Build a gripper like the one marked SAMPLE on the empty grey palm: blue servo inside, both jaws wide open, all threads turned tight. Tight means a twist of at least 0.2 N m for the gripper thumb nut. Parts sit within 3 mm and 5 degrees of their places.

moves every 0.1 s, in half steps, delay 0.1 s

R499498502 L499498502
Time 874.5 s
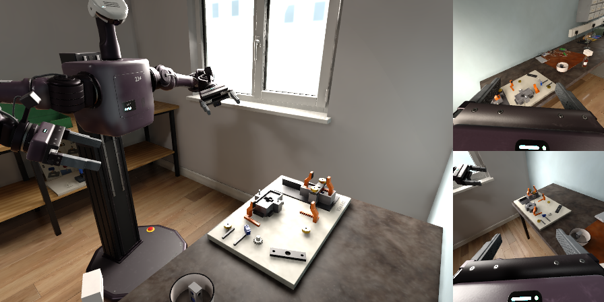C522 R423558393580545539539510408110e306522421 L497552488537527411408526470110e456548622

R499496502 L499496502
R499488502e501490498 L497488503e500488500
R497476503e501476498 L497478503e499474502
R497468503e501466498 L497468503e500468500
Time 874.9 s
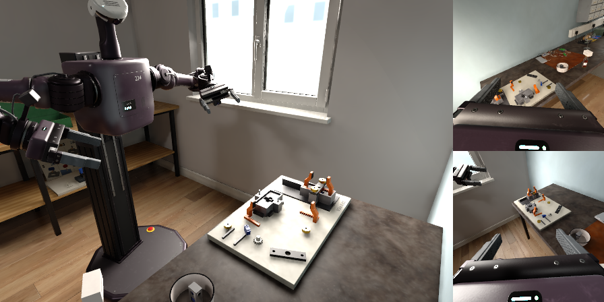C522 R423556393580545539539510408110e306521421 L497550488537527411408526470110e456547622

R499460502e501462498 L497458503e501466498
R499450502e501462498 L499450502e504464498
R499450502e501460498 L499450502e503460497
R500454503e501456498 L500456503e500458500
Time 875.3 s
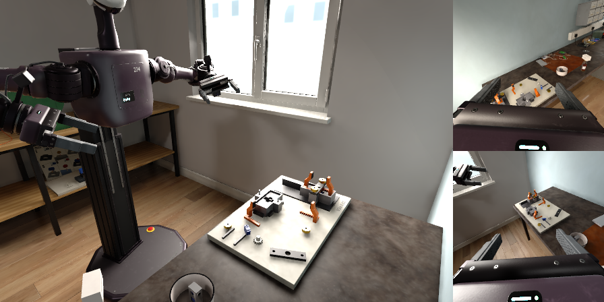C522 R423546393580545539539510408110e306513421 L497540488537527411408526470110e457539622

R500454503e501456498 L497454503e500458500
R497456503e500458500 L497456503e501460498
R497460503e500460500 L499460502e500462500
R499460502e501460498 L500460503e500460500
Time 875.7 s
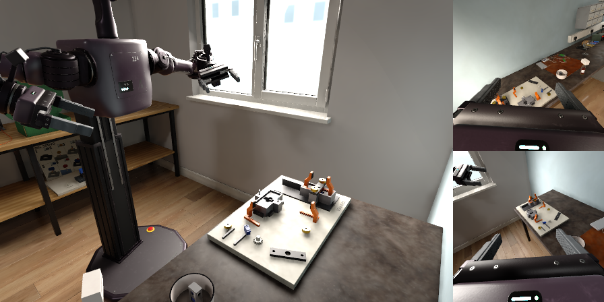C522 R423537393580545539539510408110e306503421 L497531488537527411408526470110e457530622

R499460502e501460498 L500460503e500462500
R499458502e501462498 L497460503e500462500
R499460502e501464498 L497462503e500464500
R497464503e501464498 L497462503e500466500
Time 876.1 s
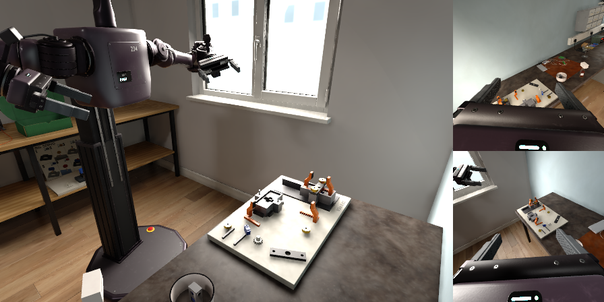C522 R423528393580545539539510408110e306494421 L497522488537527411408526470110e457521622

R497462503e501462498 L499462502e501466498
R499460502e501460498 L499460502e500464500
R499458502e501460498 L497458503e500460500
R499460504e501462498 L497460503e500462500
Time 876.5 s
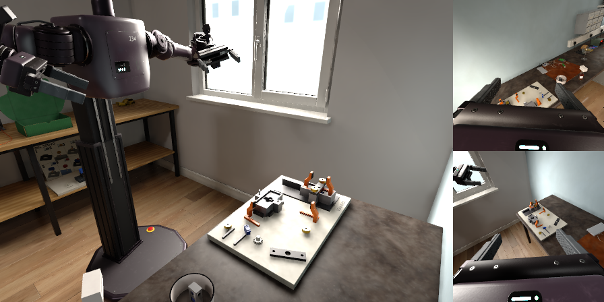C522 R423519393580545539539510408110e306486421 L497513488537527411408526470110e457512622

R497460503e501462498 L497460503e500462500
R499460502e501460498 L500460503e500462500
R499460502e501460498 L500462503e500462500
R499466502e501462498 L497466503e497464500
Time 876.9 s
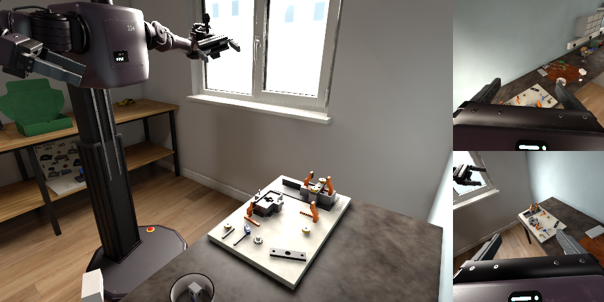C522 R423511393580545539539510408110e306477421 L497504488537527411408526470110e457503622

R497476503e501464498 L497476503e496466502
R497486503e501478498 L497486503e497480500
Le500496500
hold
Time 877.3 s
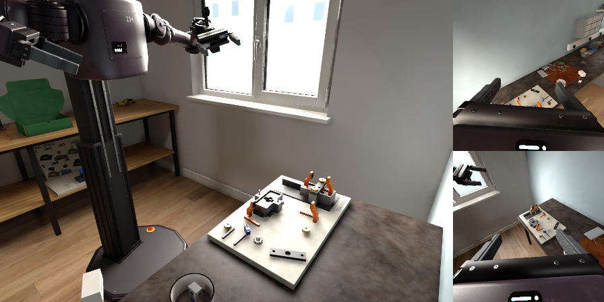C522 R423506393580545539539510408110e306470421 L497500488537527411408526470110e456496622

R500496503
hold
hold
B502501500
B507504500
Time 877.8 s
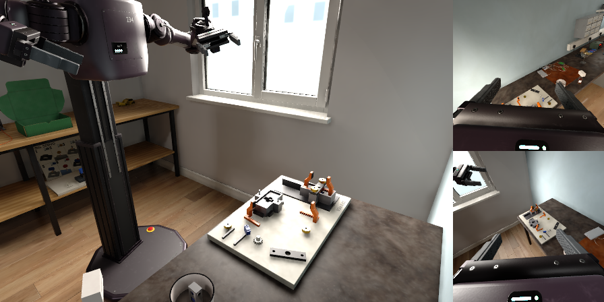C522 R423506393580545539539510408110e306470421 L497500488537527411408526470110e456497622

B515508500
B524512500
L510502503 B532516500
B538520500
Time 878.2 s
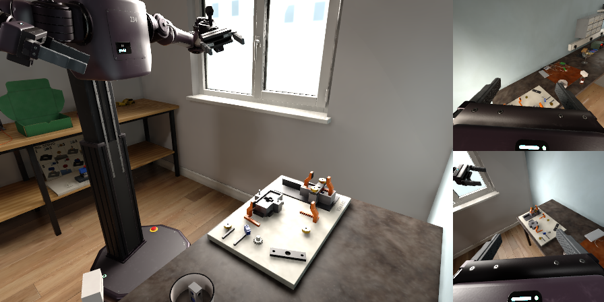C522 R428506394580545539539510408110e313470421 L503500488537527411408527470110e463497623

B544523501
B548525501
B551527500
B553528500
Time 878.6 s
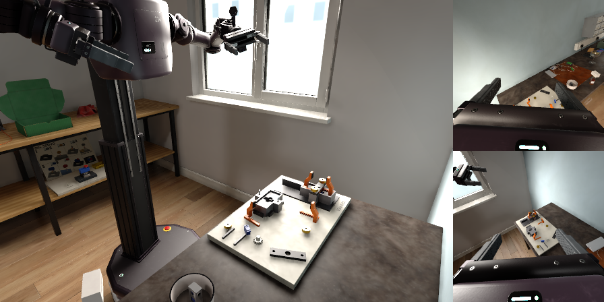C522 R452506395580545539539510408110e335470422 L526500489537527411408526470110e485497624

B554528500
B553527501
B551526501
B548525500
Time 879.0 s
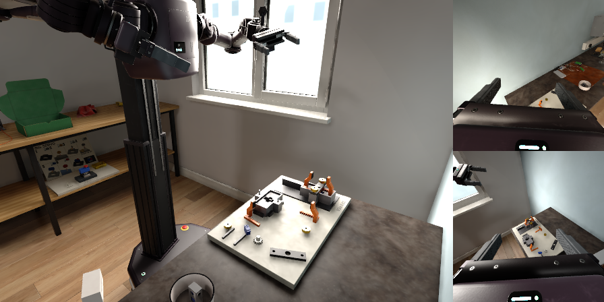C522 R479506396580546539539510408110e362470424 L553500491537527411408526470110e512497625

B543522500
B536519500
B529515500
B522511500
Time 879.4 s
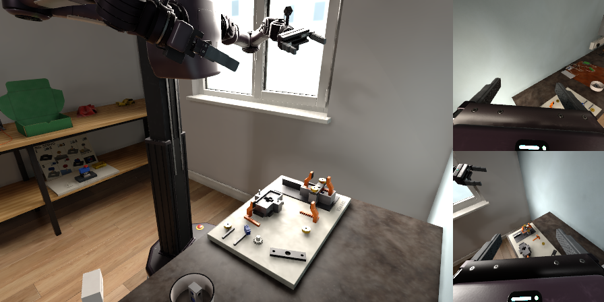C522 R501506398580546539539510408110e383470426 L575500492537527411408526470110e533496627

B514507501
B506503500
hold
hold
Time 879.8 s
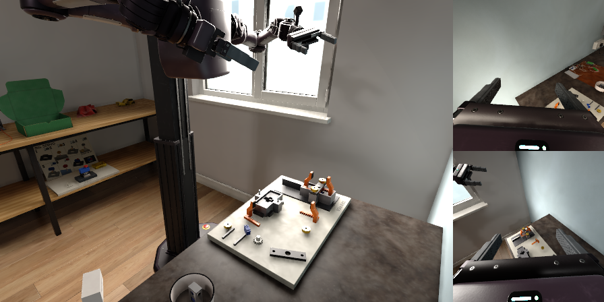C522 R509506398580546539539510408110e391470426 L583500493537527411408526470110e541496627

hold
hold
hold
hold
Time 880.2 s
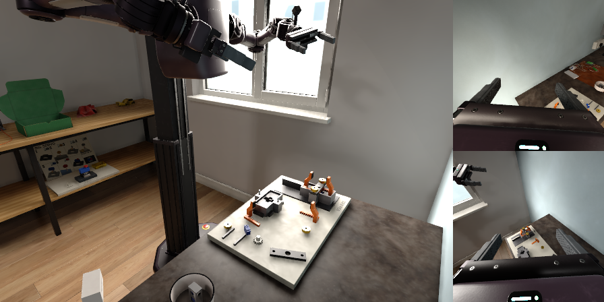C522 R508506398580545539539510408110e391470425 L582500492537527411408526470110e541497627

hold
hold
R497504503500502503460
R505514504502504507460
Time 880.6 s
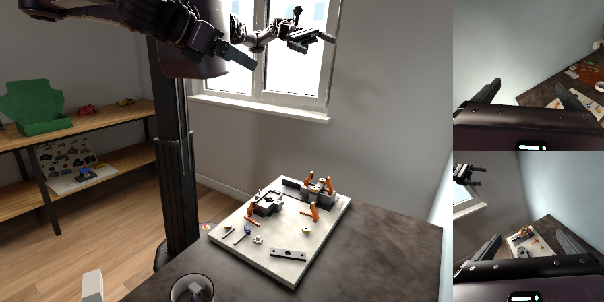C522 R508506398580545539539510408110e391470425 L582500492537527411408526470110e541497627

R510528506505510515460
R513542509509514521460
R516558511513520527460
R518572516517524536460
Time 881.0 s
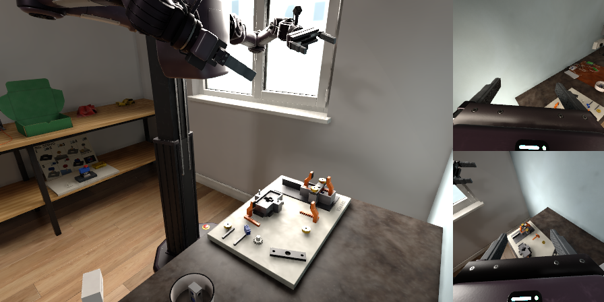C522 R510513399578552536531517407079e393469423 L582500492537527411408526470110e541497627

R521582518520528538464
R523590520523532538500e536508449
R520596523524536539500e547518445
R519598527526536541500
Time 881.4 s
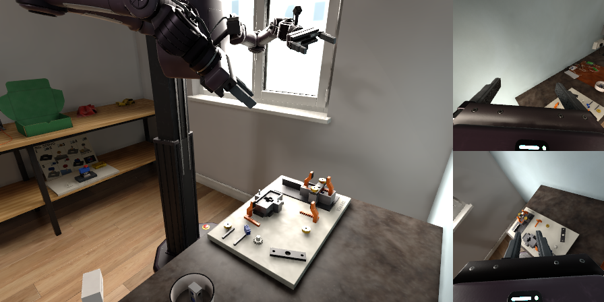C522 R516531402567568530503537407028e399469414 L582500492537527411408526470110e541497627

R514600530526538541500
R510604532523542541500
R500608537515544544500
R488612542508544549500
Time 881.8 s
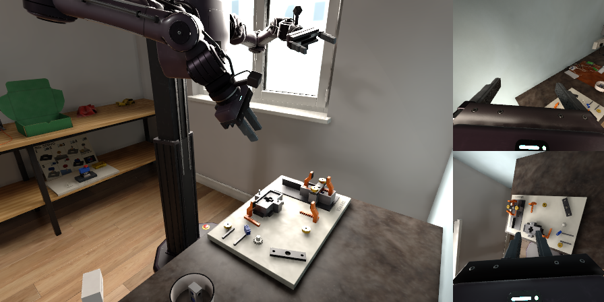C522 R519554408552581527463550421028e412474401 L582500492537527411408526470110e541497627

R479616543500546550500
R473616540490548549500
R463610534475548544500
R461598527460548537500e619576478
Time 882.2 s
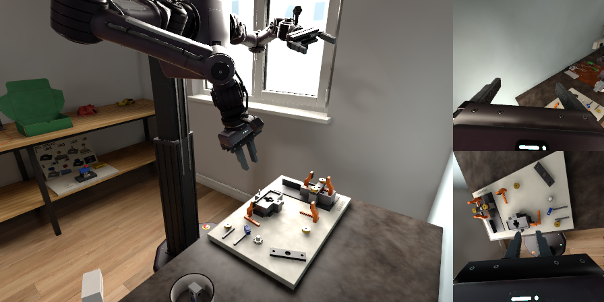C522 R515581417525596513423528443028e432485391 L582500492537527411408526470110e541496627

R473576516448542518500e621578493
R492552506440532499500e616580509
R501538498448522490500e598574521
R509530492459512486500
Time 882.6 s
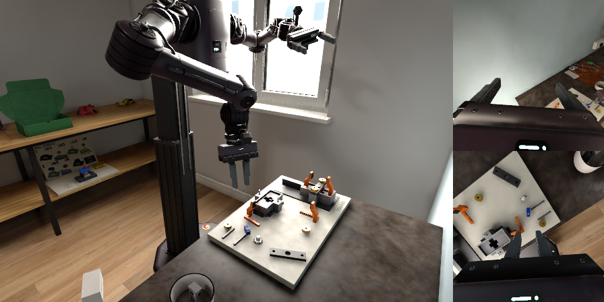C522 R510599421509596473406499466028e456502389 L582500492537527411408526470110e541496627

R508524488477504490500
R503520490
hold
R498502496
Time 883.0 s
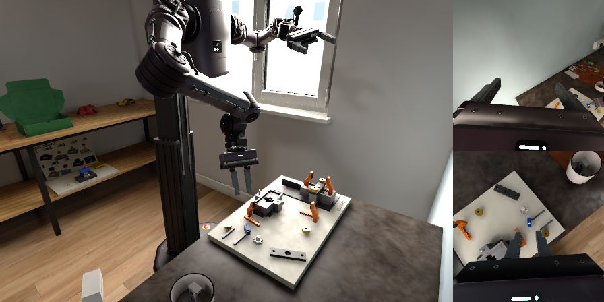C522 R512604419513588455404500471028e466510393 L582500493537527411408526470110e541496627

hold
hold
hold
hold
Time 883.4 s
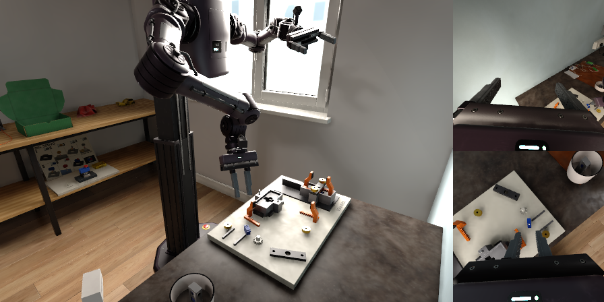C522 R512605419513588455404500471028e465510393 L582500492537527411408526470110e541496627

hold
hold
hold
R496498502
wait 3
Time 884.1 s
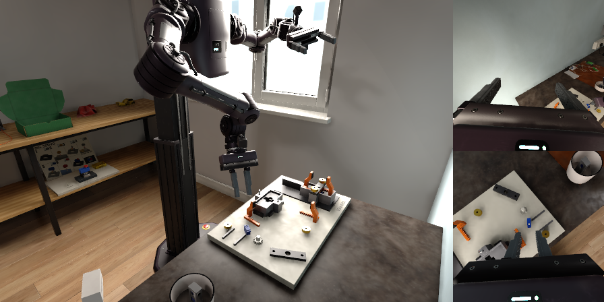C522 R512605419513588455404500471028e465510393 L582500492537527411408526470110e541496627

R500506497500502500492
R501514493
R502526489
R502536483
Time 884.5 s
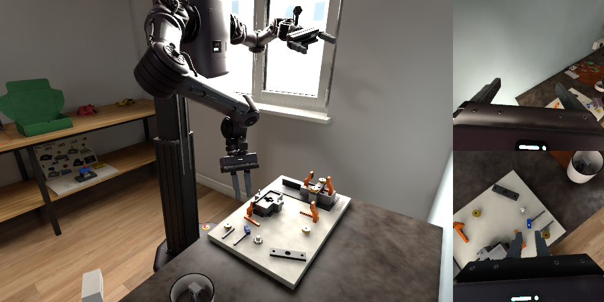C522 R512607418513588455404500472020e465510393 L582500493537527411408526470110e541496627

R501542480
R504544477
R507546477
R505544478500500497500
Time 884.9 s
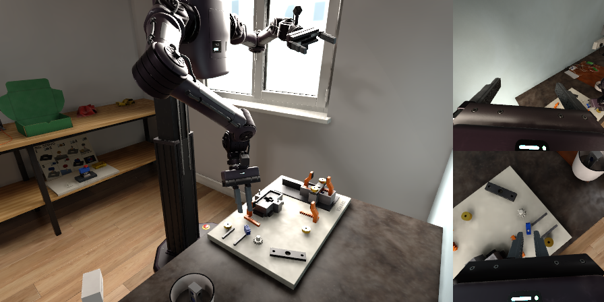C522 R513617413512588455404499472020e464510393 L582500492537527411408526470110e541496627

R503536481
R502528486
R501522490
R501514493
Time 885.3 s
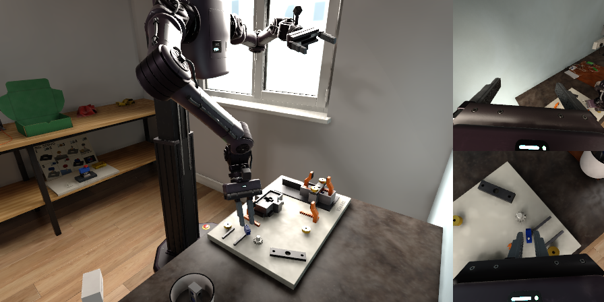C522 R514625409513588455404500472020e466511393 L582500492537527411408526470110e541496627

R500506497500500500500
hold
hold
R499498502500500500480
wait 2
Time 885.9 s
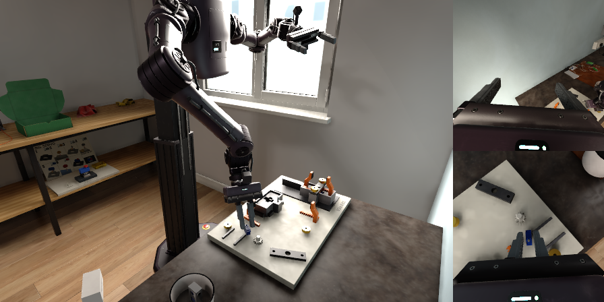C522 R515627408513588455404500472020e467512394 L582500492537527411408526470110e541496627

hold
hold
hold
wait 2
R498488499
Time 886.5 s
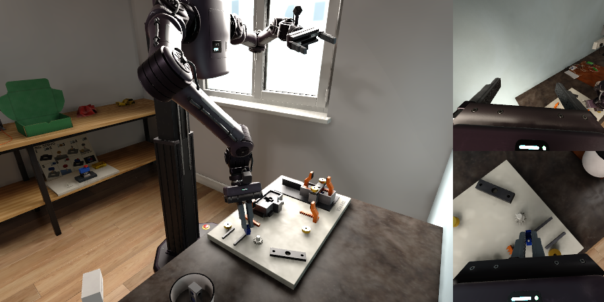C522 R515627408513588455404500472011e467512394 L582500492537527411408526470110e541496627

R498474499
R497454500e492480491
R499434502500498500500
R505424507500488500500
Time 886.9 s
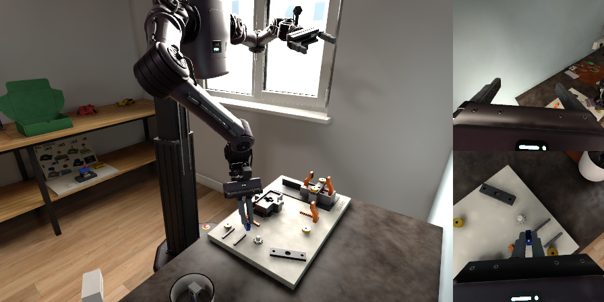C522 R515621408513588455404500472011e465509392 L582500492537527411408526470110e541496627

R511426515500472500500
R522446527500450500500
R530470539500434500500
R532488546500426500500
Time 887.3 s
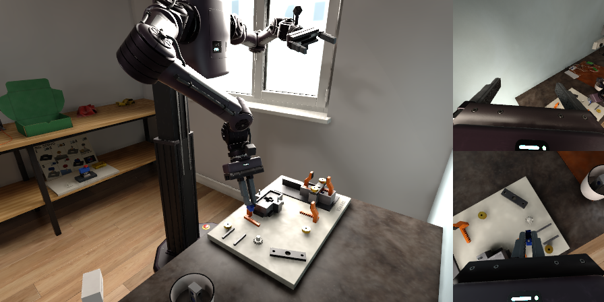C522 R518606411523588459413500451011e458501389 L582500492537527411408526470110e541496627

R532498546500422500500
R531502547500422497500
R529502546500422497500
R528502547501422498500e492498501
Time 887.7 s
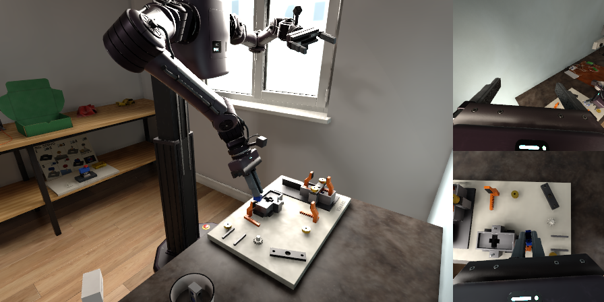C522 R525605421541588478453499412011e454495388 L582500492537527411408526470110e541496627

R528504547501422498500e496506502
R524506549501422498500
R522504548500422500500
R522504548500424500500
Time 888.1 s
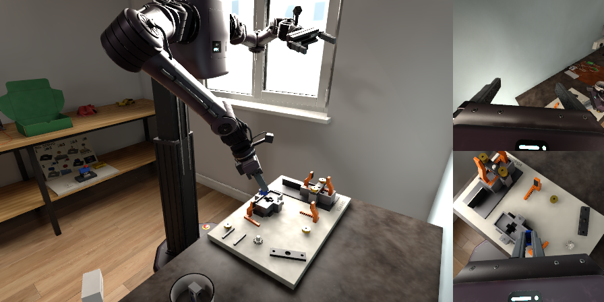C522 R531606432547588505512500401011e454495388 L582500492537527411408526470110e541496627

R521508547502426501500
R517516541502432501500
R514524533500442500500
R506536524500462500500
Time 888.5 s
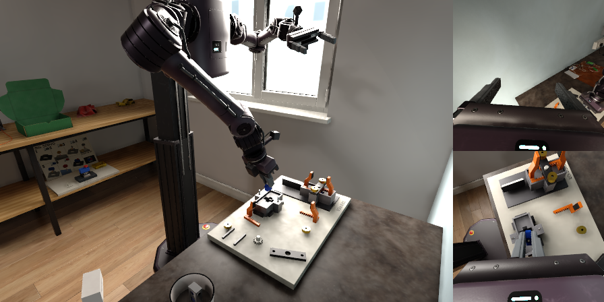C522 R536608442537588530563500422011e465496388 L582500492537527411408526470110e541496627

R502540513500482500500
R498536506500492500500e528516511
R497526500e520508507
hold
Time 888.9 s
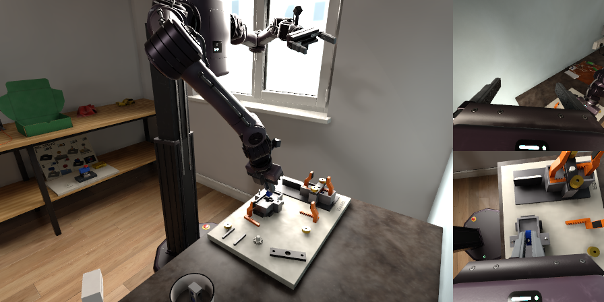C522 R537616445530588537577501436011e473500391 L582500492537527411408526470110e541496627

R497502500
hold
R499500502
hold
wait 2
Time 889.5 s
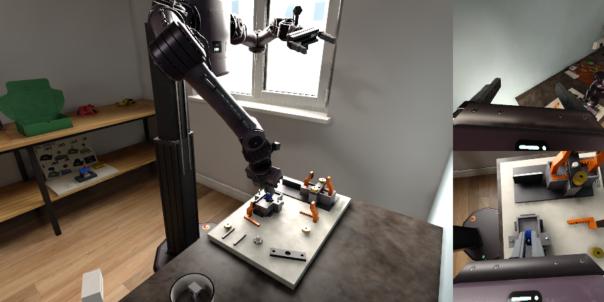C522 R537618445530588537577500436011e474501391 L582500492537527411408526470110e541496627

R497500500
R498504499498500499500
R500508500
R499510502
R498508499
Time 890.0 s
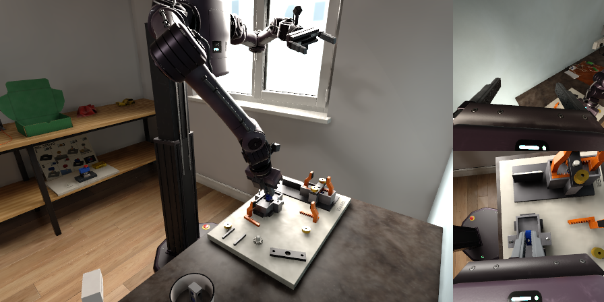C522 R537620445530588536577500436011e475501391 L582500492537527411408526470110e541496627

R498508499
R499510502
R499510502
R497510500
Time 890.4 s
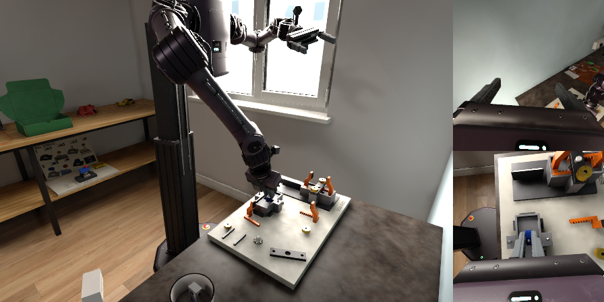C522 R537622445530588536577500436011e476503392 L582500492537527411408526470110e541496627

R499510502
R499510502
R497510500
R497506500
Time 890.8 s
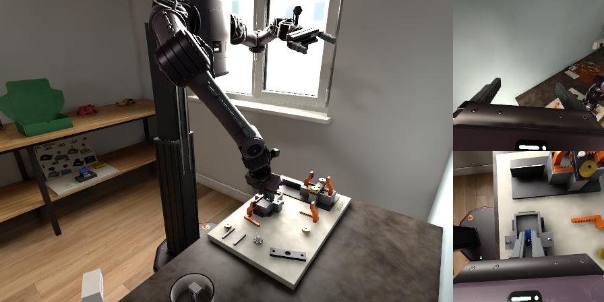C522 R537625445530588536577500436011e476504393 L582500492537527411408526470110e541496627

hold
R499500502
hold
hold
R497498500500500500510
R497498500500500500504
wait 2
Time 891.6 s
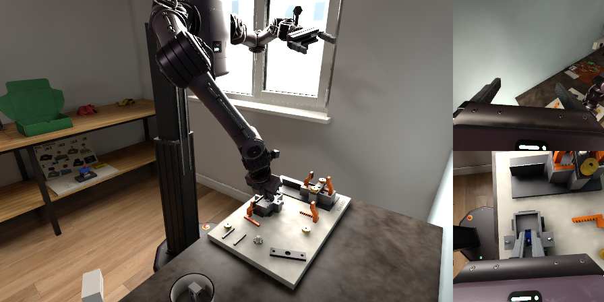C522 R537625445530588536577500436011e477505393 L582500492537527411408526470110e541496627

hold
hold
hold
hold
R498490499
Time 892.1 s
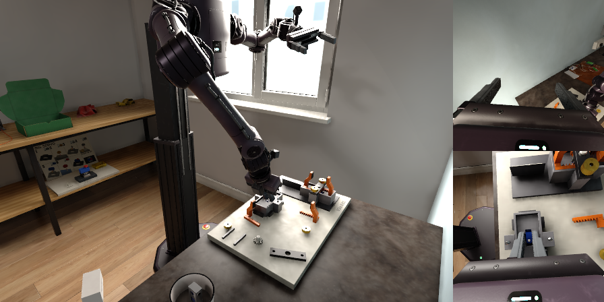C522 R537625445530588536577500436015e477505393 L582500492537527411408526470110e541496627

R497478497
R494458495
R497442492500506500500
R515446486500528500500
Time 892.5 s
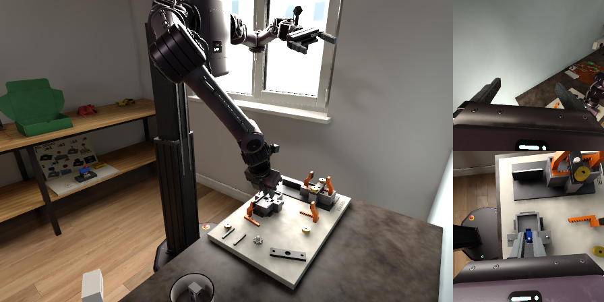C522 R536619444530588536577500436015e474502391 L582500492537527411408526470110e541496627

R534460482501550498521
R544476477501564498500
R546486474501572498500
R546490474500572497500
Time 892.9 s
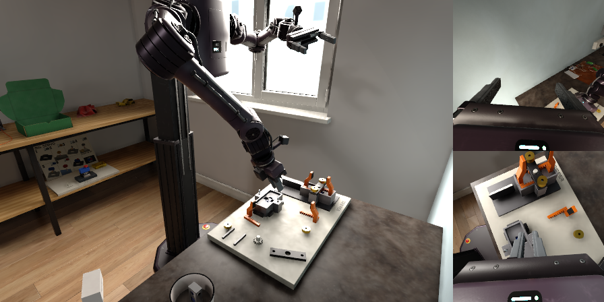C522 R544611440543588521545500411019e469499390 L582500492537527411408526470110e541496627

R545492472500572497500e523518510
R545492472501574496500e534520513
R542490473498574496500
R540492471498570499500
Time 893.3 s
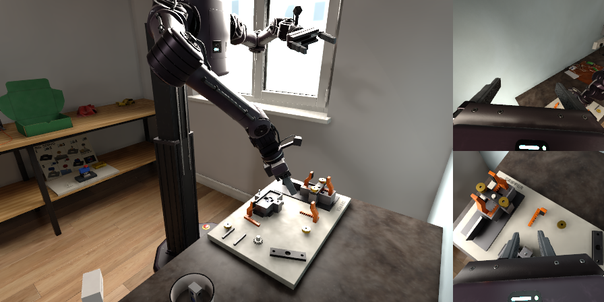C522 R555609433550587495490500401036e473504392 L582500492537527411408526470110e541496627

R539496473500566497500
R534502476500556497500
R525508480498544499500
R517512486498524499500
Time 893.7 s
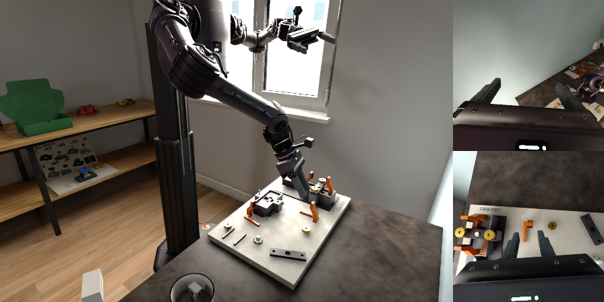C522 R563609427543586473446500416036e481511397 L582500493537527411408526470110e541496627

R509514492
R502508494500502500500
hold
hold
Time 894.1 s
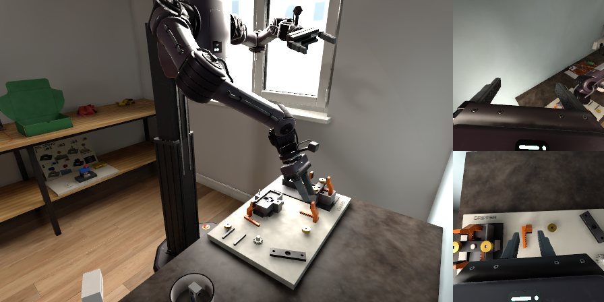C522 R566612426541586469440500420036e484514400 L582500492537527411408526470110e541496627

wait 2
R501504498500500500488
R504510495
R505518494
R508522494
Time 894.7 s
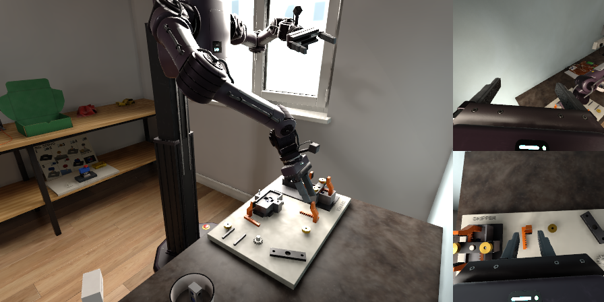C522 R566613425541586469440500420036e485515401 L582500493537527411408526470110e541496627

R509524492
R508522491
R507518492
R505512494
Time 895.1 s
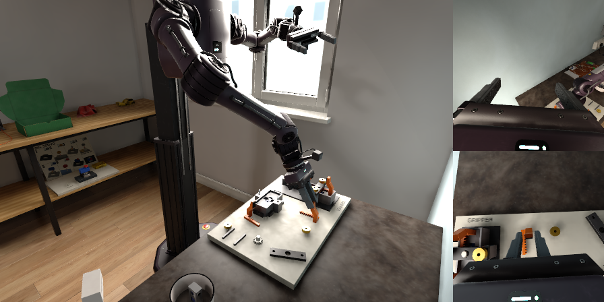C522 R569618424541586469440500420024e487517403 L582500493537527411408526470110e541496627

hold
hold
R497498500498500499476
hold
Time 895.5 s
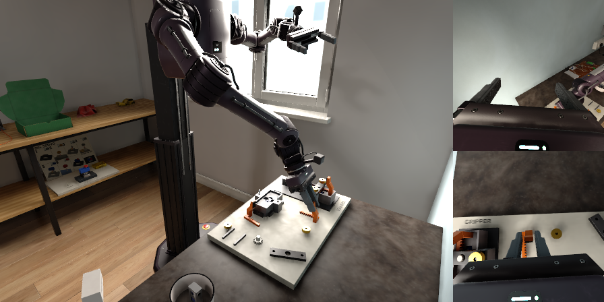C522 R570620423541586469440500420024e488517404 L582500493537527411408526470110e541496627

hold
hold
hold
hold
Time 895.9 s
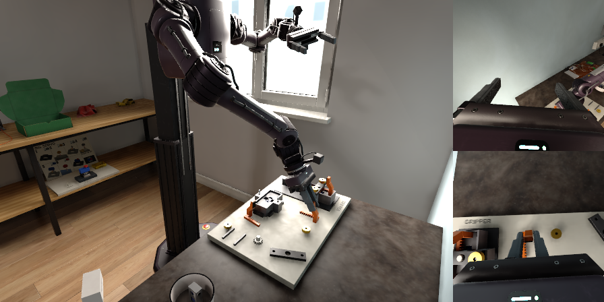C522 R569620423541585469440500420016e488517404 L582500493537527411408526470110e541496627

hold
hold
R497488500
R497474500
R497454500500496500500
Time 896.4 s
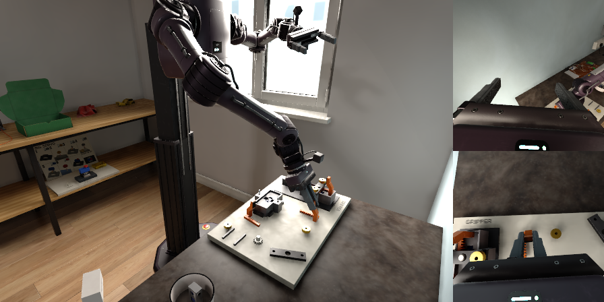C522 R569619423542585469440500420015e488517403 L582500493537527411408526470110e541496627

R495438503500490500500
R482436518502470501500
R469446534500448500500
R461466543500434500500
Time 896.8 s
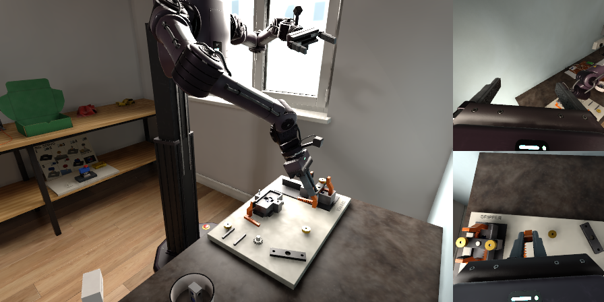C522 R567606426546586476455500411015e483511398 L583500493537527411408526470110e541496627

R457486547500428500500
R453494549500424500500
R451498551503424500500
R451498551503424500500e478474489
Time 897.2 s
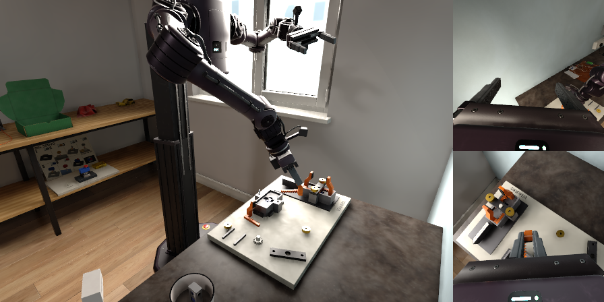C522 R557603436551586504509499400015e473502391 L582500492537527411408526470110e541496627

R450498549500424500500e491476492
R450502546500428500500e498484496
R451508542500434500500e504490498
R463516531500448500500
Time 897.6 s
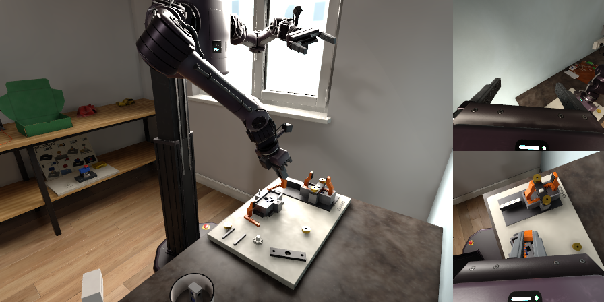C522 R546603447541586531561500421015e469497389 L582500492537527411408526470110e541496627

R473528522500464500500
R485530511500482500500
R495524503
R497512500
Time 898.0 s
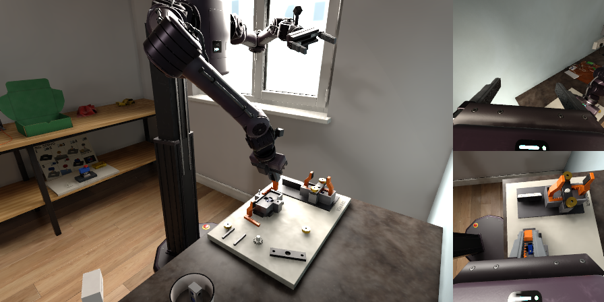C522 R542609451533586540578500437015e472498390 L582500492537527411408526470110e541496627

R497502500500500500500
hold
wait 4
R500500500
R500502497
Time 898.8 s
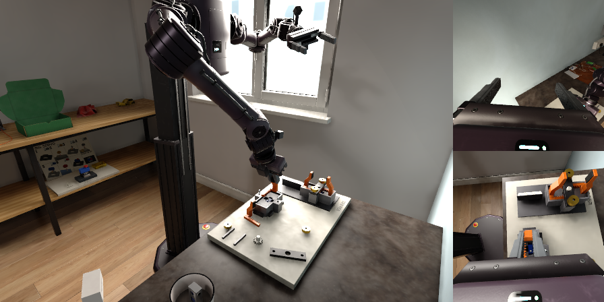C522 R542610451533586540578500437015e473499390 L582500492537527411408526470110e541496627

R498504499
R497506500
R497508500
R498510499
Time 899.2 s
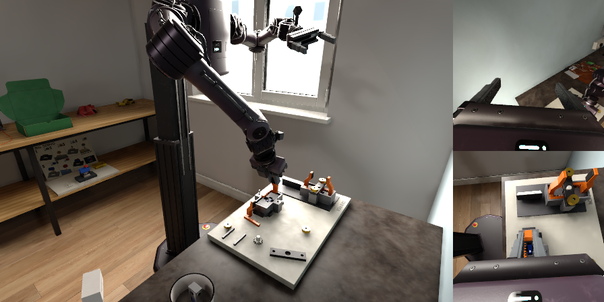C522 R542611451533586540578500437015e473500391 L582500492537527411408526470110e541496627

R499510502
R497508503
R497506503
hold
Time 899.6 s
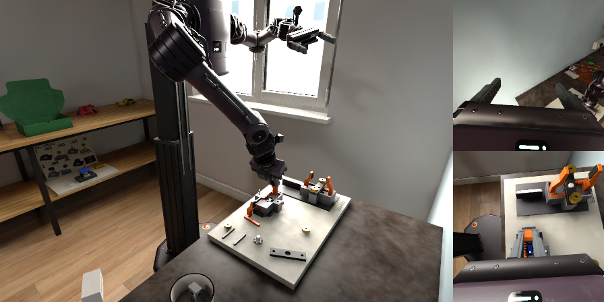C522 R542613451533586540578500437015e474501391 L582500492537527411408526470110e541496627

hold
R499500502498500499510
hold
R499500502500500500500
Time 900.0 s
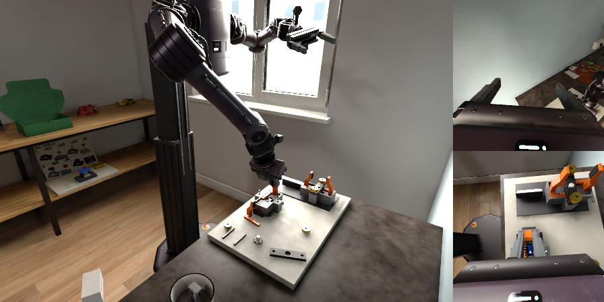C522 R542614451533586540578499437015e474501391 L582500492537527411408526470110e541496627

hold
hold
R499500502
hold
hold
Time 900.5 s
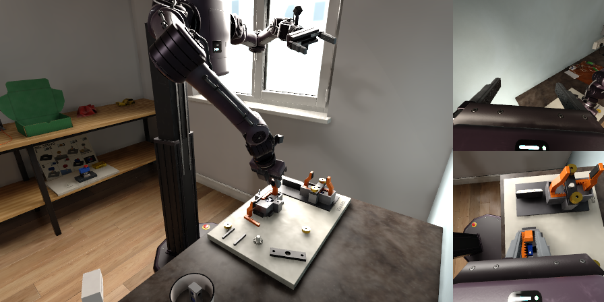C522 R542614451533586540578499437025e474502391 L582500492537527411408526470110e541496627

R495490496
R491480492
R486464485
R481454479500504500500
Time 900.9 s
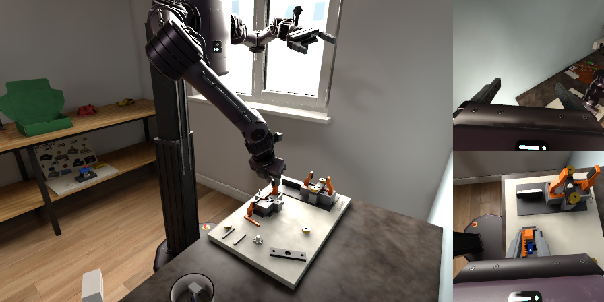C522 R541611450533586540578499437025e473500391 L582500492537527411408526470110e541496627

R480460480499524502500
R479474482499544502511
R474488481499558502500
R471500478499568502500
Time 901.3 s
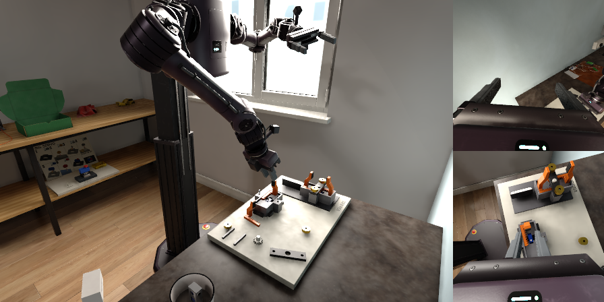C522 R536603445541586530560499420025e462496388 L582500492537527411408526470110e541496627

R469506478499570502500e476506500
R470506477500570503500
R470506477500570503500
R466508479500570503500
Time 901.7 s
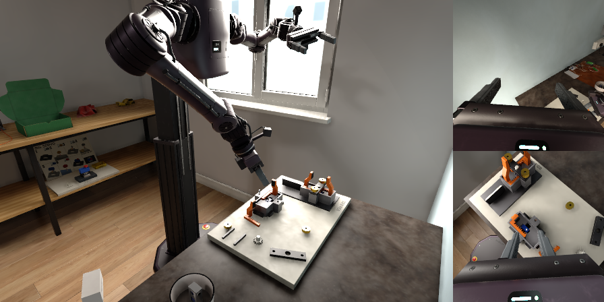C522 R530605440548587505510500401036e455497388 L582500492537527411408526470110e541496627

R466508479500570503500
R466508479500568503500
R466510479500568503500
R466512479500566503500
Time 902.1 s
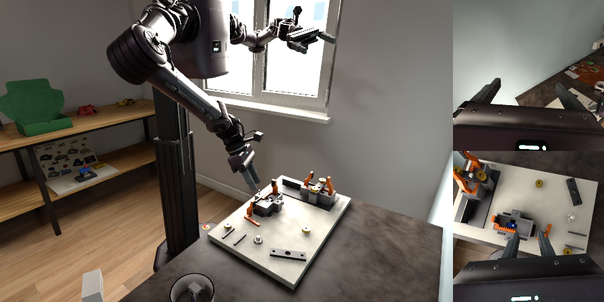C522 R522607435542589481458500409036e455502389 L582500492537527411408526470110e541496627

R473514479499554502500
R482518482500542500500
R490520487502524501500
R498516493
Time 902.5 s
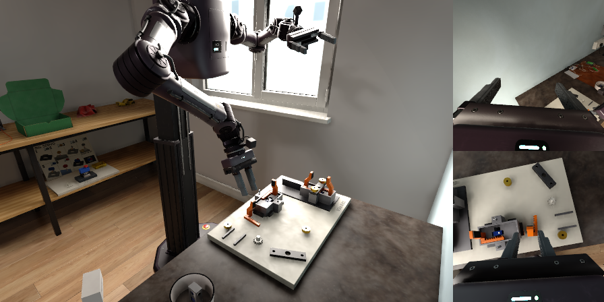C522 R518610431532589467427500431036e455509392 L582500493537527411408526470110e541496627

R501508496
hold
R499500502
hold
hold
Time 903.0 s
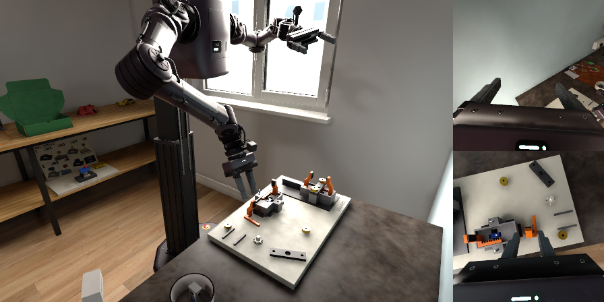C522 R518612430531589467427500432036e456510392 L582500492537527411408526470110e541496627

hold
R498504499498500499488
R501510496
R504518495
R507522492
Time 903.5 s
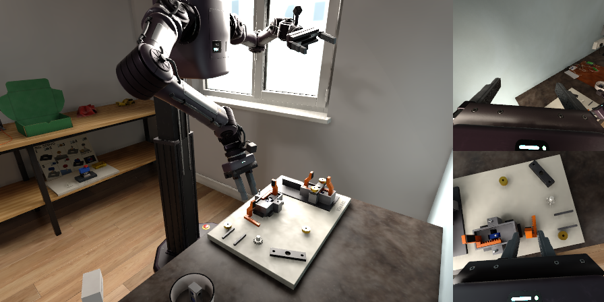C522 R518613429531589466427500432036e457511392 L582500492537527411408526470110e541496627

R505524491
R505522491
R505516494
R504512495
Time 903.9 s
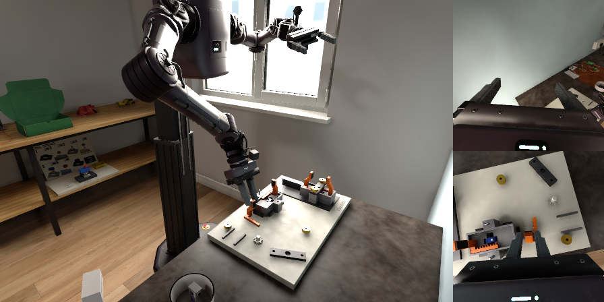C522 R520619427531589466427500432024e459512393 L582500492537527411408526470110e541496627

hold
hold
R497498500500500500476
hold
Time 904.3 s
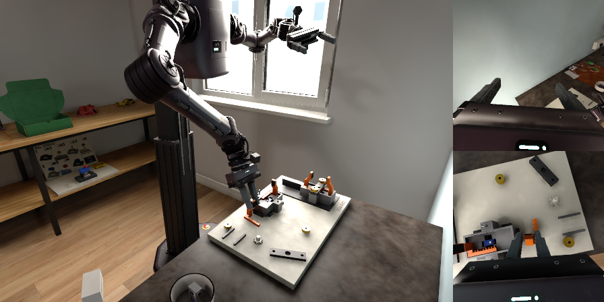C522 R521620427531589466427500432024e460513393 L582500492537527411408526470110e541496627

hold
hold
hold
hold
hold
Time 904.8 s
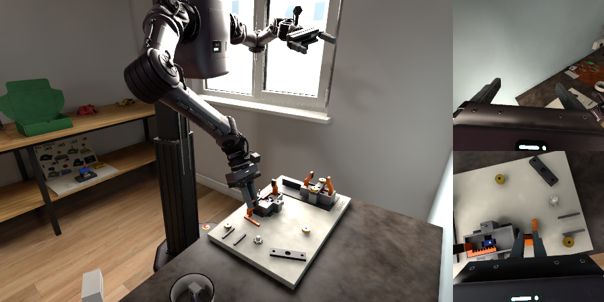C522 R521620427531589466427500432016e459513393 L582500492537527411408526470110e541496627

hold
R499490502
R499480502
R502466501500490500500
R505458504500476500500
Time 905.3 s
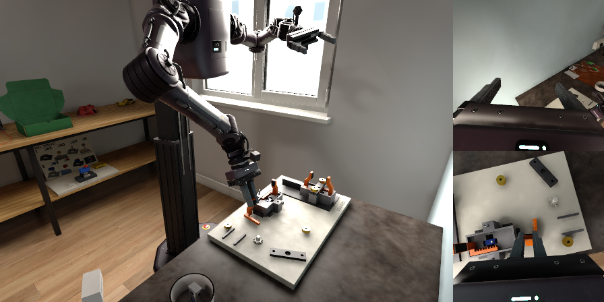C522 R521618427531589466427500432015e459512393 L582500492537527411408526470110e541496627

R511460509500458500500
R515466513501442498500
R515474516501432498500
R515478516500430500500
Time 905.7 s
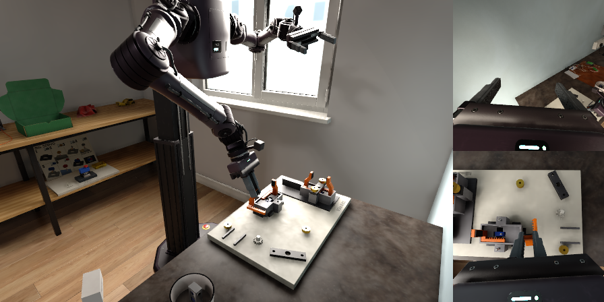C522 R523610429539589477451500413015e454504390 L582500492537527411408526470110e541496627

R514480517500430500500e491466492
R514480517500430500500e492470493
R514480517500430500500
R511480518500430500500
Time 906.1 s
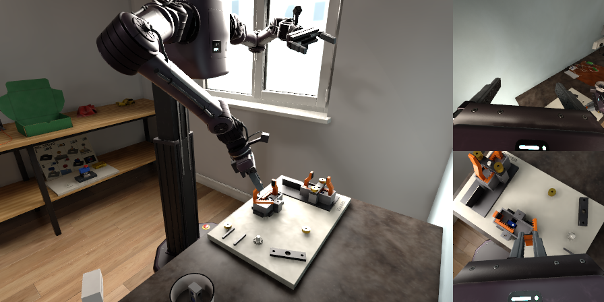C522 R527605432546589501503500400015e451496388 L582500492537527411408526470110e541496627

R510482516500430500500
R508488515502430501500
R508496515502436501500
R508508512500444500500
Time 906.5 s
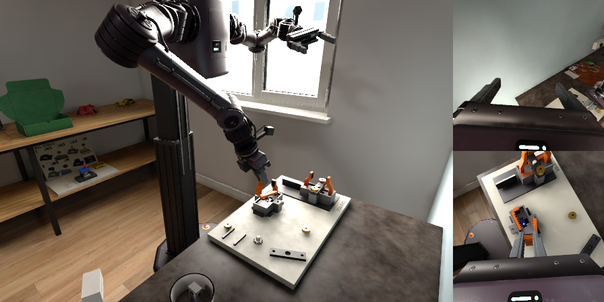C522 R530602436538589525555500416015e452493387 L582500492537527411408526470110e541496627

R503524508500462500500
R499534504500482500500e537510503
R497530503
R499522502
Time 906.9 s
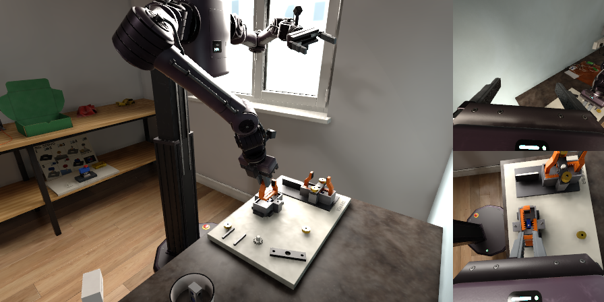C522 R531607438529589535577501436015e460495388 L582500492537527411408526470110e541496627

hold
R499502502
hold
hold
hold
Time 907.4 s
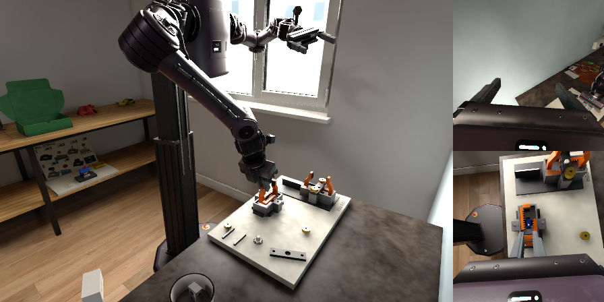C522 R531610438529589535577500436015e462496388 L582500492537527411408526470110e541496627

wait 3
R497502503501498498500
R497504503
R497508503
R499508502
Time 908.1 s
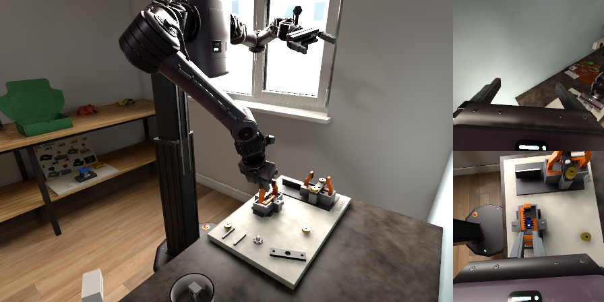C522 R531611438529589536577500437015e462496388 L582500492537527411408526470110e541496627

R497508500
R498508499
R500508497
R500506497
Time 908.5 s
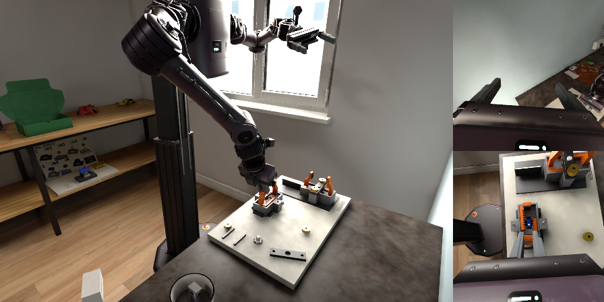C522 R531613438529589536577500437015e463498388 L582500492537527411408526470110e541496627

hold
R497500500
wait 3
R499498502
hold
hold
R499500502500500500510
hold
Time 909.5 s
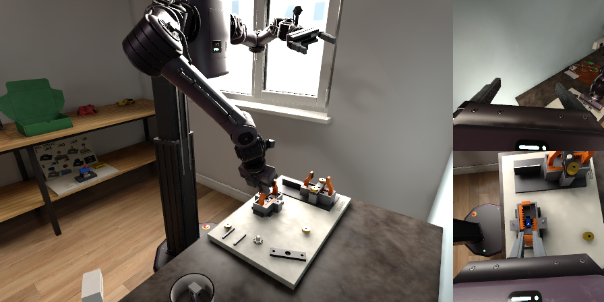C522 R531613438529589536577500437015e463498389 L582500492537527411408526470110e541496627

hold
hold
hold
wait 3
R494488498
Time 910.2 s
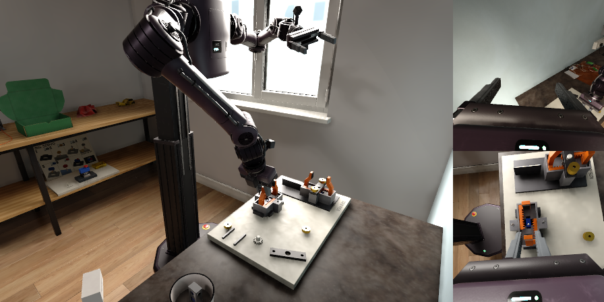C522 R531614438529589536577500437025e463498389 L582500492537527411408526470110e541496627

R491476492
R489458485498502499500
R484448479498508499505
R483472462501534498500
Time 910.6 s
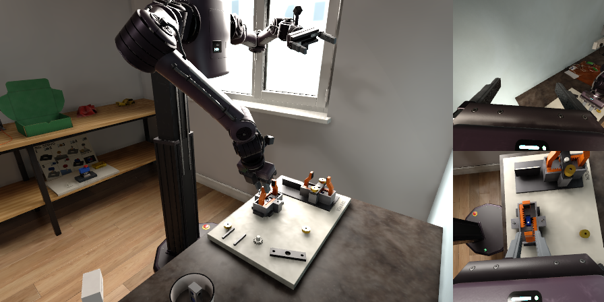C522 R530608436530589535577500436025e459495388 L582500492537527411408526470110e541496627

R483506446501560498500
R481526436501572498500
R481530433501576498500
R480534431501578498500
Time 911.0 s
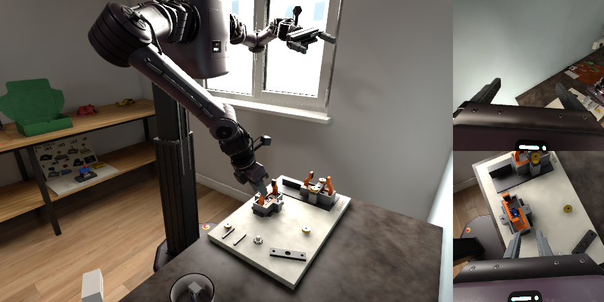C522 R526608425542588522547500412030e447493388 L582500492537527411408526470110e541496627

R479534432498576499500
R477532435498572499500
R478530439500570497500e514516502
R485530447498558499500
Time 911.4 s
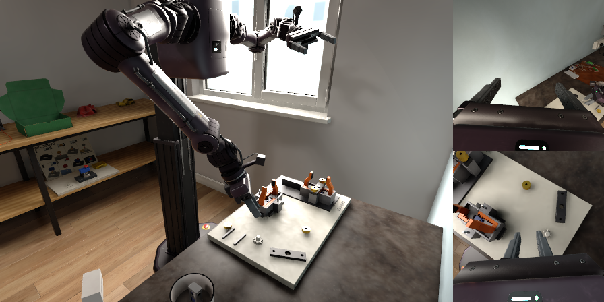C522 R521615409547588495490500400030e444496389 L582500492537527411408526470110e541496627

R494530458498542499500
R500528476498522499500
R505520491498508499500
R504510498
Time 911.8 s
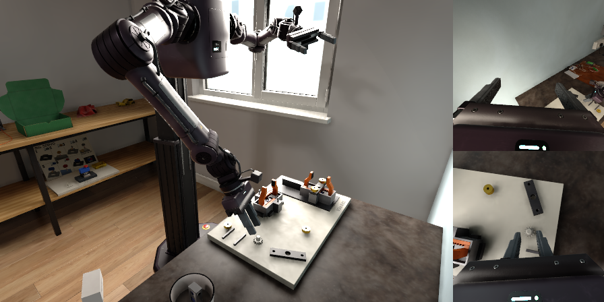C522 R520622400544587480458500409030e448500389 L582500492537527411408526470110e541496627

hold
hold
hold
hold
R500504500500500500491
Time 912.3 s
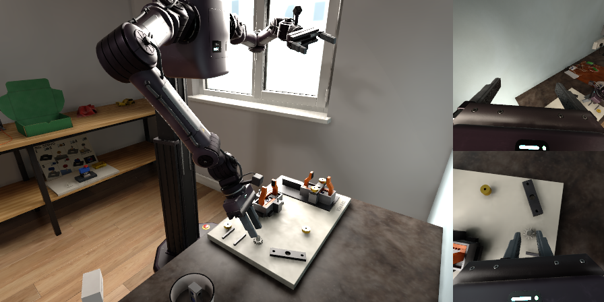C522 R521624400544587479458500409030e450501389 L582500492537527411408526470110e541496627

R503508497
R507514498
R510518498
R507516498
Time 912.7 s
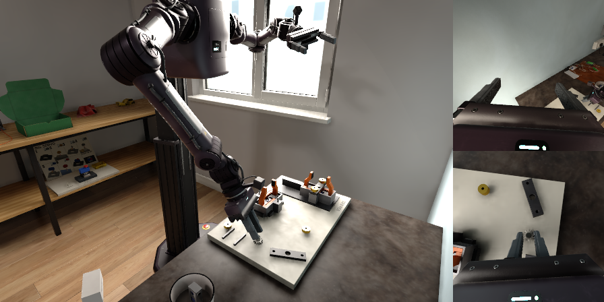C522 R522626399544587479458500409021e451502390 L582500492537527411408526470110e541496627

R504510498502500501500
hold
hold
R499498502
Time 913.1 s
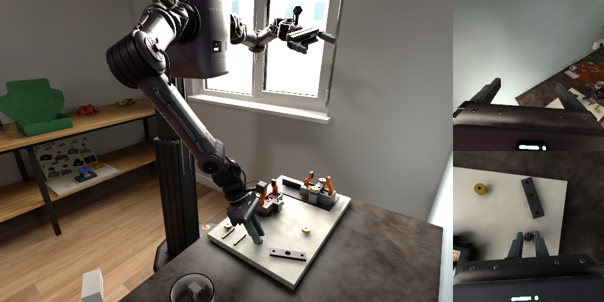C522 R523628398544588480457500410021e453504390 L582500492537527411408526470110e541496627

R499498502498500499479
hold
R499500502
hold
hold
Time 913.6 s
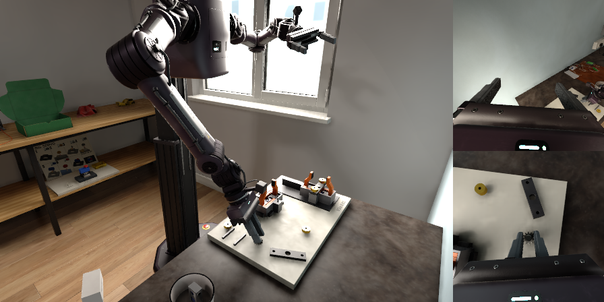C522 R523628398544587479457500410013e454504390 L582500492537527411408526470110e541496627

hold
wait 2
R499488502
R499474502
R499454507
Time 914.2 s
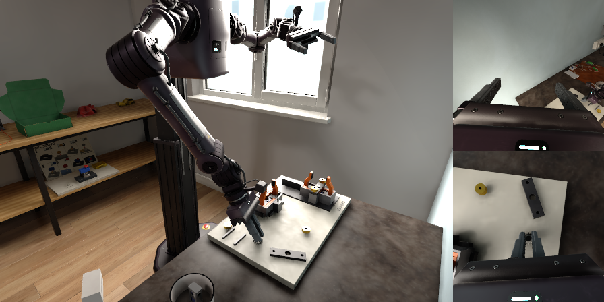C522 R523628398544587479457500410012e453504390 L582500492537527411408526470110e541496627

R504436520500502500500
R515434547500508500500
R524442576500514500500
R530446597499518502500
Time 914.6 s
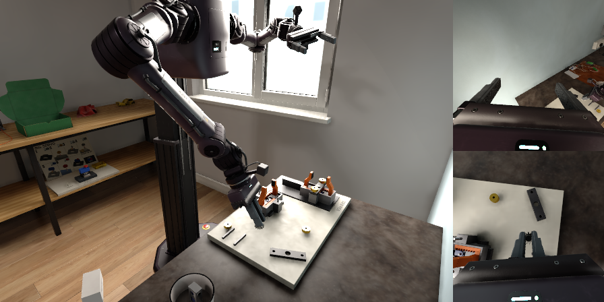C522 R524615404543587478455500411012e448498389 L582500492537527411408526470110e541496627

R532450607499518502500e561524502
R532454607500518500500
R530458600500518500500
R524470586500516500500
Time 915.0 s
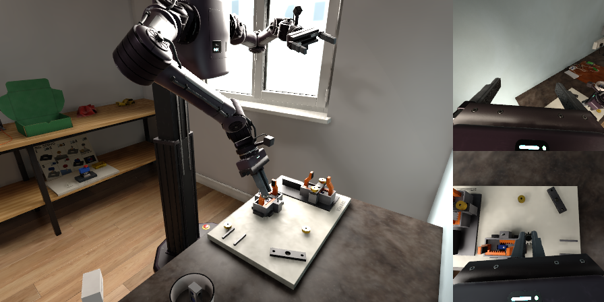C522 R532604426540587472443500418012e459503390 L582500492537527411408526470110e541497627

R518486568500514500500
R512514544
R505536525499504502500
R499546510
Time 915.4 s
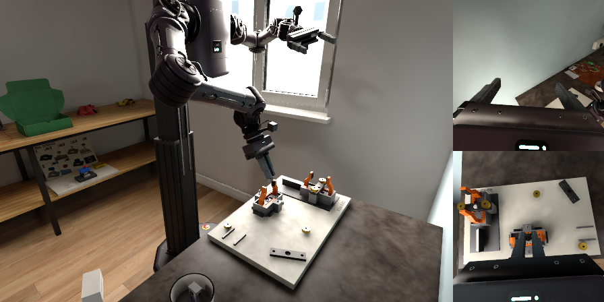C522 R536602441537587469436500423012e471517397 L582500493537527411408526470110e541496627

R497550503
R497548500503500500500
R497544500
R497536500
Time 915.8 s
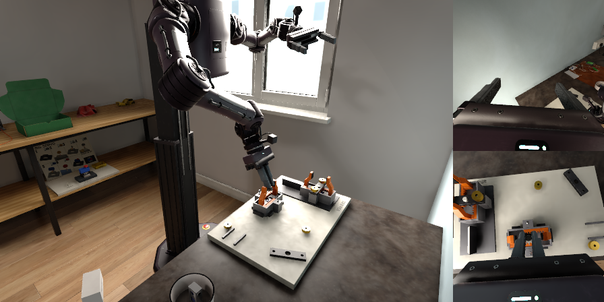C522 R537613442536588468435499424012e476518399 L582500493537527411408526470110e541496627

R498526499
R500512500
hold
R497500500
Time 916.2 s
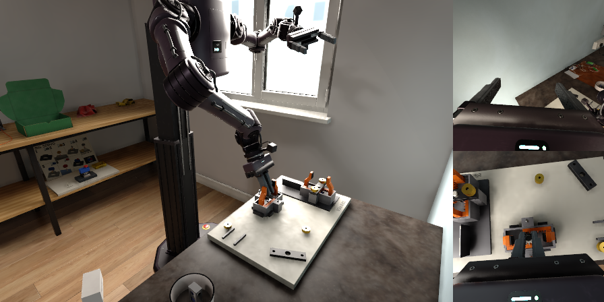C522 R537619443536588469435500424012e478518400 L582500493537527411408526470110e541496627

hold
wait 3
R498500499498500499500
R498502499
R498504499
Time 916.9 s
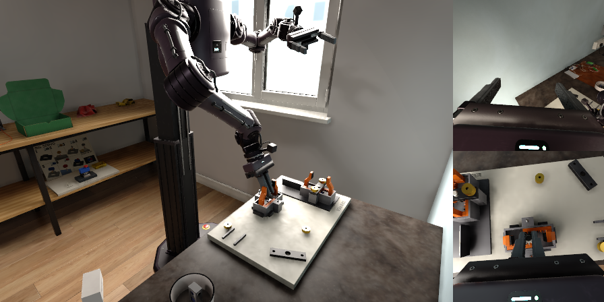C522 R537619442536588468435500424012e478518400 L582500493537527411408526470110e541496627

R497506500501502498500
R497506500
R497506500
R498506499
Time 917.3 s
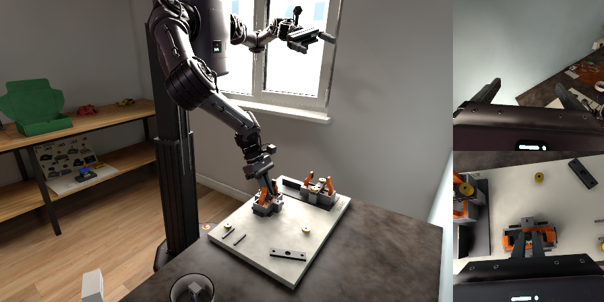C522 R537620442537587468434500424012e479519400 L582500493537527411408526470110e541496627

R498508499
R497506500
hold
hold
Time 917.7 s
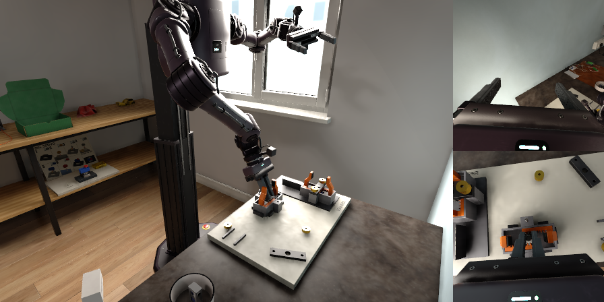C522 R537622442537587468434500425012e479519401 L582500493537527411408526470110e541496627

R499500502500500500510
R499500502500500500506
hold
R498500499
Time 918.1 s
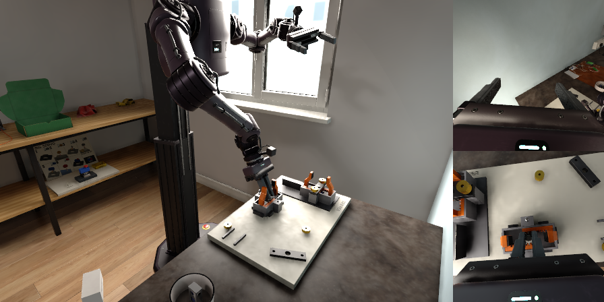C522 R537622442537587468434500424019e479519401 L582500493537527411408526470110e541496627

hold
hold
hold
hold
R495490503
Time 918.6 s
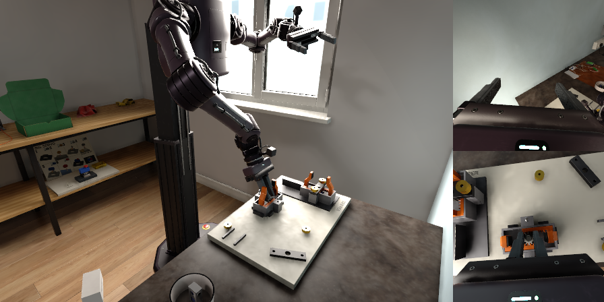C522 R537622442537587468434500424018e479519401 L582500493537527411408526470110e541496627

R489478507
R481462513
R476446519
R475432520e467508495
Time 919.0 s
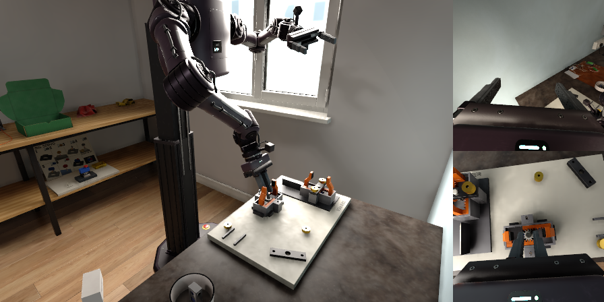C522 R535617444537587468434500424018e477518400 L582500493537527411408526470110e541496627

R480424512e460516500
R490432487500496500500e461498490
R497450461499490502526e468466473
R503480442497486500500e472436462
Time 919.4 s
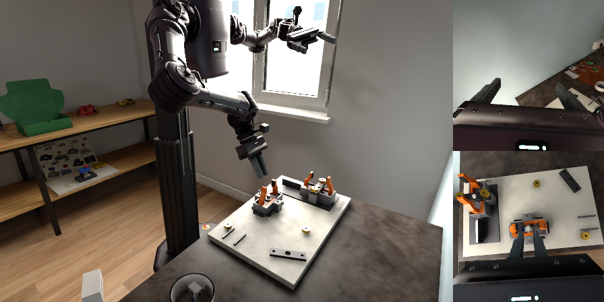C522 R531602446537587469436501423018e468519398 L582500493537527411408526470110e541496627

R503510432498484499500
R501524425500482497500
R501530409500478497500
R503534395500476497500
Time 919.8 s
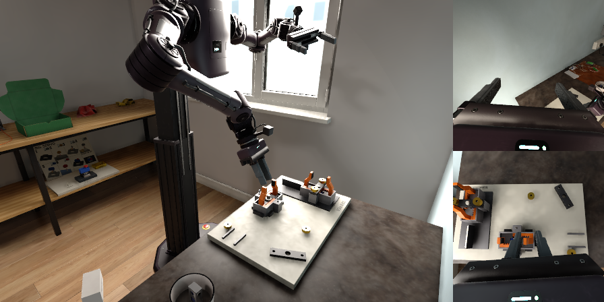C522 R532602431541587473445500416035e461504390 L582500492537527411408526470110e541496627

R504538388500474497500
R504540388500472497500
R503538395500474497500
R503534405498476499500
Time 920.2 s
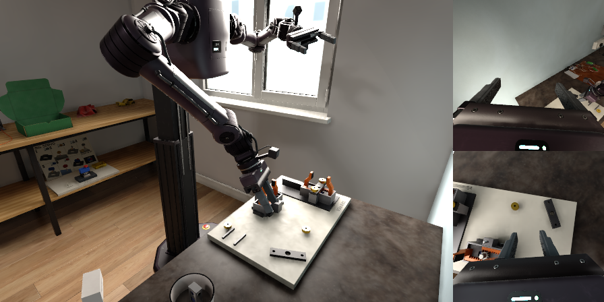C522 R533610407547586481463500407044e452498388 L582500492537527411408526470110e541496627

R501532425498482499500
R504530446498488499500
R505534467500492500500
R508536481
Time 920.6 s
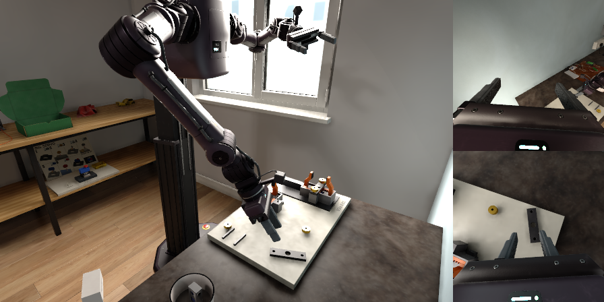C522 R534618390550586488476500403044e452499389 L582500492537527411408526470110e541496627

R508530491500498500500
R507520498
R503510503
hold
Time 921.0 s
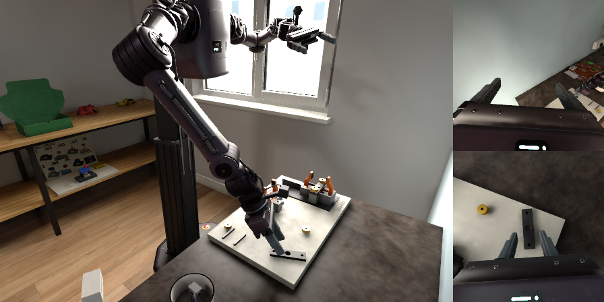C522 R536625387550586489479500402044e457503390 L582500492537527411408526470110e541496627

hold
hold
hold
R501504498500500500490
R504508498
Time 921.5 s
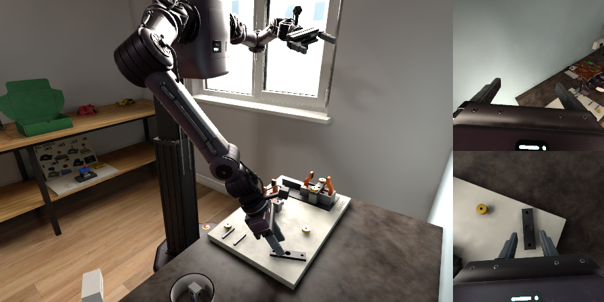C522 R536626387550586489479500402044e458503390 L582500492537527411408526470110e541496627

R507514498
R510518498
R508514499498498499500
R504508501
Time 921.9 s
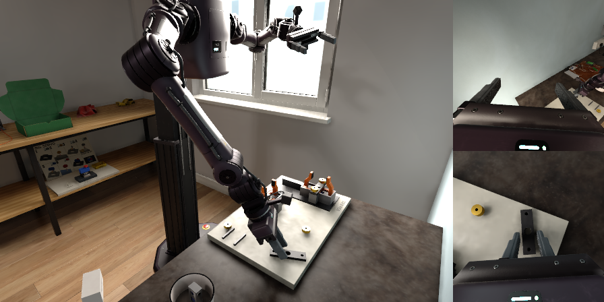C522 R538629386550586489479500402034e461506391 L582500492537527411408526470110e541496627

R502504501
hold
hold
R497498500500500500466
hold
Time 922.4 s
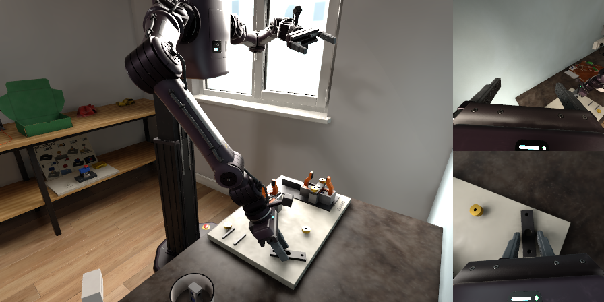C522 R539630386551586489480500402034e462507391 L582500492537527411408526470110e541496627

R499498502
hold
hold
hold
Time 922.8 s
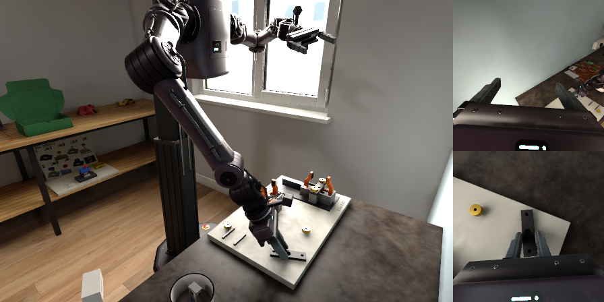C522 R539630386550586489480500402025e462507391 L582500492537527411408526470110e541496627

hold
hold
R499488502
R499476502e498482493
R499456504500502500500
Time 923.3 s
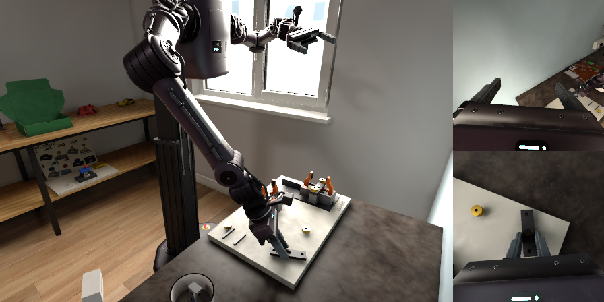C522 R539629386551586489480500402025e461507391 L582500492537527411408526470110e541496627

R498442514500504500500
R495440543500510500500
R494444571500516500500
R493450591500522500500
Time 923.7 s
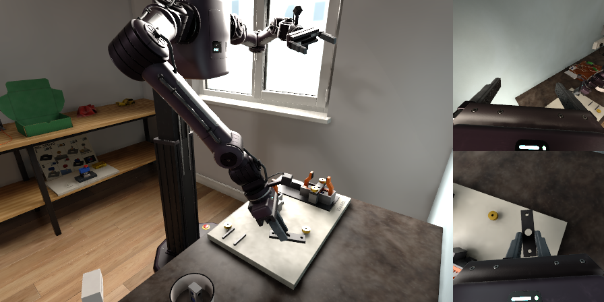C522 R538617393550586486474500403025e456500389 L582500492537527411408526470110e541496627

R492456604500524500500
R492458611500524500500
R490460610500526500500
R490460607500526500500e546524508
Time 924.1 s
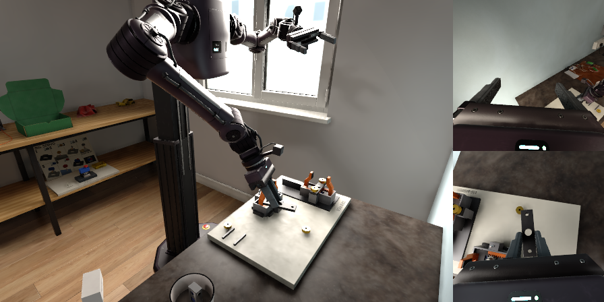C522 R537607416546586478457500410025e455500389 L582500492537527411408526470110e541497627

R491462603500524500500
R493470591500522500500
R492482577499518502500
R494502556499512502500
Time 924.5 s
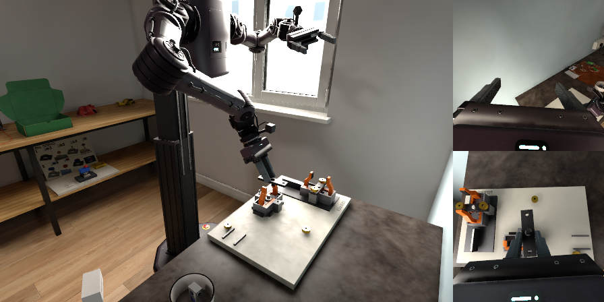C522 R535599437542586470441500419025e465508392 L582500493537527411408526470110e541496627

R496524536500510500500
R496538517
R496544507
R499546502
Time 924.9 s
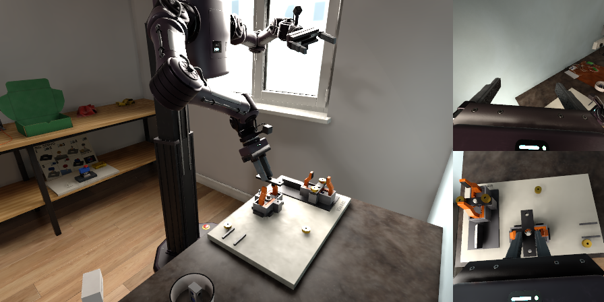C522 R534605444540586467437500423025e471518397 L582500493537527411408526470110e541496627

R497544500
R497534500
R497524500
hold
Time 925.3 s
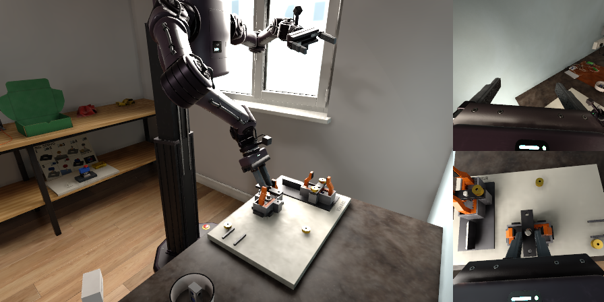C522 R534614444540586467437500423025e477517398 L582500493537527411408526470110e541496627

R497502500
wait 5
R498500499
R498504499
R498508499
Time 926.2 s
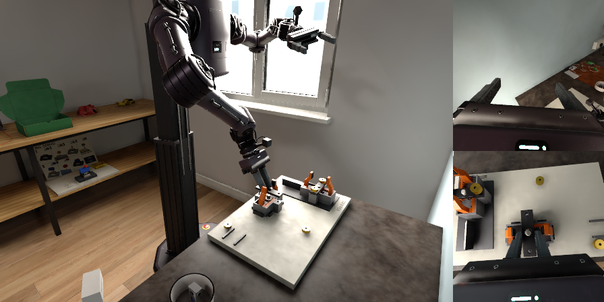C522 R534615444540586467437500422025e478517399 L582500493537527411408526470110e541496627

R497510500
R497510500
R497508500
R497508500
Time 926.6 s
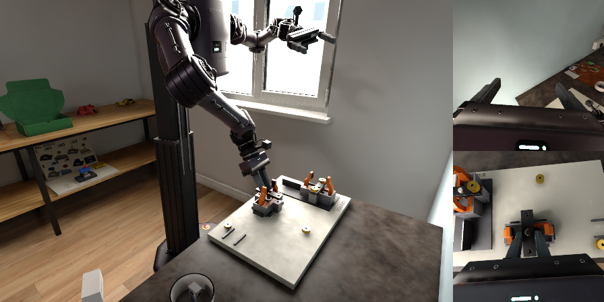C522 R534617444540586467437500422025e479517399 L582500493537527411408526470110e541496627

R497508500
R498508499
R498508499
R497508500
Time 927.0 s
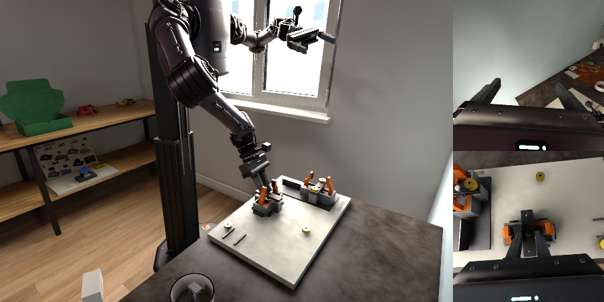C522 R534619444540586467437500423025e480517400 L582500493537527411408526470110e541496627

R497498500
hold
hold
hold
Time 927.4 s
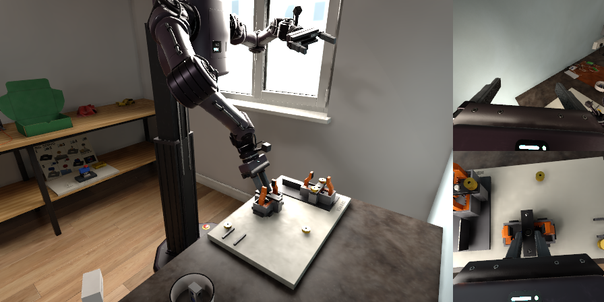C522 R534619444540586467437500422025e480517400 L582500493537527411408526470110e541496627

hold
hold
R497500500
hold
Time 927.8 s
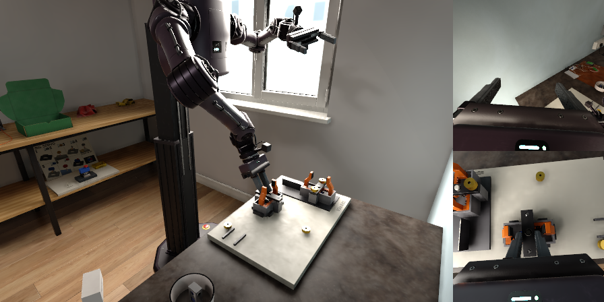C522 R534619444540586467437500422025e480517400 L582500493537527411408526470110e541496627

R497502500498500499500
R497506500
R499508502
R500506500
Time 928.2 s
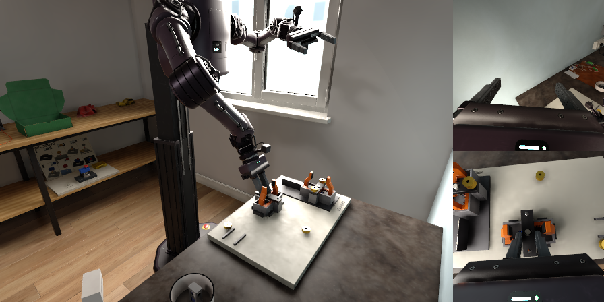C522 R534621444540585467437500422025e481517400 L582500493537527411408526470110e541496627

R498506499
hold
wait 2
R497500500500500500510
R497500500500500500505
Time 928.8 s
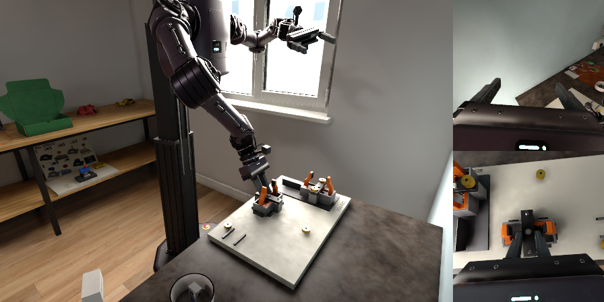C522 R534622444540585467437500422025e481518401 L582500493537527411408526470110e541496627

hold
hold
hold
hold
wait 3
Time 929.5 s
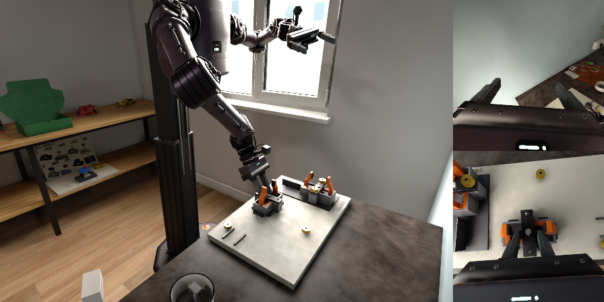C522 R534622444540585467437500422035e481518401 L582500493537527411408526470110e541496627

hold
hold
hold
R493492502
R489482507
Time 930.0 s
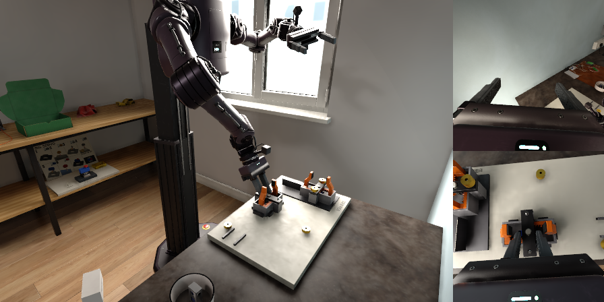C522 R534621445540585467437500422030e481518401 L582500493537527411408526470110e541496627

R484464510
R477454512502500501512
R462464489506500508500
R450484460514500515500
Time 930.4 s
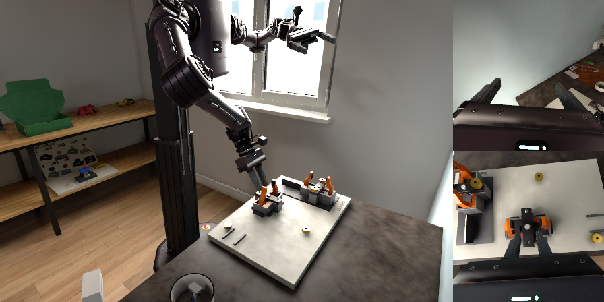C522 R530614447539586468437500422030e477517399 L582500493537527411408526470110e541496627

R435506434520500523500
R426520423523500528500
R421526420524500531500
R424524422525502529500
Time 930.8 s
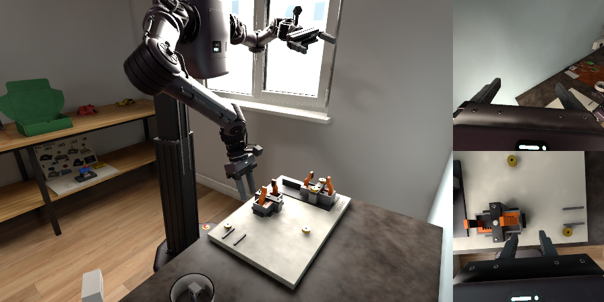C522 R515616432522596482437500422042e461508391 L582500492537527411408526470110e541496627

R434520436522502527500
R445520448517500520500
R460522461513500516500
R471524472508500512500
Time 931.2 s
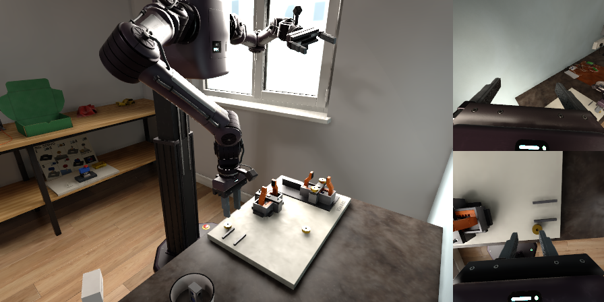C522 R502621417504600497436500423042e451501389 L582500492537527411408526470110e541496627

R485524487
R494520498
R499510502500500500500
R499502502
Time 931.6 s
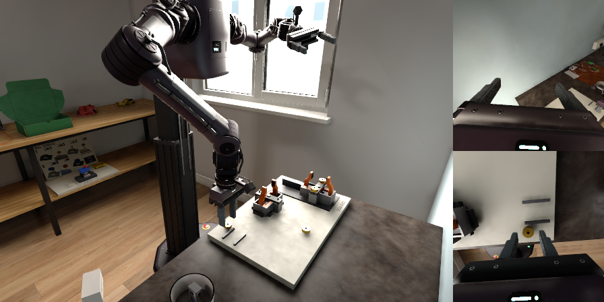C522 R499626415500600500436500423042e452502389 L582500492537527411408526470110e541496627

hold
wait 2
R499504502500500500491
R499510502
R499518502
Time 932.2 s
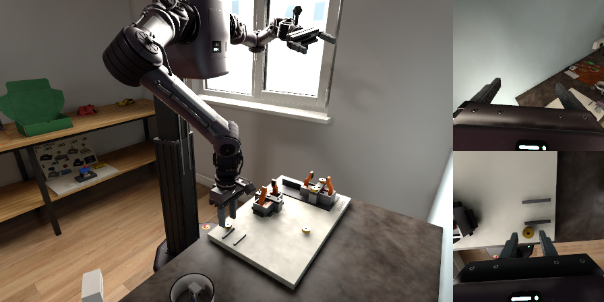C522 R499627415500600500436500423042e452503390 L582500492537527411408526470110e541496627

R499522502
R499518502
R500512500
hold
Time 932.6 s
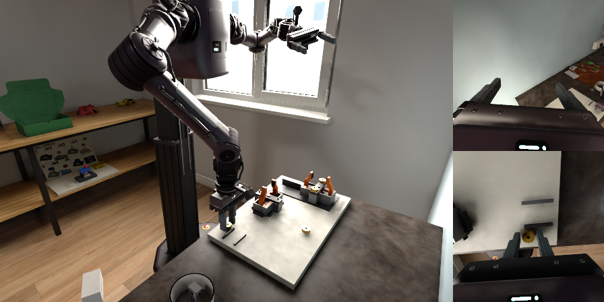C522 R500631415500600500436500423033e454505390 L582500492537527411408526470110e541496627

hold
R497498500500500500467
hold
hold
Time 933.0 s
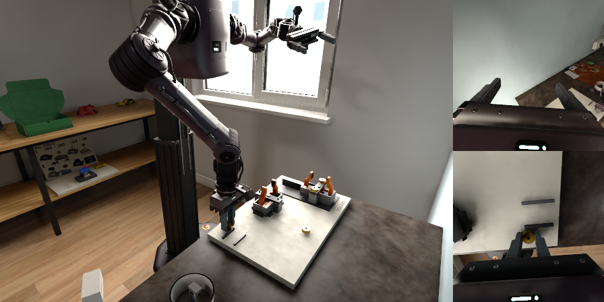C522 R499631415500600500436500423024e454506390 L582500492537527411408526470110e541496627

hold
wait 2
R499490502
R500478503500496500500
R510468506500484500500
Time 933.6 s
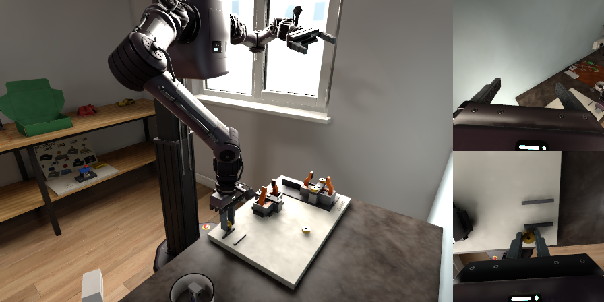C522 R499630415500600500437500423024e454505390 L582500492537527411408526470110e541496627

R524464512500470500500e515486495
R536462520500452500500e529488496
R546460526500438500500
R558454531500424500500
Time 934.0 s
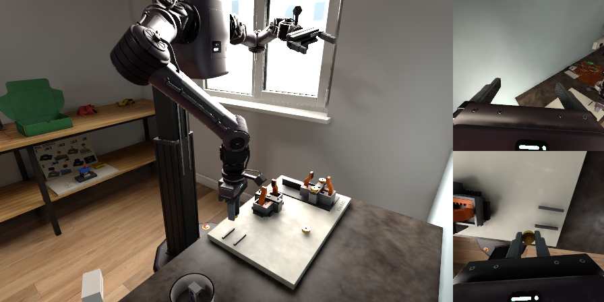C522 R506622418500600500462500407024e456502389 L582500492537527411408526470110e541496627

R564450533500412500500
R568446537500406500500
R568446537500404500500
R568444537500404500500e575478511
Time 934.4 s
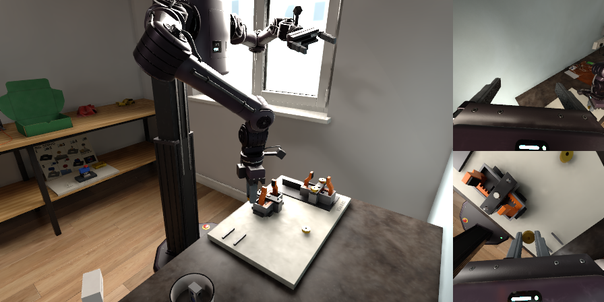C522 R521611426500600500529500404024e467500390 L582500492537527411408526470110e541496627

R569446536500406500500
R564450533500414500500
R555458531500422500500
R544476525500434500500
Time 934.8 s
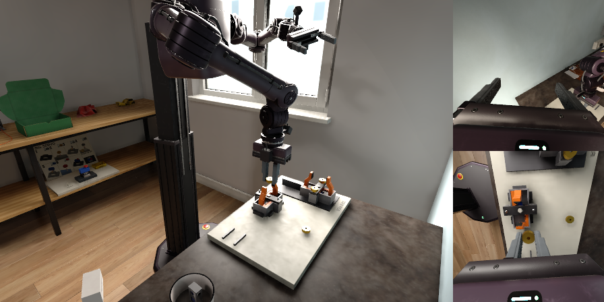C522 R536599434500600501584500446024e482495393 L583500492537527411408526470110e541496627

R536496520500448500500
R524520512500468500500
R510538506500484500500
R502546501
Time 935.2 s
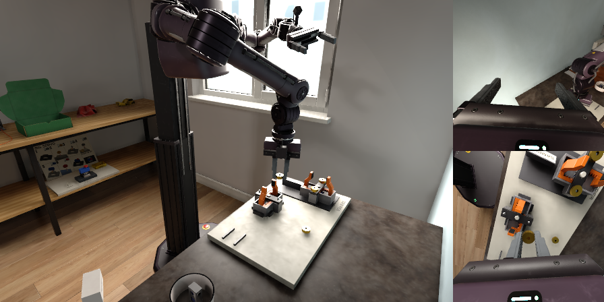C522 R543601437499600500597501477024e492495397 L582500493537527411408526470110e541496627

R497544500
R496544499
R497544500
R498536499
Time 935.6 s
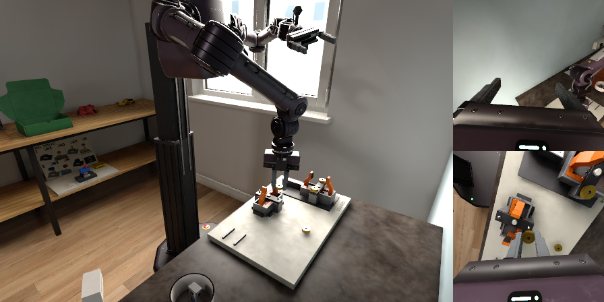C522 R543611437499600500598501478024e494500399 L582500492537527411408526470110e541496627

R497524500
R497510500
R497502500
hold
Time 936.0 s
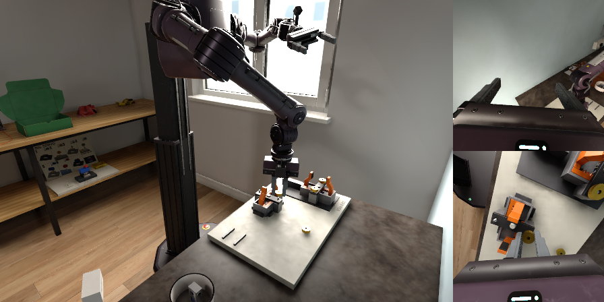C522 R543616437499600500598501478024e495503401 L582500493537527411408526470110e541496627

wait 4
R498500499
R497502497498498499500
R496504499
R497506500
R498508499
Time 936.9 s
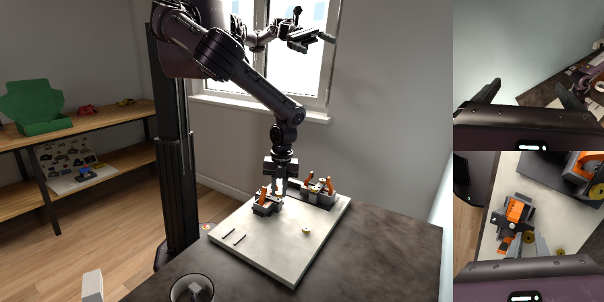C522 R543617437500600500598500479024e495503401 L582500493537527411408526470110e541496627

R497508500
R497508500
R497508500
R497504500
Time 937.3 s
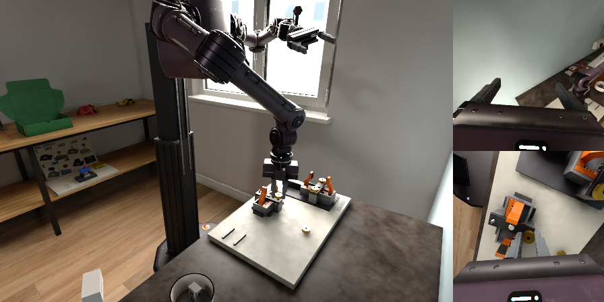C522 R543619437500600500598500479024e495504402 L582500493537527411408526470110e541496627

hold
R497500500
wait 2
R497500500501548498500
R497500500501596498500
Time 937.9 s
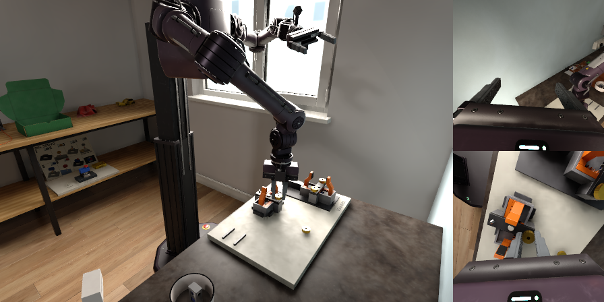C522 R543619437500600500597500474024e495504402 L582500493537527411408526470110e541496627

R497500500500612500500
R497500500500612500500
R497500500500612500500
R497500500500612500500e489522504
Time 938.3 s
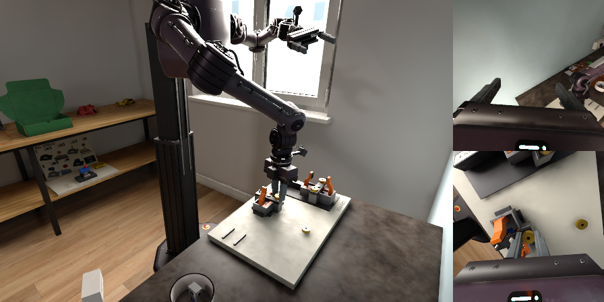C522 R543619437500600500544500410023e491510401 L582500492537527411408526470110e541496627

R497500500500612500500
R497502500500612500500
R497502500500612500500
R497502500500612500500
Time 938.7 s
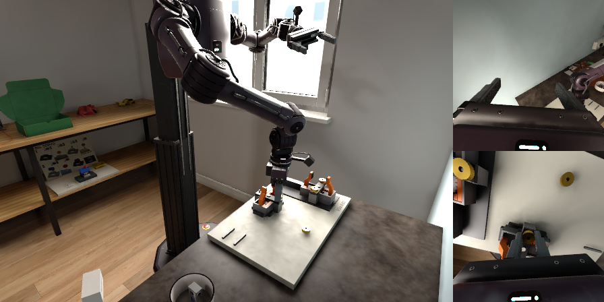C522 R543620437500600500460500408023e487515402 L582500493537527411408526470110e541496627

R497502500500612500500
R497502500500612500500
R497502500500612500500
R497502500500612500500
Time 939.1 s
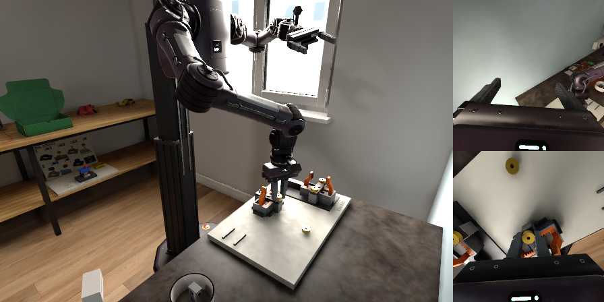C522 R543620437500600500404500472023e483521403 L582500493537527411408526470110e541496627

R497502500500612500500
R497502500500612500500e494518513
R497502500500612500500
R497502500500612500500
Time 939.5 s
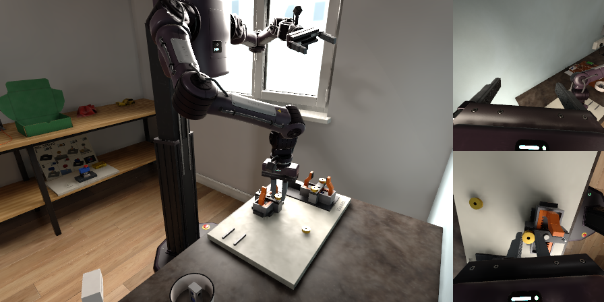C522 R543620437500600500416500555023e480525406 L582500493537527411408526470110e541496627

R497502500500612500500
R497502500500612500500
R497502500500612500500
R497502500500612500500
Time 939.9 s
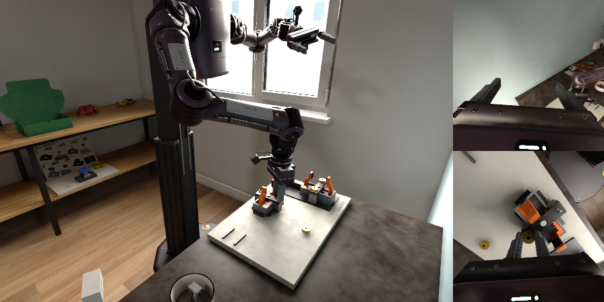C522 R543620437500600500487500599023e477530409 L582500493537527411408526470110e541496627

R497502500500612500500
R497502500500604500510e495518515
R497502500500564500507
R497502500500522500500
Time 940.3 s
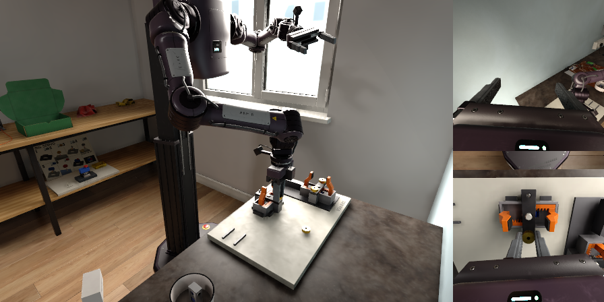C522 R543620437500600500562500579024e474535412 L582500493537527411408526470110e541496627

hold
R500498500500492500500
R500498500500452500500
R499498502501408498500
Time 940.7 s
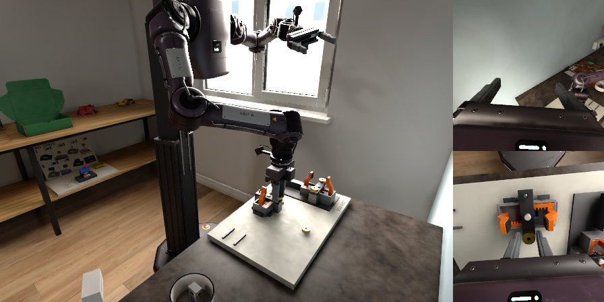C522 R543620437500600500559500581030e474536413 L582500492537527411408526470110e541496627

R498498499501390498500
R498498499500388500500
R499498502500388500500
R497498500500388500500
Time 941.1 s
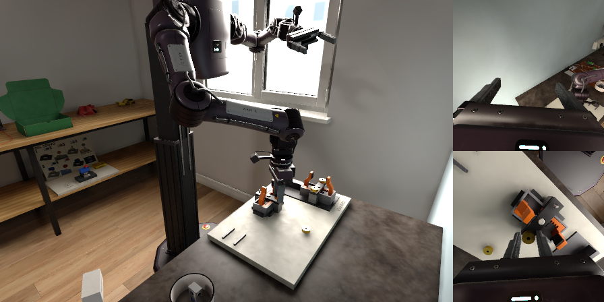C522 R543620437500600500480500598030e476531409 L582500492537527411408526470110e541496627

R497498500500388500500
R498498499500388500500
R498500499500388500500e520474488
R497500500500388500500
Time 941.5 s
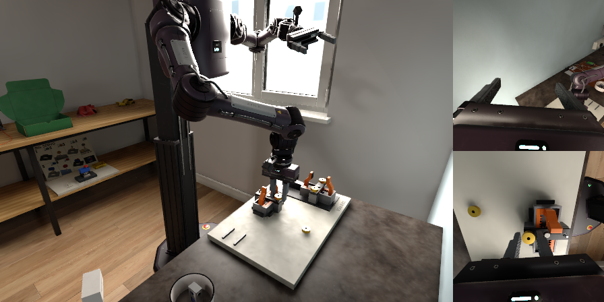C522 R543620437499600500412499548030e479527406 L582500493537527411408526470110e541496627

R497498500500388500500
R497498500501388498500
R500498500501388498500
R497498500500388500500
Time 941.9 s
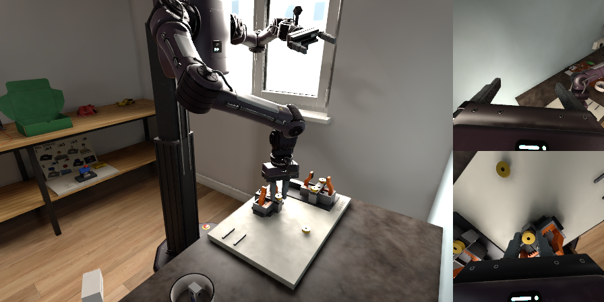C522 R543620437500600500407500464030e483521404 L582500493537527411408526470110e541496627

R499498502500388500500
R499500502500388500500
R500498500501388498500e522472495
R498498499501388498500
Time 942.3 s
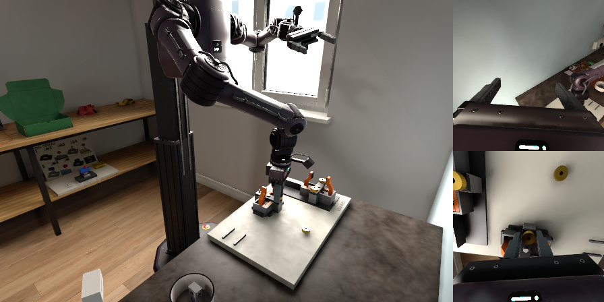C522 R543620437500600500467500406030e486517403 L582500493537527411408526470110e541496627

R497498500500388500500
R496498502500388500500
R498498499500388500500
R498500499500388500500
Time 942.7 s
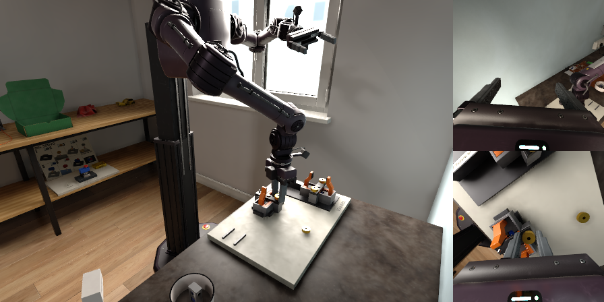C522 R543620437500600500551500414030e491511402 L582500493537527411408526470110e541496627

R497498500501388498500
R497498500501396498500
R497498500500436500500
hold
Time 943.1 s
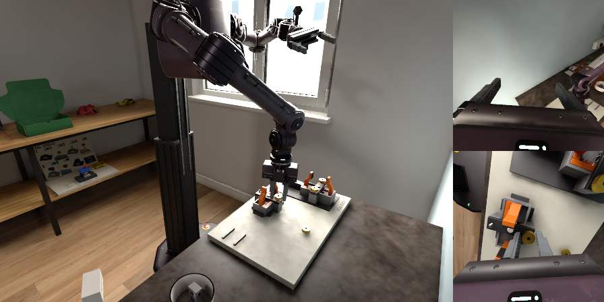C522 R543620437500600500597500475030e495505402 L582500493537527411408526470110e541496627

R499500502500498500500
hold
hold
R497496500
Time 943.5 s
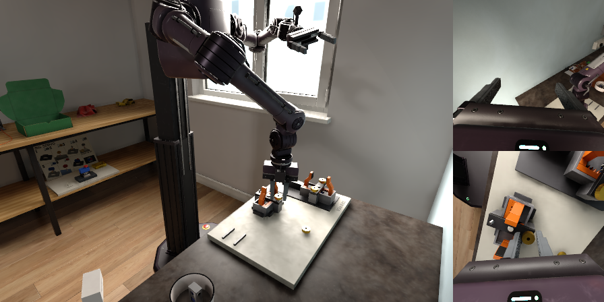C522 R543620437500600500598500479030e495505402 L582500493537527411408526470110e541496627

R497496500500500500470
hold
hold
hold
hold
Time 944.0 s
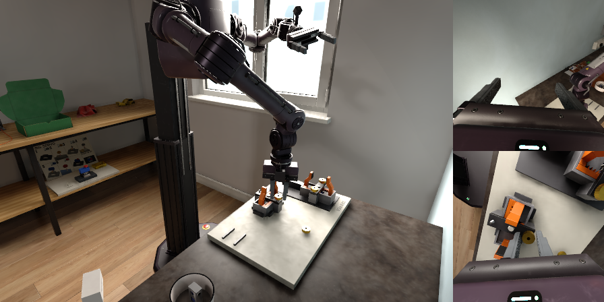C522 R543620437500600500598500479030e495505402 L582500493537527411408526470110e541496627

hold
R498498499500508500500
R498498499500548500500
R498498499500592500500
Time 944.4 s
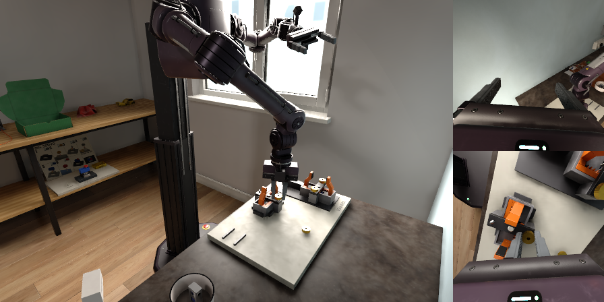C522 R543620437500600500597500477024e495505402 L582500493537527411408526470110e541496627

R497498500500608500500
R497498500500612500500
R497498500500612500500
R497498500500612500500e487520502
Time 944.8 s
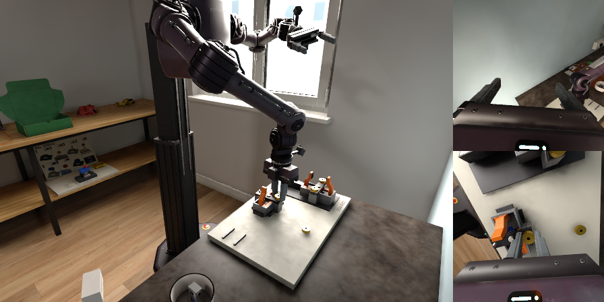C522 R543620437500600500553500415024e491510401 L582500492537527411408526470110e541496627

R497500500500612500500
R497500500500612500500
R497498500500612500500
R497498500500612500500
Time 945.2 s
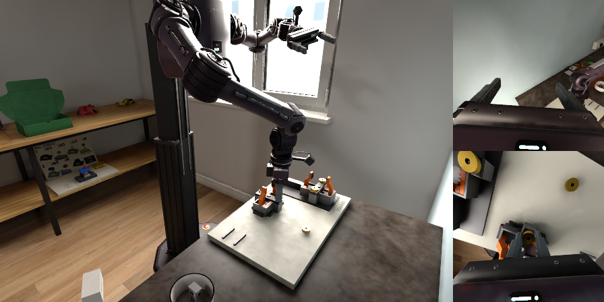C522 R543620437500600500470500405024e487515402 L582500492537527411408526470110e541496627

R497500500500612500500
R497500500500612500500
R497498503500612500500
R499500502500612500500
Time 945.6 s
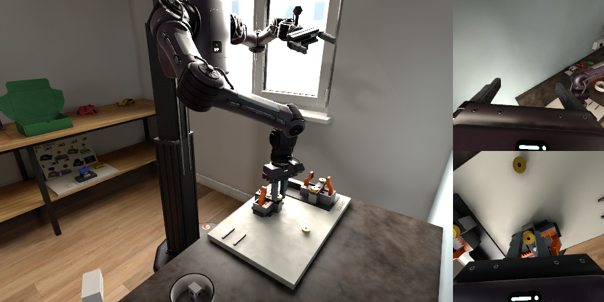C522 R543620437500600500408500461024e483521403 L582500492537527411408526470110e541496627

R497500500500612500500
R497500500500614500500e494518510
R497500500500612500500
R499500502500612500500
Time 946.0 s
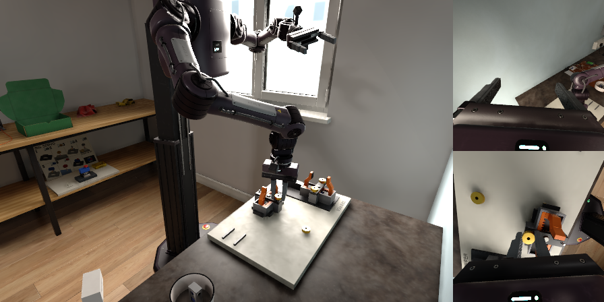C522 R543620437500600500411500546024e480525406 L582500493537527411408526470110e541496627

R499500502500612500500
R499500502500612500500
R499500502500612500500
R497500500500612500500
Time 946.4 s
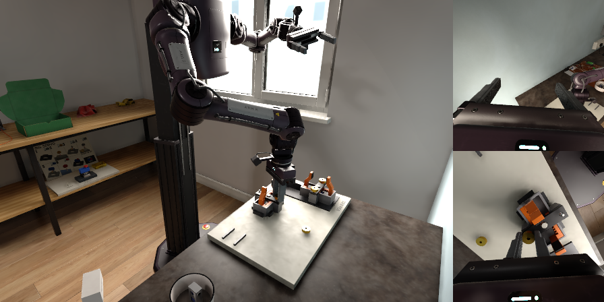C522 R543620437500600500477500597024e477531409 L582500492537527411408526470110e541496627

R498500499500612500500
R498500499500604500510
R498500499500564500507
R497500500500522500500
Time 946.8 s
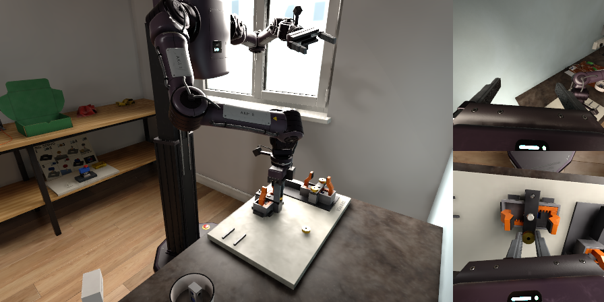C522 R543620437500600500557500582024e474536413 L582500493537527411408526470110e541496627

hold
R499498502500492500500
R499498502500452500500e510484488
R497498500501408498500
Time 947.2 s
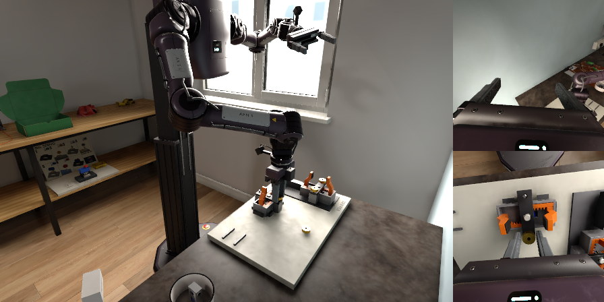C522 R543620437500600500564500577031e474536413 L582500492537527411408526470110e541496627

R498498499501390498500
R498498499500388500500
R498498499500388500500
R498498499500388500500
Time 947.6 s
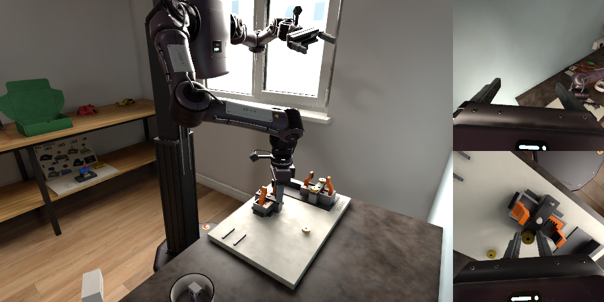C522 R543620437500600500491500600031e477531409 L582500492537527411408526470110e541496627

R497498500500388500500
R497498500500388500500
R497500500500388500500
R499500502501388498500
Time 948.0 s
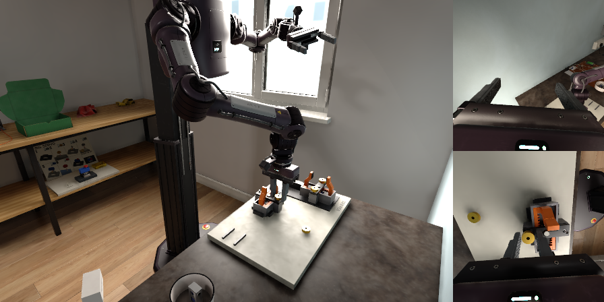C522 R543620437499600500418499558031e480526406 L582500493537527411408526470110e541496627

R500498500501388498500e519474487
R498498499500388500500
R498498499498388499500
R497498500500388500500
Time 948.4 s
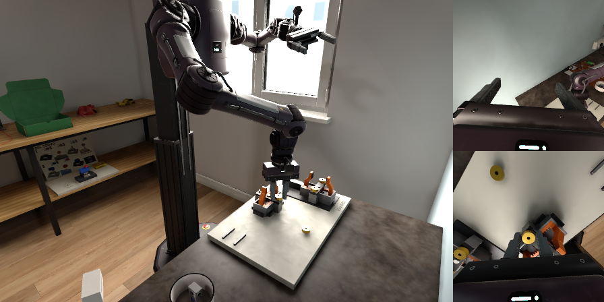C522 R543620437500600500403500475031e483521404 L582500493537527411408526470110e541496627

R497498500500388500500
R497498500501388498500
R497498500500388500500
R497500500500388500500
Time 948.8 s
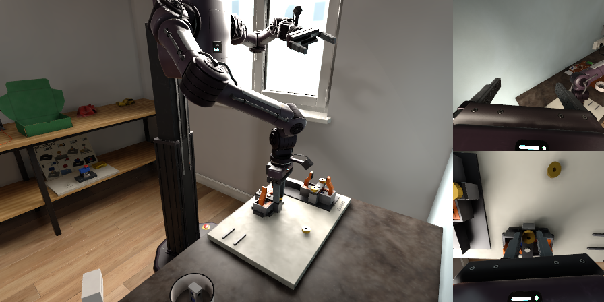C522 R543620437500600500456500410031e486516402 L582500493537527411408526470110e541496627

R499500502500388500500e524472500
R500498500500388500500
R500498500500388500500
R497498500500388500500
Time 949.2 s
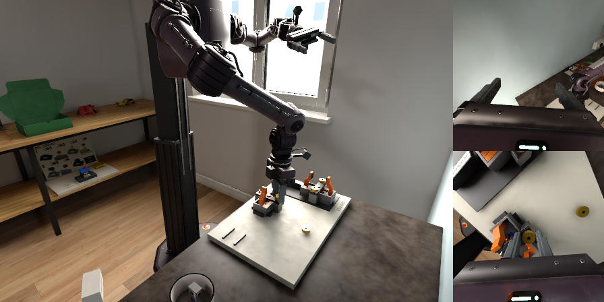C522 R543620437500600500541500409031e491510402 L582500492537527411408526470110e541496627

R497498500501388498500
R498498499500396500500
R497498500500436500500
hold
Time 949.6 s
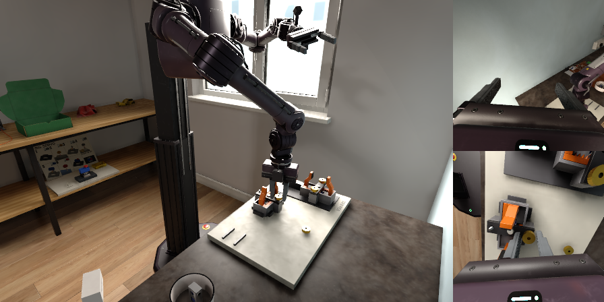C522 R543620437500600500595500470031e495505402 L582500492537527411408526470110e541496627

R497500500502498501500
hold
R497498500500500500500
R497498500
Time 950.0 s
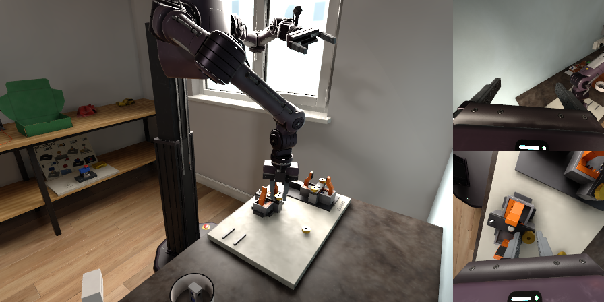C522 R543620437500600500598500479031e496504402 L582500493537527411408526470110e541496627

R498500499500500500470
hold
hold
R497498500
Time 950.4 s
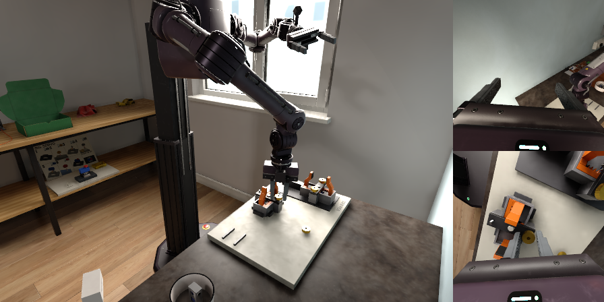C522 R543620437500600500598500479028e496504402 L582500493537527411408526470110e541496627

hold
hold
R497498500498508499500
R497498500498548499500
R497498500500592500500
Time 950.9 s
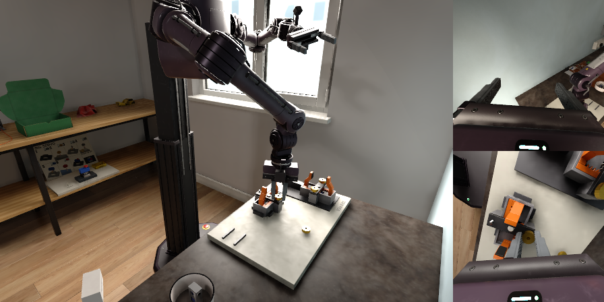C522 R543620437500600500597500477024e495505402 L582500492537527411408526470110e541496627

R497500500500610500500
R497500500500612500500
R497498500500612500500
R497498500500612500500
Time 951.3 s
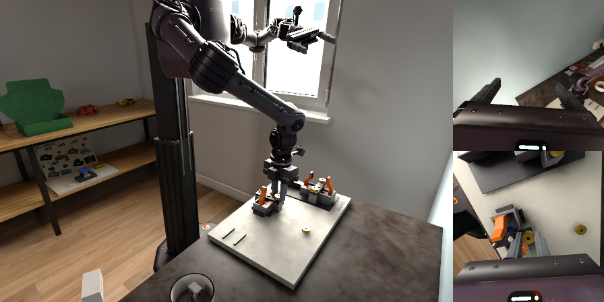C522 R543620437500600500553500415024e491510402 L582500492537527411408526470110e541496627

R497500500500612500500
R497500500500612500500e492520506
R497498500500612500500
R497498500499612502500
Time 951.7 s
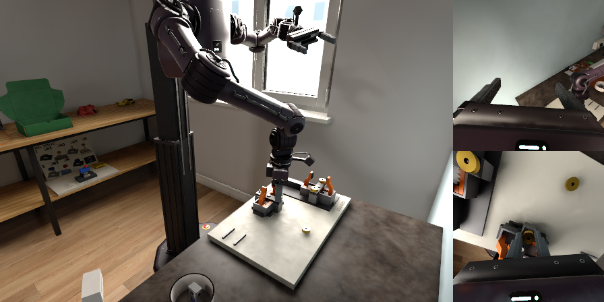C522 R543620437500600500469500405024e487515402 L582500492537527411408526470110e541496627

R497498500499612502500
R497500500500612500500
R497500500500612500500
R497498500500612500500
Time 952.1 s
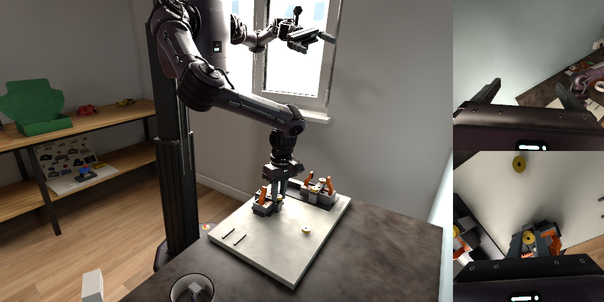C522 R543620437500600500408500462024e483521403 L582500492537527411408526470110e541496627

R499498502500612503500
R499498502500612503500
R499498502500612500500
R497500500500612500500
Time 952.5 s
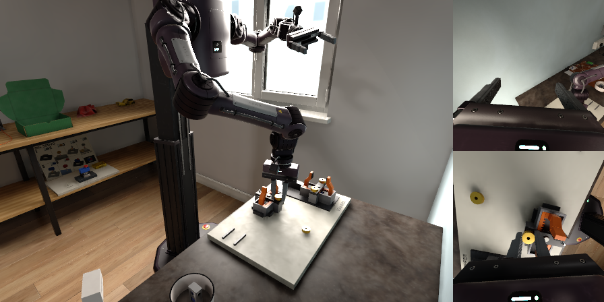C522 R543620437499600500411499546024e480526406 L582500492537527411408526470110e541496627

R497500500500612500500e492516512
R497498500500614500500
R497498500502612501500
R497500500500612500500
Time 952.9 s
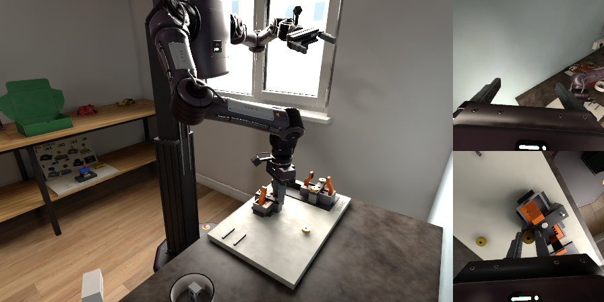C522 R543620437500600500478500597024e477530409 L582500493537527411408526470110e541496627

R499500502500612500500
R497500500501604498510
R497500500501564498507
R497500500500522500500
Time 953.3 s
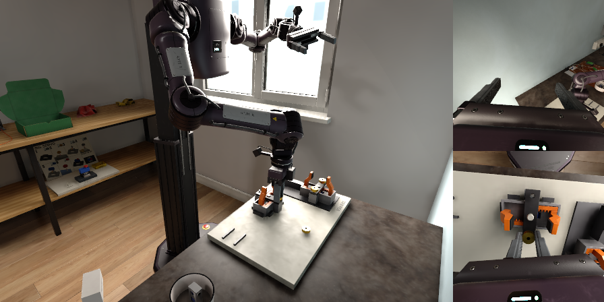C522 R543620437500600500558500582024e474535413 L582500493537527411408526470110e541496627

hold
hold
hold
R499498502500492500500
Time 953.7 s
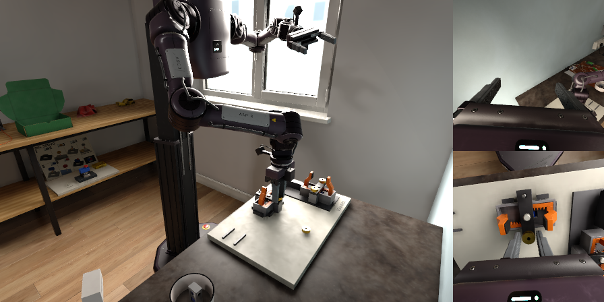C522 R543620437500600500566500576031e473536413 L582500493537527411408526470110e541496627

R499498502500452500500
R500498500501408498500
R498498499501390498500
R496498499500388500500
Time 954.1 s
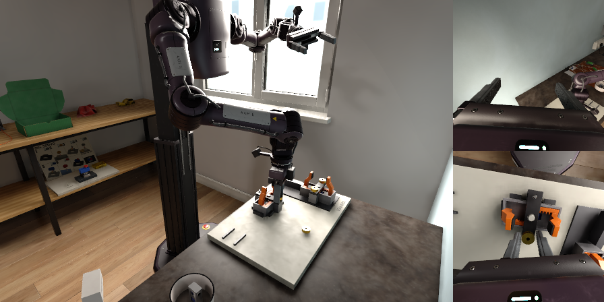C522 R543620437500600501534499594031e475534411 L582500493537527411408526470110e541496627

R497498500500388500500e521474481
R498498499500388500500
R498498499500388500500
R499498502500388500500
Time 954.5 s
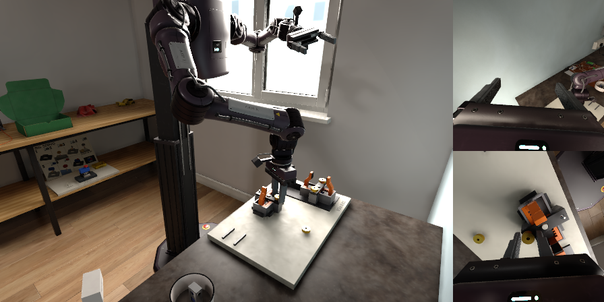C522 R543620437499600500450499587031e478529407 L582500493537527411408526470110e541496627

R497498500500388500500
R498498499501388498500
R498500499501388498500
R497500500500388500500
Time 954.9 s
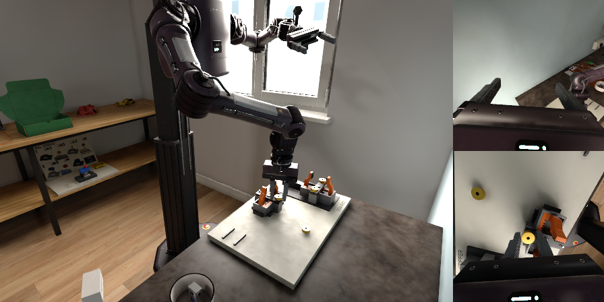C522 R543620437499600500402499518031e481524405 L582500493537527411408526470110e541496627

R497498500500388500500
R499498502500388500500e522472493
R498498499501388498500
R498498499501388498500
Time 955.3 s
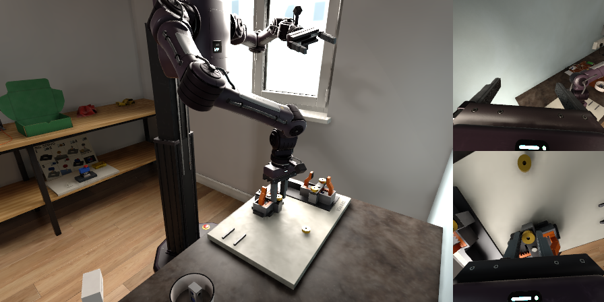C522 R543620437499600500423499436031e485519403 L582500492537527411408526470110e541496627

R497498500500388500500
R499498502500388500500
R499498502500388500500
R499498502501388498500
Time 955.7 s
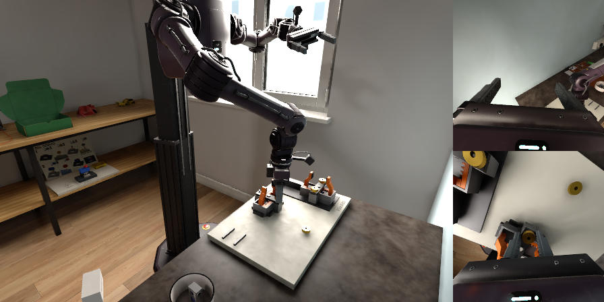C522 R543620437500600500499500400031e489514402 L582500492537527411408526470110e541496627

R497498500501388498500
R498500499500388500500
R498500499500388500500
R498498499500396500500e526470504
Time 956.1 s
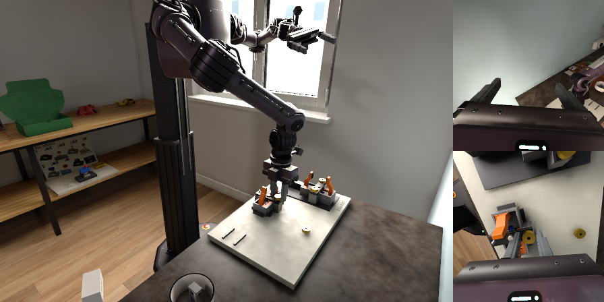C522 R543620437500600500575500434031e493508402 L582500492537527411408526470110e541496627

R497498500500436500500
hold
R497498500500498500500
hold
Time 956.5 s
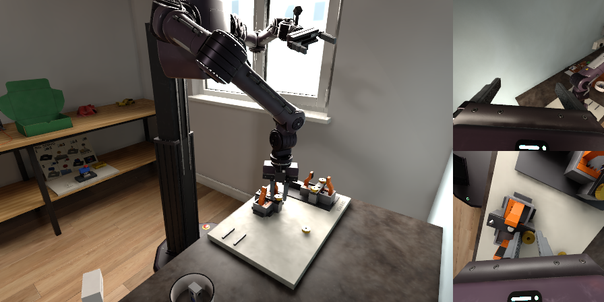C522 R543620437500600500598500479031e496504402 L582500493537527411408526470110e541496627

hold
hold
R497498500500500500470
hold
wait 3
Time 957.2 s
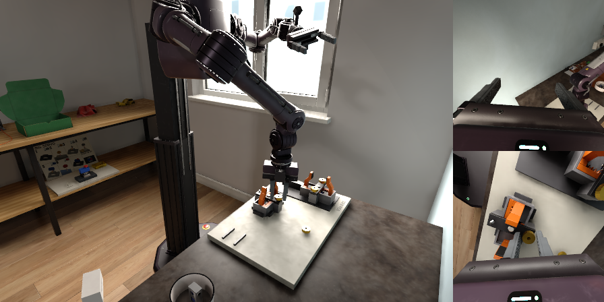C522 R543620437500600500598500479025e496504402 L582500493537527411408526470110e541496627

hold
R497498500501508498500
R497498500501548498500
R497500500500590500500
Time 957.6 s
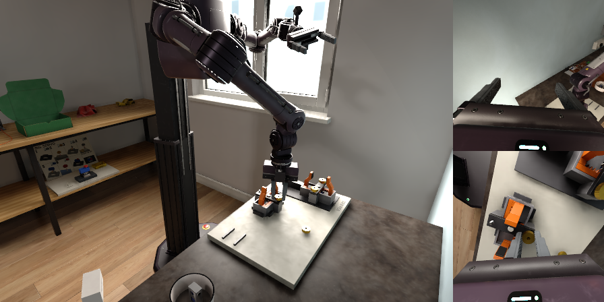C522 R543620437500600500597500476024e496504402 L582500493537527411408526470110e541496627

R498500499500608500500
R497500500500612500500
R497500500500612500500
R497500500498612499500
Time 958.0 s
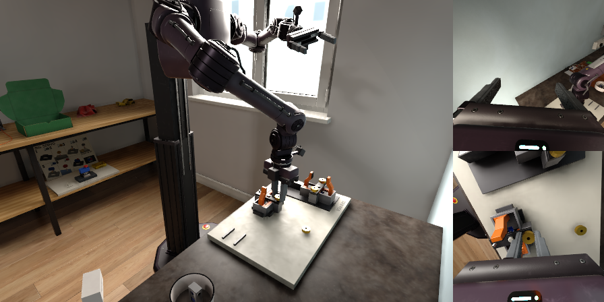C522 R543620437500600500553500415024e491510401 L582500492537527411408526470110e541496627

R497500500498614499500
R496500499500612500500
R497500500500612500500
R496500502500612500500
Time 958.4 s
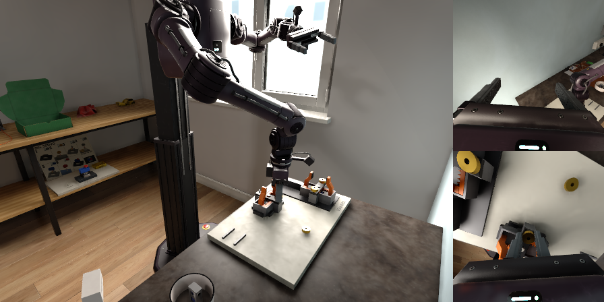C522 R543620437500600500470500405024e487516402 L582500492537527411408526470110e541496627

R496500502500612500500
R496500502500612500500e494520510
R496500502500612500500
R497500500500612500500
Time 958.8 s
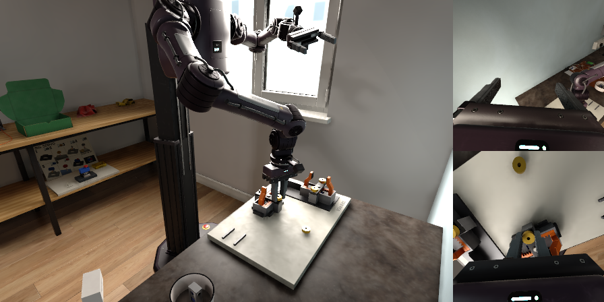C522 R543620437500600500408500462024e483521403 L582500492537527411408526470110e541496627

R497500500500612500500
R499500502500612500500
R499500502500612500500
R499500502500612500500
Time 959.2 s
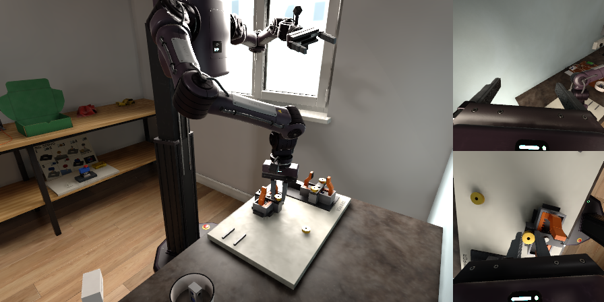C522 R543620437500600500411500546024e480526406 L582500493537527411408526470110e541496627

R499500502500612500500
R499500502500612500500e492518512
R499500502500612500500
R499500502500612500500
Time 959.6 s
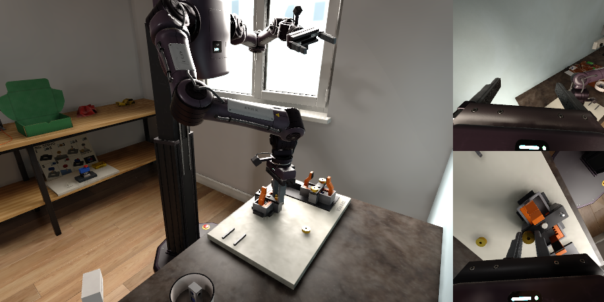C522 R543620437499600500477500597024e477531409 L582500492537527411408526470110e541496627

R499500502500612500500
R500500500498604499510
R498500499498564499507
R498500499500522500500
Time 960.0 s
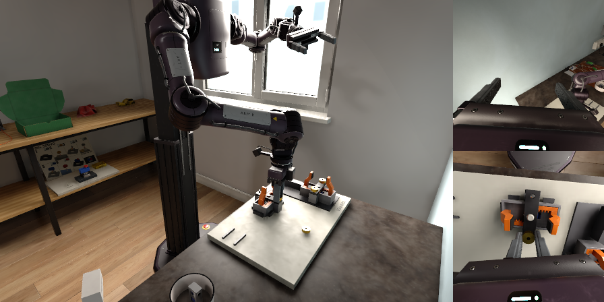C522 R543620437500600500557500582024e474535412 L582500493537527411408526470110e541496627

hold
hold
hold
R499498502500492500500
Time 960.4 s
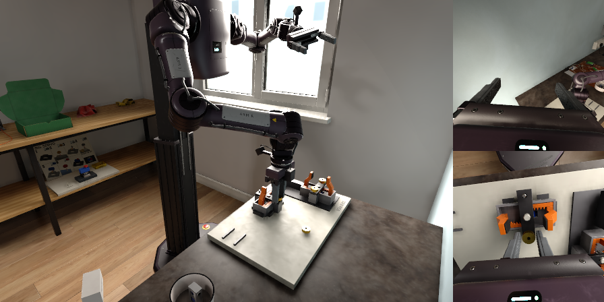C522 R543620437499600500565500576031e474536413 L582500493537527411408526470110e541496627

R499498502500452500500
R497498500500408500500
R498498499501390498500
R498498499500388500500
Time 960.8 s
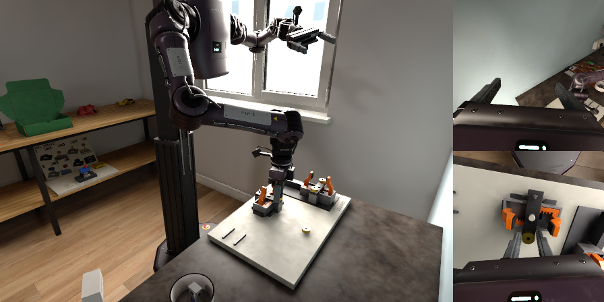C522 R543620437499600500533500594031e475534411 L582500493537527411408526470110e541496627

R497498500500388500500
R497498500500388500500e519474484
R497500500500388500500
R498498499500388500500
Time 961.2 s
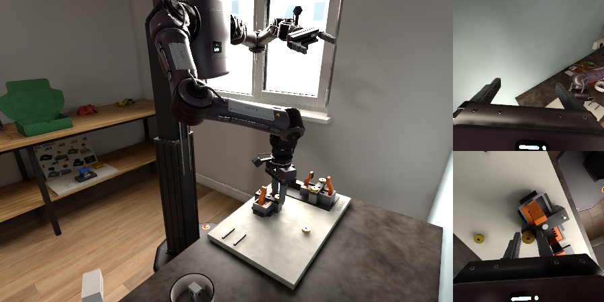C522 R543620437499600500450500586031e478529408 L582500492537527411408526470110e541496627

R498498499500388500500
R500498500500388500500
R497498500500388500500
R497498500500388500500
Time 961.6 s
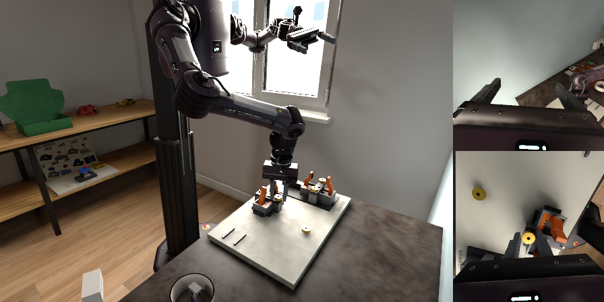C522 R543620437500600499402500518031e481524405 L582500492537527411408526470110e541496627

R497500500500388500500
R497500500500388500500e522472493
R500498500502388501500
R500498500502388501500
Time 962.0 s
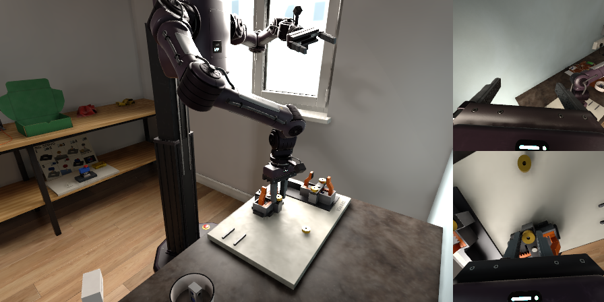C522 R543621437500600499423499436031e485519403 L582500493537527411408526470110e541496627

R497498500500388500500
R497498500501388498500
R497498500501388498500
R497498500500390500500
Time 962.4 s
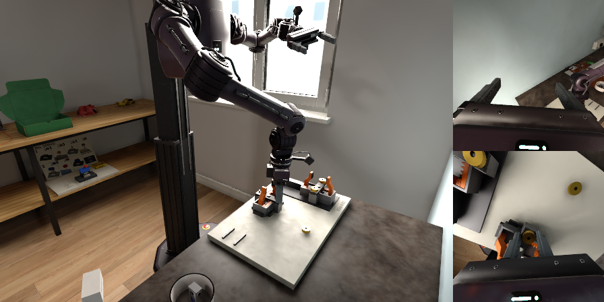C522 R543620437500600500499500400031e489513402 L582500493537527411408526470110e541496627

R499498502500388500500
R499500502500388500500
R498500499500388500500
R498498499500396500500
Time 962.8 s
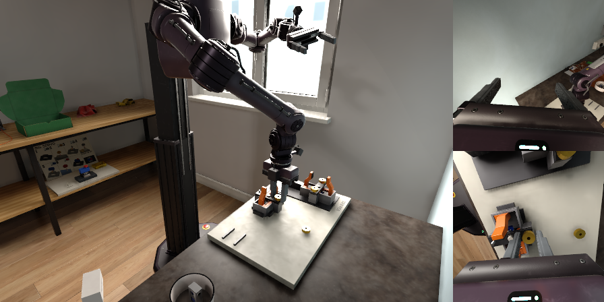C522 R543620437500600500575500434031e493508402 L582500493537527411408526470110e541496627

R497498500500436500500
hold
R497498500502498501500
hold
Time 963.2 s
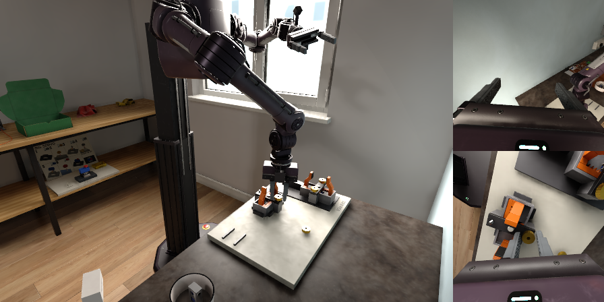C522 R543620437500600500598500479031e495505402 L582500493537527411408526470110e541496627

hold
R497500500498500499469
hold
hold
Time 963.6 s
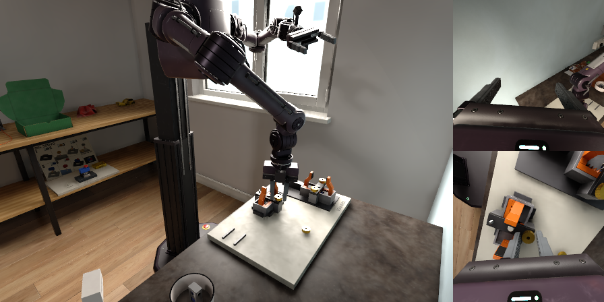C522 R543620437500600500598500479031e495505402 L582500492537527411408526470110e541496627

hold
hold
hold
R497498500500508500500
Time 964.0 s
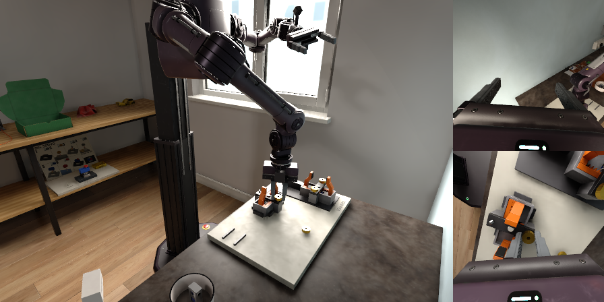C522 R543620437500600500598500479024e495505402 L582500493537527411408526470110e541496627

R497498500500546500500
R497498500500588500500
R497498500500606500500e487524502
R497500500500608500500
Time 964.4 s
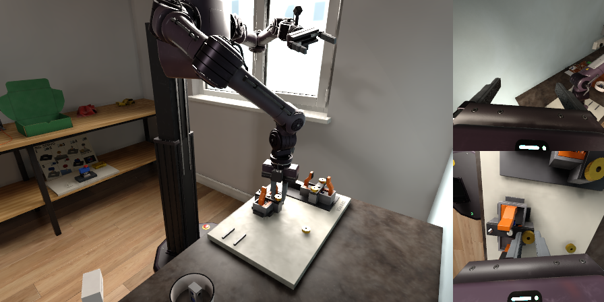C522 R543620437500600500584500446024e493507402 L582500492537527411408526470110e541496627

R497500500500608500500
R497498500500610500500
R497500500500610500500
R497500500500610500500
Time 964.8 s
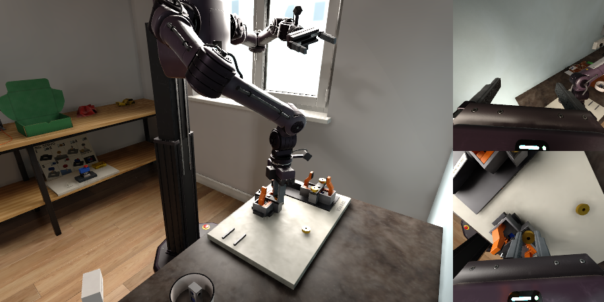C522 R543620437500600500516500401024e489513402 L582500492537527411408526470110e541496627

R497500500500610500500
R497500500500608500500
R497500500500608500500e492518506
R497500500500608500500
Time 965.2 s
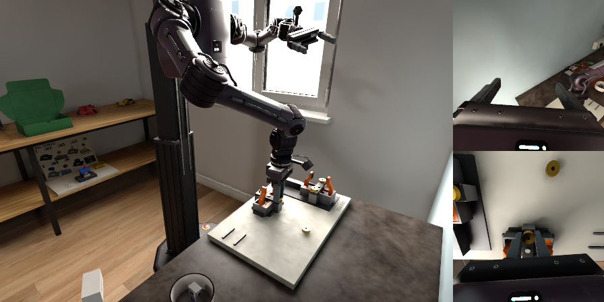C522 R543620437500600500437500422024e485518403 L582500492537527411408526470110e541496627

R497500500500608500500
R497500500500610500500
R497500500500610500500
R497500500499608502500
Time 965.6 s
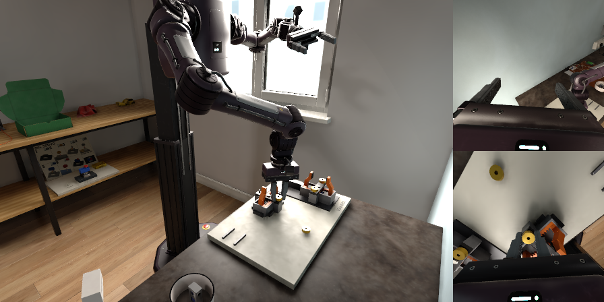C522 R543620437500600500400500496024e482523404 L582500493537527411408526470110e541496627

R497500500499608502500
R499500502500610500500
R499500502500610500500
R499500502500606500500
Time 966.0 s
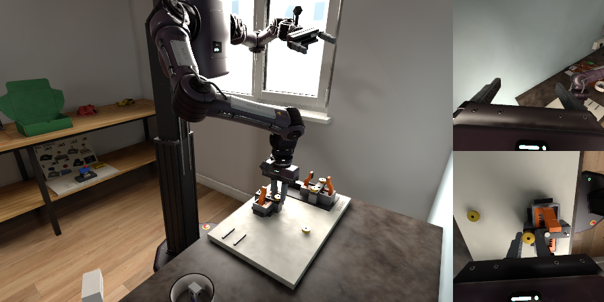C522 R543621437500600500430500572024e479528407 L582500493537527411408526470110e541496627

R497500500500598500500
R497500500500590500500e494512510
R497500500500586500500
R497500500500584500500
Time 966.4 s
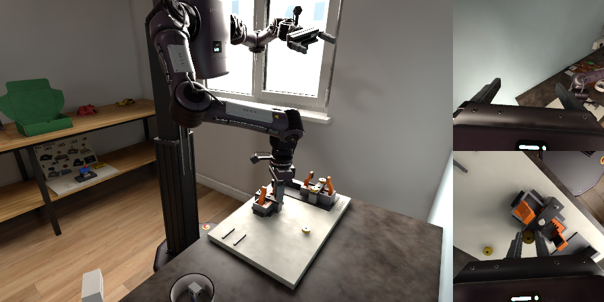C522 R543621437500600500499500600024e476532410 L582500492537527411408526470110e541496627

R497500500500586500500
R500500500500580500510
R500500500500548500506
R498500499500518500500
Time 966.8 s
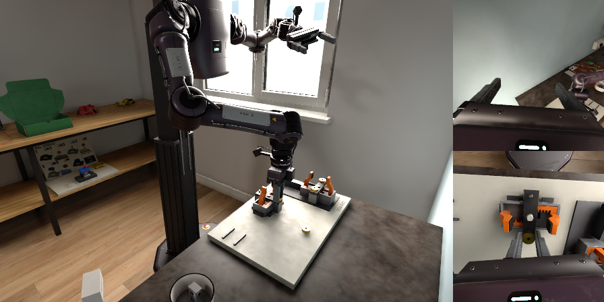C522 R543621437500600500558500582024e474535413 L582500493537527411408526470110e541496627

hold
R499498502
hold
hold
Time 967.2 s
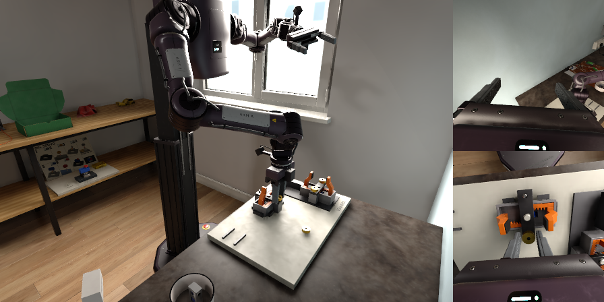C522 R543621437499600500564500577030e474536413 L582500492537527411408526470110e541496627

hold
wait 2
R497496500500494500500
R497492500500486500500
R497486500500472500500
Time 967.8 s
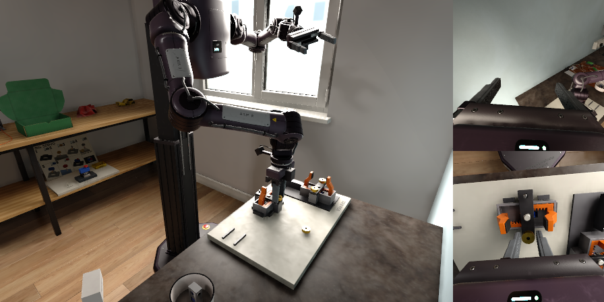C522 R543620437499600500562500579030e474536413 L582500493537527411408526470110e541496627

R498478499501458498500e509482484
R501472496501444498500e522462469
R501472493500432500512e530452465
R506476484500420500500e526458475
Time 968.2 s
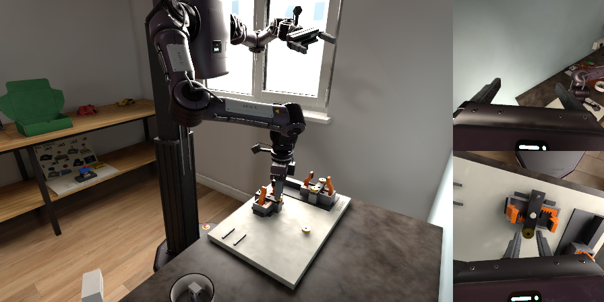C522 R543615437500600501529499596030e476531409 L582500493537527411408526470110e541496627

R512484476500410500500
R519494466500408500500
R522502459500406500500
R525506456500406500500
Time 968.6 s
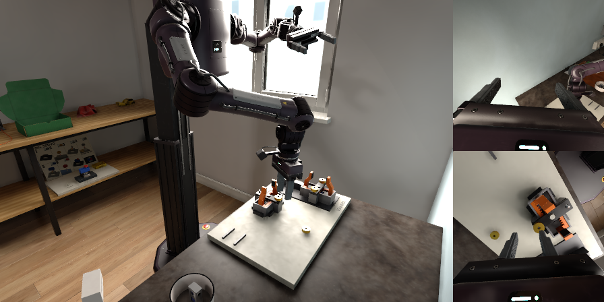C522 R547613431499600501462499592042e480523404 L582500493537527411408526470110e541496627

R526508457500406500500
R526508457501406498500
R525506456500406497500
R525506456498408499500
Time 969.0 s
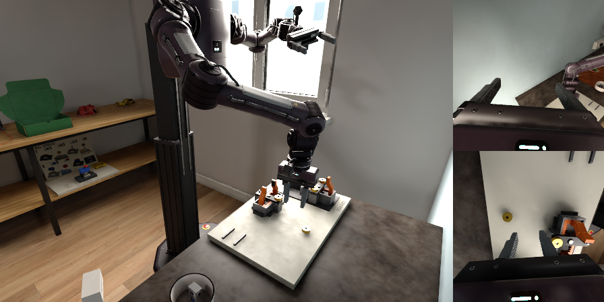C522 R553615420499600501410499544042e486519404 L582500492537527411408526470110e541496627

R524508457500412500500
R521514463500422500500
R518520470498436499500
R510528479498456499500
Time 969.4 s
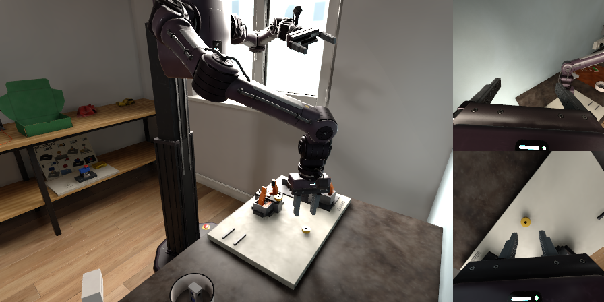C522 R558618412499600500402499482042e492515405 L582500492537527411408526470110e541496627

R505532488500474500500
R498530496501488498500
R497522500
hold
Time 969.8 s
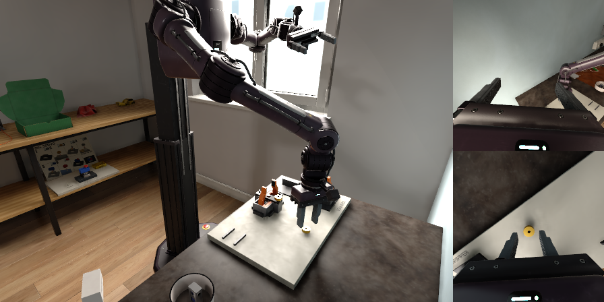C522 R560625409499600500406500465042e496516409 L582500492537527411408526470110e541496627

hold
hold
R497500500
hold
hold
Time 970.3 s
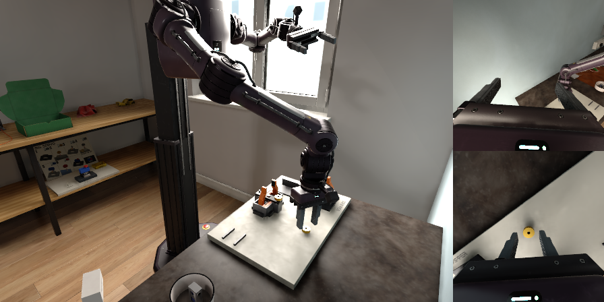C522 R560626409500600500406500465042e496517409 L582500492537527411408526470110e541496627

hold
R497502500500500500491
R497508500
R497516500
R497520500497500500500
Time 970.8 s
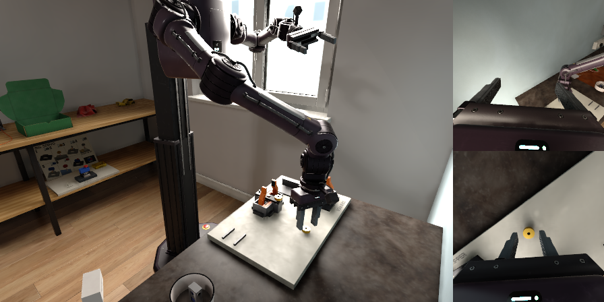C522 R560627409500600500406500465042e497518410 L582500492537527411408526470110e541496627

R497518500
R497510500
R497504500
hold
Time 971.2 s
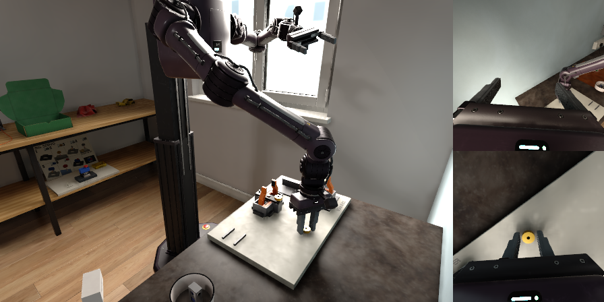C522 R560631409499600499406499465033e498519412 L582500492537527411408526470110e541496627

hold
R497498500501500498467
hold
R497498500500500500500
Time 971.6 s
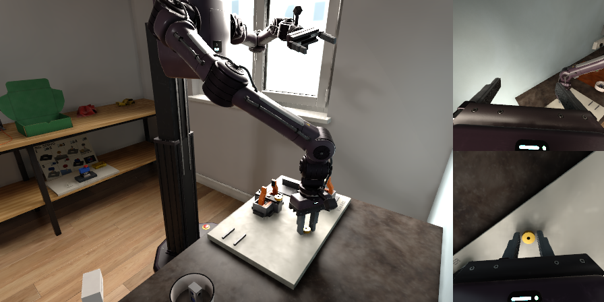C522 R560631409500600500406500465033e498520412 L582500492537527411408526470110e541496627

hold
hold
hold
hold
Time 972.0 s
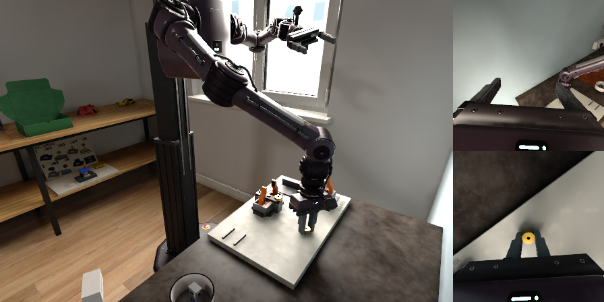C522 R560631409500600499406500465024e498520412 L582500492537527411408526470110e541496627

hold
R497488500
R497476500
R497456500500498500500
R495440503500494500500e491468471
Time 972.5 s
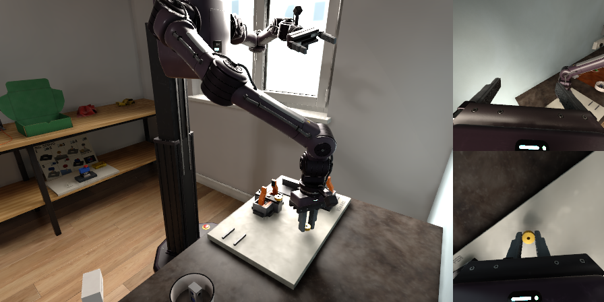C522 R560628409500600499406500465024e497519411 L582500492537527411408526470110e541496627

R485434514500474500500
R478436526502450501500
R470450538502428501500
R464464545500414500500
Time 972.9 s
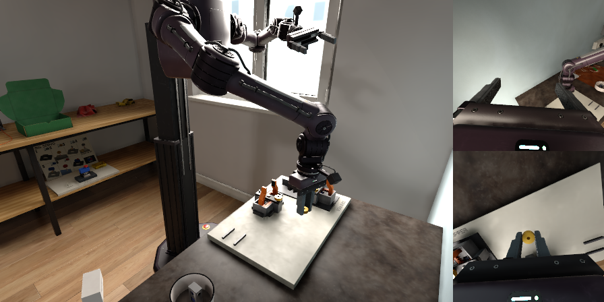C522 R557614413500600499420500440024e492511403 L582500492537527411408526470110e541496627

R458476549500408500500
R460480550502406501500
R460482550502404501500
R460482550500404500500
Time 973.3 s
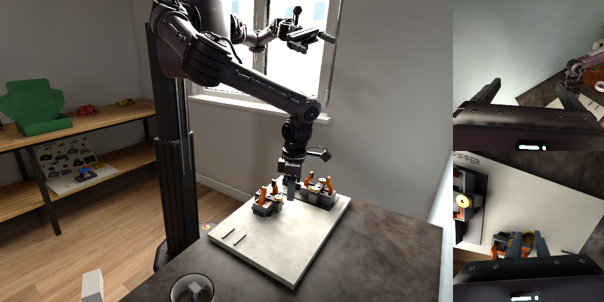C522 R548609424500600500479500402024e488505398 L582500492537527411408526470110e541496627

R460482550500406500500
R458482549500404500500e502478494
R460480547500404500500e507474495
R461482548500406500500
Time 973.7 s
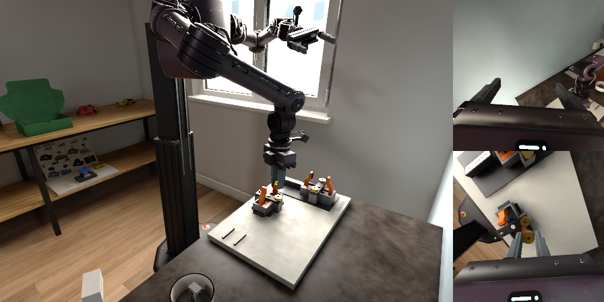C522 R539605435501600500551499414024e487501396 L582500492537527411408526470110e541496627

R461484548502408501500
R463488547502414501500
R467498538500426500500
R474512530500440500500
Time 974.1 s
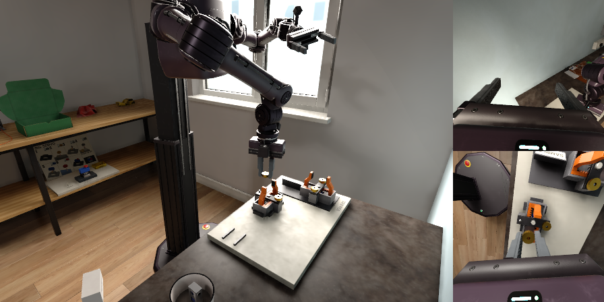C522 R531602446501600500594500466024e488497395 L582500493537527411408526470110e541496627

R483526520500460500500
R490538512500478500500
R493544505500490500500
R496542502
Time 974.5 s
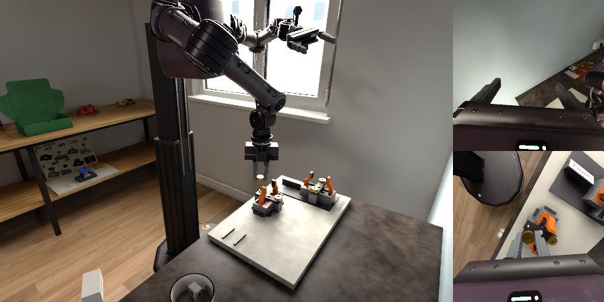C522 R528609450500600500600500492024e491499397 L582500493537527411408526470110e541496627

R496534499
R498522499
R498512499
R497502500
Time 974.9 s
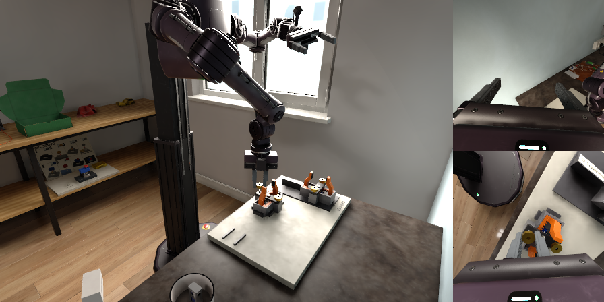C522 R528616449500600500600500493024e492503399 L582500493537527411408526470110e541496627

hold
hold
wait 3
R498500499
R498502499500502500500
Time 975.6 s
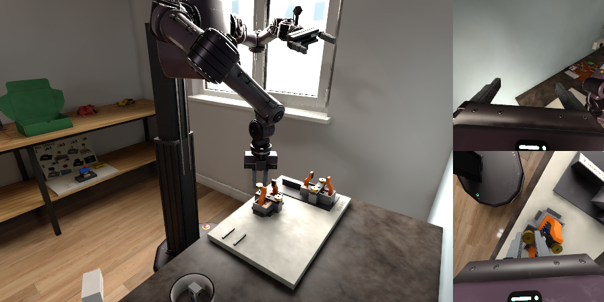C522 R528616449500600500600500493024e492503399 L582500493537527411408526470110e541496627

R498504499
R500506500
R498508499
R497510500
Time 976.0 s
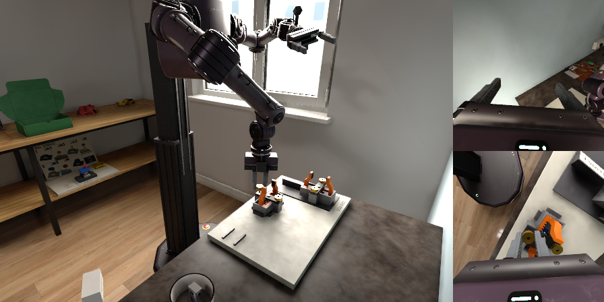C522 R528617449500600500600500492024e492504400 L582500493537527411408526470110e541496627

R497508500
R497508500
R497506500
hold
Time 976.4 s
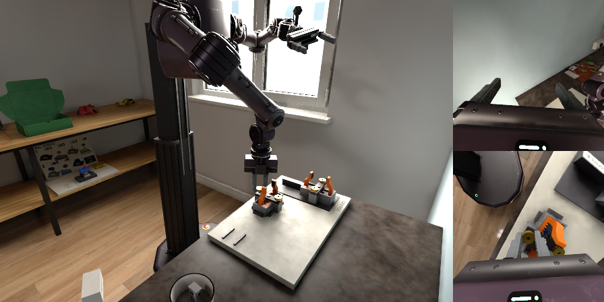C522 R528619449500600500600500492024e492505400 L582500493537527411408526470110e541496627

hold
R497500500500548500500
R497500500500596500500
R498500499500612500500
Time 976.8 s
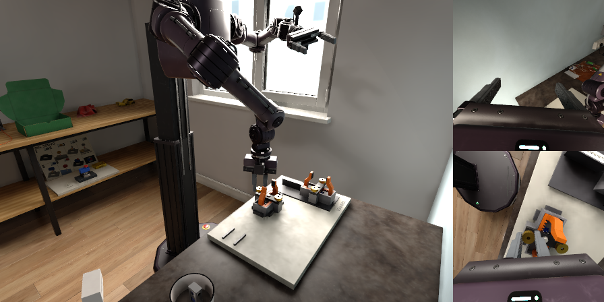C522 R528619449500600500594500467024e491506400 L582500493537527411408526470110e541496627

R498500499500612500500
R498500499500612500500
R498500499500612500500e485520503
R498500499500612500500
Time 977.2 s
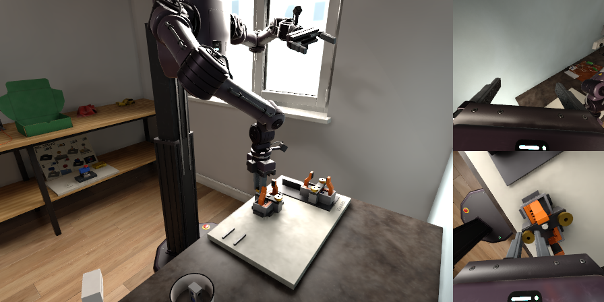C522 R528620449500600500536500407024e486512400 L582500493537527411408526470110e541496627

R498500499500612500500
R497500500500612500500
R497500500500612500500
R498500499500612500500
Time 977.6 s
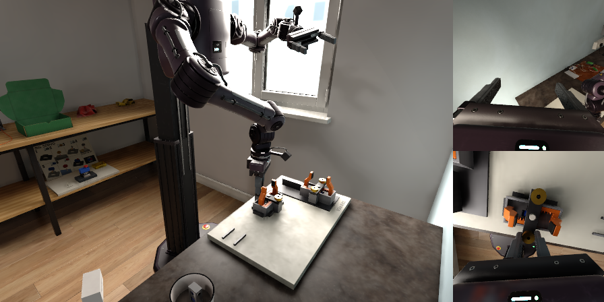C522 R528620449500600500452500412024e482517401 L582500493537527411408526470110e541496627

R498500499500612500500
R498500499500612500500
R497500500500612500500e489518509
R497500500500612500500
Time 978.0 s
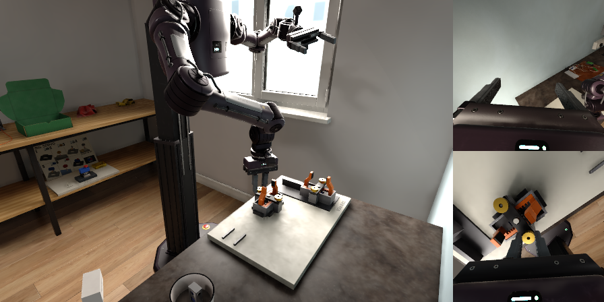C522 R528620449500600500402500479024e477522402 L582500493537527411408526470110e541496627

R497500500500612500500
R497500500500610500500
R497500500500610500500
R497502500500612500500
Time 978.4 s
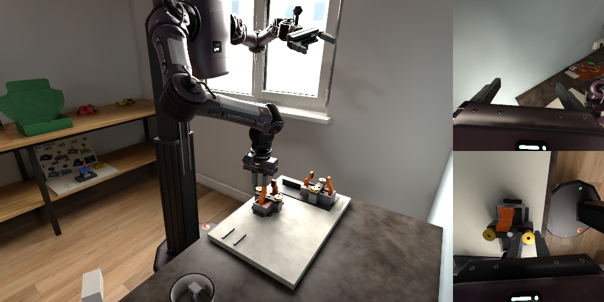C522 R528620449500600500421500561024e473526404 L582500493537527411408526470110e541496627

R497502500500612500500
R497502500500612500500e490518512
R497502500500612500500
R497502500500612500500
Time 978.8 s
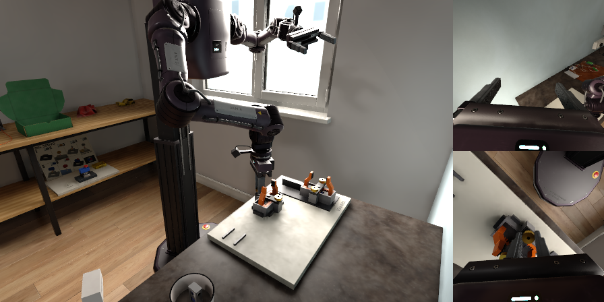C522 R528620449500600500495500600024e469531407 L582500493537527411408526470110e541496627

R497502500500604500510
R497502500500564500506
hold
R497502500500502500500
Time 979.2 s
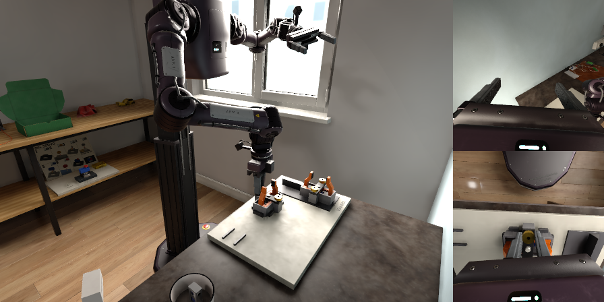C522 R528620449500600500553500585024e466535410 L582500493537527411408526470110e541496627

hold
hold
hold
hold
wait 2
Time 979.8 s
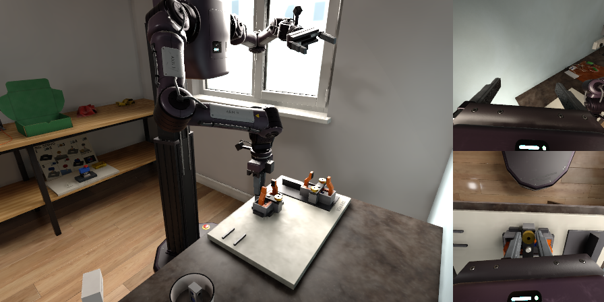C522 R528620449500600500553500585030e466535410 L582500493537527411408526470110e541497627

R499498502500492500500
R500498500500452500500
R500498500500408500500
R498498499500392500500
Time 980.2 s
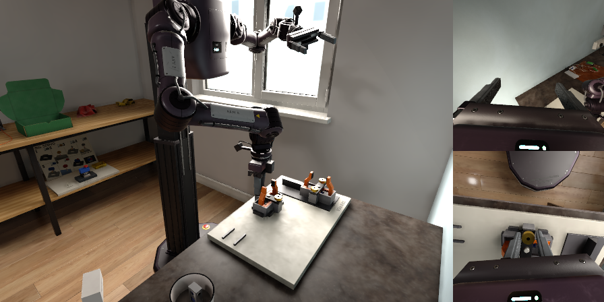C522 R528620449500600500539500592030e467534409 L582500493537527411408526470110e541496627

R497498500500390500500e520476483
R497498500500388500500
R500500500500388500500
R497500500500388500500
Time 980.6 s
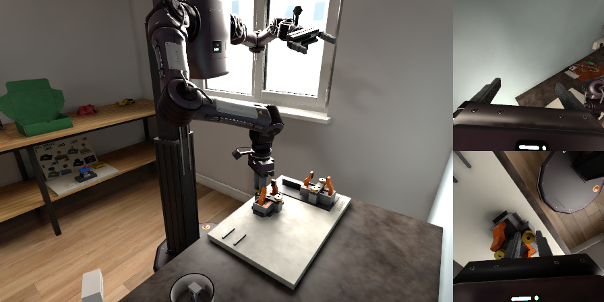C522 R528620449500600500457500590030e471529406 L582500493537527411408526470110e541496627

R497498500500388500500
R497498500500388500500
R498500499500388500500
R498500499500388500500e523476491
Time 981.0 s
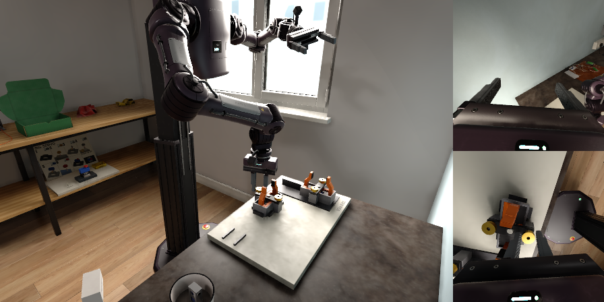C522 R528620449500600500403500525030e475525404 L582500493537527411408526470110e541496627

R498498499500388500500
R499498502500388500500
R497498503502388501500
R499498502500390500500
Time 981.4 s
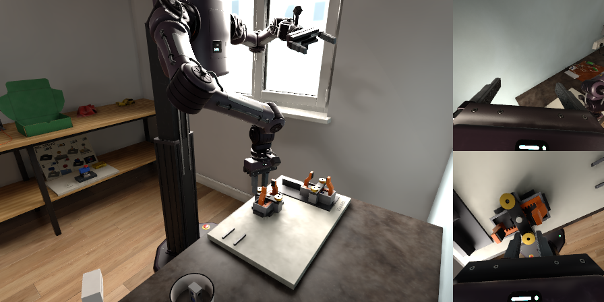C522 R528620449500600499418499442030e479520402 L582500493537527411408526470110e541496627

R498498499501388498500
R498500499500388500500e524474494
R498500499500388500500
R499498502500388500500
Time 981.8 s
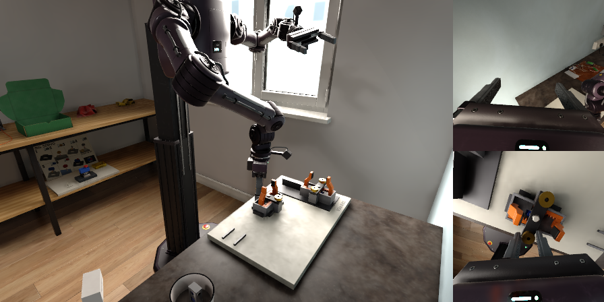C522 R528620449500600500491500400030e484515400 L582500493537527411408526470110e541496627

R497498500500388500500
R497498500500388500500
R497498500500390500500
R497500500500390500500
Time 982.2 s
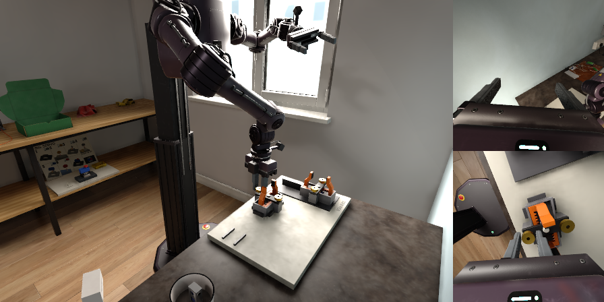C522 R528620449500600500570500429030e488510400 L582500493537527411408526470110e541496627

R499500502502396501500e529470503
R498498499500436500500
R498498499500480500500
hold
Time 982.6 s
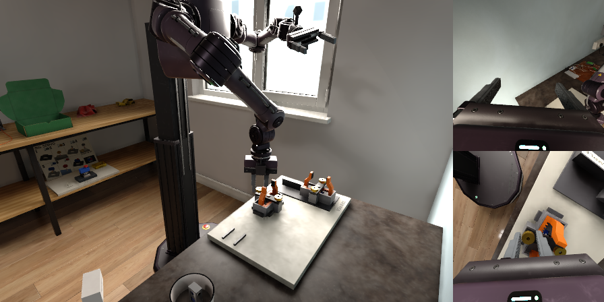C522 R528620449500600500600500491030e493505401 L582500493537527411408526470110e541496627

hold
R497498500
R498496499500500500470
hold
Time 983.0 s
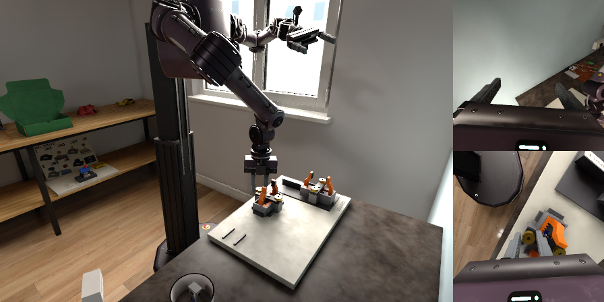C522 R528620449500600500600500492030e493505401 L582500493537527411408526470110e541496627

hold
hold
hold
hold
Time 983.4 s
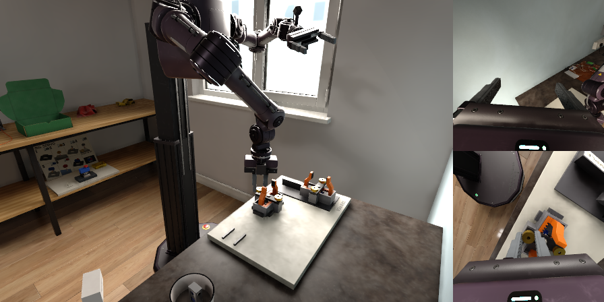C522 R528620449500600500600500492024e493505400 L582500493537527411408526470110e541496627

R497500500500508500500
R497500500501548498500
R497500500501590498500
R497500500500608500500
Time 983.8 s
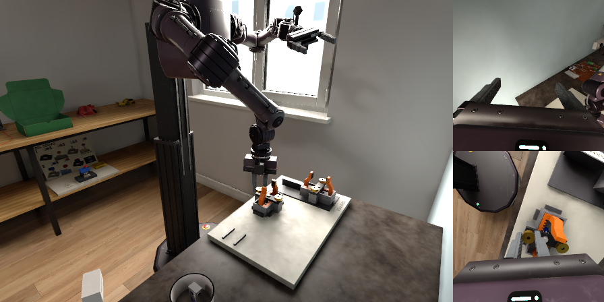C522 R528620449500600500594500466024e492506400 L582500493537527411408526470110e541496627

R497500500500612500500
R497500500500612500500
R497500500500612500500
R497500500500612500500
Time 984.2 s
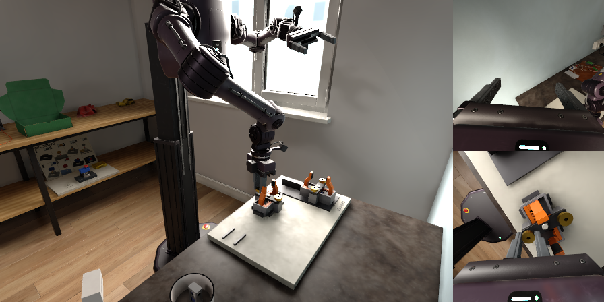C522 R528620449500600500536500407024e486512400 L582500493537527411408526470110e541496627

R497500500500610500500
R497500500500612500500
R497500500500612500500e489518507
R497500500500612500500
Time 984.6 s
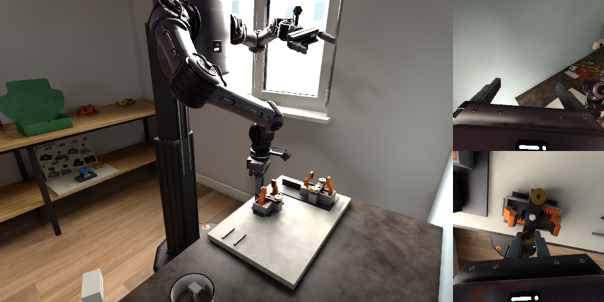C522 R528620449500600500452500412024e481517400 L582500493537527411408526470110e541496627

R497500500500612500500
R497500500500612500500
R497500500500612500500
R497500500500612500500
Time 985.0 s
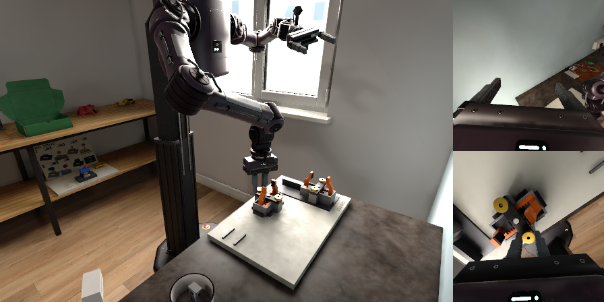C522 R528620449500600500402500479024e477522402 L582500493537527411408526470110e541496627

R497500500500612500500
R497500500500610500500
R497500500500610500500e491518511
R497500500500612500500
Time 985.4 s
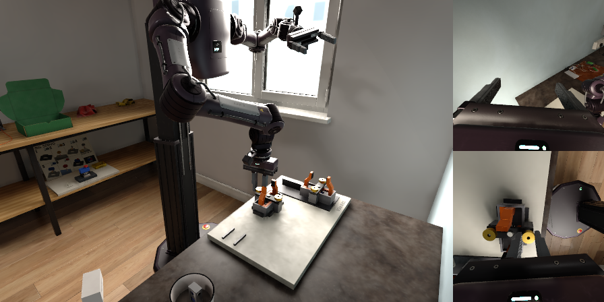C522 R528620449500600500420500561024e473527404 L582500493537527411408526470110e541496627

R497500500500612500500
R497500500500612500500
R497500500500612500500
R497500500500612500500
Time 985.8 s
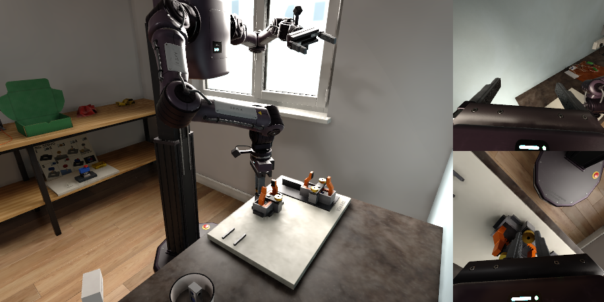C522 R528620449500600500495500600024e470531407 L582500493537527411408526470110e541496627

R497500500500604500510
R497500500500564500506
R497500500500522500500
hold
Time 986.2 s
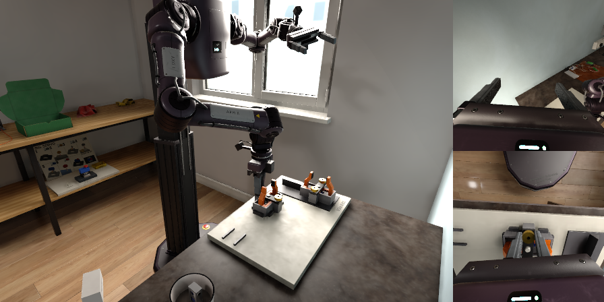C522 R528620449500600500553500585024e466535410 L582500493537527411408526470110e541496627

hold
hold
R500498500501490498500
R500498500501452498500e512486489
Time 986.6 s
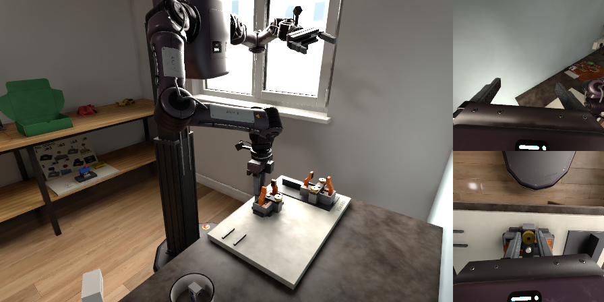C522 R528620449500600500552500585030e466535410 L582500493537527411408526470110e541496627

R498500499500410500500
R498500499500392500500
R497498500500388500500
R499498502500388500500
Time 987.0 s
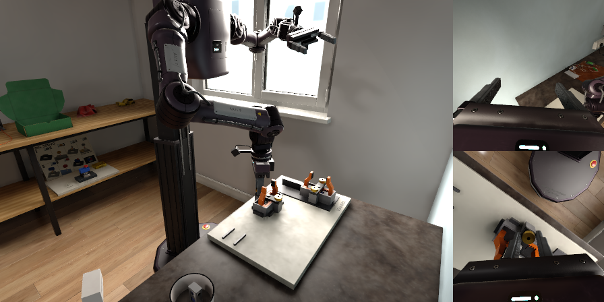C522 R528620449500600500487500599030e469532407 L582500493537527411408526470110e541496627

R498498499500388500500
R498498499500388500500e522476487
R497500500500388500500
R498500499500388500500
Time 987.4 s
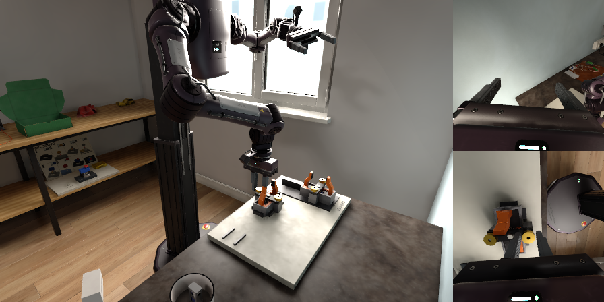C522 R528620449500600500416500554030e473527404 L582500493537527411408526470110e541496627

R497498500500388500500
R497498500501388498500
R497500500501388498500
R500498500500388500500e525476492
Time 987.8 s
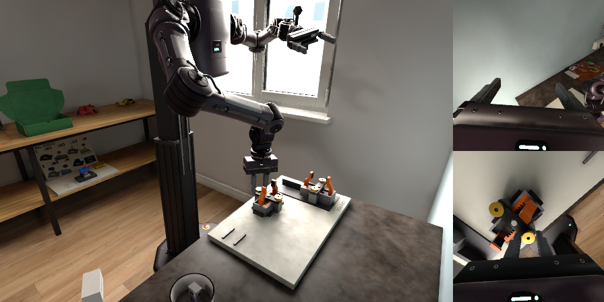C522 R528620449500600500404500472030e477523402 L582500493537527411408526470110e541496627

R499498502500388500500
R500498500500390500500
R497500500500390500500
R497498500500388500500
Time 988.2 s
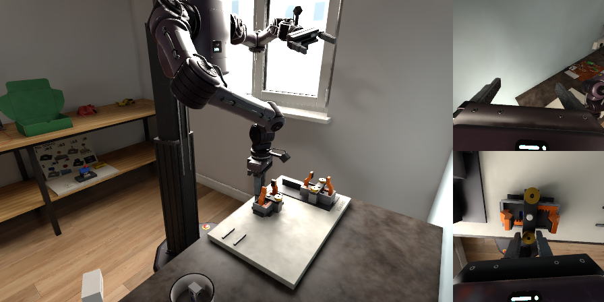C522 R528620449500600500459500409030e481518401 L582500493537527411408526470110e541496627

R497498500500388500500
R500498500501388498500e525472498
R497500500500388500500
R498498499500388500500
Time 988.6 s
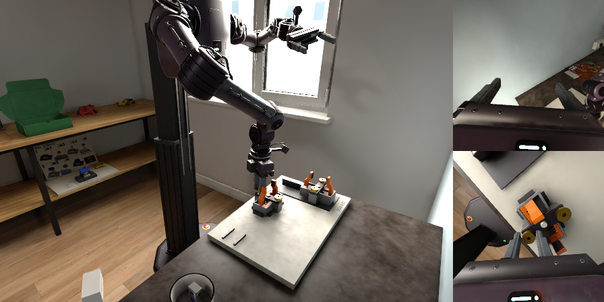C522 R528620449500600500543500410030e486513400 L582500493537527411408526470110e541496627

R497498500500388500500
R497498500500388500500
R497500500502396501500
R500500500500436500500
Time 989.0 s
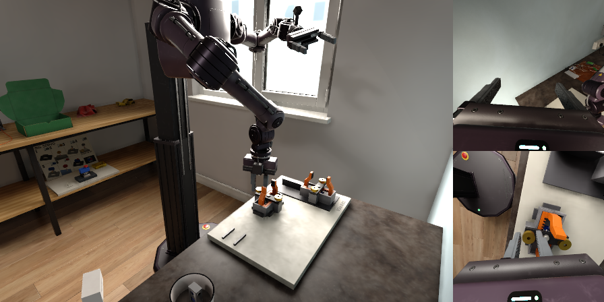C522 R528620449500600500597500474030e491507400 L582500493537527411408526470110e541496627

hold
R497498500
hold
hold
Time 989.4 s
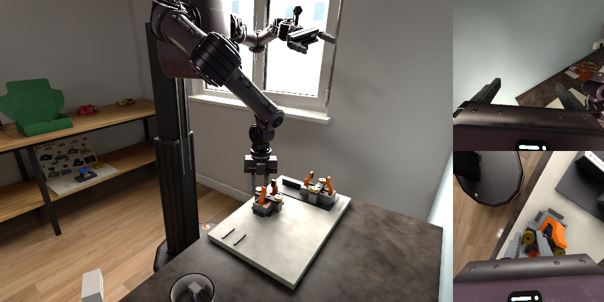C522 R528620449500600500600500492030e493505401 L582500493537527411408526470110e541496627

hold
R498500499500500500470
hold
hold
hold
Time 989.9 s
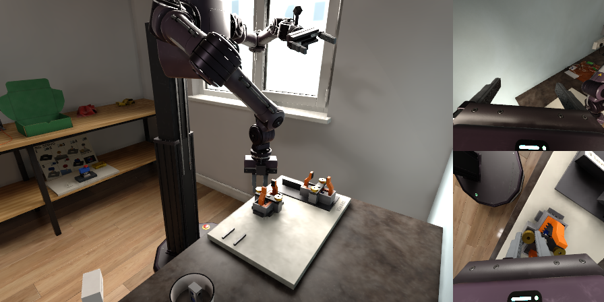C522 R528620449500600500600500492025e493505401 L582500493537527411408526470110e541496627

hold
hold
R499498502501526498500
R499498502501572498500
R497498500500602500500
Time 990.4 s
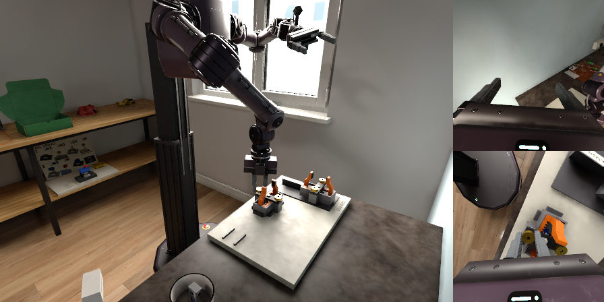C522 R528620449500600500597500476024e492506400 L582500493537527411408526470110e541496627

R497498500501610498500
R497498500501612498500
R497498500500612500500e483520501
R497500500500610500500
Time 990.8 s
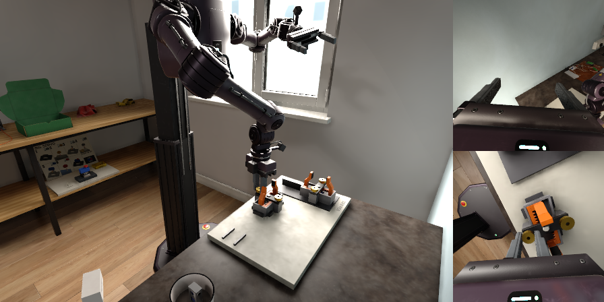C522 R528620449500600500546500411024e486512400 L582500492537527411408526470110e541496627

R500500500498610499500
R498498499500612500500
R498498499500612500500
R497500500498612499500
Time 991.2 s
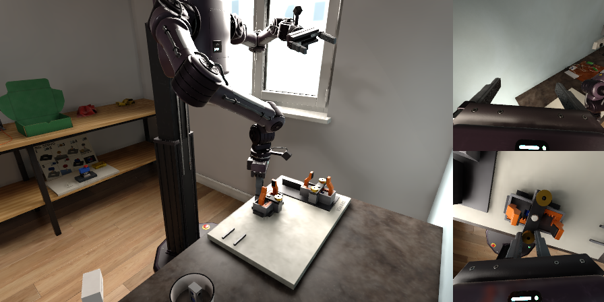C522 R528620449500600500463500407024e482517401 L582500493537527411408526470110e541496627

R497500500498612499500
R497498500500612500500e488518505
R498500499500612500500
R498500499500612500500
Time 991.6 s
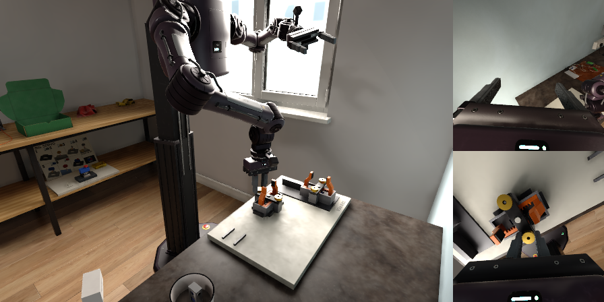C522 R528620449500600499405500468024e478521402 L582500493537527411408526470110e541496627

R498500499500612500500
R497500500500612500500
R497500500500612500500
R497500500500612500500
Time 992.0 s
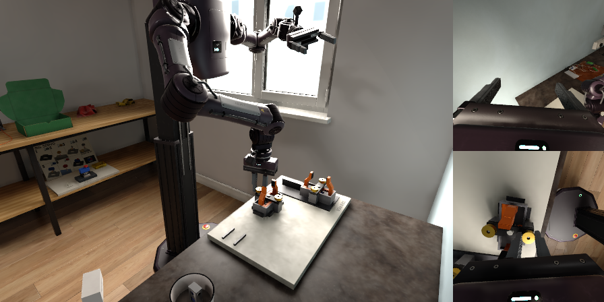C522 R528620449499600500414500552024e474526404 L582500493537527411408526470110e541496627

R497500500500610500500
R497500500498612499500e488514511
R497500500498612499500
R497500500500612500500
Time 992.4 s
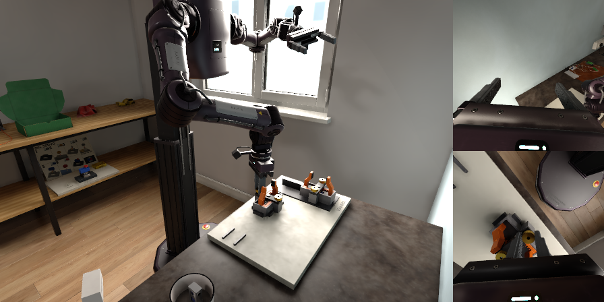C522 R528620449500600500484500599024e470531407 L582500493537527411408526470110e541496627

R497500500500612500500
R497500500500586500510
R497500500500540500506
hold
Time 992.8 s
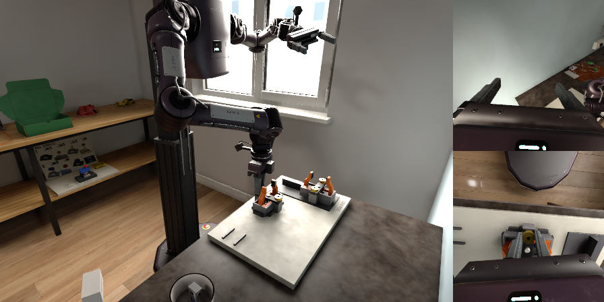C522 R528620449500600500552500586024e466535410 L582500493537527411408526470110e541496627

hold
hold
hold
R500498500498474499500
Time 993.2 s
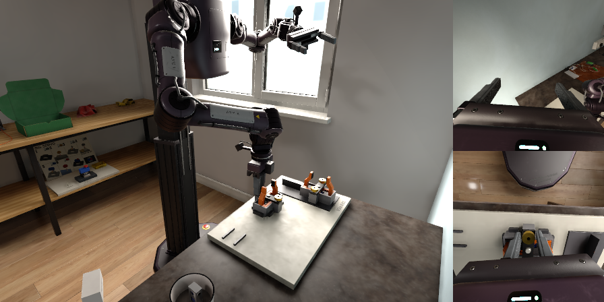C522 R528620449499600500553500585030e466535410 L582500493537527411408526470110e541496627

R500498500498428499500
R498498499500398500500
R498498499500390500500
R498498499500388500500
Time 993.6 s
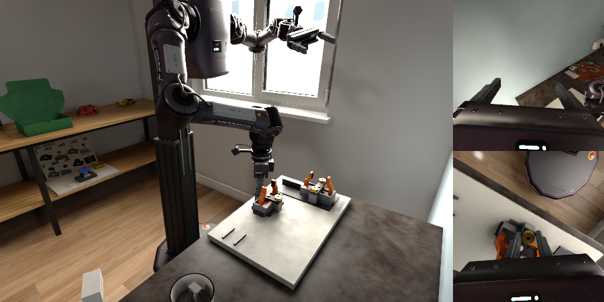C522 R528620449500600500498500600030e468533408 L582500493537527411408526470110e541496627

R497498500500388500500e524476484
R497500500500388500500
R498500499500388500500
R497498500500388500500
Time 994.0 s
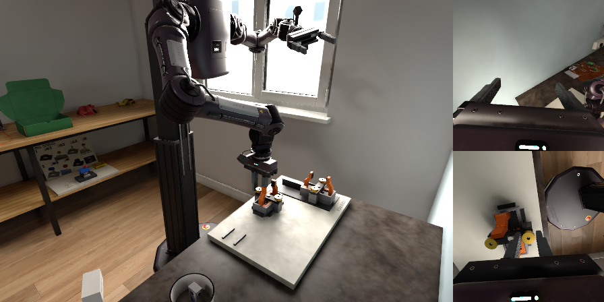C522 R528620449500600500422500563030e472528405 L582500493537527411408526470110e541496627

R497498500500390500500
R497498500500390500500
R500498500500388500500
R500500500500388500500e525476492
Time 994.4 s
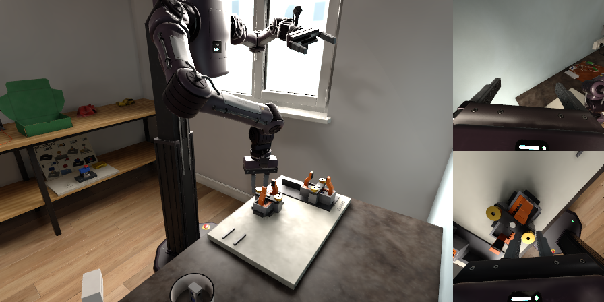C522 R528620449500600500402500482030e476524403 L582500493537527411408526470110e541496627

R497500500500388500500
R497498500500388500500
R499498502500390500500
R500498500500390500500
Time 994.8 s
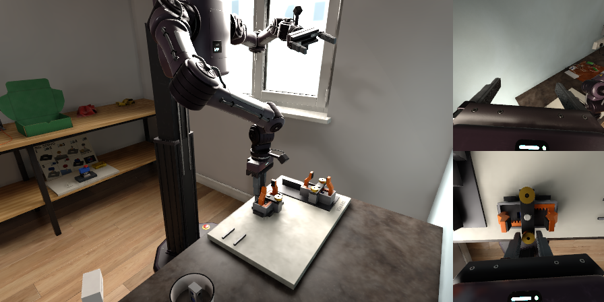C522 R528620449500600500450500413030e481519401 L582500493537527411408526470110e541496627

R498498499500388500500
R497500500500388500500
R497500500500388500500e525472498
R499498502500388500500
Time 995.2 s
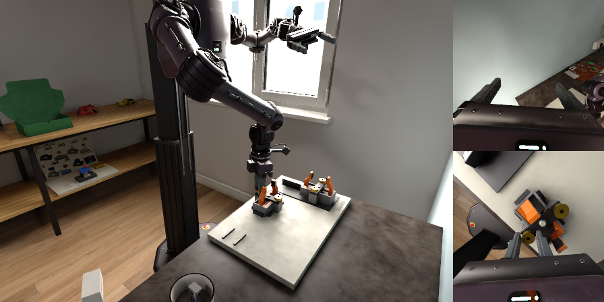C522 R528620449500600500533500406030e485514400 L582500493537527411408526470110e541496627

R500498500500388500500
R497500500500388500500
R497498500500388500500
R497498500500414500500
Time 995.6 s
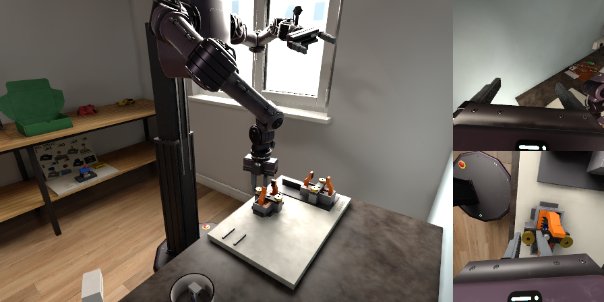C522 R528620449500600500593500464030e490508400 L582500493537527411408526470110e541496627

R498498499502460501500
hold
hold
R497500500
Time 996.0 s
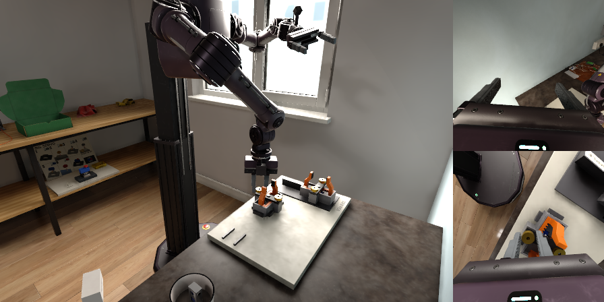C522 R528620449500600500600500492030e493505401 L582500493537527411408526470110e541496627

hold
R497498500498500499470
hold
hold
hold
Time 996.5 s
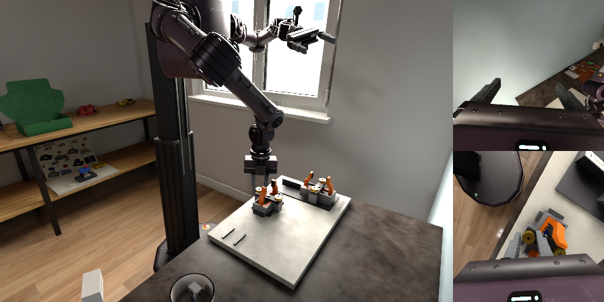C522 R528620449500600500600500492030e493505401 L582500493537527411408526470110e541496627

hold
R498500499
R498500499500508500500
R498500499500548500500
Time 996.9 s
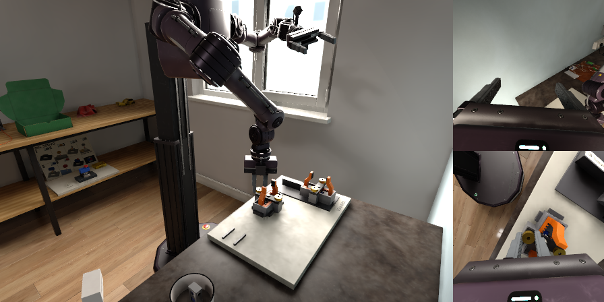C522 R528620449500600500600500491024e493505401 L582500493537527411408526470110e541496627

R498500499500592500500
R498500499500608500500
R497500500500610500500
R497500500500612500500e482522500
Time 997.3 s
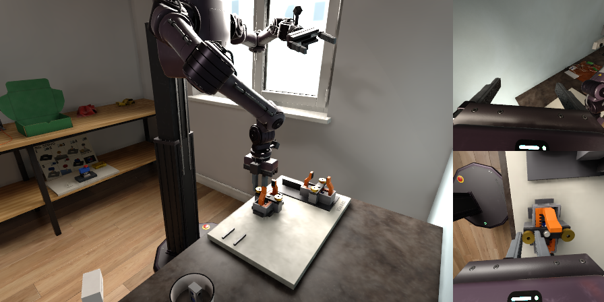C522 R528620449500600500572500431024e489510400 L582500493537527411408526470110e541496627

R497500500500612500500
R497500500500612500500
R497500500500612500500
R497500500500612500500
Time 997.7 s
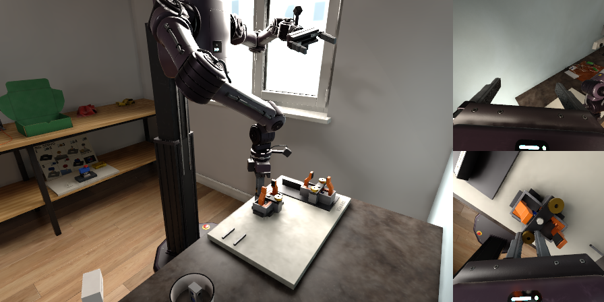C522 R528620449500600500494500400024e484515400 L582500493537527411408526470110e541496627

R497500500500612500500
R497500500500612500500
R497500500500612500500e486518507
R497500500500610500500
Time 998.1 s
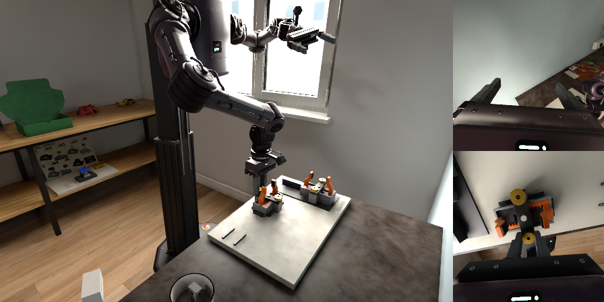C522 R528620449500600500420500440024e479520401 L582500492537527411408526470110e541496627

R497500500500610500500
R497500500500612500500
R499500502500612500500
R499500502500612500500
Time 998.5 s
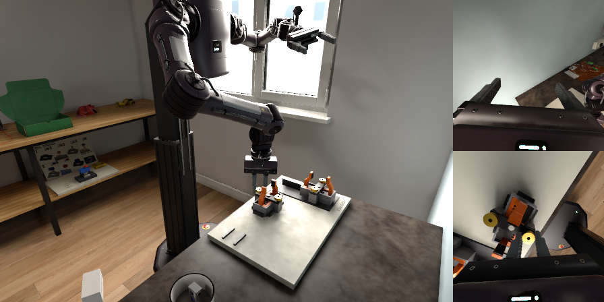C522 R528620449500600500402500522024e475524403 L582500493537527411408526470110e541496627

R499500502500612500500
R499500502500612500500e491516511
R499500502500610500500
R499500502500610500500
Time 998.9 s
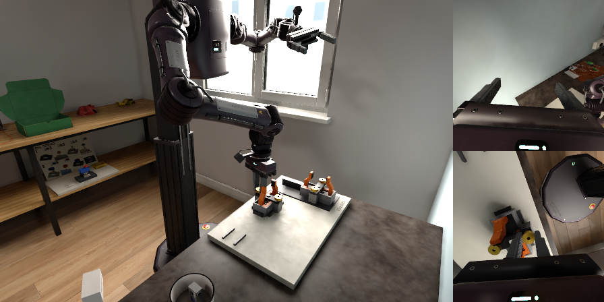C522 R528620449500600500453500588024e471529405 L582500492537527411408526470110e541496627

R500500500500612500500
R500500500500612500500
R498500499500604500510
R498500499500564500506
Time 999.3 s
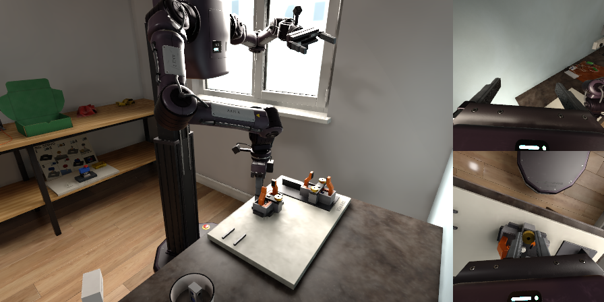C522 R528620449500600500536500593024e467533409 L582500493537527411408526470110e541496627

R498500499500522500500
hold
hold
hold
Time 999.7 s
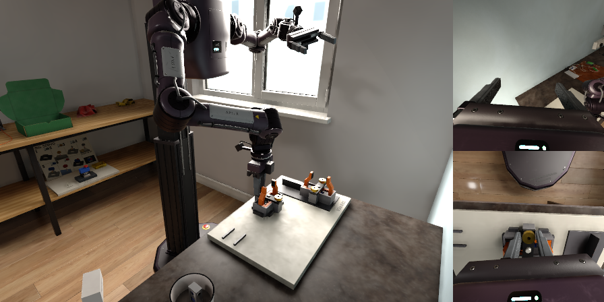C522 R528620449500600500553500585030e466535410 L582500493537527411408526470110e541496627

R499500502500492500500
R499500502500452500500
R497498500500408500500
R497498500500392500500e521476481
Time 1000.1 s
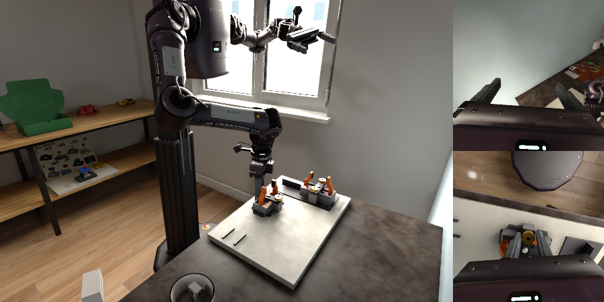C522 R528621449500600500529500596030e467534410 L582500493537527411408526470110e541496627

R497500500500388500500
R497498500500388500500
R497498500500388500500
R498498499500388500500
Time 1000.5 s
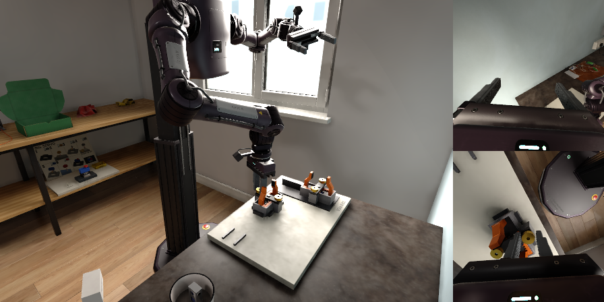C522 R528620449500600500446500584030e471530406 L582500493537527411408526470110e541496627

R497500500500390500500
R497500500500388500500
R498498499500388500500
R498498499500388500500e525474490
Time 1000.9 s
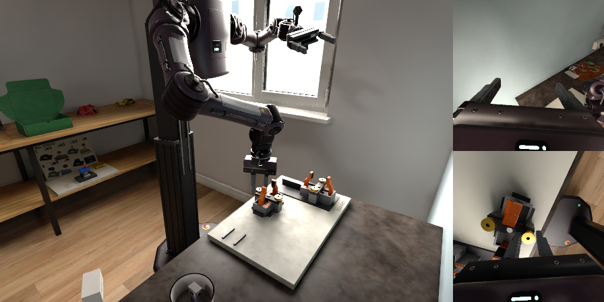C522 R528621449500600500401500514030e475526404 L582500493537527411408526470110e541496627

R497498500500388500500
R497498500500388500500
R499500502502390501500
R500500500500390500500
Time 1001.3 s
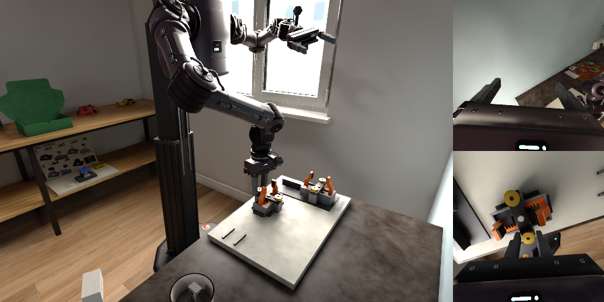C522 R528621449499600500425499434030e479520402 L582500493537527411408526470110e541496627

R498498499501388498500
R497498500501388498500
R497498500500388500500
R497498500500388500500e530474499
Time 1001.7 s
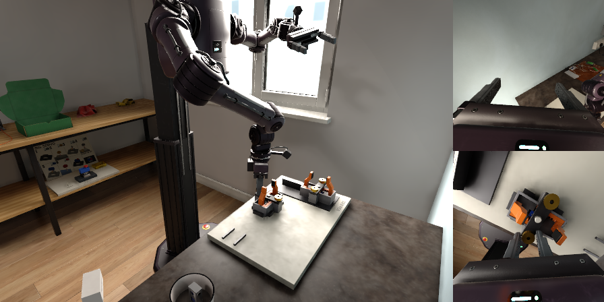C522 R528621449500600500502500400030e483516400 L582500493537527411408526470110e541496627

R500498500500390500500
R500500500500390500500
R497500500500388500500
R497498500500388500500
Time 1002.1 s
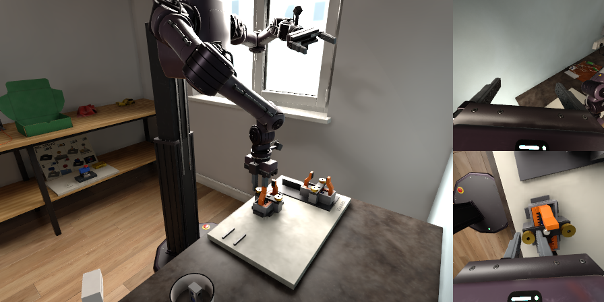C522 R528621449500600500577500436030e489510400 L582500493537527411408526470110e541496627

R497498500502396501500
R497498500500436500500
hold
hold
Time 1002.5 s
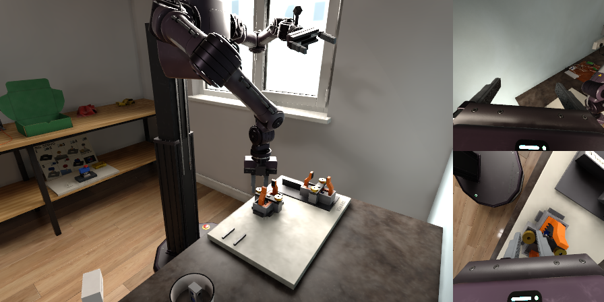C522 R528620449500600500600500492030e493506401 L582500493537527411408526470110e541496627

hold
R498500499500500500470
hold
hold
hold
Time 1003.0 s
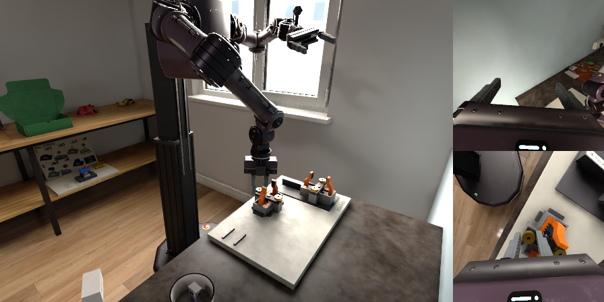C522 R528621449500600500600500492025e493506401 L582500493537527411408526470110e541496627

hold
hold
R497500500500526500500
R497500500501570498500
R497500500501598498500
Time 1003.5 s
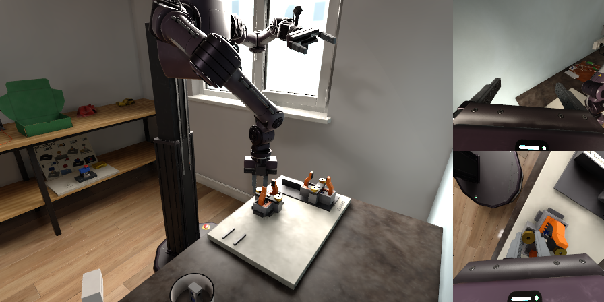C522 R528621449500600500599500484024e493506401 L582500493537527411408526470110e541496627

R497500500501608498500
R498500499500610500500e482520500
R498500499500608500500
R498500499500608500500
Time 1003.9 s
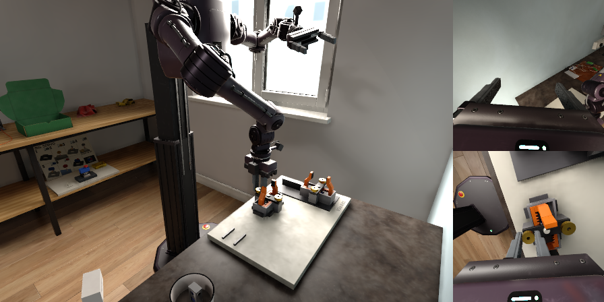C522 R528621449500600500557500418024e487511400 L582500493537527411408526470110e541496627

R498500499500608500500
R498500499500608500500
R498500499500610500500
R498500499498608499500
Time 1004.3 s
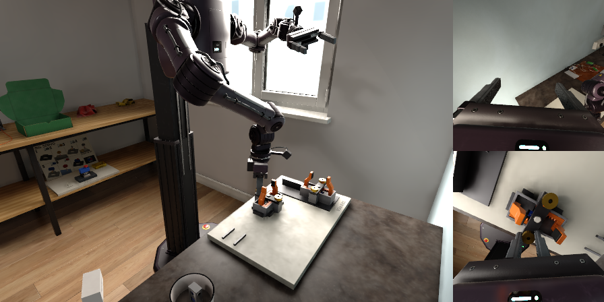C522 R528621449500600500478500403024e482517401 L582500493537527411408526470110e541496627

R498500499498608499500
R497500500500608500500e486518507
R497500500500608500500
R497500500500608500500
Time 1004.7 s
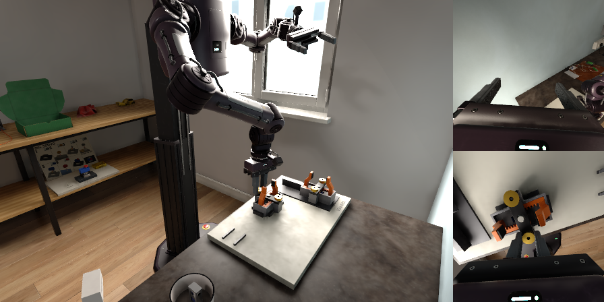C522 R528621449500600500412500452024e478521402 L582500493537527411408526470110e541496627

R497500500500610500500
R497500500500608500500
R497500500500608500500
R497500500498608499500
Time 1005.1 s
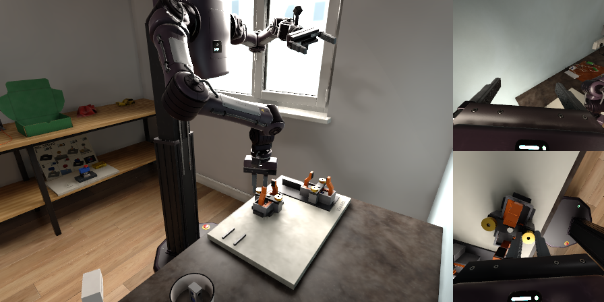C522 R528621449500600500406500533024e474526404 L582500493537527411408526470110e541496627

R497500500498608499500e489516509
R497500500500604500500
R497500500500594500500
R497500500500586500500
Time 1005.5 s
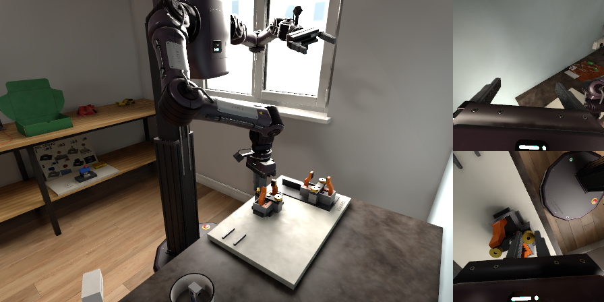C522 R528621449499600500460500592024e471530406 L582500493537527411408526470110e541496627

R497500500500584500500
R497500500498586499500
R500500500498584499500
R498500499501566498510
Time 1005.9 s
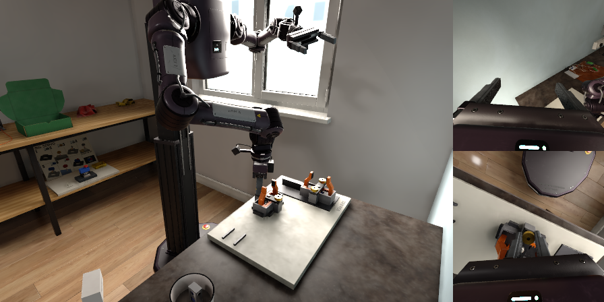C522 R528621449500600500524500597024e468534409 L582500493537527411408526470110e541496627

R498500499501532498507
R498500499500510500500
hold
hold
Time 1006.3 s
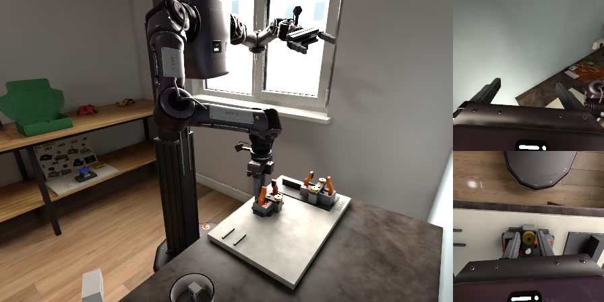C522 R528621449500600500552500586034e466536410 L582500493537527411408526470110e541496627

hold
hold
hold
R497496500500494500500
R497492500500484500500
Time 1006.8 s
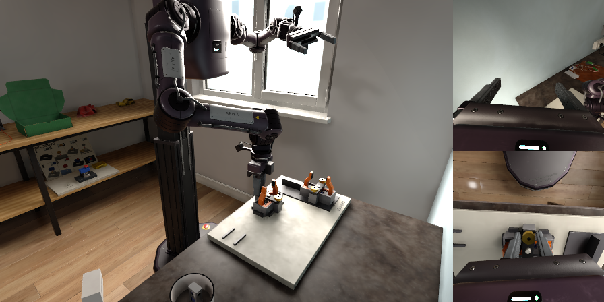C522 R528621449500600500551500586031e466536410 L582500493537527411408526470110e541496627

R498484499500472500500
R498478499500458500500e515482486
R500472500500444500500e528466474
R500468500500436500500e540450466
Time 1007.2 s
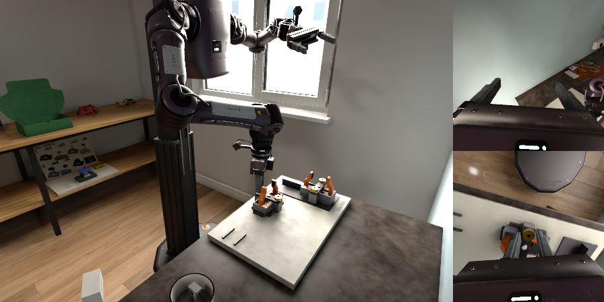C522 R528617449500600500527500596031e467533409 L582500493537527411408526470110e541496627

R500466500500430503500e548440465
R500466497499428504500e554436470
R501468496499428504500e559432477
R502470494499430507539e559436487
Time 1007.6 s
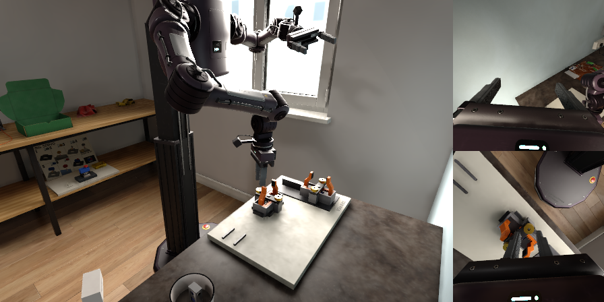C522 R529610449498600499473500596031e477521401 L582500493537527411408526470110e541496627

R505472494495430509500e565436498
R507474492492430509500e569436506
R509476489492430509500e566438512
R513476488489430509500e565438519
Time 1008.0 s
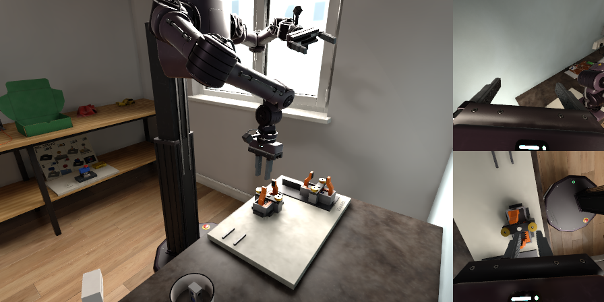C522 R530604447494600493426500568035e491506400 L582500493537527411408526470110e541496627

R515478486486430507500e556452524
R515478486485430505500e547456525
R515478486485430505500e543456526
R517478486485430503500e533460520
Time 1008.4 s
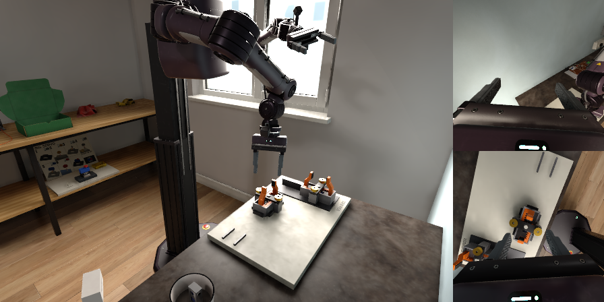C522 R534599444496598479402500519070e503494404 L582500493537527411408526470110e541496627

R517480486483430498500e521472515
R519478487484430497500
R518476489485432495500e497480495
R513474490487434494500
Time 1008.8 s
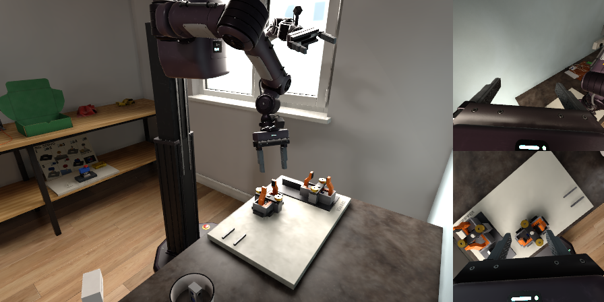C522 R539594441511594469406500465070e508487407 L582500493537527411408526470110e541496627

R502470494490446494500
R491468498492462493500
R485474503495480496500
R485482503498494499500
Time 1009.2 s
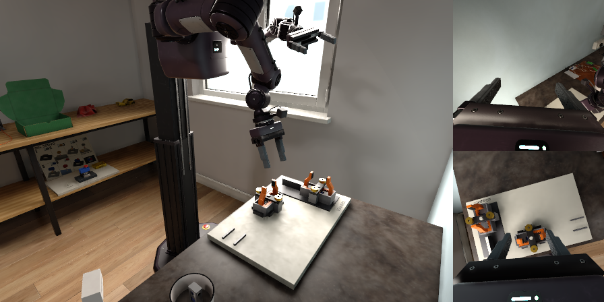C522 R539588440527591469425500434070e504481404 L582500493537527411408526470110e541496627

R492490501
hold
hold
hold
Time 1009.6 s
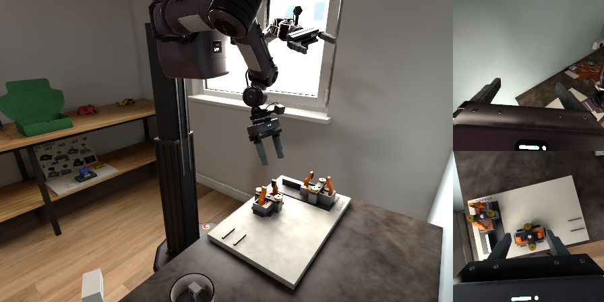C522 R538586441527591469426500433070e504480403 L582500493537527411408526470110e541496627

hold
hold
hold
hold
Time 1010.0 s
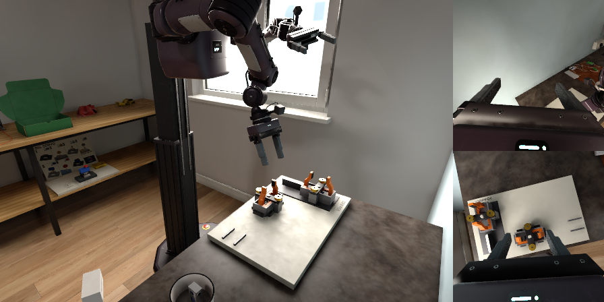C522 R538586441527591469425500433070e504480403 L582500493537527411408526470110e541496627

hold
hold
hold
hold
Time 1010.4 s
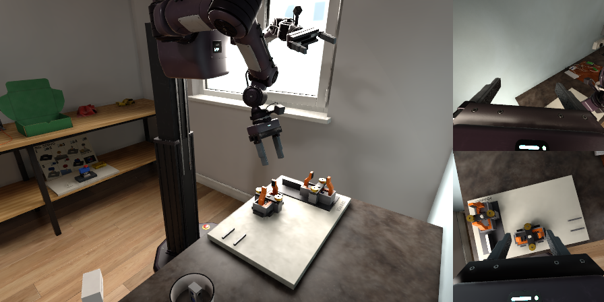C522 R538586441527591469425500433070e504480403 L582500493537527411408526470110e541496627

done
